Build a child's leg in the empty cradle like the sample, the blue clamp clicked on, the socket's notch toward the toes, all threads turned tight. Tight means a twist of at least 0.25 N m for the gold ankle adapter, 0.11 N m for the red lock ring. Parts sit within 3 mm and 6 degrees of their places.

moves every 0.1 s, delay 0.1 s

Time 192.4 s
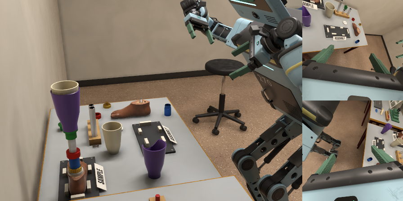C524 R558589616522562424421466449110e585594711 L566586517433560544524462589110e615605436

hold
R500498500 L500498500
R501492500e502490501 L501492500e500493501
R501484500e505480501 L501484500e501486502
R500478500500500501500e509467502 L501478500500500501500e502481502
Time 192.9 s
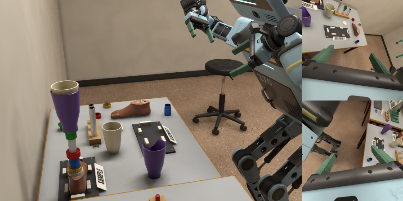C524 R558586616522562424421466449110e586592711 L566583517433560544525462589110e615604437

R500474500e514456503 L500474500e499478503
R500475500e512458502 L500475500e498478503
R500478500e508467501 L500479500e500479502
R500482500e505475500 L500482500e502482501
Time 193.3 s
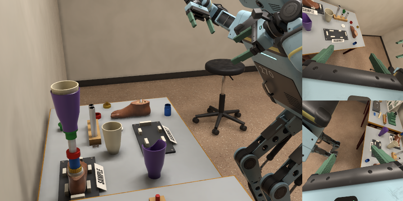C524 R558576617522562424422465449110e590575712 L567572517433560544525462589110e615594438

R500483500e503478500 L500483500e502484501
R500482500e503478500 L500482500e502483502
R499480499e503476500 L500480500e502481501
R499482499e503478500 L500482500e502482501
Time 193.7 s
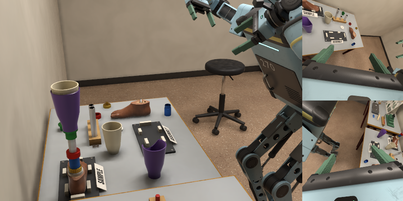C524 R558568617522562424422465449110e592565712 L567564517433560544525462589110e616587438

R500485500e502481500 L500485500e502485501
R500484500e502480500 L499484500e502484501
R500483500e502479500 L499483500e502484502
R499487500e501482501 L499487500e505486501
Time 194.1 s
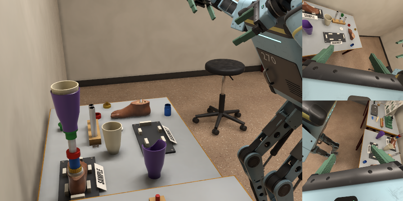C524 R558560617522562424421465449110e593555712 L566557517433560544525462589110e617579439

R499494500e499491501 L499494500500500499500e505492499
R499499499500500499500e498498500 L500500499
Re499500500
R500499500 L500499500
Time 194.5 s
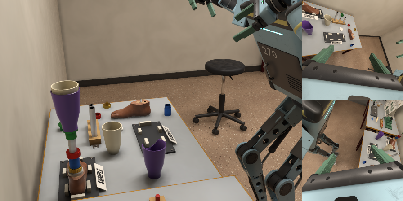C524 R558558616522562424421466449110e593551712 L566555516434560544524462589110e618576439

hold
hold
B502498501
B508493502
B515486503
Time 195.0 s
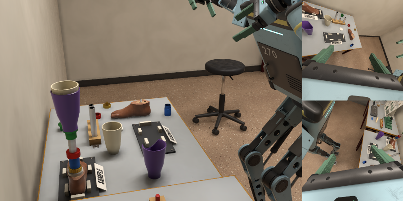C524 R558558616522562424421466449110e593551712 L566555517434560544525462589110e618575439

B522479504
B528474506
B533470507
B536468508
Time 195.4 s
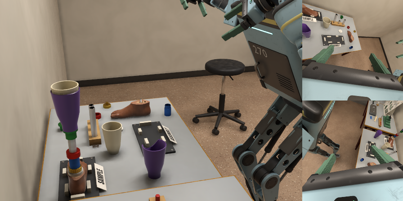C524 R546558621523562425422466448110e580551717 L556555521433560543523462589110e609575444

B537466508
B537466508
B536467508
B533470507
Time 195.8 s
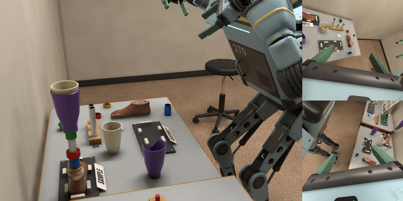C524 R526558628525562425423466446110e558551725 L538555528432560542521462590110e593575452

B529474506
B523479505
B517484504
B510491502
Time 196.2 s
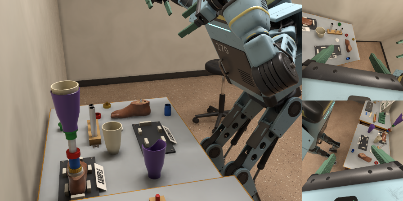C524 R509558633527562426424466445110e539551730 L523555534431560540519462590110e580575459

hold
hold
hold
hold
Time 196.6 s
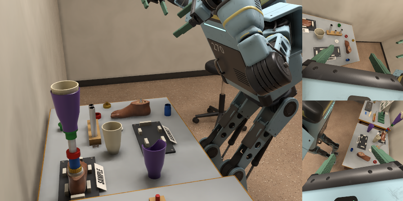C524 R506558634527562426424466444110e535551731 L520555534431560540519462590110e577575460

hold
hold
hold
L494509503499499499500
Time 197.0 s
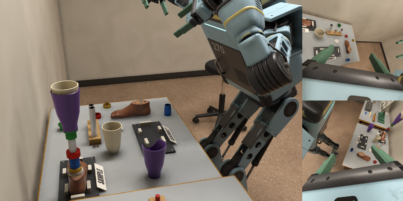C524 R506558634527562426424466444110e536551731 L520555535431560540519462590110e577575460

L485519507497498498495
L477528510496498498500
L473534512496497497497
L471537513495497497500
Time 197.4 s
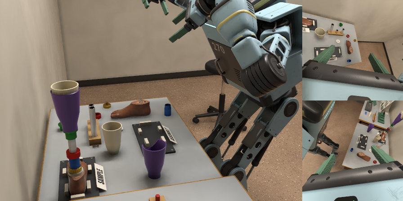C524 R506558634527562426424466444110e536551731 L515562537432563536516465592105e573578462

L470538513495497497497
L471538513495497497500
L471538514494496497497
L473539516494496497500
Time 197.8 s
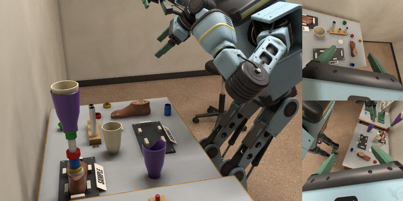C524 R506558634527562426424466444110e536550731 L502578543434569529511471595099e564585469

L476540518495496496497
L481540521495497496500
L484540524494497497497
L488539526494496497500
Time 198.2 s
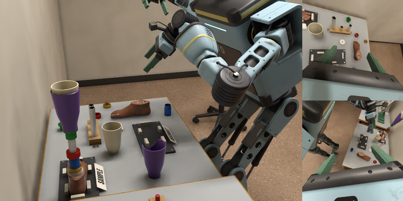C524 R506558634527562426424466444110e536550731 L491596551437575519504478598093e555592478

L493539529494496497497
L497539531495497497500
L499538531495497496496
L500537532495496496500e485511532
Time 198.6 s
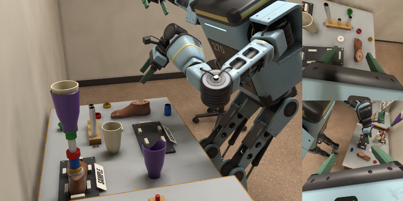C524 R506558634527562426424466444110e536550731 L487613563439579509498487599087e547598491

L501537533495497497500e484503531
L501536532495497497500e482494528
L501534530495497497496e484496530
L501528524496498497500e488497526
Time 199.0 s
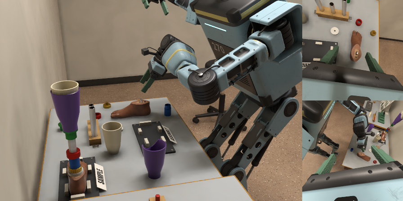C524 R506558634527562426424466444110e536550731 L487630577444583500492495600083e540600505

L502521518497498498500e491494519
L501511509e494494511
L500503503
hold
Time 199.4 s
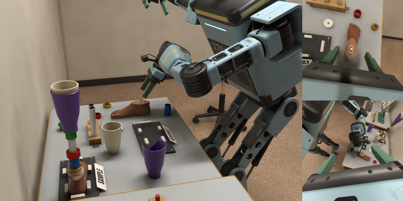C524 R506558634527562426424466444110e536550731 L487639585446584494489500599079e536598513

hold
hold
hold
hold
L496511498
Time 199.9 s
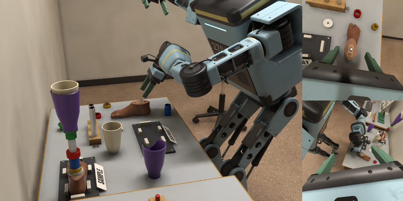C524 R506558634527562426424466444110e536551731 L487639585446584494489500599079e536598513

L491522496500501500500
L489527496
L488527498
L488525499
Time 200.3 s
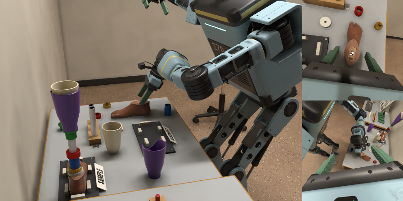C524 R506558634527562426424466444110e536551731 L484648583446584494490500599079e537601513

L489521499
L492516499
L494511499
L497506500
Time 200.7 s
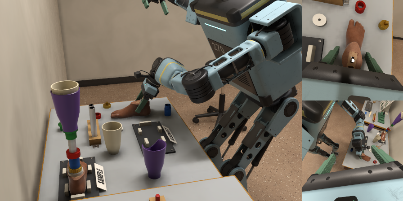C524 R506558634527562426424466444110e536551731 L479657583446584494490500599079e538604515

L499502500
hold
L500499500500500500460
L500500500500500499460
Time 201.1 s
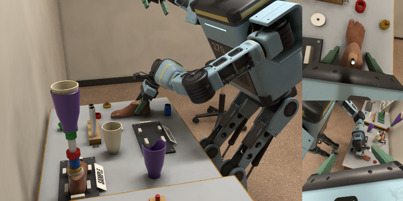C524 R506558634527562426424466444110e536551731 L479658583446584494490500600079e538605515

L500500500500500500463
hold
hold
hold
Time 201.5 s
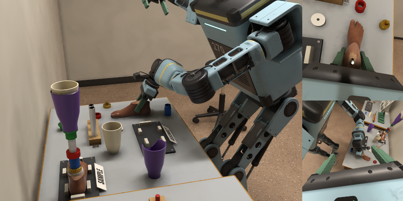C524 R506558634527562426424466444110e536551731 L479657583446584495490500600042e538605515

hold
hold
L500488500
L500477498500501500496
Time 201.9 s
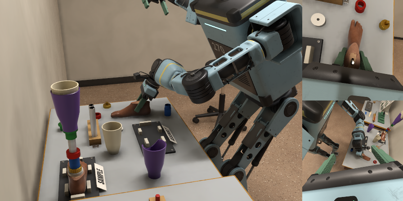C524 R506558634527562426424466444110e536551731 L479657583446584495490500600039e539605515

L501474491500507500500
L504478482500513500500
L506485476500517500500
L507493474500519500500e514486459
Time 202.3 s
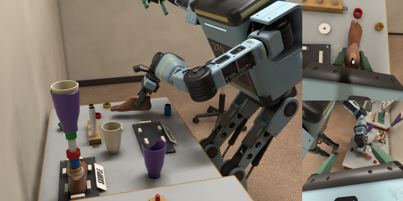C524 R506558634527562426424466444110e536551731 L480647578446584502503500600039e539600507

L507497474500520500500e517486459
L507497474501520500500e519487461
L508497473501520500500e521487464
L508497472500520500500e522486467
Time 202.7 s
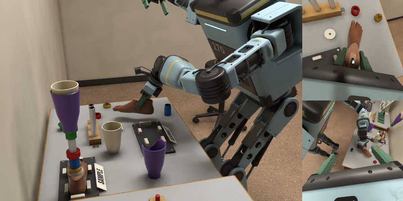C524 R506558634527562426424466444110e536551731 L483646566449584518533500594039e546594490

L508497473500519501500e521484470
L509498473500519500500
L508497473500520500500
L508496472500520500500
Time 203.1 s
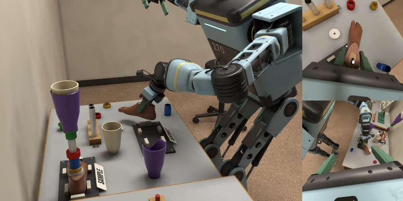C524 R506558634527562426424466444110e536551731 L487645554457584532559500581039e555588477

L509497472500520500500
L509497473500520500500
L509497472500520501500
L509497472500521501500
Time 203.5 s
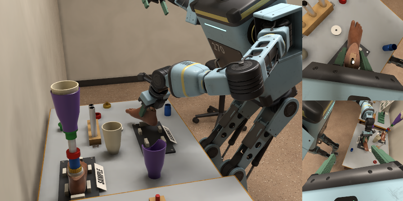C524 R506558634527562426424466444110e536551731 L491644542468584543580500560039e564583469

L509497472500521500500
L509497473501520500500
L509499476501518500500
L507501479500515500500
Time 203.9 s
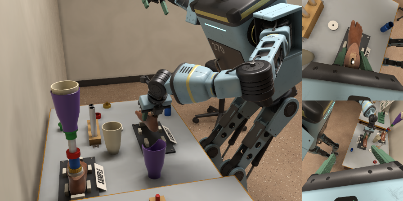C524 R506558634527562426424466444110e536551731 L495643530482584551594500534039e570582465

L505505486500510500500
L503509493500505500500
L501507498
L500502500
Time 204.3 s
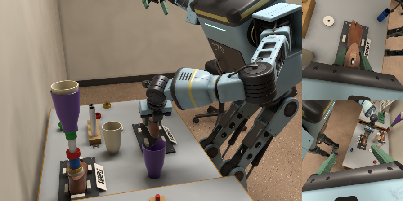C524 R506558634527562426424466444110e536551731 L497646525489584553598499521039e571583464

hold
hold
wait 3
L501506498501500500500
L501513496502500500500
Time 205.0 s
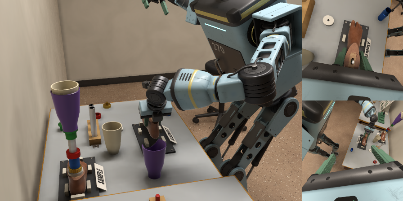C524 R506558634527562426424466444110e536551731 L497646525489584553598500521039e571584464

L501514497502499500500e501506501
L500511499e500503501
L500510500501500500500e500503501
L501510500
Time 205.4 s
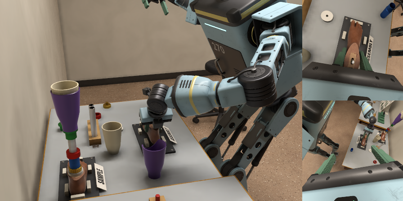C524 R506558634527562426424466444110e536550731 L497652524489583554598499522039e572586465

L501509500
L500509501
hold
hold
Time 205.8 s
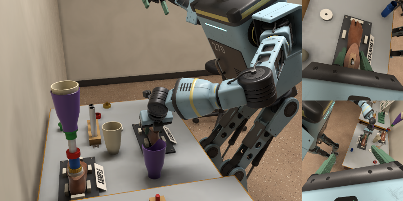C524 R506558634527562426424466444110e536551731 L497654524488582555598499522039e572587465

L500507500499500500505
hold
hold
L500504501
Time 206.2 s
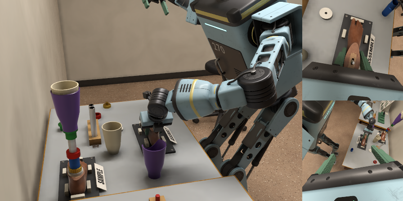C524 R506558634527562426424466444110e536551731 L497655524488583555598499522039e572587465

hold
hold
L500495501
L500488501
L499482501
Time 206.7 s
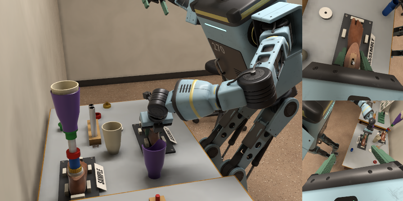C524 R506558634527562426424466444110e536551731 L497655524489583555598499522038e572587465

L500481500
L499484502
L498487504
L499492504
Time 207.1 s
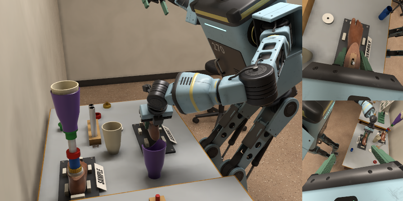C524 R506558634527562426424466444110e536551731 L497648524488583554598499522038e572584464

hold
hold
hold
hold
L501506497498501499500
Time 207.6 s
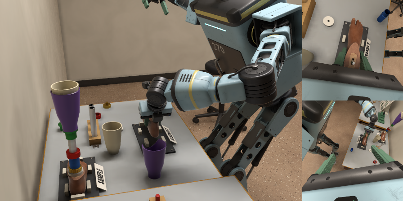C524 R506558634527562426424466444110e536551731 L497646525489583555598499522038e572584464

L501511495495501498500
L501513496495501497500
L501511497497500498500
L502510498498500499500
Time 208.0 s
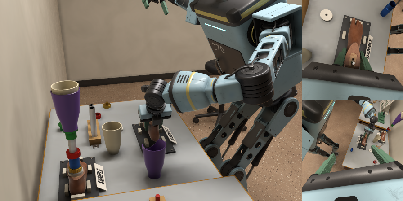C524 R506558634527562426424466444110e536551731 L497650524492586550598497521038e570584465

L501509499
L500508500
L500508501
L500507501
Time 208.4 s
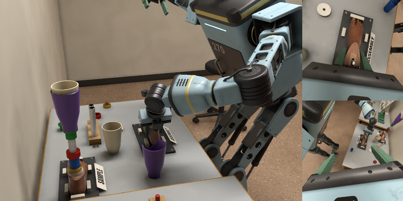C524 R506558634527562426424466444110e536551731 L497654523492587548598497521038e569586466

L500505500
hold
hold
hold
L500503500500500500536
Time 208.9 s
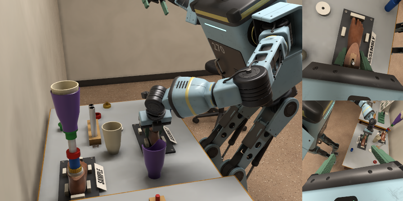C524 R506558634527562426424466444110e536551731 L497656523492587549598497521038e569587466

hold
hold
hold
hold
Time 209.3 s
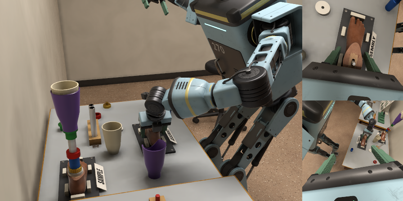C524 R506558634527562426424466444110e536551731 L497657523492587549598497521074e569587467

hold
L501493497
L501482491e505488494
L500470487500499500500e507482492
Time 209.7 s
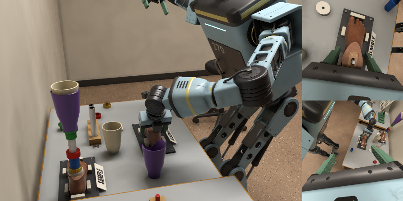C524 R506558634527562426424466444110e536551731 L497655523492587549598497521074e569587466

L499462486501498501500
L491467495502494502500
L478482512504489503500
L468495525506485505500
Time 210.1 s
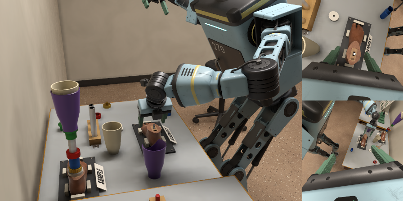C524 R506558634527562426424466444110e536550731 L495641519487586550596499528074e573580463

L466502528507483506500
L468507527508483506500
L469512526508483506500
L470516525508483506500e485513513
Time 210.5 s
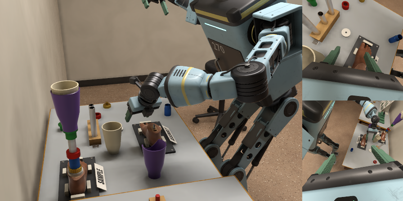C524 R506558634527562426424466444110e536550731 L480642531468578553587502550074e567583467

L470519525509484506500e484514515
L474518522508486505500e487515515
L480515516506488504500
L487510510504492503500
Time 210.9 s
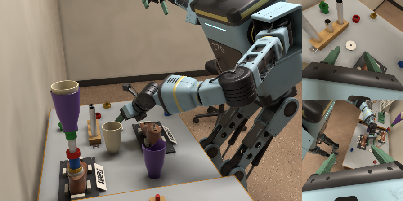C524 R506558634527562426424466444110e536550731 L469649541450569553574501568074e560590473

hold
L499501501
hold
hold
hold
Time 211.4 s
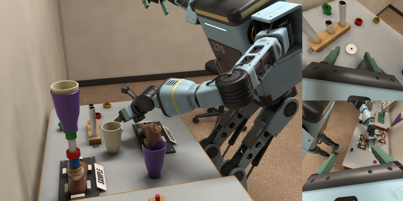C524 R506558634527562426424466444110e536550731 L466651543446566552570500571074e559592475

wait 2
L495509504
L490518509
L488523512
L487521511501499500500
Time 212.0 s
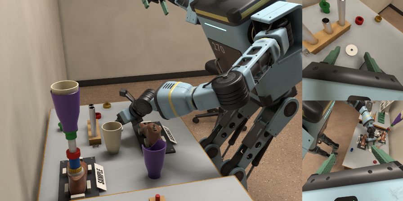C524 R506558634527562426424466444110e536550731 L463656545447566553570500571074e557594478

L490516509
L493511507
hold
L499502501
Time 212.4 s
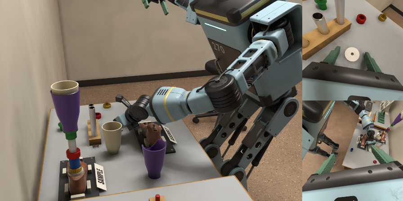C524 R506558634527562426424466444110e536550731 L460662549446566553570500572074e553600485

hold
L500500500500500500460
L500500500500500500460
L500500500500500500460
L500500500500500500460
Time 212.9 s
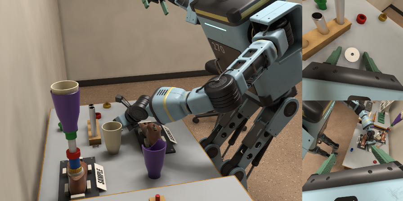C524 R506558634527562426424466444110e536550731 L459662549446566553570500572059e553600485

L500500500500500500460
L500500500500500500490
L500500500500500500490
L500500500500500500490
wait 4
L502488498
L506476494500499500500
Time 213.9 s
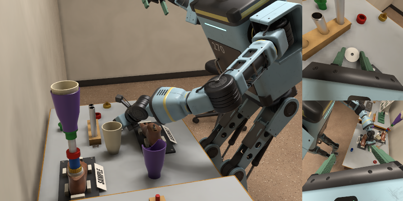C524 R506558634527562426424466444110e536550731 L459662549446566553570500572044e553600485

L517472483499496500500
L530475474499493500500
L536475469500491500500
L537476468501491500500
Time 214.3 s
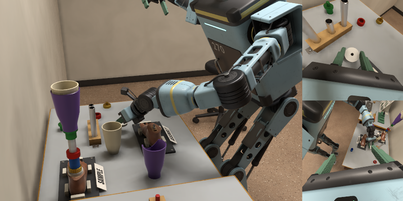C524 R506558634527562426424466444110e536551731 L467652542443566549565501576044e560592475

L537477468501491499500e543488471
L535478469500492499500e542486475
L529482475500493500500e535489482
L522487482500495500500
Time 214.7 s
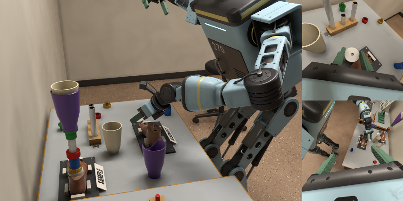C524 R506558634527561426424466444110e536551731 L483642528437566541555500584044e578587462

L512493490
hold
hold
hold
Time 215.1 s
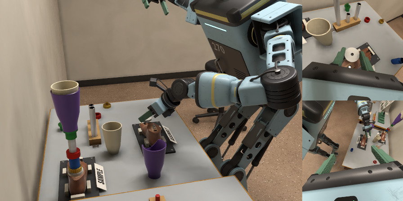C524 R506558634527562426424466444110e536551731 L489638523435566538551500586044e586585459

hold
L510503494
L520506489
L520507489
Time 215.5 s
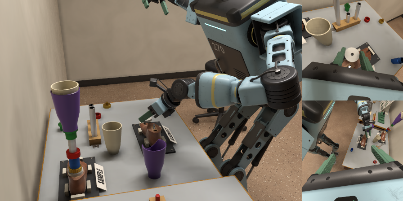C524 R506558634527562426424466444110e536551731 L490639523436566538551500586044e588585458

L513508493
L506508496
L502507499
L501510499
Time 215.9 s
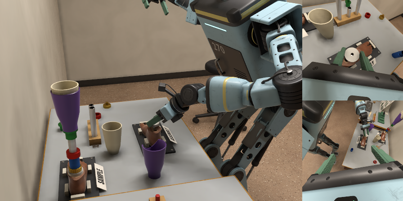C524 R506558634527562426424466444110e536551731 L496641519435566539551500586044e594584457

L500510500
L499507500
L500506500
hold
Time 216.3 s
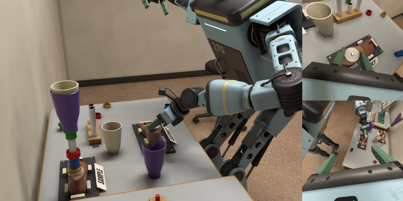C524 R506558634527562426424466444110e536551731 L497645519435566538551500586044e594586457

L500503500
hold
hold
hold
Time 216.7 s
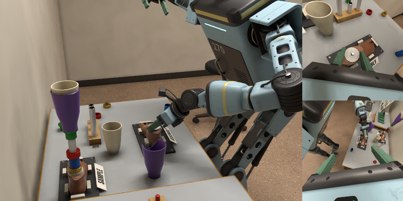C524 R506558634527562426424466444110e536551731 L497646519435566538551500586043e594586457

L500500501500500500519
hold
L500501500
hold
L503496498
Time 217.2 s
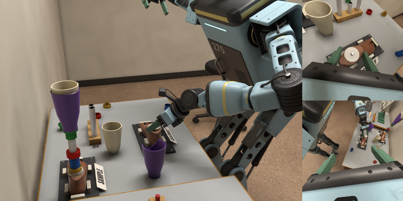C524 R506558634527562426424466444110e536551731 L497646519435566538551500586062e594587457

L508489495
L512480492500500500503
L516474491
L514473492500500500512e519481494
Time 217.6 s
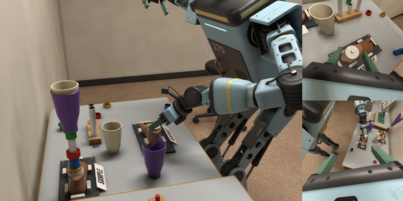C524 R506558634527562426424466444110e536551731 L500641517435566538551500586065e598584456

L508477496e511484496
L502484499
L500493500
hold
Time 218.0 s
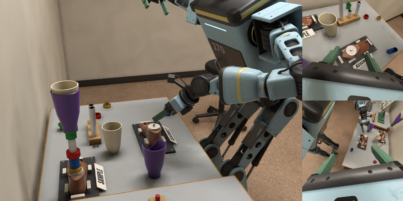C524 R506558634527562426424466444110e536551731 L504631515435566538551500586077e603577454

hold
B500500501
B500500508
B501500520
B501501535
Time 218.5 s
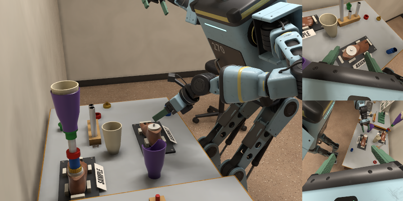C524 R506558633527562426425466444110e534551731 L504631514435566537550500587077e604577454

B502501549
B502501560
B502501567
B502501571
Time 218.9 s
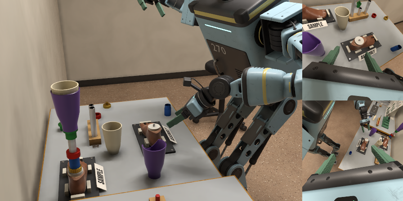C524 R502558618537562431433466434110e517550720 L517631500430566528538500593077e624577455

B503501572
B503501570
L500500500 B502501565
B502501556
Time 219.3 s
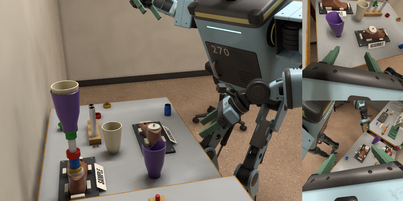C524 R500558595551562440449466421110e493550697 L540631483426566513517500599077e654577462

B502501545
B501501532
B500500517
hold
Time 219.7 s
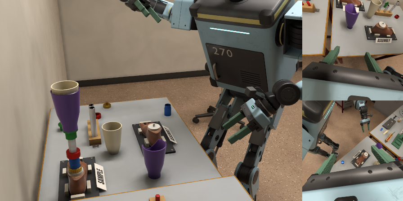C524 R501558581559562448460466415110e480550680 L556631475425566503504500600077e673577470

hold
hold
hold
hold
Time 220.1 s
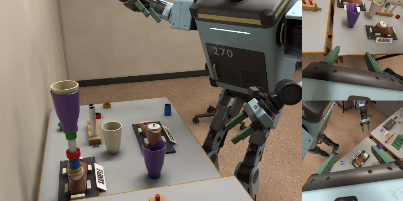C524 R501558579560562448461466414110e479551679 L558631475425566501502500600077e674577471

hold
R493512503503502501497
R485525507507504503492
R478537510510506504500
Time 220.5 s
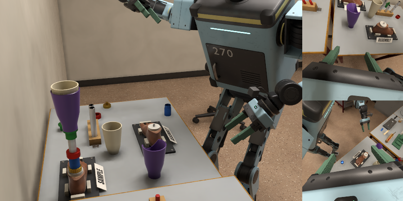C524 R500559580558563449461467414107e479552679 L558631475425566501502500600077e674577471

R474545512513508505496
R472549513514509505500e494550491
R471549514514508506495e499539494
R471549514514508506500e503528499
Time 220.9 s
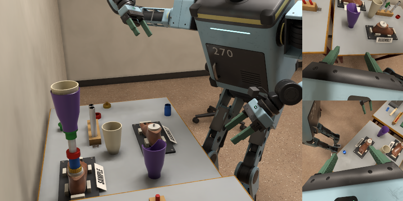C524 R490578584549575455453479414098e476572676 L558631475425566501502500600077e674577471

R471549514514509506495e505520502
R471549514514509506500
R471548514513509507495
R471548514512509508500
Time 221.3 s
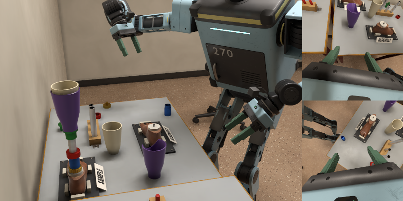C524 R479596590538585464445490417088e478582677 L558631475425566501502500600077e674577471

R471548514512510508495
R471548514512510508500
R470548514511511508495
R470547513511511509500
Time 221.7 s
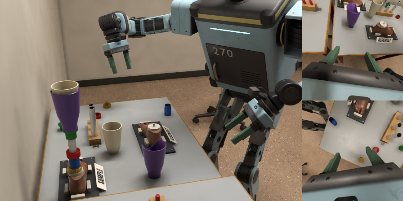C524 R465620596523595478432499426078e480586678 L558631475425566501502500600077e674577471

R471546513510511509496
R471546514510510509500e498505495
R472544514510510508497e499514492
R477536511508509507500
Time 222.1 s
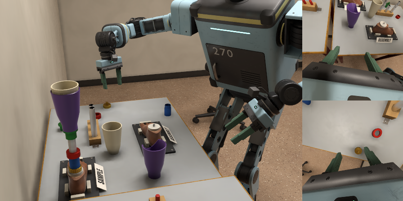C524 R452641602508599491422501438069e480587677 L558631475425566501502500600077e674577471

R483527508506506505500
R491515504503503503500
R497504501
hold
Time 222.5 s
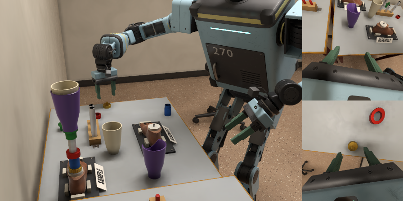C524 R445653606501600500416500446066e480592674 L558631475425566501502500600077e674577471

hold
hold
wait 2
R501509499
R501518498
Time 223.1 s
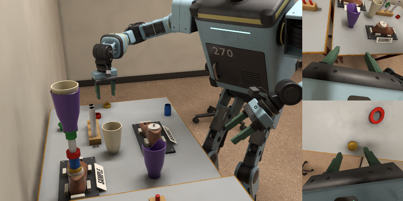C524 R444653606500600500416500446066e480592675 L558631475425566501502500600077e674577471

R501522498
R500522499
R500518500
R500513500
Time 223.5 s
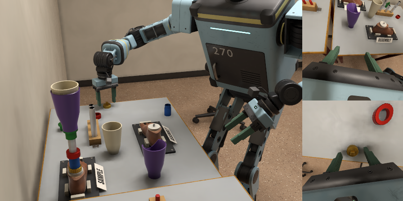C524 R445663605500600500416500446066e481597673 L558631475425566501502500600077e674577471

hold
R500502500
hold
R500500500500500500460
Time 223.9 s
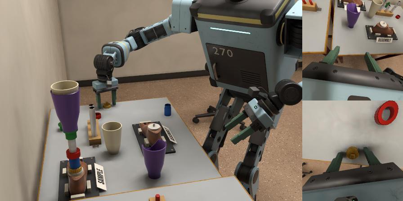C524 R445665605500600500416500446066e481599673 L558631475425566501502500600077e674577471

R500500500500500500460
R500500500500500500460
R500500500500500500460
R500500500500500500490
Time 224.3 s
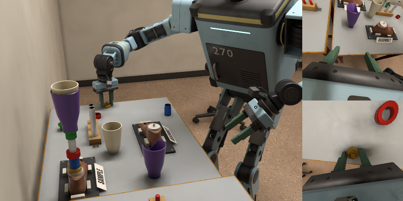C524 R445665605500600500416500446036e481599673 L558631475425566501502500600077e674577471

R500500500500500500490
R500500500500500500490
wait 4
R501489498500499500500
R504478494500496500500
R508479486500489500500
R513487477500482500500
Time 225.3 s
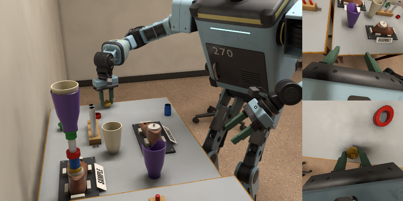C524 R445660604500600500418500443036e480597673 L558631475425566501502500600077e674577471

R517492468500476500500
R520492462500471500500
R522492458500468500500
R524491456500467500500
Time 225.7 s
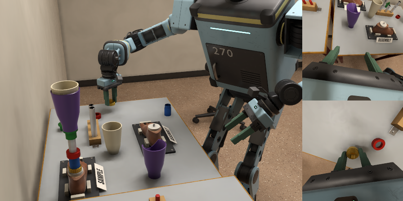C524 R451656594500600500437500422036e478602665 L558631475425566501502500600077e674577471

R524491455500466500500e494519460
R524491455500466499500e494515458
R524491455500466499500e490503458
R524491455500466500500e488493459
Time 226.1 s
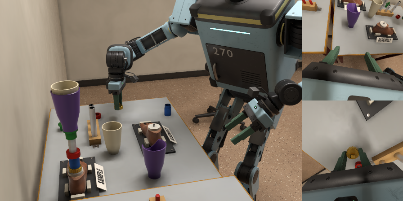C524 R463652572500600500489500401036e475609648 L558631475425566501502500600077e674577471

R524491456500466500500e490492458
R524491456499467499500e492491457
R524491455499467499500e494490456
R524491455499466500500e498491454
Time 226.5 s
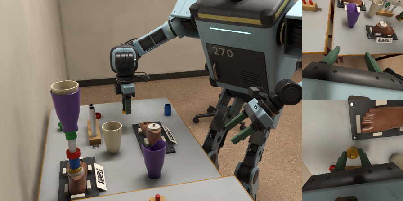C524 R472648555500600500534500406036e471606629 L558631475425566501502500600077e674577471

R524490455500466500500e499486453
R524491456500466500500e502485453
R523490456499467500500
R523491458499468500500
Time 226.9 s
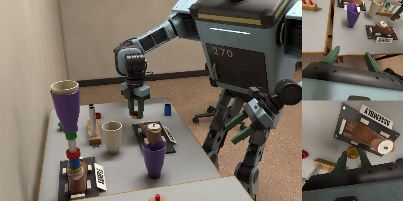C524 R484644533500600500580500440036e470600609 L558631475425566501502500600077e674577471

R520492463500472500500e508484462
R517494469500476500500e507482469
R512495477499483500500
R508496485499488499500
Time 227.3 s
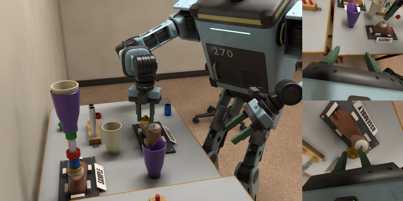C524 R493641517500600500598501478036e474594592 L558631475425566501502500600077e674577471

R504498493
R501499497500498500500
hold
hold
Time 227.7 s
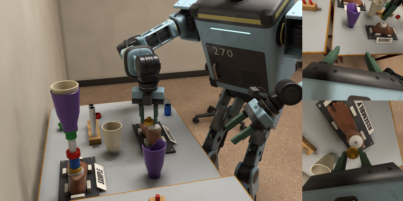C524 R495640513500600500599500489036e476593588 L558631475425566501502500600077e674577471

hold
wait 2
R503501504500497500500
R507503508500493500500
R510504510500491500500
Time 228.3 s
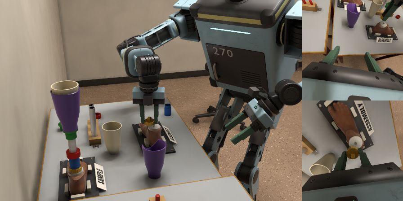C524 R496640514500600500600500493036e476593588 L558631475425566501502500600077e674577471

R510505510500491500500
R507506507500494500500
R503506504501497500500
R501505502
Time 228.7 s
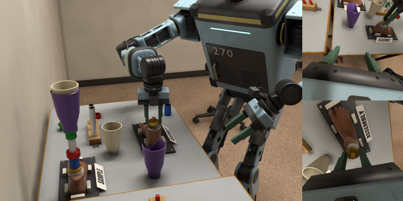C524 R500642517500600500600500504036e475595591 L558631475425566501502500600077e674577471

R500505500
hold
hold
hold
R500502500500524500500
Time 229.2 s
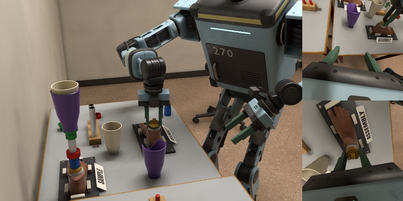C524 R500644518500600500600500504036e475595591 L558631475425566501502500600077e674577471

R500502500500548500500
R500502500500558500500
R500502500500559500500e506514501
R500502500500559500500
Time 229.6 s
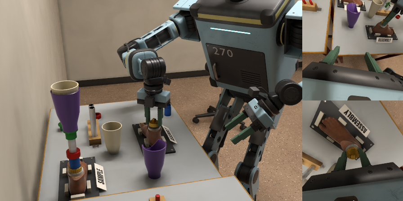C524 R500644518500600500587500451036e476598591 L558631475425566501502500600077e674577471

R500502500500559500500
R500502500500559500500e508515500
R500502500500559500500
R500502500501558500500
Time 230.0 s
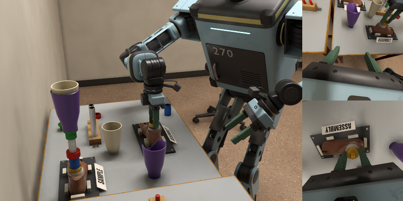C524 R500644518500600500518500402036e479603591 L558631475425566501502500600077e674577471

R500502500501559500500
R500502500501559500500e513517498
R500502500501559500500
R500503500501559500500
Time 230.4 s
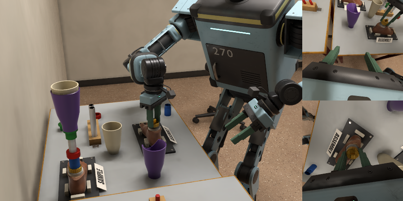C524 R500643517500600500437500422036e483609591 L558631475425566501502500600077e674577471

R500503499500559500500
R500503500500559500500e517517497
R500503499501559500500e514513497
R500503500501559500500e506505499
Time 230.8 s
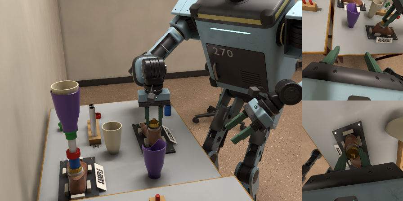C524 R500643517500600499400500498036e489616589 L558631475425566501502500600077e674577471

R499502500500559500500e501502500
R499502500500559500500e500501501
R499502500500559500500e500501501
R499502500500559500500e500500501
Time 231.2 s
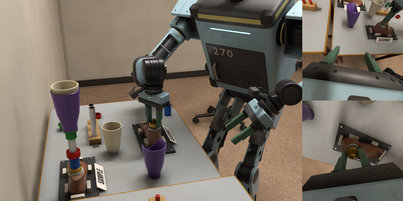C524 R500643517500600500426500567036e491617589 L558631475425566501502500600077e674577471

R499502500500560500500e500500501
R499502500500559501500e500500501
R499502500501559501500e500500500
R499502501501559500500e499500501
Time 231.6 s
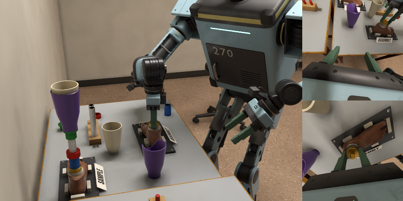C524 R500644517500600500515500599036e491617589 L558631475425566501502500600077e674577471

R499502501500555500500e499500501
R499502501501535500500
R499502501501514500500
hold
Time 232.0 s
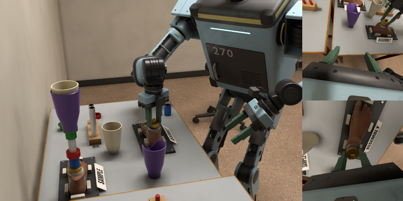C524 R500644517500600500576500565036e491617589 L558631475425566501502500600077e674577471

hold
R499502501500500500514
hold
hold
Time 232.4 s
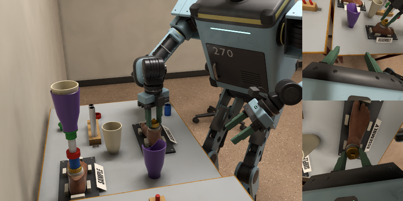C524 R500644518500600499578500563045e491617590 L558631475425566501502500600077e674577471

hold
R500499500500496500500e495495500
R500499499500475500500e477476503
R500499499500453500500e463456505
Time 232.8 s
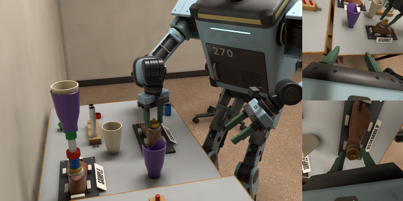C524 R500644518500600500576500565050e490617590 L558631475425566501502500600077e674577471

R499499500500443500500e464449504
R500500501500441499500
R500500500500440499500
R500500500500440499500
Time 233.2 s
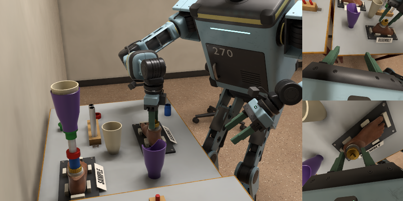C524 R500644518500600500509500600050e477599591 L558631475425566501502500600077e674577471

R500499500500440500500
R500499500499440500500
R501500500499440499500
R500500500500440500500
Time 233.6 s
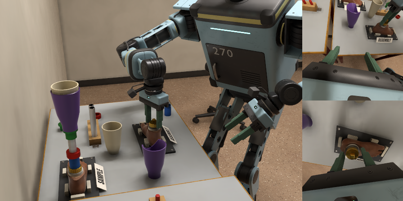C524 R500644518500600500427500569050e475595591 L558631475425566501502500600077e674577471

R500500500500441500500e496487498
R500499499500441500500
R500499500500440500500
R500500500500440500500
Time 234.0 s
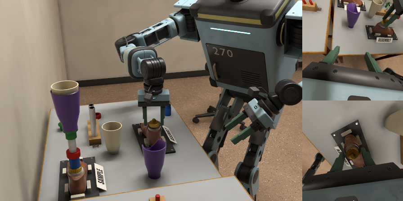C524 R500644518500600500400500498050e473590591 L558631475425566501502500600077e674577471

R500500500500440499500
R500500500500440499500
R500500500499440500500
R501500500499440500500
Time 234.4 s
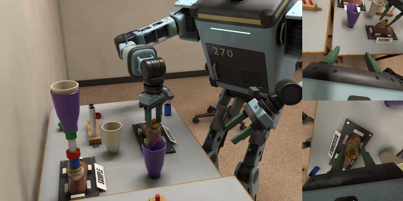C524 R500644518500600500449500414050e473587590 L558631475425566501502500600077e674577471

R501500500500440500500
R500499499500440500500
R500499499500440500500
R500500500500444500460
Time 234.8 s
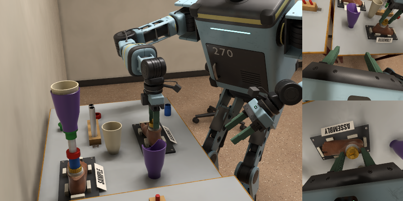C524 R500644518500600500524500403050e472584590 L558631475425566501502500600077e674577471

R500500500500465500460
R500500500500487500460
R500500500500498500490
R500500500500504500490
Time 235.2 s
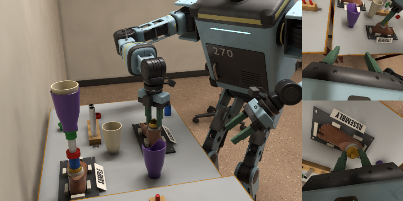C524 R500644517500600500578500438037e472582590 L558631475425566501502500600077e674577471

R500500500500525500490
R500500500500548500500
R500501500500558500500
R500501500500560500500e501504500
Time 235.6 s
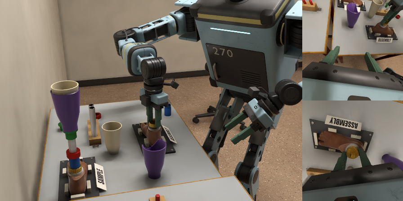C524 R500644518500600500551500414037e472584590 L558631475425566501502500600077e674577471

R500501500501560500500
R500501500501560500500
R500501500500560500500
R500501500500560500500
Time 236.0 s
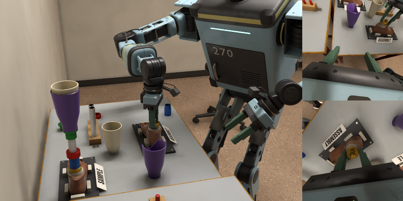C524 R500644518500600500465500406037e472586590 L558631475425566501502500600077e674577471

R500501500500560500500
R500501499501560500500
R500501499501560500500
R500501499500560500500
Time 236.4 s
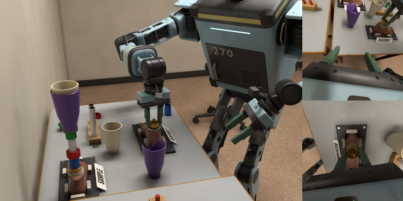C524 R500644518500600500405500469037e473589591 L558631475425566501502500600077e674577471

R500501500500560500500
R500501500500560500500
R500501500500560500500
R500501500500560500500
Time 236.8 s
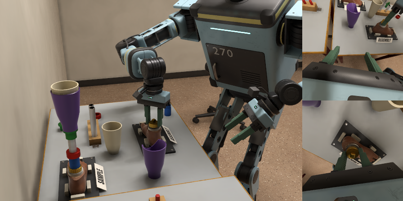C524 R500644518500600500417500555037e475593591 L558631475425566501502500600077e674577471

R500501500500560500500
R499501500500560500500
R499501500500560500500
R499501500500560501500
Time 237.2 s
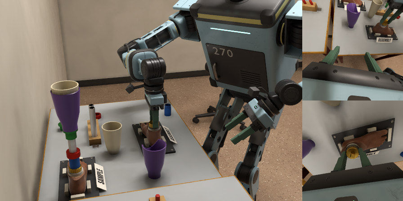C524 R500644517500600500480500598037e477598591 L558631475425566501502500600077e674577471

R499501500500560501500
R499501501500556500500
R499501501500535500500
R499501501500513500500
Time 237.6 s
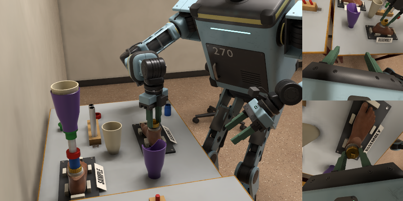C524 R500644517500600500570500571037e479603591 L558631475425566501502500600077e674577471

hold
hold
R499501501500499501513
hold
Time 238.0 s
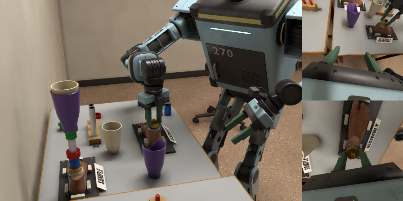C524 R500644517500600500578500562037e480604591 L558631475425566501502500600077e674577471

hold
hold
R501500499500496500500
R501500499500475500500
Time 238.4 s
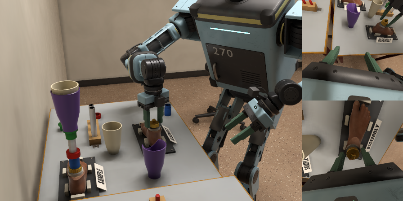C524 R500644518500600500578500563050e480604591 L558631475425566501502500600077e674577471

R500500500500453499500
R499499500500442499500
R500500500500440500500
R500500500499440500500
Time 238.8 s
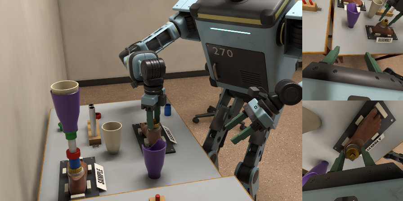C524 R500644517500600500531500595050e478600591 L558631475425566501502500600077e674577471

R500500500499440500500
R500500500500440500500
R500499500500440500500
R500500500500440500500
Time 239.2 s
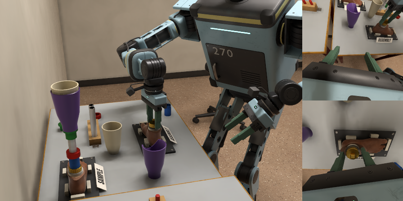C524 R500644517500600500445500583050e475596591 L558631475425566501502500600077e674577471

R500500500500440500500
R500500500500440499500
R500499500500441499500
R500500500500440500500
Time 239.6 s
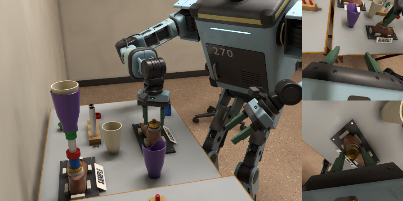C524 R500644517500600500400500509050e474591591 L558631475425566501502500600077e674577471

R500500500499440500500e497489498
R500500500500440500500
R500499500500440500500
R501500499500440499500
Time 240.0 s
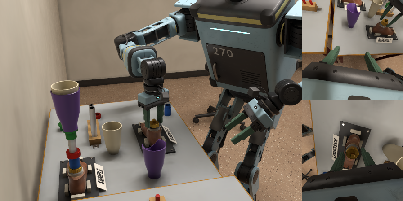C524 R500644518500600500431500428050e473587590 L558631475425566501502500600077e674577471

R500500500500440499500
R500500500499440500500
R500500500499440500500
R500500500500441500500
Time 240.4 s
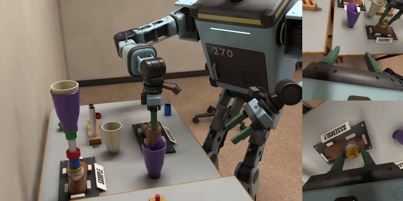C524 R500644517500600500514500401050e472584590 L558631475425566501502500600077e674577471

R500500500500445500460
R500500499500465500460
R500500500500487500460
hold
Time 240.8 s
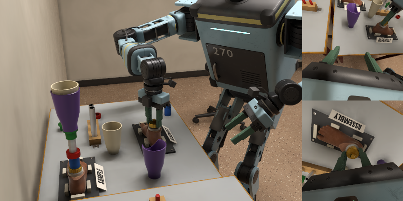C524 R500644517500600500577500436037e472582590 L558631475425566501502500600077e674577471

R500500500500504500500
R500500500500525500500
R500500500501547500500
R500500500501558500500
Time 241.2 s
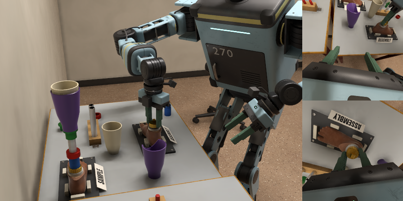C524 R500644517500600500567500426037e472583590 L558631475425566501502500600077e674577471

R500500500500560500500
R500500500500560500500e501503500
R500500500501560500500
R500500500501560500500
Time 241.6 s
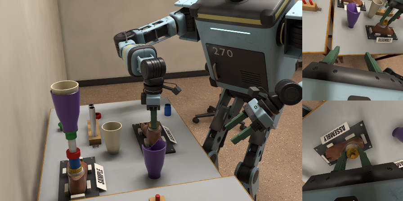C524 R500644517500600499486499401037e472585590 L558631475425566501502500600077e674577471

R500500500501560500500
R500501500500560500500
R500501500500560500500
R500501500500560500500
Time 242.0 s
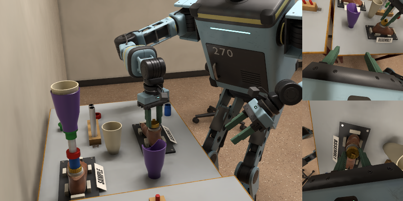C524 R500644517500600500414500449037e473588591 L558631475425566501502500600077e674577471

R500501500501560500500
R500501500501560500500
R500501500500560500500
R500501500500560500500
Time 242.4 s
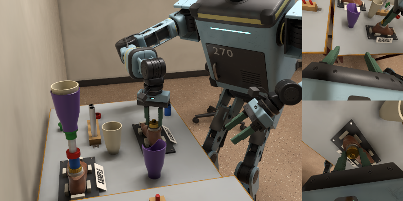C524 R500644517500600500406500535037e474592591 L558631475425566501502500600077e674577471

R500501500500560500500
R500501500500561500500
R500501500500560500500
R499501500500560500500
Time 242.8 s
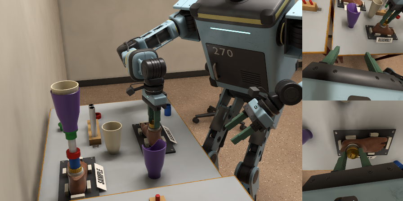C524 R500644517500600500469500595037e476596591 L558631475425566501502500600077e674577471

R499501501500560500500
R499501501500560500500
R499501501500556500500
R499501501500535500500
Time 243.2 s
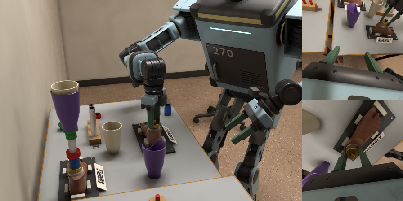C524 R500644517500600500555500584037e478602591 L558631475425566501502500600077e674577471

R499501501500513501500
hold
hold
R499501501500499500513
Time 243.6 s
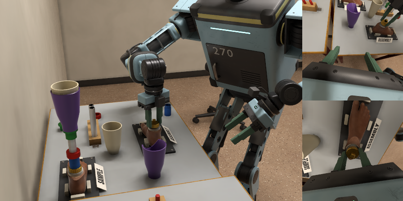C524 R500644517500600500578500562037e480604591 L558631475425566501502500600077e674577471

hold
hold
hold
R500499499500496500500
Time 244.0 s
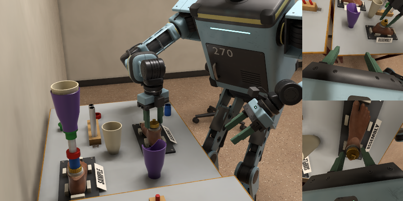C524 R500644518500600500578500562050e479604591 L558631475425566501502500600077e674577471

R500499499500475500500
R500500500500453500500
R500500500500442500500
R500500500500440500500
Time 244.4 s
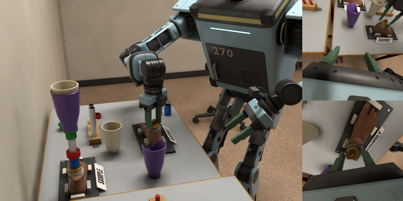C524 R500644517500600500551500586050e478601591 L558631475425566501502500600077e674577471

R500500500499440500500
R500500500499440500500
R501500500500441500500
R500499500500440500500
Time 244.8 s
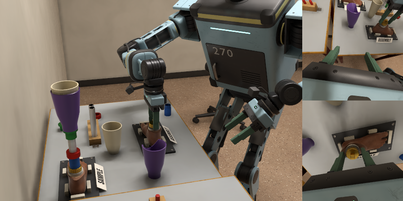C524 R500644518500600500464500593050e476597591 L558631475425566501502500600077e674577471

R500500500500440499500
R500500500500440499500
R500500500500440500500
R500499499499440500500
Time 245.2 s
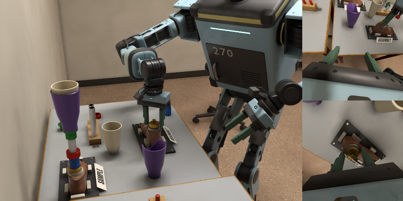C524 R500644518500600500405500531050e474592591 L558631475425566501502500600077e674577471

R500500500500440500500
R500500500500440500500
R500500500500440500500
R500500500500440500500e497489499
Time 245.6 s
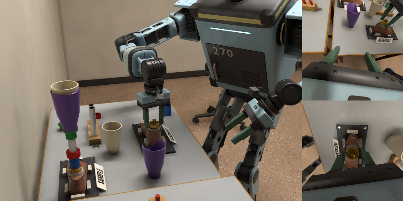C524 R500644517500600500417500445050e473589590 L558631475425566501502500600077e674577471

R500500500500440499500
R500499500500440499500
R500500500499441500500
R500500500499440500500
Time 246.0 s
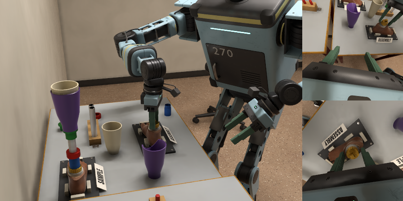C524 R500644518500600500491500400050e472585590 L558631475425566501502500600077e674577471

R500500500500440500500
R500500499500444500460
R500500500500465500460
R500500500500488500460
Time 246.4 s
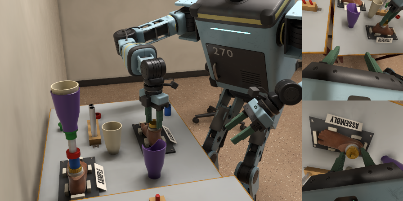C524 R500644517500600500571500429041e472582590 L558631475425566501502500600077e674577471

hold
R500500500500504500500
R500500500500525500500
R500500500500547500500
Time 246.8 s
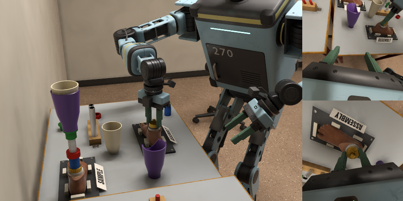C524 R500644517500600500577500436036e472582590 L558631475425566501502500600077e674577471

R500500500501558500500
R500500500501560500500
R500500500500560500500
R500500500500560500500
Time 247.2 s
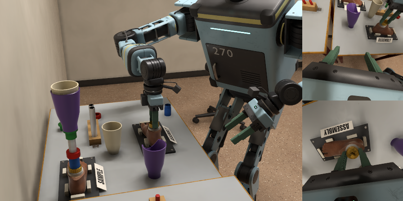C524 R500644517500600500509500400036e472585590 L558631475425566501502500600077e674577471

R500500500500560500500e501504500
R501500500501560500500
R500500500501560500500
R500500500500560500500
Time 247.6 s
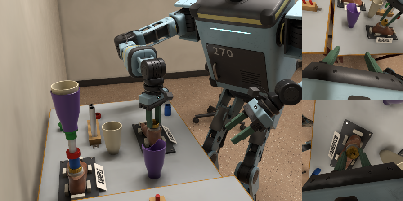C524 R500644518500600500428500431036e473587590 L558631475425566501502500600077e674577471

R500500500500560500500
R500500500500560500500
R500500500500560500500
R500500500500560500500
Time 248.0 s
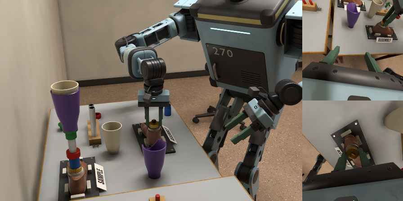C524 R500644518500600500401500513036e474591591 L558631475425566501502500600077e674577471

R500500500500560500500
R499500500500560500500
R499500500500560500500
R499501500500560500500
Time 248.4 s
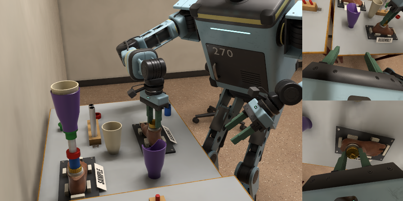C524 R500644517500600500449500586036e475595591 L558631475425566501502500600077e674577471

R499501500500560501500
R499501501500560501500
R499501501500560500500
R499501501500556500500
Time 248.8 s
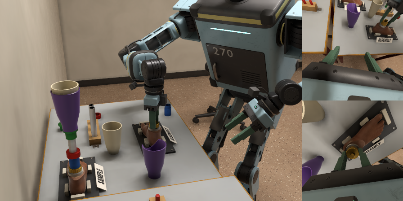C524 R500644517500600500535500594036e478600591 L558631475425566501502500600077e674577471

R499501501500535500500
R499501501500513500500
hold
hold
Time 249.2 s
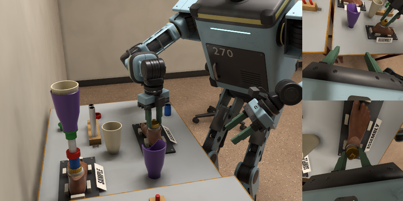C524 R500644517500600500578500562036e479604591 L558631475425566501502500600077e674577471

R499501501500499501514
hold
hold
hold
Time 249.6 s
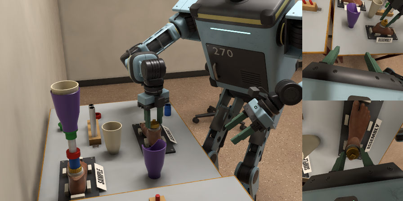C524 R500644518500600500578500562050e479604591 L558631475425566501502500600077e674577471

R501500500500496500500
R501500500500476500500
R500500499500454499500
R500500500500444499500
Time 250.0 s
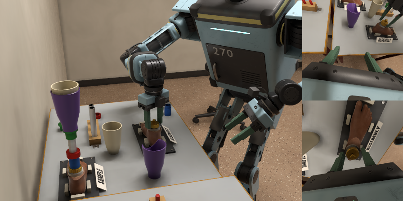C524 R500645518500600500568500573050e479603591 L558631475425566501502500600077e674577471

R500500500500442500500
R500500500499441500500
R500499500499442500500
R500500500500442500500
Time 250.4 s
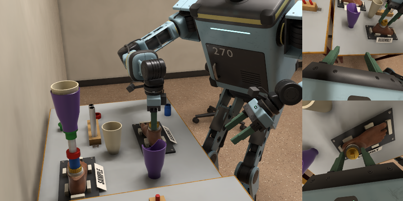C524 R500645517500600500489500599050e476598591 L558631475425566501502500600077e674577471

R500500499500442500500
R500500500500442500500e495487499
R500500500500442500500
R500499500500441500500
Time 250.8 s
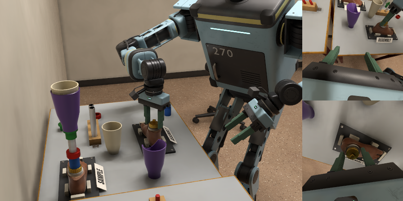C524 R500645517500600500417500556050e474593591 L558631475425566501502500600077e674577471

R500500500500442499500
R500500500500442499500
R500500500500442500500
R500499500499442500500
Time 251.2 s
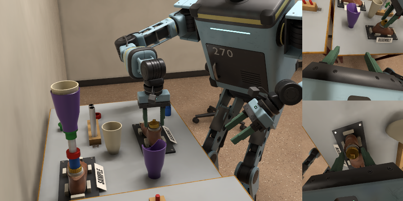C524 R500645517500600500404500472050e473589590 L558631475425566501502500600077e674577471

R500500500499441500500
R500500500500442500500
R500500500500442500500
R500500500500442500500
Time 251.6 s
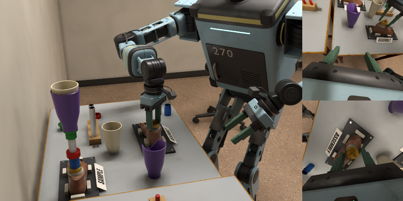C524 R500645518500600500459500409050e472586590 L558631475425566501502500600077e674577471

R500500500500442500500
R500500500500441500500
R501500500500441500500
R500499500500442500500
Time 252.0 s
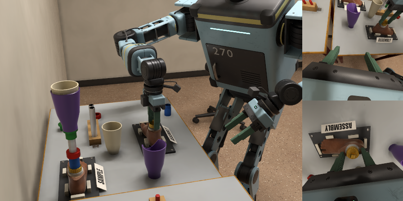C524 R500645518500600500544500410050e472584590 L558631475425566501502500600077e674577471

R500500500500442500500
R500500500500442500500e499492498
R500500500500446500460
R500500499500466500460
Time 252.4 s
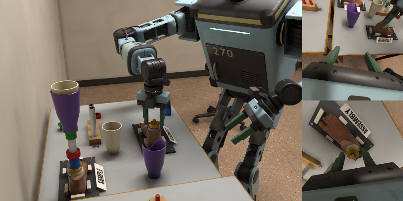C524 R500645518500600500597500476050e471581589 L558631475425566501502500600077e674577471

R500500500500487500460
R500500500500498500490
R500500500500500500490
R500500500500500500490
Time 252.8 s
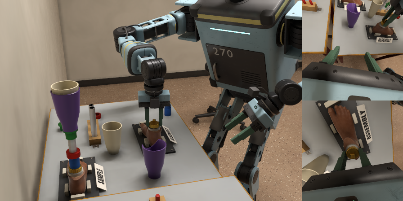C524 R500645517500600500600500506037e471580589 L558631475425566501502500600077e674577471

hold
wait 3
R500500500500523500500
R500500500500547500500
R500500500500555500500
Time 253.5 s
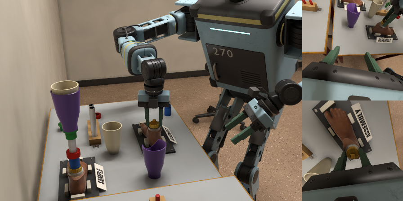C524 R500645517500600500599500483037e471580589 L558631475425566501502500600077e674577471

R500500500500555499500
R500500500500556499500
R500500500500556500500
R500501500500556500500
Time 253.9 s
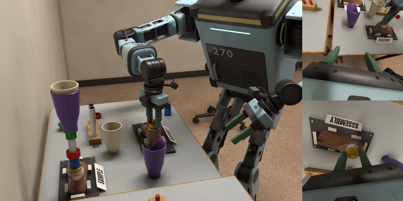C524 R500645517500600500554500416037e472583590 L558631475425566501502500600077e674577471

R500501500500556500500
R500501500500556500500
R500501500500556500500e501503501
R500501500500556499500
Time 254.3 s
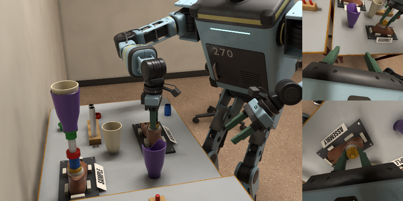C524 R500645518499600500474500403037e472586590 L558631475425566501502500600077e674577471

R500501500500556500500
R500501500500556500500
R500501500500555500500
R500501500500555500500
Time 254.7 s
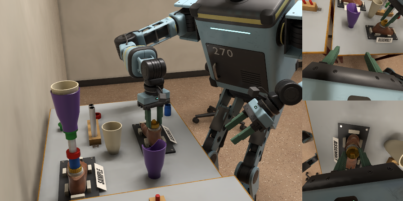C524 R500645518500600500416500446037e473588590 L558631475425566501502500600077e674577471

R500501500500556500500
R500501500500556500500
R500501500500556500500
R500501500500556500500
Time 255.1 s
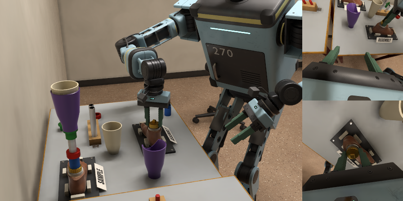C524 R500645517500600500406500535037e474591591 L558631475425566501502500600077e674577471

R499501500500556500500
R499501500500556500500
R499501500500554500500
R499501500500545500500
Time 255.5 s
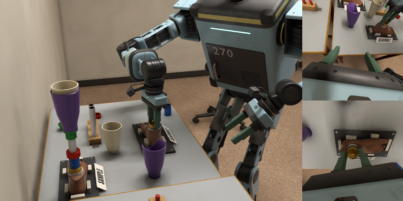C524 R500645517500600500463500593037e475595591 L558631475425566501502500600077e674577471

R499501500500535500500
R499501500500530500500
R499501500500529500500
R500501500500529500500
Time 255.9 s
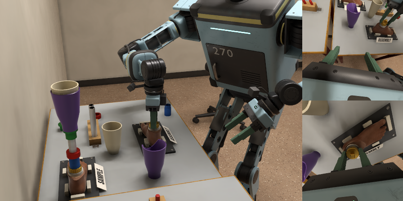C524 R500645517500600500514500599037e477599591 L558631475425566501502500600077e674577471

R500501500500530500500
R500501500500531500500
R500501500500531500500
R500501500500529500500
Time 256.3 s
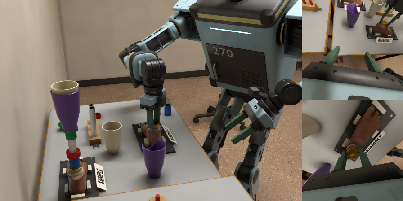C524 R500645518500600500555500584037e478601591 L558631475425566501502500600077e674577471

R500501500501528500500
R500500500501520500500
hold
hold
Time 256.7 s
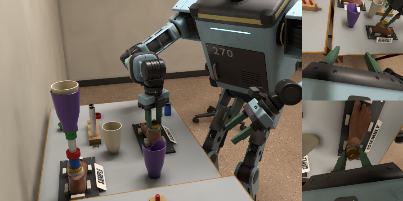C524 R500645518500600500576500565037e479603591 L558631475425566501502500600077e674577471

R500500499499502500518
hold
hold
hold
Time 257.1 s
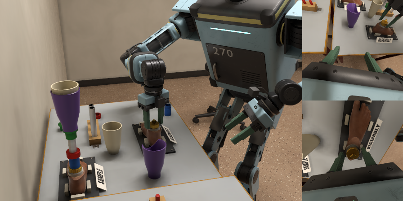C524 R500645517500600500578501563055e479603591 L558631475425566501502500600077e674577471

R500498500 L499500502
R500488500e496492498 L495502513500503500500
R500476501500499500500 L490505526501507501497
R496474503499494502500 L485508538501511502500
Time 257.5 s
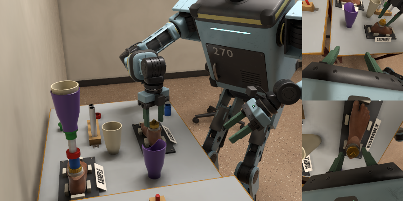C524 R500641517500600499578501563055e479602591 L556632478425566504505500600076e673578470

R491478505496488504503 L482509547501513502500
R487486508494483506500 L480510551501514502500e471514493
R484492510493478507500 L480510552501514502496e467515494
R482495511492475508500 L480510552501514501500e465517495
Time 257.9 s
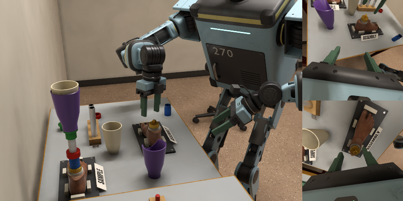C524 R496633520494599492564510577058e474597594 L548636498425564519525499597070e664583468

R481495511491472510505 L480510552501514501500e463518497
R481494512491471511500 L480509552501514502500e461518499
R481494512491472511500 L481510552501514502496e460517501
R480494512492473513500 L482510551501514502500
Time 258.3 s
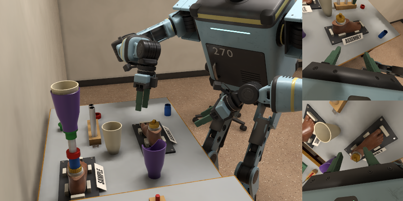C524 R489631524486596477530526592063e468594608 L540639518429562534542499591070e647591466

R480493512493473515504 L481509551501514502500
R480495512494473516500 L481510551502514502500
R480496513494474517503 L481510551502514502496e453509511
R480497513495475519500 L482510551501514502500
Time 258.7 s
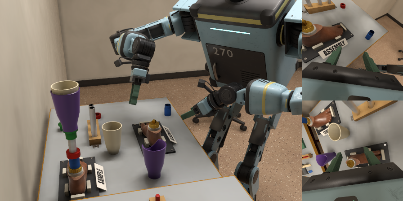C524 R479628530479588457479538590070e464591624 L531645544437559551562499578062e629599469

R480497513496477521500 L482509551501514502500
R480498513496478522500 L482509550501514501500
R479498513497478522505 L483509548501513501497e451496521
R479497513497479523500 L486508540501511502500
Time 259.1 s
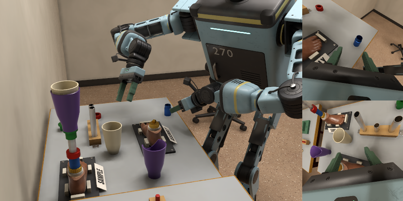C524 R470627536470576443439530573075e464588639 L523649566448557564578499563059e608601476

R481498513497480523500 L490506529501508501500
R485498511498483520500 L495503515500505500500
R487498509498486517500
R490498506499489513500
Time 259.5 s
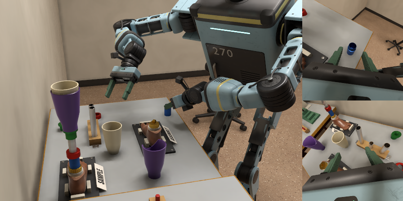C524 R463626541465564431415509551075e466584653 L519651576455556569584500555059e594599483

R493499504499493509503
R496500502499497504500
R499500501500499501500
hold
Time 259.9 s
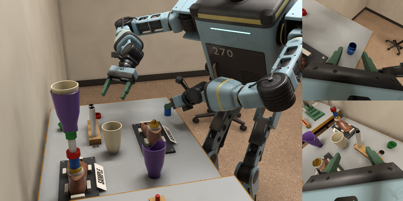C524 R460626542465559427410500543078e468582658 L519651576455556569584500555059e594599483

L500500500
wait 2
L495508507
L491516513
L489520516
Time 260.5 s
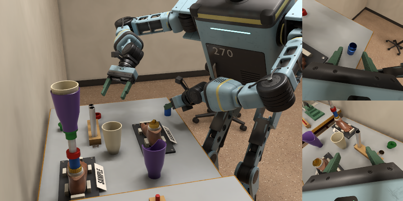C524 R460626542465559427410500543078e468582658 L518652577455556569584500555059e593600484

L489519515
L491515513
L494510509
L497506505
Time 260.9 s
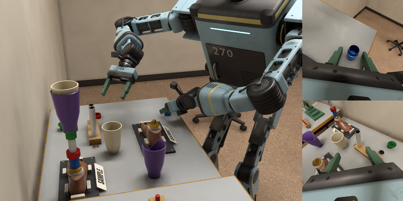C524 R460626542465559427410500543078e468582658 L514660584455556569584500555059e588605492

L499502501
hold
L500500500500500501460
L500500500500500501460e499498499
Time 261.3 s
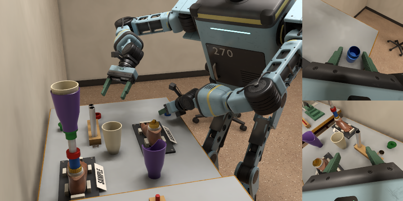C524 R460626542465559427410500543078e468582658 L513662585455556569584500555059e588606493

L500500500500500500460
L500500500500500500461
L500500500
hold
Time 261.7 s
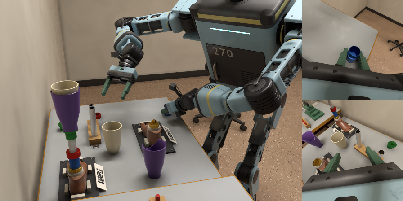C524 R460626542465559427410500543078e468582658 L513662585454555569584501555030e587606493

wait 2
L499488497500499500500
L498476491500497500500
R500500500 L495472475500493499500
L492474459500489500500
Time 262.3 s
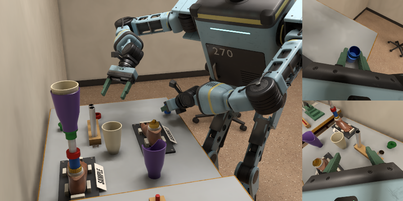C524 R460626542465559427410500543078e468582658 L513656583453556568583501556030e589605491

L490475450500487500500e525492476
L490476449501486500500e524491478
Re499496500 L490476449500486500500e523490480
L490477449500486500500e522491483
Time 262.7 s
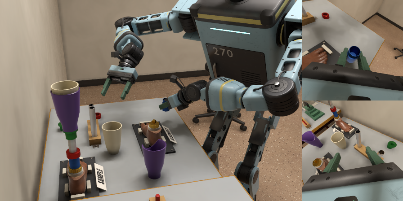C524 R460626542465559427410500543078e468582658 L510647566443556560573500569030e599601481

L490477449500486500500e520490485
L490478451500486500500e518490487
L492481459500488500500e514491490
L494487470500492500500
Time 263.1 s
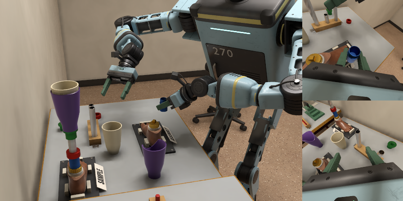C524 R460626542465559427410500543078e467581658 L505635541430556546555500584030e608597474

L497493484500496500500
hold
hold
hold
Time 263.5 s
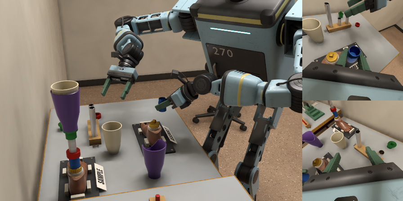C524 R460626542465559427410500543078e467581658 L504631533427556540548500588030e610595472

hold
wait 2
L494502490
L488503480
L484503474
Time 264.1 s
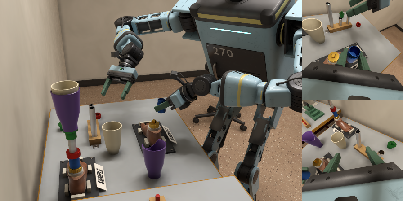C524 R460626542465559427410500543078e467581658 L502632530427556540548500588030e610594472

L483504473e493487498
L487505479e494491499
L492505486e496498501
L497506494e499501501
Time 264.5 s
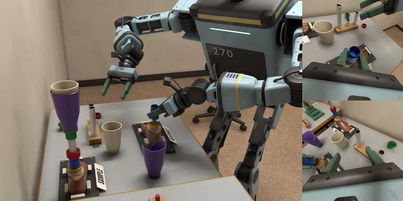C524 R460626542465559427410500543078e467581658 L496634520427556540548500588030e607590472

L499506498
L500507501
L500507501
hold
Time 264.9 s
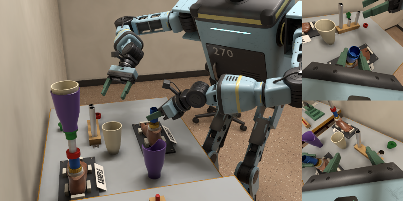C524 R460625542465559427410500543078e467581658 L495636519427555540548500588030e607590472

L500506501
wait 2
L500508501
L500511502
L500512502499500498500
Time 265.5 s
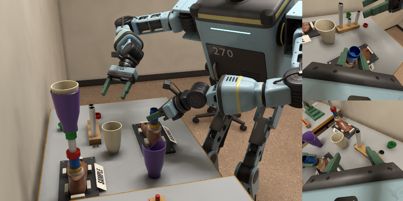C524 R460626542465559427410500543078e467581658 L495636519427555540548500588030e607591472

L500513502
L500513502
L500513502
hold
hold
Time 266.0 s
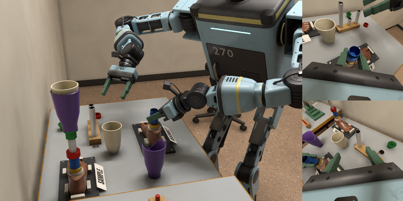C524 R460625542465559427410500543078e467581658 L495637519427555539548501588030e607591472

L500514502
L500516502
L500518502
L500519502500500497500
L500519502
hold
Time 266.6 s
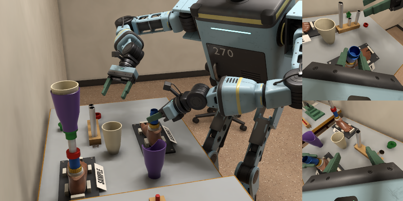C524 R461625542465559427410500543078e467581658 L495637519426555540548501588030e607592473

hold
hold
hold
hold
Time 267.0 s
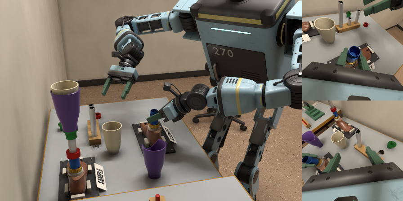C524 R460625542465559427410500543078e467581658 L496637519426555540548501588030e607592473

L500514502
L499511502
L499508502500500498500
L500506502
L500503502500500499500
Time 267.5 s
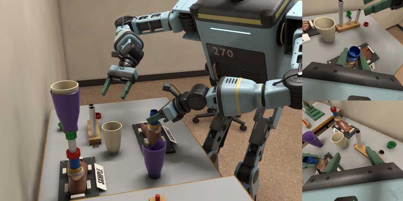C524 R460625542465559427410500543078e467581658 L495638519427555540548500588030e607592473

L500501501
L500499501
L500497501500500500500
L500496502
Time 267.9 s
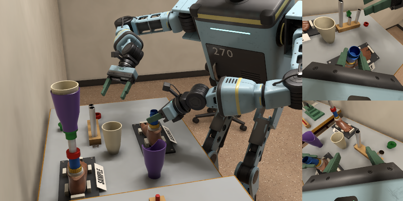C524 R460626542465559427410500543078e467581658 L495638519427556540548500588030e607592472

L500495501
hold
hold
hold
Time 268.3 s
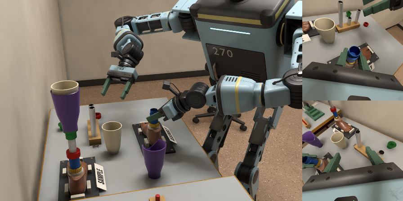C524 R460625542465559427410500543078e467581658 L495637519427556539548501588030e607591472

hold
hold
L500501500
L500503500501500500518
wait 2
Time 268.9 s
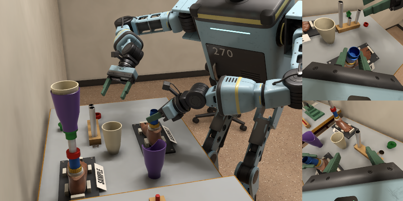C524 R460626542465559427410500543078e467581658 L495637519427556540548500588040e607591473

hold
R499501501500500500493 L502500500
R492503506499498500500 L507494496
R484507513499496500485 L514486491
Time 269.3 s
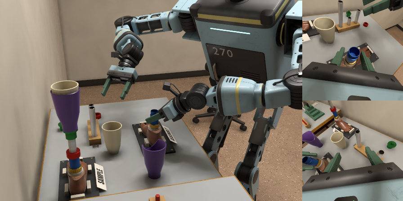C524 R460626543466559427409500542071e467581658 L496637519427556540548500588048e607592472

R475511520500494500500 L520481484500497500503
R470513524500493500489 L523480477500494500507e527486487
R468513525499492500500 L520486470500489499500e528490489
R469513524499492500495 L515494466500486499505e526498493
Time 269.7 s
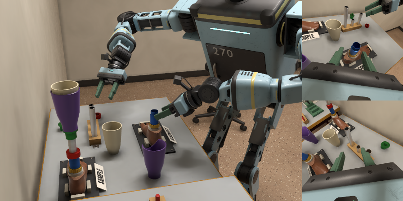C524 R449631551473558424406500534049e470577666 L505629511424556535542500591055e617587468

R474511520499494501500 L513498465500484499500
R480508515499496501500 L513498464500483499505
R489504509 L514498463499483499500
R496501503500499500500 L514498463499483499505
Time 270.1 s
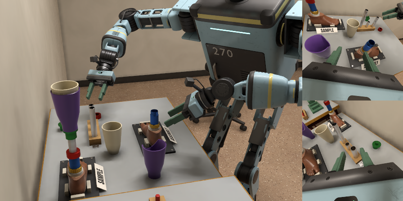C524 R438635559478557421404500526044e472574671 L511628496419557516519499598065e628588466

L514497463500483499500
L514498463500483499504e517502500
R500500500 L514498464500483499500e515501500
L514498465500484499503e513502500
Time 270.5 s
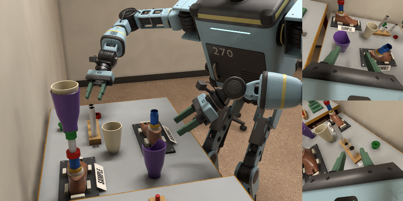C524 R438635559479557421403500526044e472573671 L517626480419558495493500600074e636591466

L512498471500487499500e510502500
L508498478499490500500e506502501
L504499488499494500500e503501501
hold
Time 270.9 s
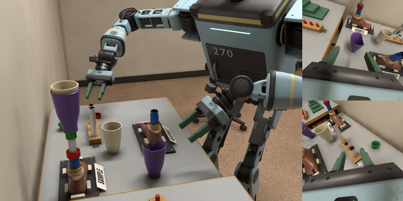C524 R438635559479557421403500526044e472573671 L522626468421559480476500597077e641591466

hold
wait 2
L500500500
R500504497
R499511490
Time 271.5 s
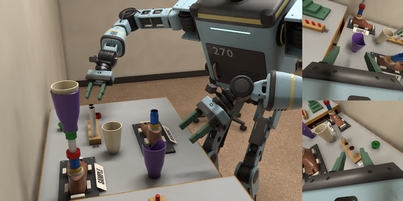C524 R438635559479557421403500526044e472573671 L522626468422559480475500597077e641592466

R498518484
R496520481
R495518483
R496513487
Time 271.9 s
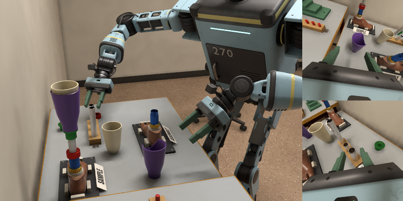C524 R437643552479557421403500525044e470578665 L522626468422559480475500597077e641591466

R498507492
R499503497
hold
R500500500
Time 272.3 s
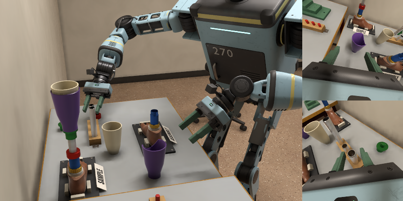C524 R436646550479557421403500526044e468581660 L522626468422559480475500597077e641591466

R500500500500500500460
R500500500500500500460
R500500500500500500460
R500500500500500500473
hold
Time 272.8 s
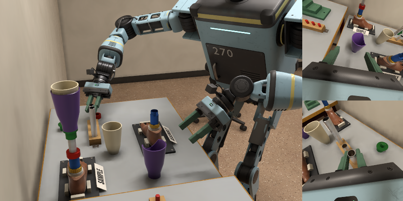C524 R436646550479557421403500526021e468581660 L522626468422559480475500597077e641591466

hold
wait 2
R500488500
R502476499e500488505
R510470494500497500500e499486504
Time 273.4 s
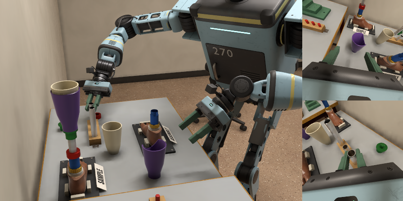C524 R436642549479557420403500526020e468580661 L522626468422559480475500597077e641592466

R521470487500494500500e499489502
R532473480500491500500e497493495
R540477474500488500500
R545480472500487500500
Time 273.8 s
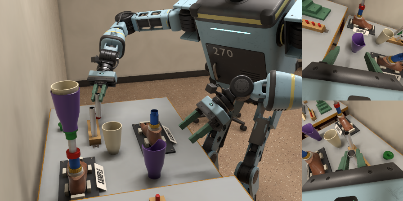C524 R446630543487557419401500516020e468576661 L522625468422559480475500597077e641591466

R546479471500487500500
R545479472500487500500
R545479472500487500500
R545479473500487499500
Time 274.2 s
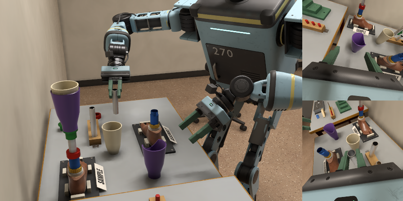C524 R466621531503557418400499496020e465576654 L522626468422559480475500597077e641592466

R545479473500487499500e492495472
R544479473500487500500
R542480474500488500500
R535483479500490500500
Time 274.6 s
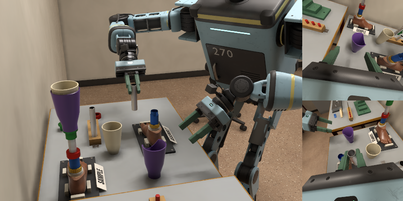C524 R485612520519557420403500477020e462575642 L522626468422559480475500597077e641592466

R526487484500493500500
R514493492500496500500
hold
R500500500
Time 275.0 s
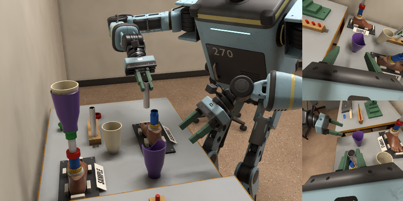C524 R495608514526558422405500468020e461574632 L522626468422559480475500597077e641592466

hold
hold
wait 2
R510504500
R520508500
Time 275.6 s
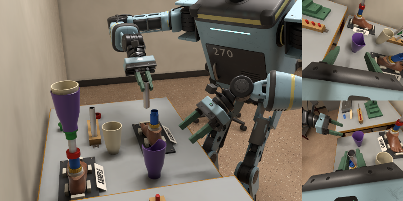C524 R495608514526557422405500469020e461574632 L522626468422559480475500597077e641592466

R518509500
R510508500
R504510500
R501513501
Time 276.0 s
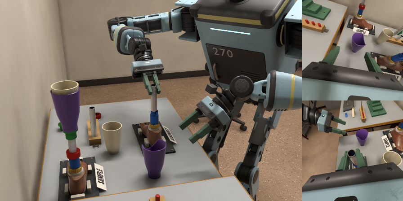C524 R502611514526557422405500468020e461577630 L522626468422559480475500597077e641592466

R500515500
R499515500e501503500
R500512500
R500508500
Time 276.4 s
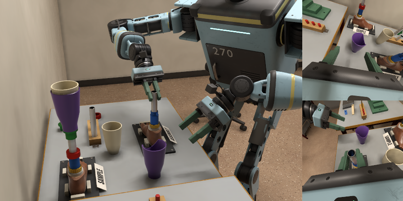C524 R502618514526557422405500468020e461579630 L522625468422559480475500597077e641592466

R500505500
hold
hold
R500502500500500500518
hold
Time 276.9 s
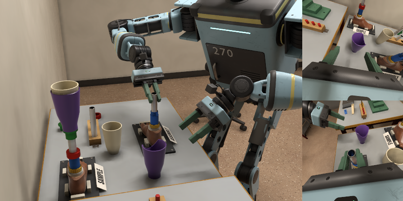C524 R502619514526557422405500468020e462580630 L522626468422559480475500597077e641591466

hold
hold
R498495504
R496487512
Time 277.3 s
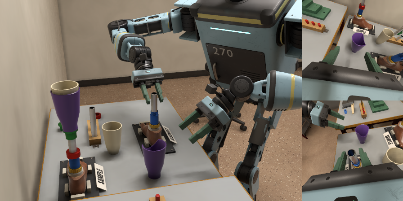C524 R502619514526557422405500468038e462580630 L522626468422559480475500597077e641591466

R491483521501499501500
R484486529504498502500
R476498533508497505506
R470513533511495508500
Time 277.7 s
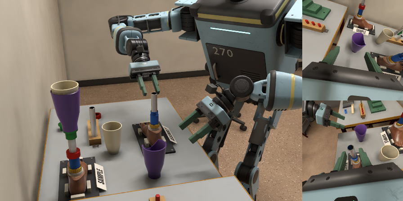C524 R497614523526560424406499467038e462575639 L522626468422559480475500597077e641591466

R465524532513494509508
R464526532514494509500e502493514
R464526533514494510504
R464525533514494510500
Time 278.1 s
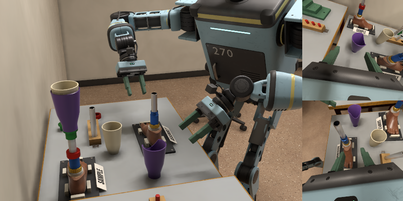C524 R483622537523575438409494459048e463572648 L522626468422559480475500597077e641592466

R464525532514494509504
R464526532514494508500
R464526533515493508503
R464526534515493508500e500498499
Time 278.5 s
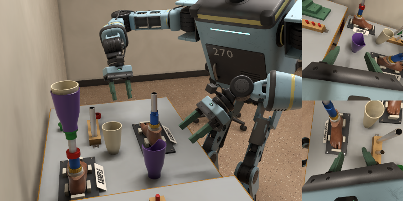C524 R467633551516589456414491449056e464572651 L522625468422559480475500597077e641592466

R464525533514493508504
R464524533514493508500
R465525533515492507503
R464523532515493507500
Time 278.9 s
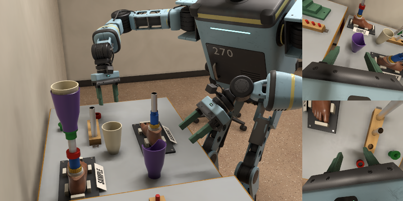C524 R451644565509597478421493438063e464572651 L522626468422559480475500597077e641592466

R468520528513494506500
R476515522510495505500
R485510514507497503500
R493504506
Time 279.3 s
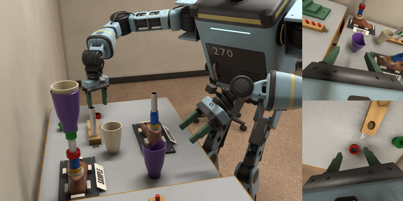C524 R438653577501600497428499430066e463574648 L522626468422559480475500597077e641592466

R499501501501500501503
hold
hold
hold
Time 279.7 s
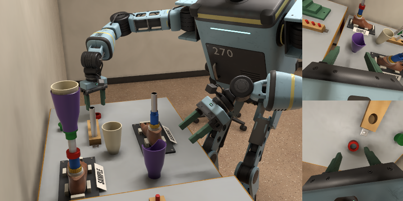C524 R436654579500600500429500430069e463574647 L522626468422559480475500597077e641591466

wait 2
R500508497
R500516495
R500521496e499505492
R500522499e499504493
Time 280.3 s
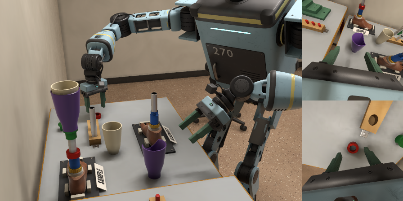C524 R436657578500600500429500430069e463576646 L522626468422559480475500597077e641592466

R500518500
R500512500
R500506500
R500502500
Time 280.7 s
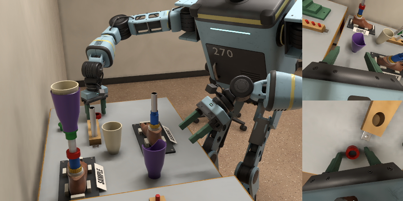C524 R436665577500600500429500430069e462577643 L522626468422559480475500597077e641592466

hold
R500500500499500500460
R500500500499500500460
R500500500500500500460
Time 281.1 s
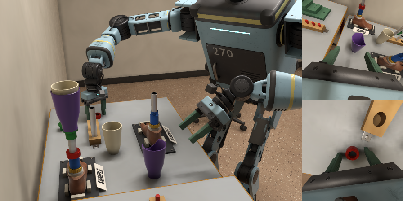C524 R436665577500600500429500430063e462578643 L522626468422559480475500597077e641592466

R500500500500500500460
R500500500500500500490
R500500500500500500490
R500500500500500500490
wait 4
R501488499500498500500
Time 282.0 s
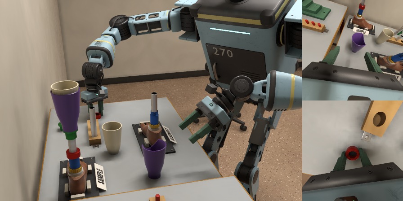C524 R436665577500600500429500430039e462578643 L522626468422559480475500597077e641592466

R503476497500496500500
R507471492500490500500
R512473487501483500500
R516471482500477500500
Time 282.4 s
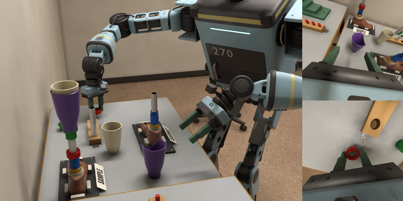C524 R438657576500600499434499424039e462575645 L522626468422559480475500597077e641592466

R520468479500474500500
R522465477500471500500
R523464476500469500500
R523463476500469499500e497485483
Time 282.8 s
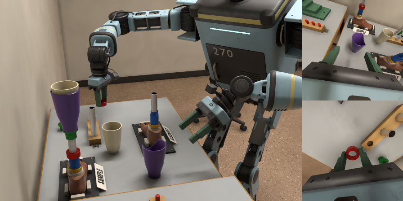C524 R446643567499600499468499405039e462571642 L522626468422559480475500597077e641592466

R523464476501469499500
R523463476500468500500
R523464476500468500500
R523465475500469500500
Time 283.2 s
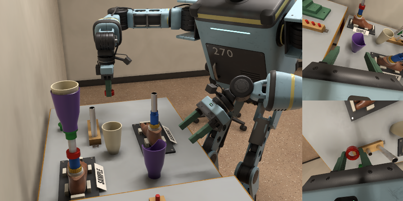C524 R456627557500600500515500401039e461565634 L522626468422559480475500597077e641592466

R524468474500469500500
R526473472500469500500
R528480471500469500500e503487468
R529485469500469500500
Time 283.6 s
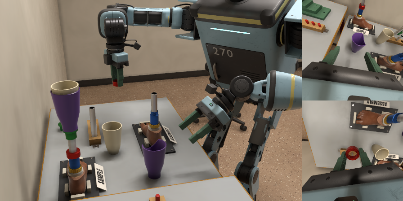C524 R467614546500600500558500419039e461561623 L522626468422559480475500597077e641592466

R530490467500469500500
R532494466500469500500
R533497465500469500500
R533499465499469500500
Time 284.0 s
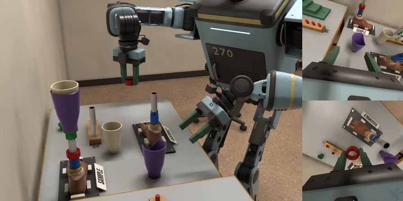C524 R480609532500600500589500454039e463557607 L522626468422559480475500597077e641592466

R532500466499470500500
R528500470499474500500
R523500475500479500500e514498472
R517500482500484500500e511497480
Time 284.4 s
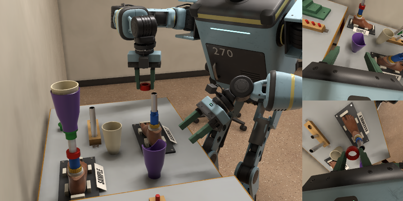C524 R492608519500600500600500492039e470558591 L522626468422559480475500597077e641592466

R512500487500489500500e508498487
R505500494499494500500
R501500498
hold
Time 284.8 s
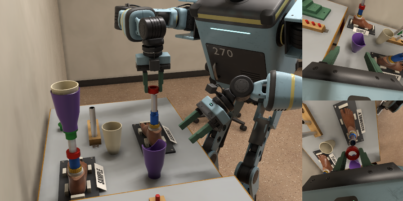C524 R499608511500600500599500515039e473557585 L522625468422559480475500597077e641591466

hold
hold
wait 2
R502504509
R503507517
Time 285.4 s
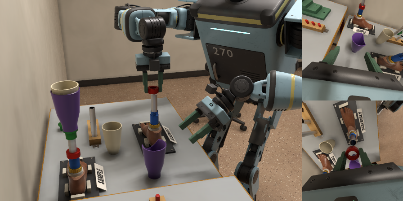C524 R499608511500600499599500515039e473557585 L522626468422559480475500597077e641592466

R502508516
R501509510501501499500
R501512504
R500516501
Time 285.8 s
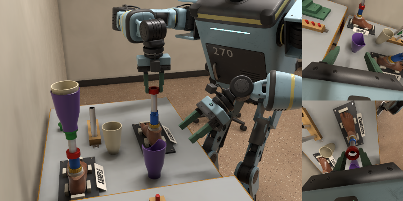C524 R500612517500600500599500514039e470559589 L522625468422559480475500597077e641592466

R500521500
R500526500
R500527500
R500525500
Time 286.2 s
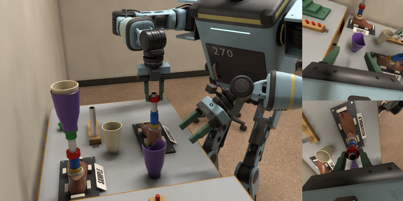C524 R500621518500600500599500514039e470563589 L522626468422559480475500597077e641592466

R500518500
R500512500
R500507500500500501500
R500506500
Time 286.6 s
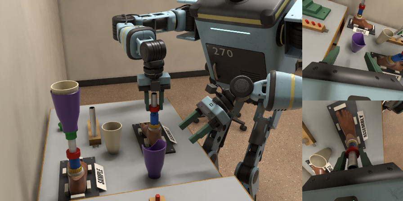C524 R500629518500600500599500514039e470568589 L522626468422559480475500597077e641592466

R500506500
R500506500
hold
R500502500
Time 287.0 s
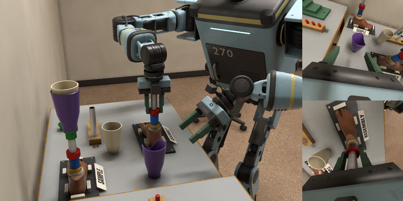C524 R500632518500600500599500514039e470569589 L522626468422559480475500597077e641592466

hold
hold
R500502500500524500500
R500502500500548500500e500499500
R500502500500558500500
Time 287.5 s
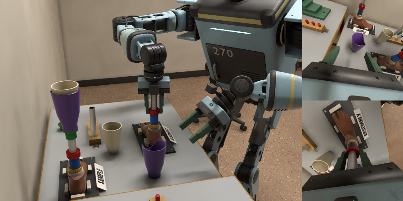C524 R500632518500600500600500490039e470569589 L522626468422559480475500597077e641592466

R500502500500559500500
R500502500500559500500
R500502500500559500500
R500502499500559500500e500500500
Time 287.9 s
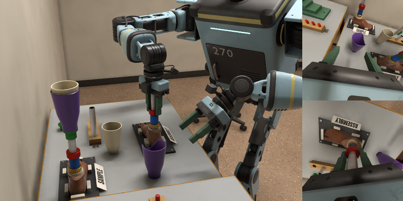C524 R500632518500600500557500418039e470569589 L522626468422559480475500597077e641592466

R500502499500559500500
R501502499500559500500
R500502499500559500500
R500502499500559499500
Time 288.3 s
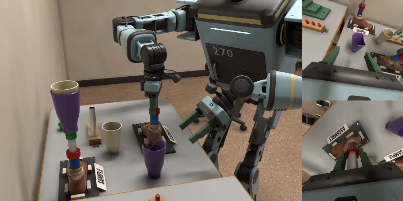C524 R500632518499600500474500403039e470570589 L522626468422559480475500597077e641592466

R500502499500559499500
R501502499500559500500e500500500
R501502499500559500500
R500502499500559500500
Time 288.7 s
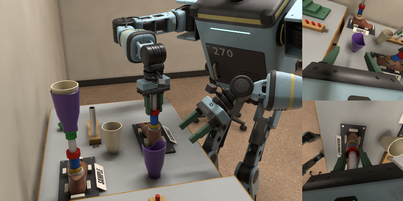C524 R500632518500600500409500458039e470570589 L522626468422559480475500597077e641592466

R500502499500559500500
R500502499500559500500
R500502499499559500500
R500502499499559500500e500501500
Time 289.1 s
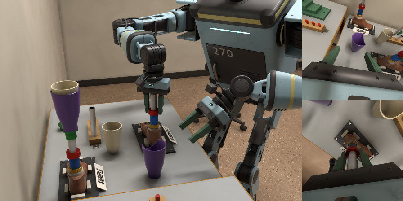C524 R500632518500600501409500543039e470572589 L522625468422559480475500597077e641592466

R500502499500559500500
R500501499500559500500
R500501499500559500500
R500501499500559500500
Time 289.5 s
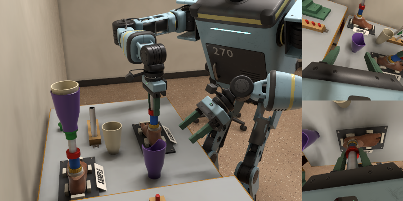C524 R500632518500600500474500597039e470572589 L522626468422559480475500597077e641592466

R500501500500559500500
R500501500500559500500e500501500
R500501500500555500500
R500501500499534500500
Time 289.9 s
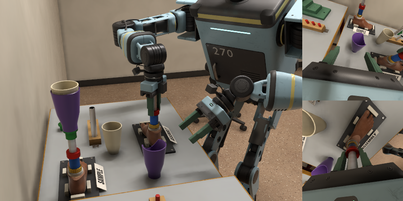C524 R500632518500600500557500582039e470573589 L522626468422559480475500597077e641592466

R500501500499512500500
hold
hold
R499501500500500500513
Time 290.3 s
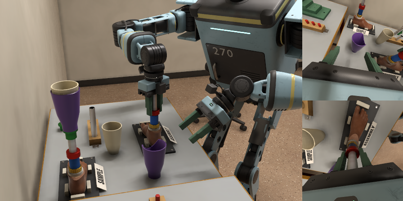C524 R500632518500600500573500569039e470574589 L522626468422559480475500597077e641592466

hold
hold
hold
R500499500500496500500
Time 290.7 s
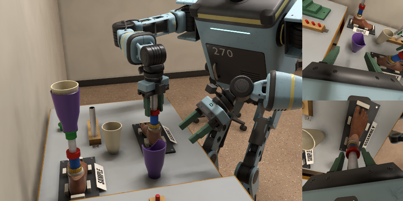C524 R500632518500600500573500569052e470574589 L522626468422559480475500597077e641592466

R500499500500475500500
R500500500500453500500
R501500500499444500500
R500500500499442500500e499495501
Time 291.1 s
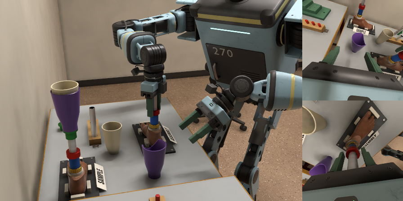C524 R500632518500600500534500594052e470574589 L522626468422559480475500597077e641592466

R500500500500441500500
R500500500500441500500
R500500500500441500500
R500500500499441500500
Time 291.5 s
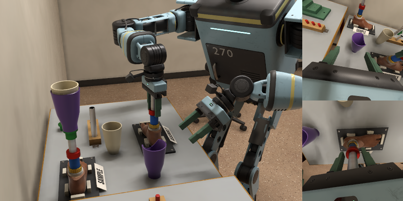C524 R500632518500600500450500586052e470572589 L522626468422559480475500597077e641592466

R500500500499441500500
R500500500500441500500e500495499
R500500500500442500500
R500499500500442500500
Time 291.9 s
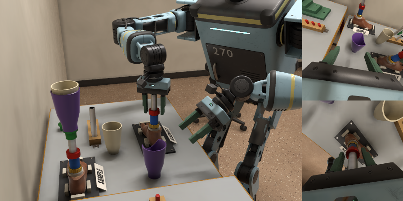C524 R500632518500600500401500516052e470571589 L522626468422559480475500597077e641592466

R500500500500441500500
R500500500499441500500
R500500500499441500500e500496500
R500500500500441500500
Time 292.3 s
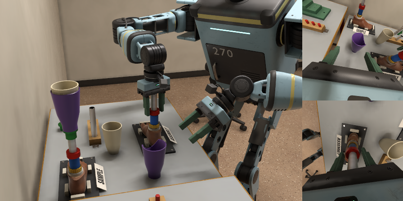C524 R500632518500600500425500434052e470571589 L522626468422559480475500597077e641592466

R500499499500441500500
R500501500500442500500
R500500500500442500500
R500500500500441500500
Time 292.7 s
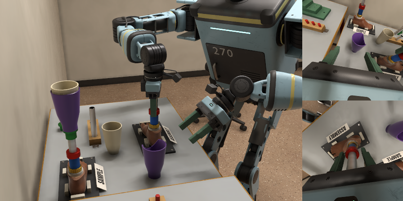C524 R500632518500600500502500400052e470570589 L522626468422559480475500597077e641591466

R500500500499441500500e499496501
R500500500499445500460
R500499500500466500460
R500499500500488500460
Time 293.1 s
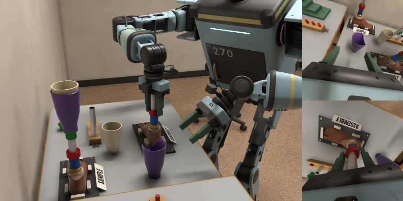C524 R500632518500600499574500433041e470569589 L522626468422559480475500597077e641592466

R500499500500498500490
R500499500500504500490
R500500500501525500490
R500500500501546500500
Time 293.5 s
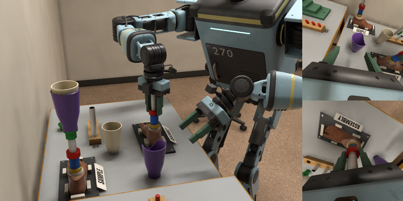C524 R500632518500600499573500431039e470569589 L522626468422559480475500597077e641592466

R500500500501556500500
R500500500501559500500
R500500500501559500500e500499500
R500500500500559500500
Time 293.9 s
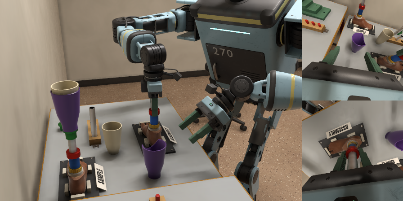C524 R500632518500600500498500400039e470570589 L522626468422559480475500597077e641592466

R500500500500559500500
R500500500501559500500
R500500500501559500500
R501500500500558500500
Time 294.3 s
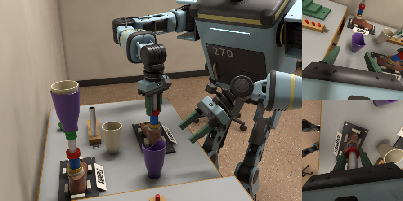C524 R500632518500600500422500438039e470571589 L522626468422559480475500597077e641592466

R501500500500558500500e500499500
R500500500500559499500
R500500500500559499500
R500500500500559500500
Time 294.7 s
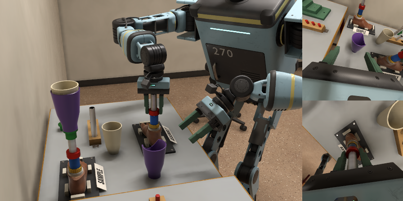C524 R500632518500600500402500521039e470571589 L522626468422559480475500597077e641592466

R500500500500559500500
R500500499500559500500
R500500499500559500500e500500500
R500500500500559500500
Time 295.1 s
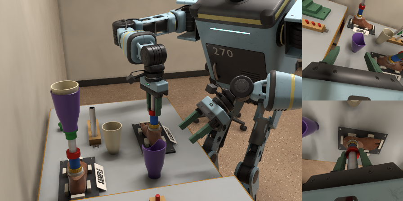C524 R500632518500600500454499589039e470573589 L522626468422559480475500597077e641592466

R500500500500559500500 L500500500
R500500500500559500500
R500500500500559500500
R500500500500554500500
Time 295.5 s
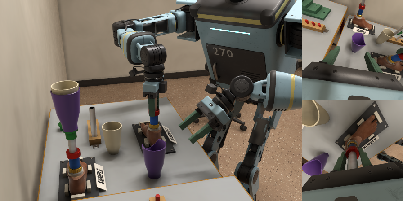C524 R500632518500600500539500592039e470573589 L522626468422559480475500597077e641592466

R500500500500534500500
R500500500499513500500
hold
hold
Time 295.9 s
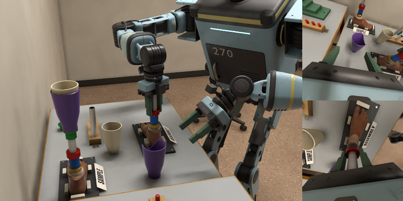C524 R500632518500600500573500568039e470575589 L522626468422559480475500597077e641592466

R500500500500499500513
hold
hold
hold
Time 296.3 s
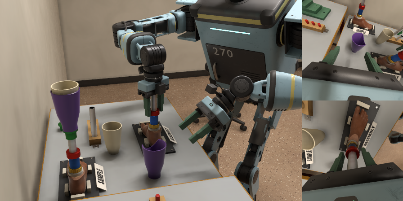C524 R500632518500600500573500569052e470575589 L522626468422559480475500597077e641592466

R500500500500496500500
R500500500500476500500e500495500
R500500500499454500500
R500500500499444500500
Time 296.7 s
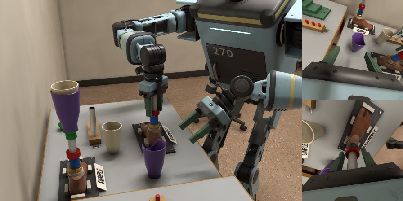C524 R500632518500600500554500584052e470574589 L522625468422559480475500597077e641592466

R500501500500442500500
R500500500500441500500
R500499500500441500500
R500500500499441500500e499494500
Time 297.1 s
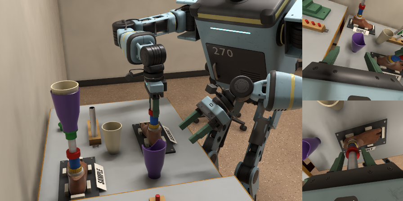C524 R500632518500600500470500595052e470573589 L522626468422559480475500597077e641591466

R500500500499441500500
R500500500499441500500
R500499500500442500500
R500500500500441500500
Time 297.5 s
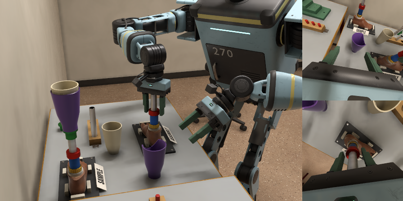C524 R500632518500600500407500537052e470572589 L522626468422559480475500597077e641592466

R500500500500441500500
R500500500499441500500e500496500
R500500500499441500500
R500500500499441500500
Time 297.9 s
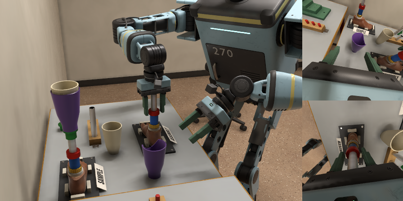C524 R500632518500600500412500452052e470571589 L522625468422559480475500597077e641592466

R500501500500442500500
R500500500500442500500
R500499500500441500500
R500500500500441500500e500496499
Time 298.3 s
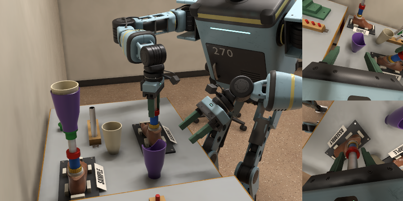C524 R500632518500600500480500402052e470571589 L522626468422559480475500597077e641591466

R500500499499441500500
R500500500499441500500
R500499500500445500460
R500500500500466500460
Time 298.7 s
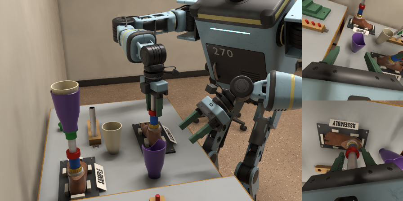C524 R500632518500600499563500422052e470570589 L522626468422559480475500597077e641592466

R500500500500488500460
R500500500500498500490
R500500500500504500490
R500501500500525500490
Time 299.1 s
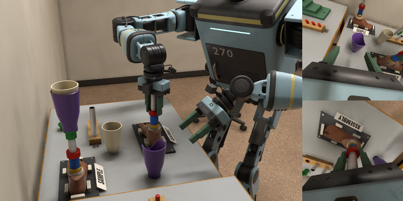C524 R500632518500600500577500436039e470570589 L522626468422559480475500597077e641592466

R500501500500546500500e500499500
R500501500501556500500
R500501500501559500500
R500501500501559500500
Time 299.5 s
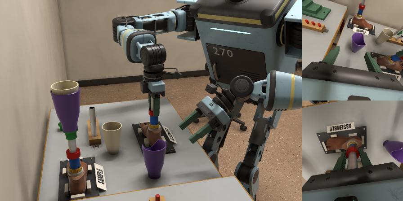C524 R500632517500600500520500402039e470570589 L522626468422559480475500597077e641592466

R500501500501559500500
R500501501501559500500e500499500
R500501501501559500500
R500501501501559500500
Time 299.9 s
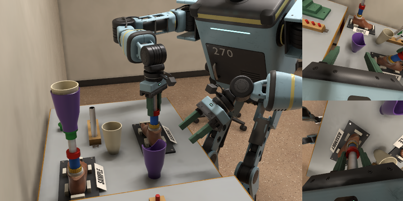C524 R500632517500600499437499422039e470570589 L522626468422559480475500597077e641592466

R500501501501559500500
R500501501501559499500
R500501501501559499500
R500501501501559499500
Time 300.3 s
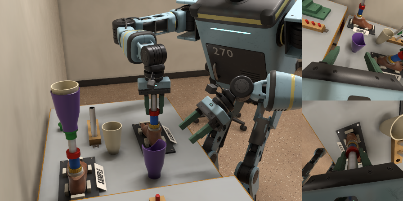C524 R500632517500600500400500499039e470571589 L522626468422559480475500597077e641592466

R500501500500558500500e500500500
R500501500500558500500
R500501500500559499500
R500501500500559499500
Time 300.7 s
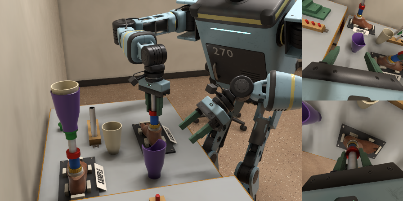C524 R500632518499600500435500576039e470572589 L522626468422559480475500597077e641592466

R500501500500559500500
R500501500500559500500e500501500
R500501500500559500500
R499501500500559500500
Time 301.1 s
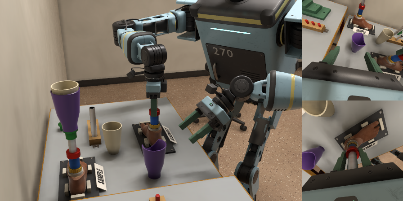C524 R500632518500600500518500598039e470573589 L522626468422559480475500597077e641592466

R499501500500555500500
R499501500500534500500
R500501500499512500500
hold
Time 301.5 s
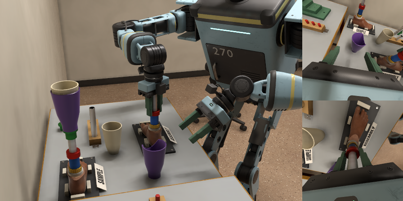C524 R500632518500600500572500569039e470574589 L522626468422559480475500597077e641592466

R499501500500500500500
hold
hold
R500501500500500500513
hold
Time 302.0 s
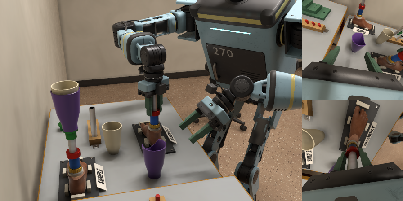C524 R500632518500600500573500569039e470575589 L522626468422559480475500597077e641592466

hold
hold
R500500499499495500500
R500500499499475500500
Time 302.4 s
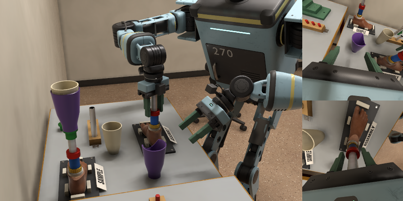C524 R500633518500600500573500568052e470575589 L522626468422559480475500597077e641592466

R500500500500454500500e500495499
R500500500500444501500
R500499500500441500500
R500500500500441500500
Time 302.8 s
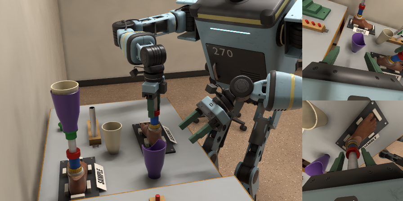C524 R500633518500600500524500597052e470573589 L522626468422559480475500597077e641592466

R499500500499441500500
R500500500499441500500e499494501
R500500500500441500500
R500500500500441500500
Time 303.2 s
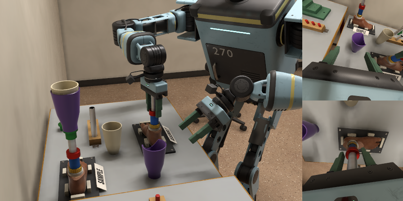C524 R500633518500600500441500580052e470572589 L522626468422559480475500597077e641592466

R500500500500442500500
R500499500499442500500
R500500500499441500500
R500500500500441500500
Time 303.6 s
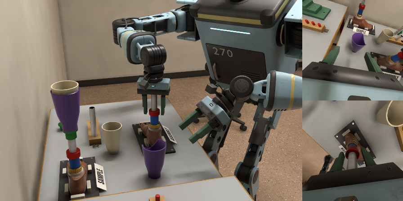C524 R500633518500600500400500506052e470572589 L522626468422559480475500597077e641592466

R500500500500441500500e500495499
R500500500500441500500
R500500500500441500500
R500500500500441500500
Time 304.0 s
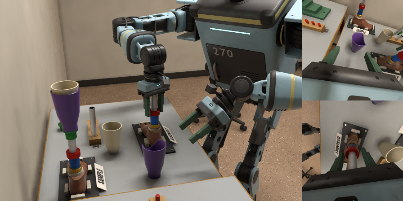C524 R500633518500600500432500426052e470570589 L522626468422559480475500597077e641592466

R500500500499441500500
R500500500499442500500
R500500500500442500500e500496500
R500500500500441500500
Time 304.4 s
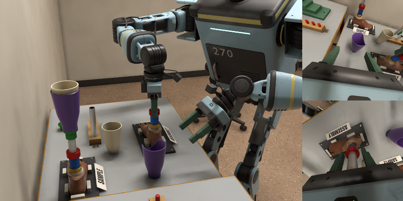C524 R500633518500600499513499401052e470570589 L522626468422559480475500597077e641592466

R500500500500445500460
R500500500500466500460
R500500500500488500460
R500500500500498500490
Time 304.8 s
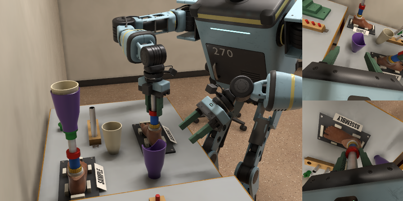C524 R500633518500600500576500435039e470570589 L522626468422559480475500597077e641592466

R500500500500504500490
R500500500500523500490
R500500500500544500500
R500500500500554500500e500499500
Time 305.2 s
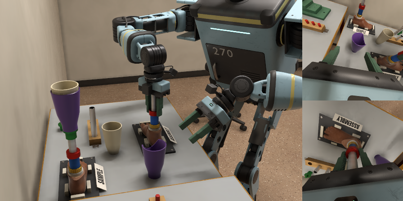C524 R500633518500600500567500426039e470570589 L522626468422559480475500597077e641592466

R500500500500556500500
R500500500500556500500
R500500500500557500500
R500500500500557500500
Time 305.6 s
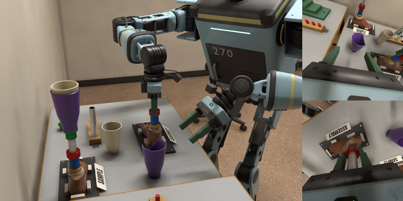C524 R500633518500600500492500400039e470570589 L522626468422559480475500597077e641592466

R500500500500556500500
R499500499501556500500e500499500
R499500499501556500500
R500501500500556500500
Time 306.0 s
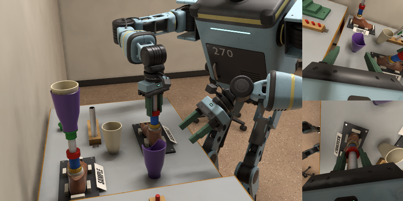C524 R500633518500600500420500440039e470571589 L522626468422559480475500597077e641592466

R500501500500556501500
R500501500500557500500
R500500500501557500500e500500500
R500501500501556500500
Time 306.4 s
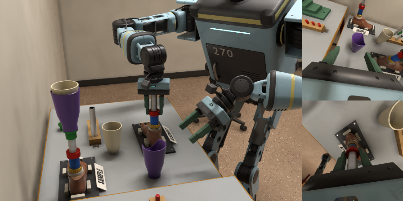C524 R500633518500600500402500520039e470572589 L522626468422559480475500597077e641592466

R500501500500556500500
R499501500500557500500
R499500500501556500500
R500500500501556500500
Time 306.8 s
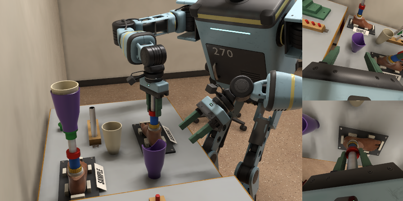C524 R500633518500600499449500586039e470573589 L522626468422559480475500597077e641592466

R500500500500553500500e500500500
R500500500500535500500
R500500500500514500500
hold
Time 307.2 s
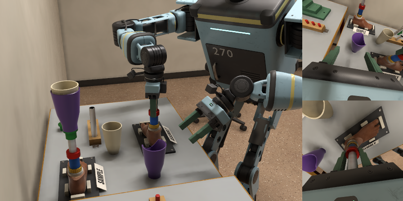C524 R500633518500600499515501599039e470573589 L522626468422559480475500597077e641592466

hold
R500503500500508500500
R500507500500515500500
R500510500500521499500
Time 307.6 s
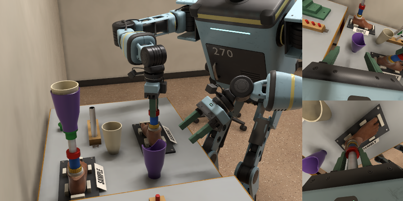C524 R500633517499600500521501598039e470573589 L522626468422559480475500597077e641592466

R500513501500527499500
R500513501501534500500
R500511501501537500500
R500506501501526500500
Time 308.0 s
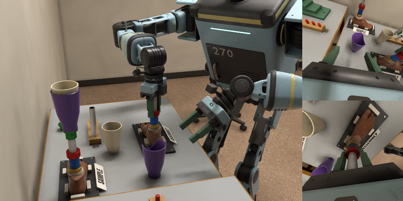C524 R500634517500600499555501583039e471575589 L522626468422559480475500597077e641592466

R500503501501511499490
R500500501500503500490
R500497501500501500519
hold
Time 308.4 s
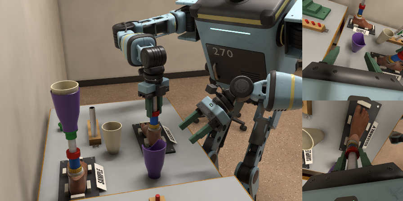C524 R500634517500600500572501569038e471575589 L522626468422559480475500597077e641592466

hold
hold
R500500500
hold
hold
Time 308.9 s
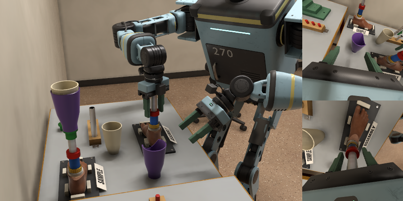C524 R500633518500600500573500569057e470575590 L522626468422559480475500597077e641592466

R500487500
R500472500
R500459500e499476499
R499454501
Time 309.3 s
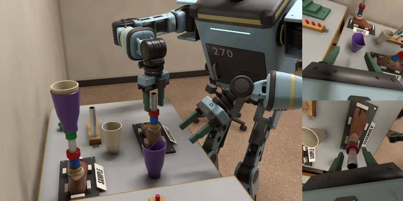C524 R500625518500600500573500569057e470572589 L522626468422559480475500597077e641592466

R491460504498496502500
R481471509497490503500
R469484514495483506500
R459495518492479508503
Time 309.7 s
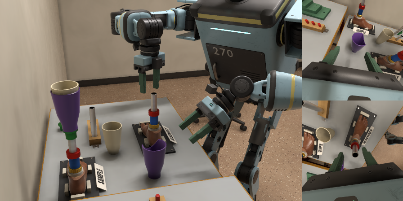C524 R494610520497600496565505576057e468563593 L522626468422559480475500597077e641592466

R454500520491476509500
R452500521491475509500
R453500521491475510500
R454502520492475510500e494503549
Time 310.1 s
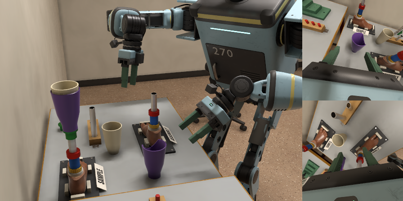C524 R474609529488597480533523592060e462564612 L522626468422559480475500597077e641592466

R455505520492475511500e497504549
R456508519492476511504e500507546
R458514519492476512500e503510544
R460517517492477514500
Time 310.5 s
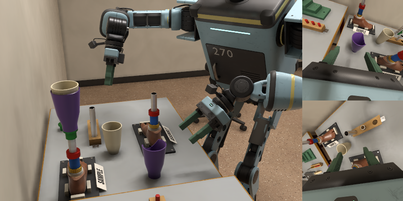C524 R455612537483591463493537593064e460566633 L522625468422559480475500597077e641592466

R462525517494478516500
R463530516494478517500
R465532515494479518500
R465533515495480519503
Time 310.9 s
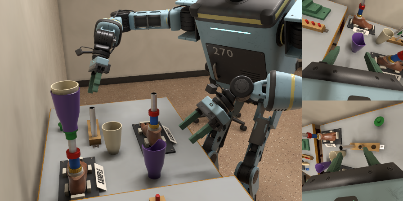C524 R439623544478582447455539580064e463571648 L522626468422559480475500597077e641592466

R465532515495481520500
R465532515495482521500
R468529514496483520500
R472526512496485518500e501506501
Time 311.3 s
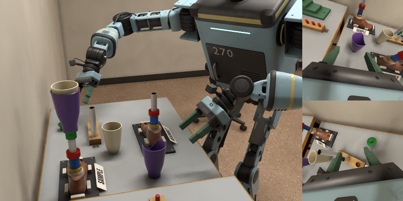C524 R424637550472571435425526560067e465576655 L522626468422559480475500597077e641591466

R476522511497488515500
R481516508497491513503
R485513506498492510500
R486512506499493509500
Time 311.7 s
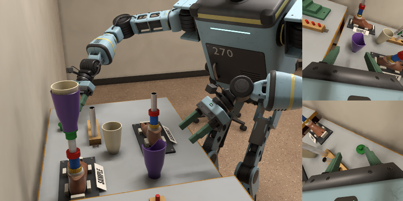C524 R414646554470561427412512545070e466579655 L522626468422559480475500597077e641591466

R486512506499493509500
R488512506498493509500
R491509505499495507500
R495504503
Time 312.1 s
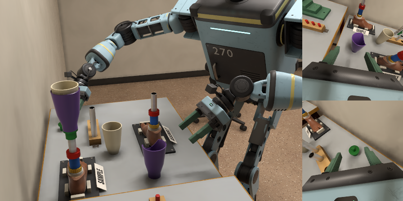C524 R409651557471556422407502537070e468587655 L522626468422559480475500597077e641591466

R499500499500499501500
hold
hold
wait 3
R499508492
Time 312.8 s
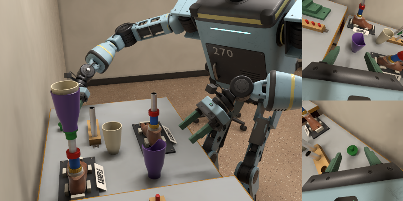C524 R408652557471555422406500535070e468589655 L522626468422559480475500597077e641592466

R497516484
R495521480
R493520481
R495516485
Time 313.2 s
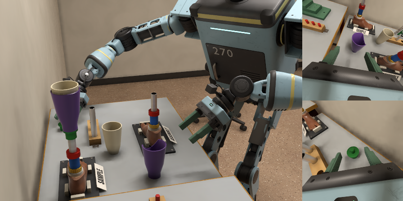C524 R407657551471555422406500535070e468594648 L522626468422559480475500597077e641592466

R496510490
R497505495
hold
hold
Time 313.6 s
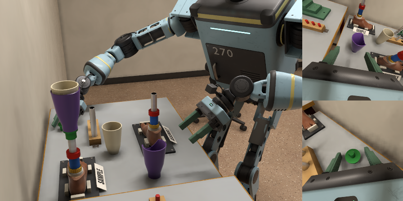C524 R405662546471555422406500535070e469600641 L522626468422559480475500597077e641592466

R501500500499500500460
R500500500499500500460
R500500500500500500460
R500500500501500500460
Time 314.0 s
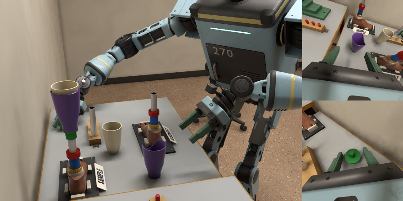C524 R405662546471555422406500535054e469600642 L522626468422559480475500597077e641592466

R500500500500500500460
hold
hold
hold
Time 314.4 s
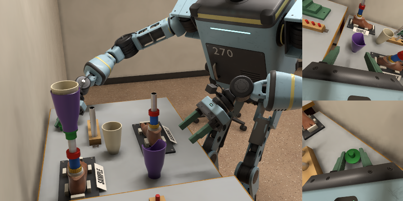C524 R405662546471555422406500535040e469600642 L522626468422559480475500597077e641592466

R502488499
R505476498500499500500
R514467494500496500500
R526464489500493500500
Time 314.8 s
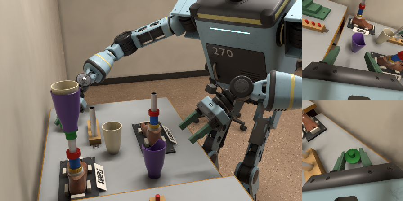C524 R406657546471555422406500535040e467596644 L522626468422559480475500597077e641592466

R532463487500492500500
R534463486500492500500
R534463485500491500500
R534463485500491499500
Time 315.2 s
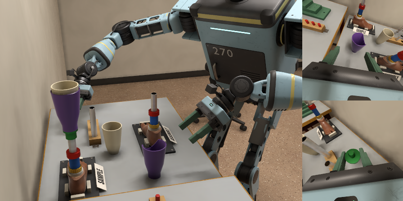C524 R418642541479555419403500525040e465584649 L522626468422559480475500597077e641592466

R535464485500491499500
R535463485500491500500
R536463484500491500500
R536465484500491500500
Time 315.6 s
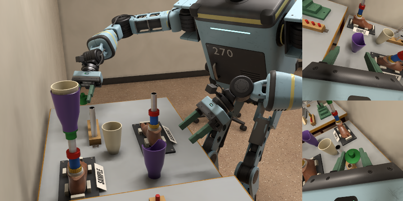C524 R433626535490555417401500512040e464577652 L522626468422559480475500597077e641592466

R538468484500491500500
R541472483500491500500
R544477482500491499500e496491488
R546482481500491499500
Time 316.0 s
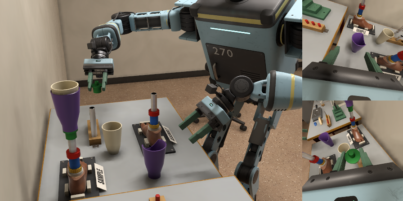C524 R450612528501555416400499499040e464573650 L522626468422559480475500597077e641592466

R547488480500491500500
R547493479500491500500
R548497479500491500500
R548499480500491500500
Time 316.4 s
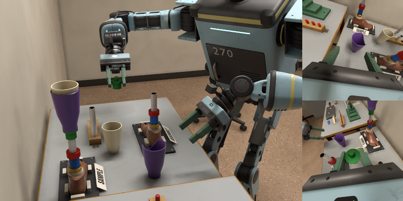C524 R470606520512555417401500485040e462572643 L522626468422559480475500597077e641592466

R548500480500491500500e497500473
R546500481500492500500
R537500485500494500500
R527500489500495500500
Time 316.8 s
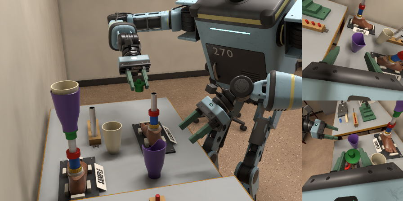C524 R491606511523555420404500472040e461572631 L522626468422559480475500597077e641592466

R514499494
hold
R500500500
hold
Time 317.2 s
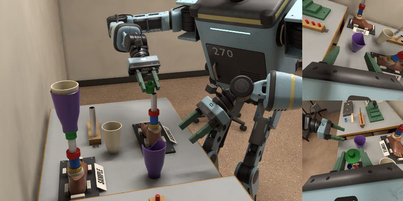C524 R498605508526555421405500468040e461573626 L522626468422559480475500597077e641592466

hold
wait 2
R505503508
R509506514
R509508514
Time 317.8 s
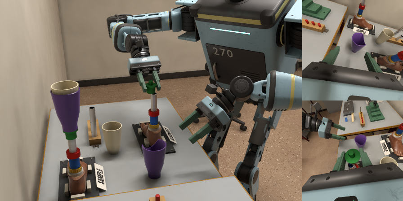C524 R500606510526555421405500468040e461574627 L522626468422559480475500597077e641592466

R506508509
R503508504
R501509501
R500511500
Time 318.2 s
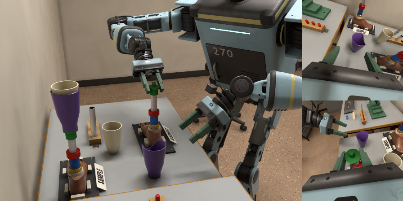C524 R502610514526555421405500468040e461576630 L522626468422559480475500597077e641592466

R499512500e500502500
R499510500
R500506500
hold
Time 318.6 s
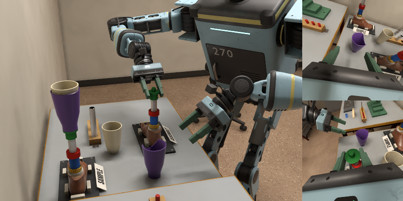C524 R502614514526555421405500468040e461577630 L522626468422559480475500597077e641592466

R500502500
hold
hold
R500502500500500500519
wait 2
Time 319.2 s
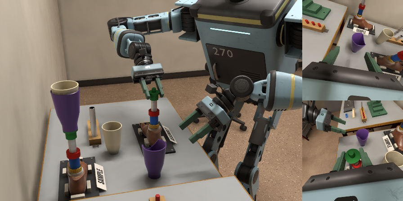C524 R502615514527555421405500468047e461577630 L522626468422559480475500597077e641592466

hold
R498495504 L497503500500502501506
R496488511 L491508500500506502500
R491484519500502500500 L486514501500511502511
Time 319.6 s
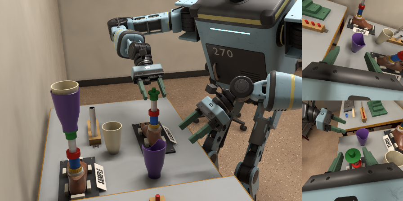C524 R502615514527555421405500468059e461577631 L522626468421558480475500597077e641592466

R485484525501505500500 L481518503500515503500
R478492525501509500504 L481519502500515504506e485494499
R473504520501514500500 L485516501500512503500e485490498
R471513517501516500503 L490509499500508502500e489491498
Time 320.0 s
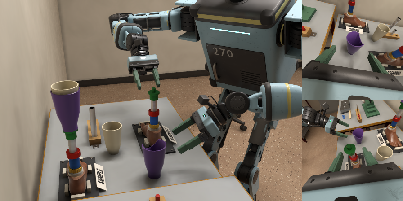C524 R495608524520555419403500476063e462574643 L514633469416555496495499600100e636591466

R470515515501517500500 Le495496499
R470515515501517500503
R470515516501517500500 L501500500
R470515516501517500503
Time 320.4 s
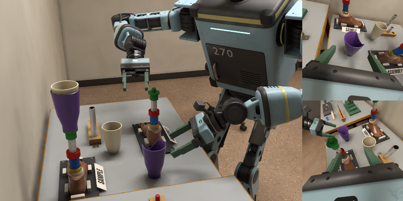C524 R482614531500557418400500500069e464576651 L511635469415553502502500600100e633589465

R470515516501517500500
R471515516501517500503
R471515516501517500500
R474513514501515500500e502501504
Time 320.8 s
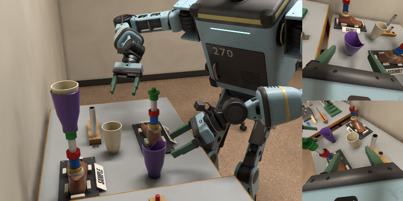C524 R469621537479558421403500526075e466578657 L511636469415553502502500600100e633589465

R480511511501511500500
R487506507501507500500
hold
R499500501500501500503
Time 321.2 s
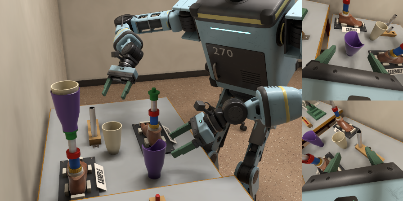C524 R460626542466559426409500542075e467579658 L511636469415553502502500600100e633589465

hold
hold
hold
hold
L489506502
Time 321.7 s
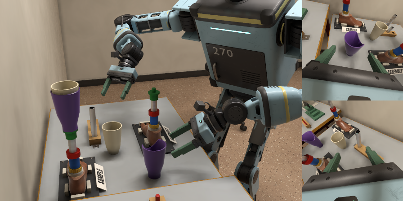C524 R460626542466559427410500543078e467579658 L511636469415553502502500600100e633589465

L479513503
L474518503
L475518502
L477517501499500501500e474506507
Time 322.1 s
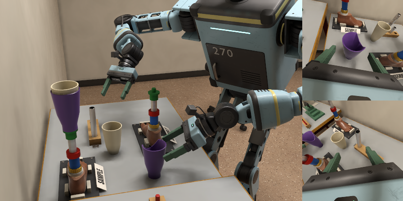C524 R460626542466559427410500543078e467579658 L504640469415553502502499600100e626592467

L480515500
L485512500
L490508500
L495505500
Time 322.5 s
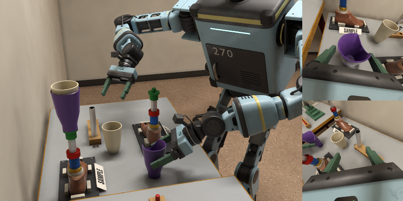C524 R460626542466559427410500543078e467579658 L495647470415552502502500600100e616594470

hold
hold
L501500500500500500469
hold
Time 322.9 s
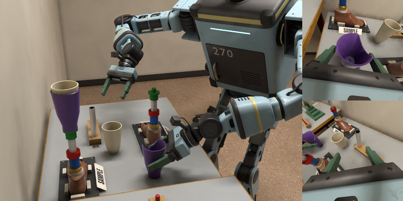C524 R460626542466559427410500543078e467579658 L494648470415552502502500600100e614594471

hold
hold
hold
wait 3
L500487501
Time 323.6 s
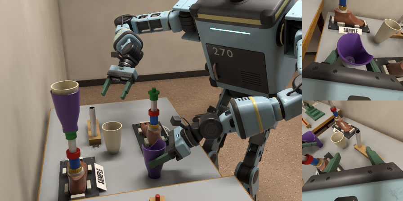C524 R460626542466559427410500543078e467579658 L494648470415552502502500600070e614594471

L500474503500501500500
L500460509500503500500
L501454516500504500500e504474491
L500449520500505500500
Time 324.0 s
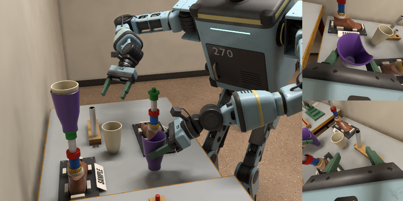C524 R460626542466559427409500543078e467579658 L494641471415553503503500600070e616590469

L501450521500506500500
L501451521500506500500
L501450522500506500500e500472496
L501450523500506500500e499471497
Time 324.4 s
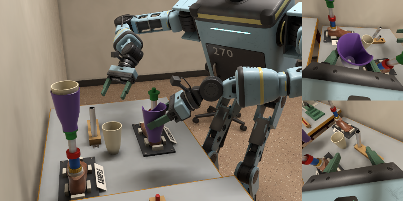C524 R460626542466559427409500543078e467579658 L495617480416553510512500599070e617579466

L501451523501506500500e499474498
L502454526501507500500e496477500
L502456532500507500500
L502465539500506500500
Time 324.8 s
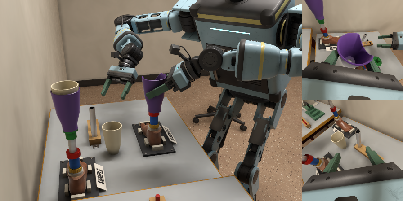C524 R460626542466559427409500543078e467579658 L495596491417553518521500598070e617567465

L502477546500506500500
L502489547500506500500
L502498543500505500500
L502506529500503500500e491500503
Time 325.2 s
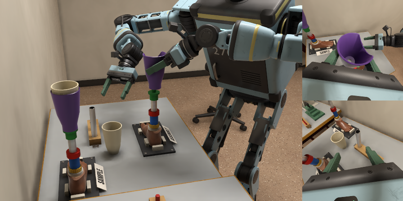C524 R460626542466559427410500543078e467579658 L496585510419553525530500595070e612561466

L501510515500502500500e496503501
L501508505e499504500
Le500501500
hold
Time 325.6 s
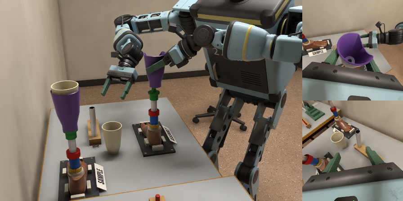C524 R460626542466559427410500543078e467579658 L497588518420553528533500594070e609562467

hold
hold
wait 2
L497503501
L495506502
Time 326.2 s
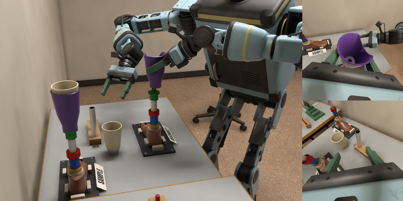C524 R460626542466559427410500543078e467579658 L497588518420553528533500594070e609562467

L496508502
L499507501
R500500500 L500506500
L501505500
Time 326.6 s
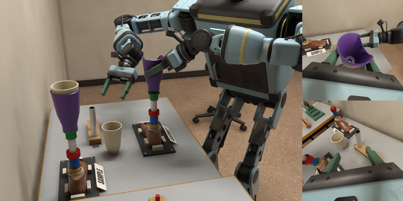C524 R460626542466559427409500543078e467579658 L495591519420553528533500594070e608564468

L500506500
L500506500
hold
hold
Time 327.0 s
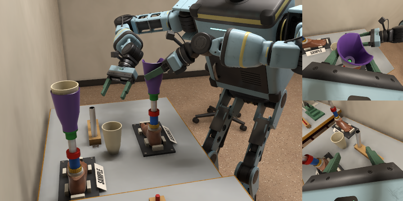C524 R460626542466559427409500543078e467579658 L495594519420553528533500594070e608566468

hold
L500501500500500500525
hold
hold
hold
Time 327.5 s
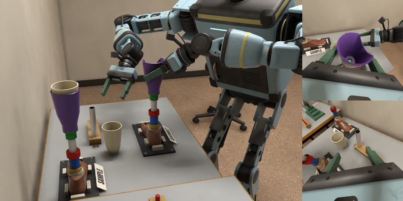C524 R460626542466559427409500543078e467579658 L496594519420553528533500594094e608566468

R501500495500498500503 L505495498
R501501485499494500500 L513488495
R502502474499490501507 L522482491e522486493
R504503465499487501500 L528478487500499500500
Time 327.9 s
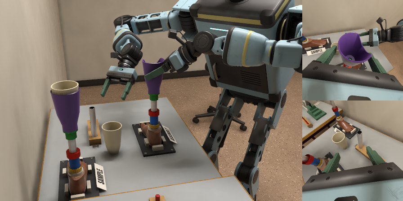C524 R460626540469558425408500539081e466580656 L498592518420553528533500594095e611565467

R504503461499485500508 L528481479500495499495
R504504460499484500500e492499468 L523492469500488498500
R503503464498485500503e493495470 L517500462500484498495
R503502472498488500500 L514505460500483498500
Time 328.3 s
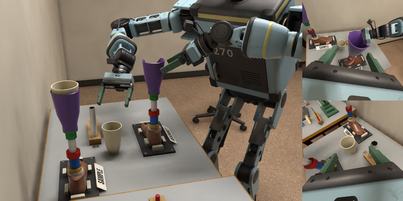C524 R462627523485557419402500518096e463581644 L509585509418554521525500597090e624560463

R502501483499493500500 L513506460499482497495
R501500493 L513506461499482497500e516499498
L512505466500484498497
L510504473500487498500
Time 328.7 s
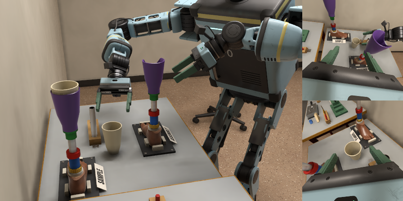C524 R463628515495556417400500506099e462580636 L516587491418557499498500600080e632560462

L506503482500492498500
L502502492
hold
hold
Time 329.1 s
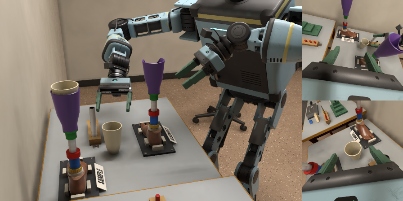C524 R463628515495556417400500507099e462580636 L518588483420559489486500599077e635561462

hold
hold
R500505493
R500510486500499500500
R501514482
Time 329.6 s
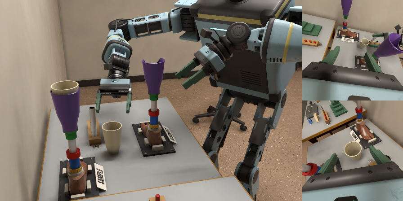C524 R463629514495556417400500507099e462580635 L518588483420559489486500599077e635561462

R500515482
R500515484
R499513486
R499510489
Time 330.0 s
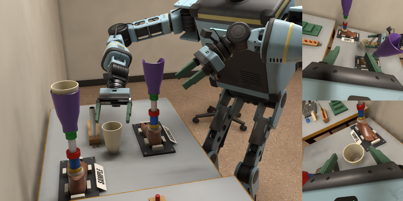C524 R463636506496556417400500506099e462584627 L518588483420559489486500599077e635561462

R499507493
hold
R500501499
R500500500500500500469e500499499
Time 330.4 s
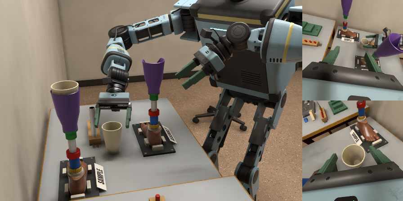C524 R463638503496556417400500506099e463586624 L518588483420559489486500599077e635561462

Re499497499
hold
hold
hold
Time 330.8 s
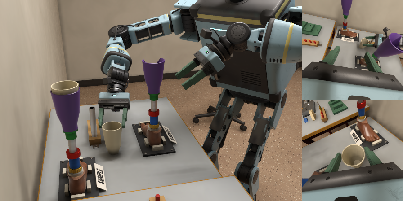C524 R463638503496556417400500505071e463586623 L518588483420559489486500599077e635561462

hold
R500500500500500500497
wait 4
R501488500
R502475500
R505462501500498500500e496478505
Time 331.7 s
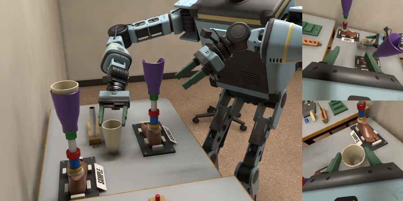C524 R463635503495556417400500506070e463585624 L518588483420559489486500599077e635561462

R509455503500496500500e495471506
R511450503500495500500e496471506
R512451504500494500500e497472508
R513449503500494500500
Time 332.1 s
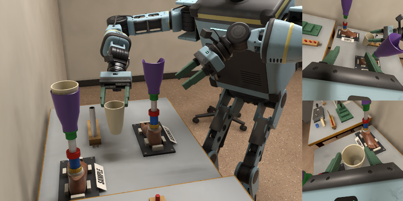C524 R467615505500556417400500500070e461574626 L518588483420559489486500599077e635561462

R513450504500494500500
R513449503500494500500
R513450504500494500500
R513450504500494500500e501480502
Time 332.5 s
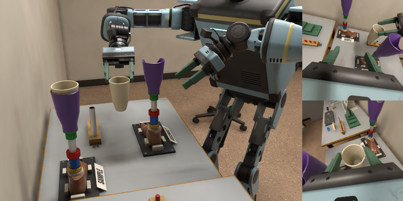C524 R472594506507556418400500491070e460564629 L518588483420559489486500599077e635561462

R512450504500494500500e501480501
R512450503500495500500e502481498
R513451504500495500500e502484498
R516449504499494500500e503481495
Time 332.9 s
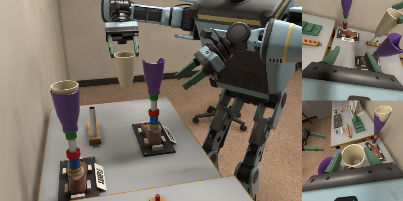C524 R478572508514556418401500483070e461556629 L518588483420559489486500599077e634561462

R519455506500493499500e503482497
R527459509500493500500e503484498
R534467512500494500500e503486499
R539487513500494500500e502492502
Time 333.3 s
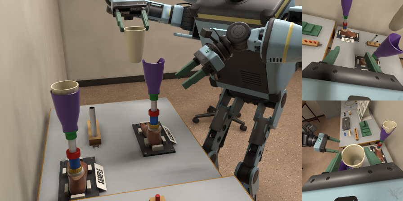C524 R487553512522556420404500474070e462548628 L518588483420559489486500599077e635561462

R539504512500495500500
R525522508500497500500
R511531504
R502535501
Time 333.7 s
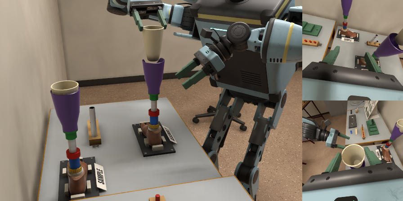C524 R501557516526556422405499468070e462547629 L519588483420559489486500599077e635561462

R500533500 L500500500
R500531500
R500526500
R500515500
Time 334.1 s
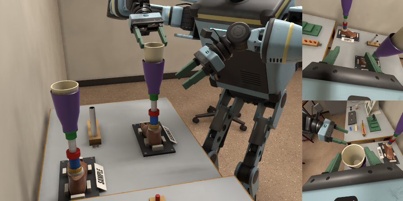C524 R501571516527556421405500468070e461554631 L518588483420559489486500599077e635561462

hold
hold
hold
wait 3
R499505500e501497501
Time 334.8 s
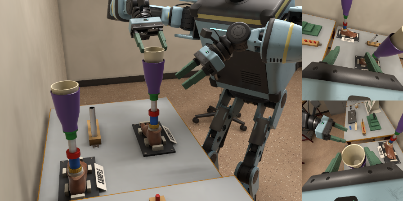C524 R501573516527556422405500468070e461555632 L518588483420559489486500599077e635561462

R499509499e499501502
R499509500e499504501
R499508500e499503501
R500506500
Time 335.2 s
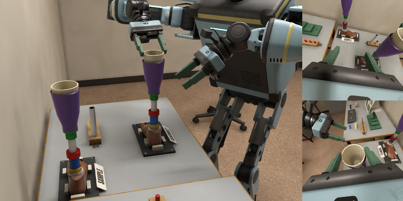C524 R501576516527556422405500468070e461556632 L518588483420559489486500599077e635561462

R500505500
R500505500
R500505500
hold
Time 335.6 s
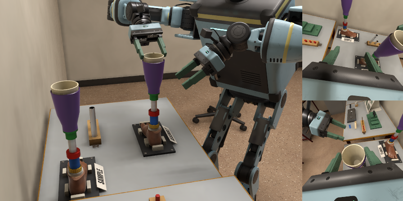C524 R501579516527556422405500468070e461557632 L518588483420559489486500599077e635561462

hold
hold
R500500500500500500520
hold
hold
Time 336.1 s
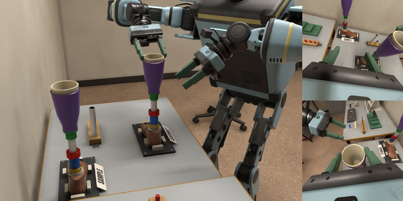C524 R501579516527556421405500468073e461557632 L518588483420559489486500599077e635561462

hold
R498495505
R496487514
R492480525
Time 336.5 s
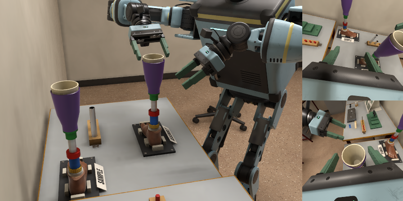C524 R500578517527556422405500468090e461557633 L518588483420559489486500599077e635561462

R489479534
R487483542
R485493547
R485499545
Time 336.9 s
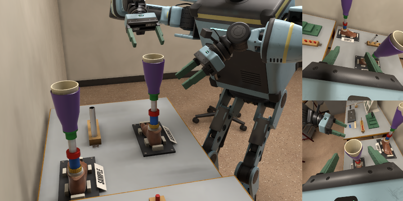C524 R496570531526556421405500468090e463557647 L518588483420559489486500599077e635561462

R488501537
R493500523
R497501509
R499500501
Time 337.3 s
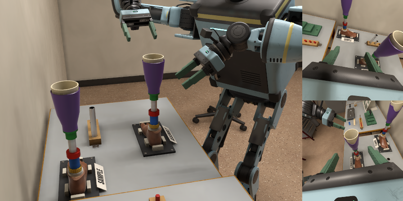C524 R490570546526556421405500468090e468560664 L518588483420559489486500599077e635561462

hold
hold
R500500500
hold
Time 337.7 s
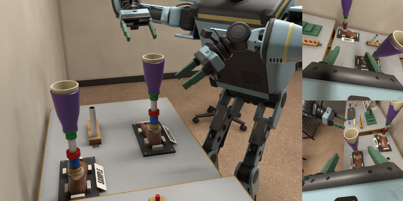C524 R490570547527556422405500468090e469560664 L518588483420559489486500599077e635561462

hold
hold
hold
hold
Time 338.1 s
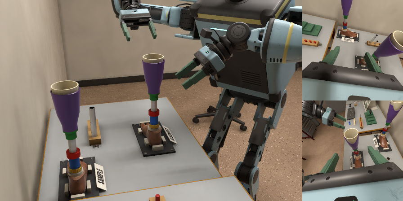C524 R490570547527556422405500468090e469560664 L518588483420559489486500599077e635561462

hold
hold
hold
hold
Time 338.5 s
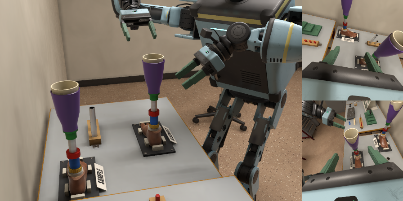C524 R490570547527556422405500468090e469560664 L518588483420559489486500599077e635561462

done
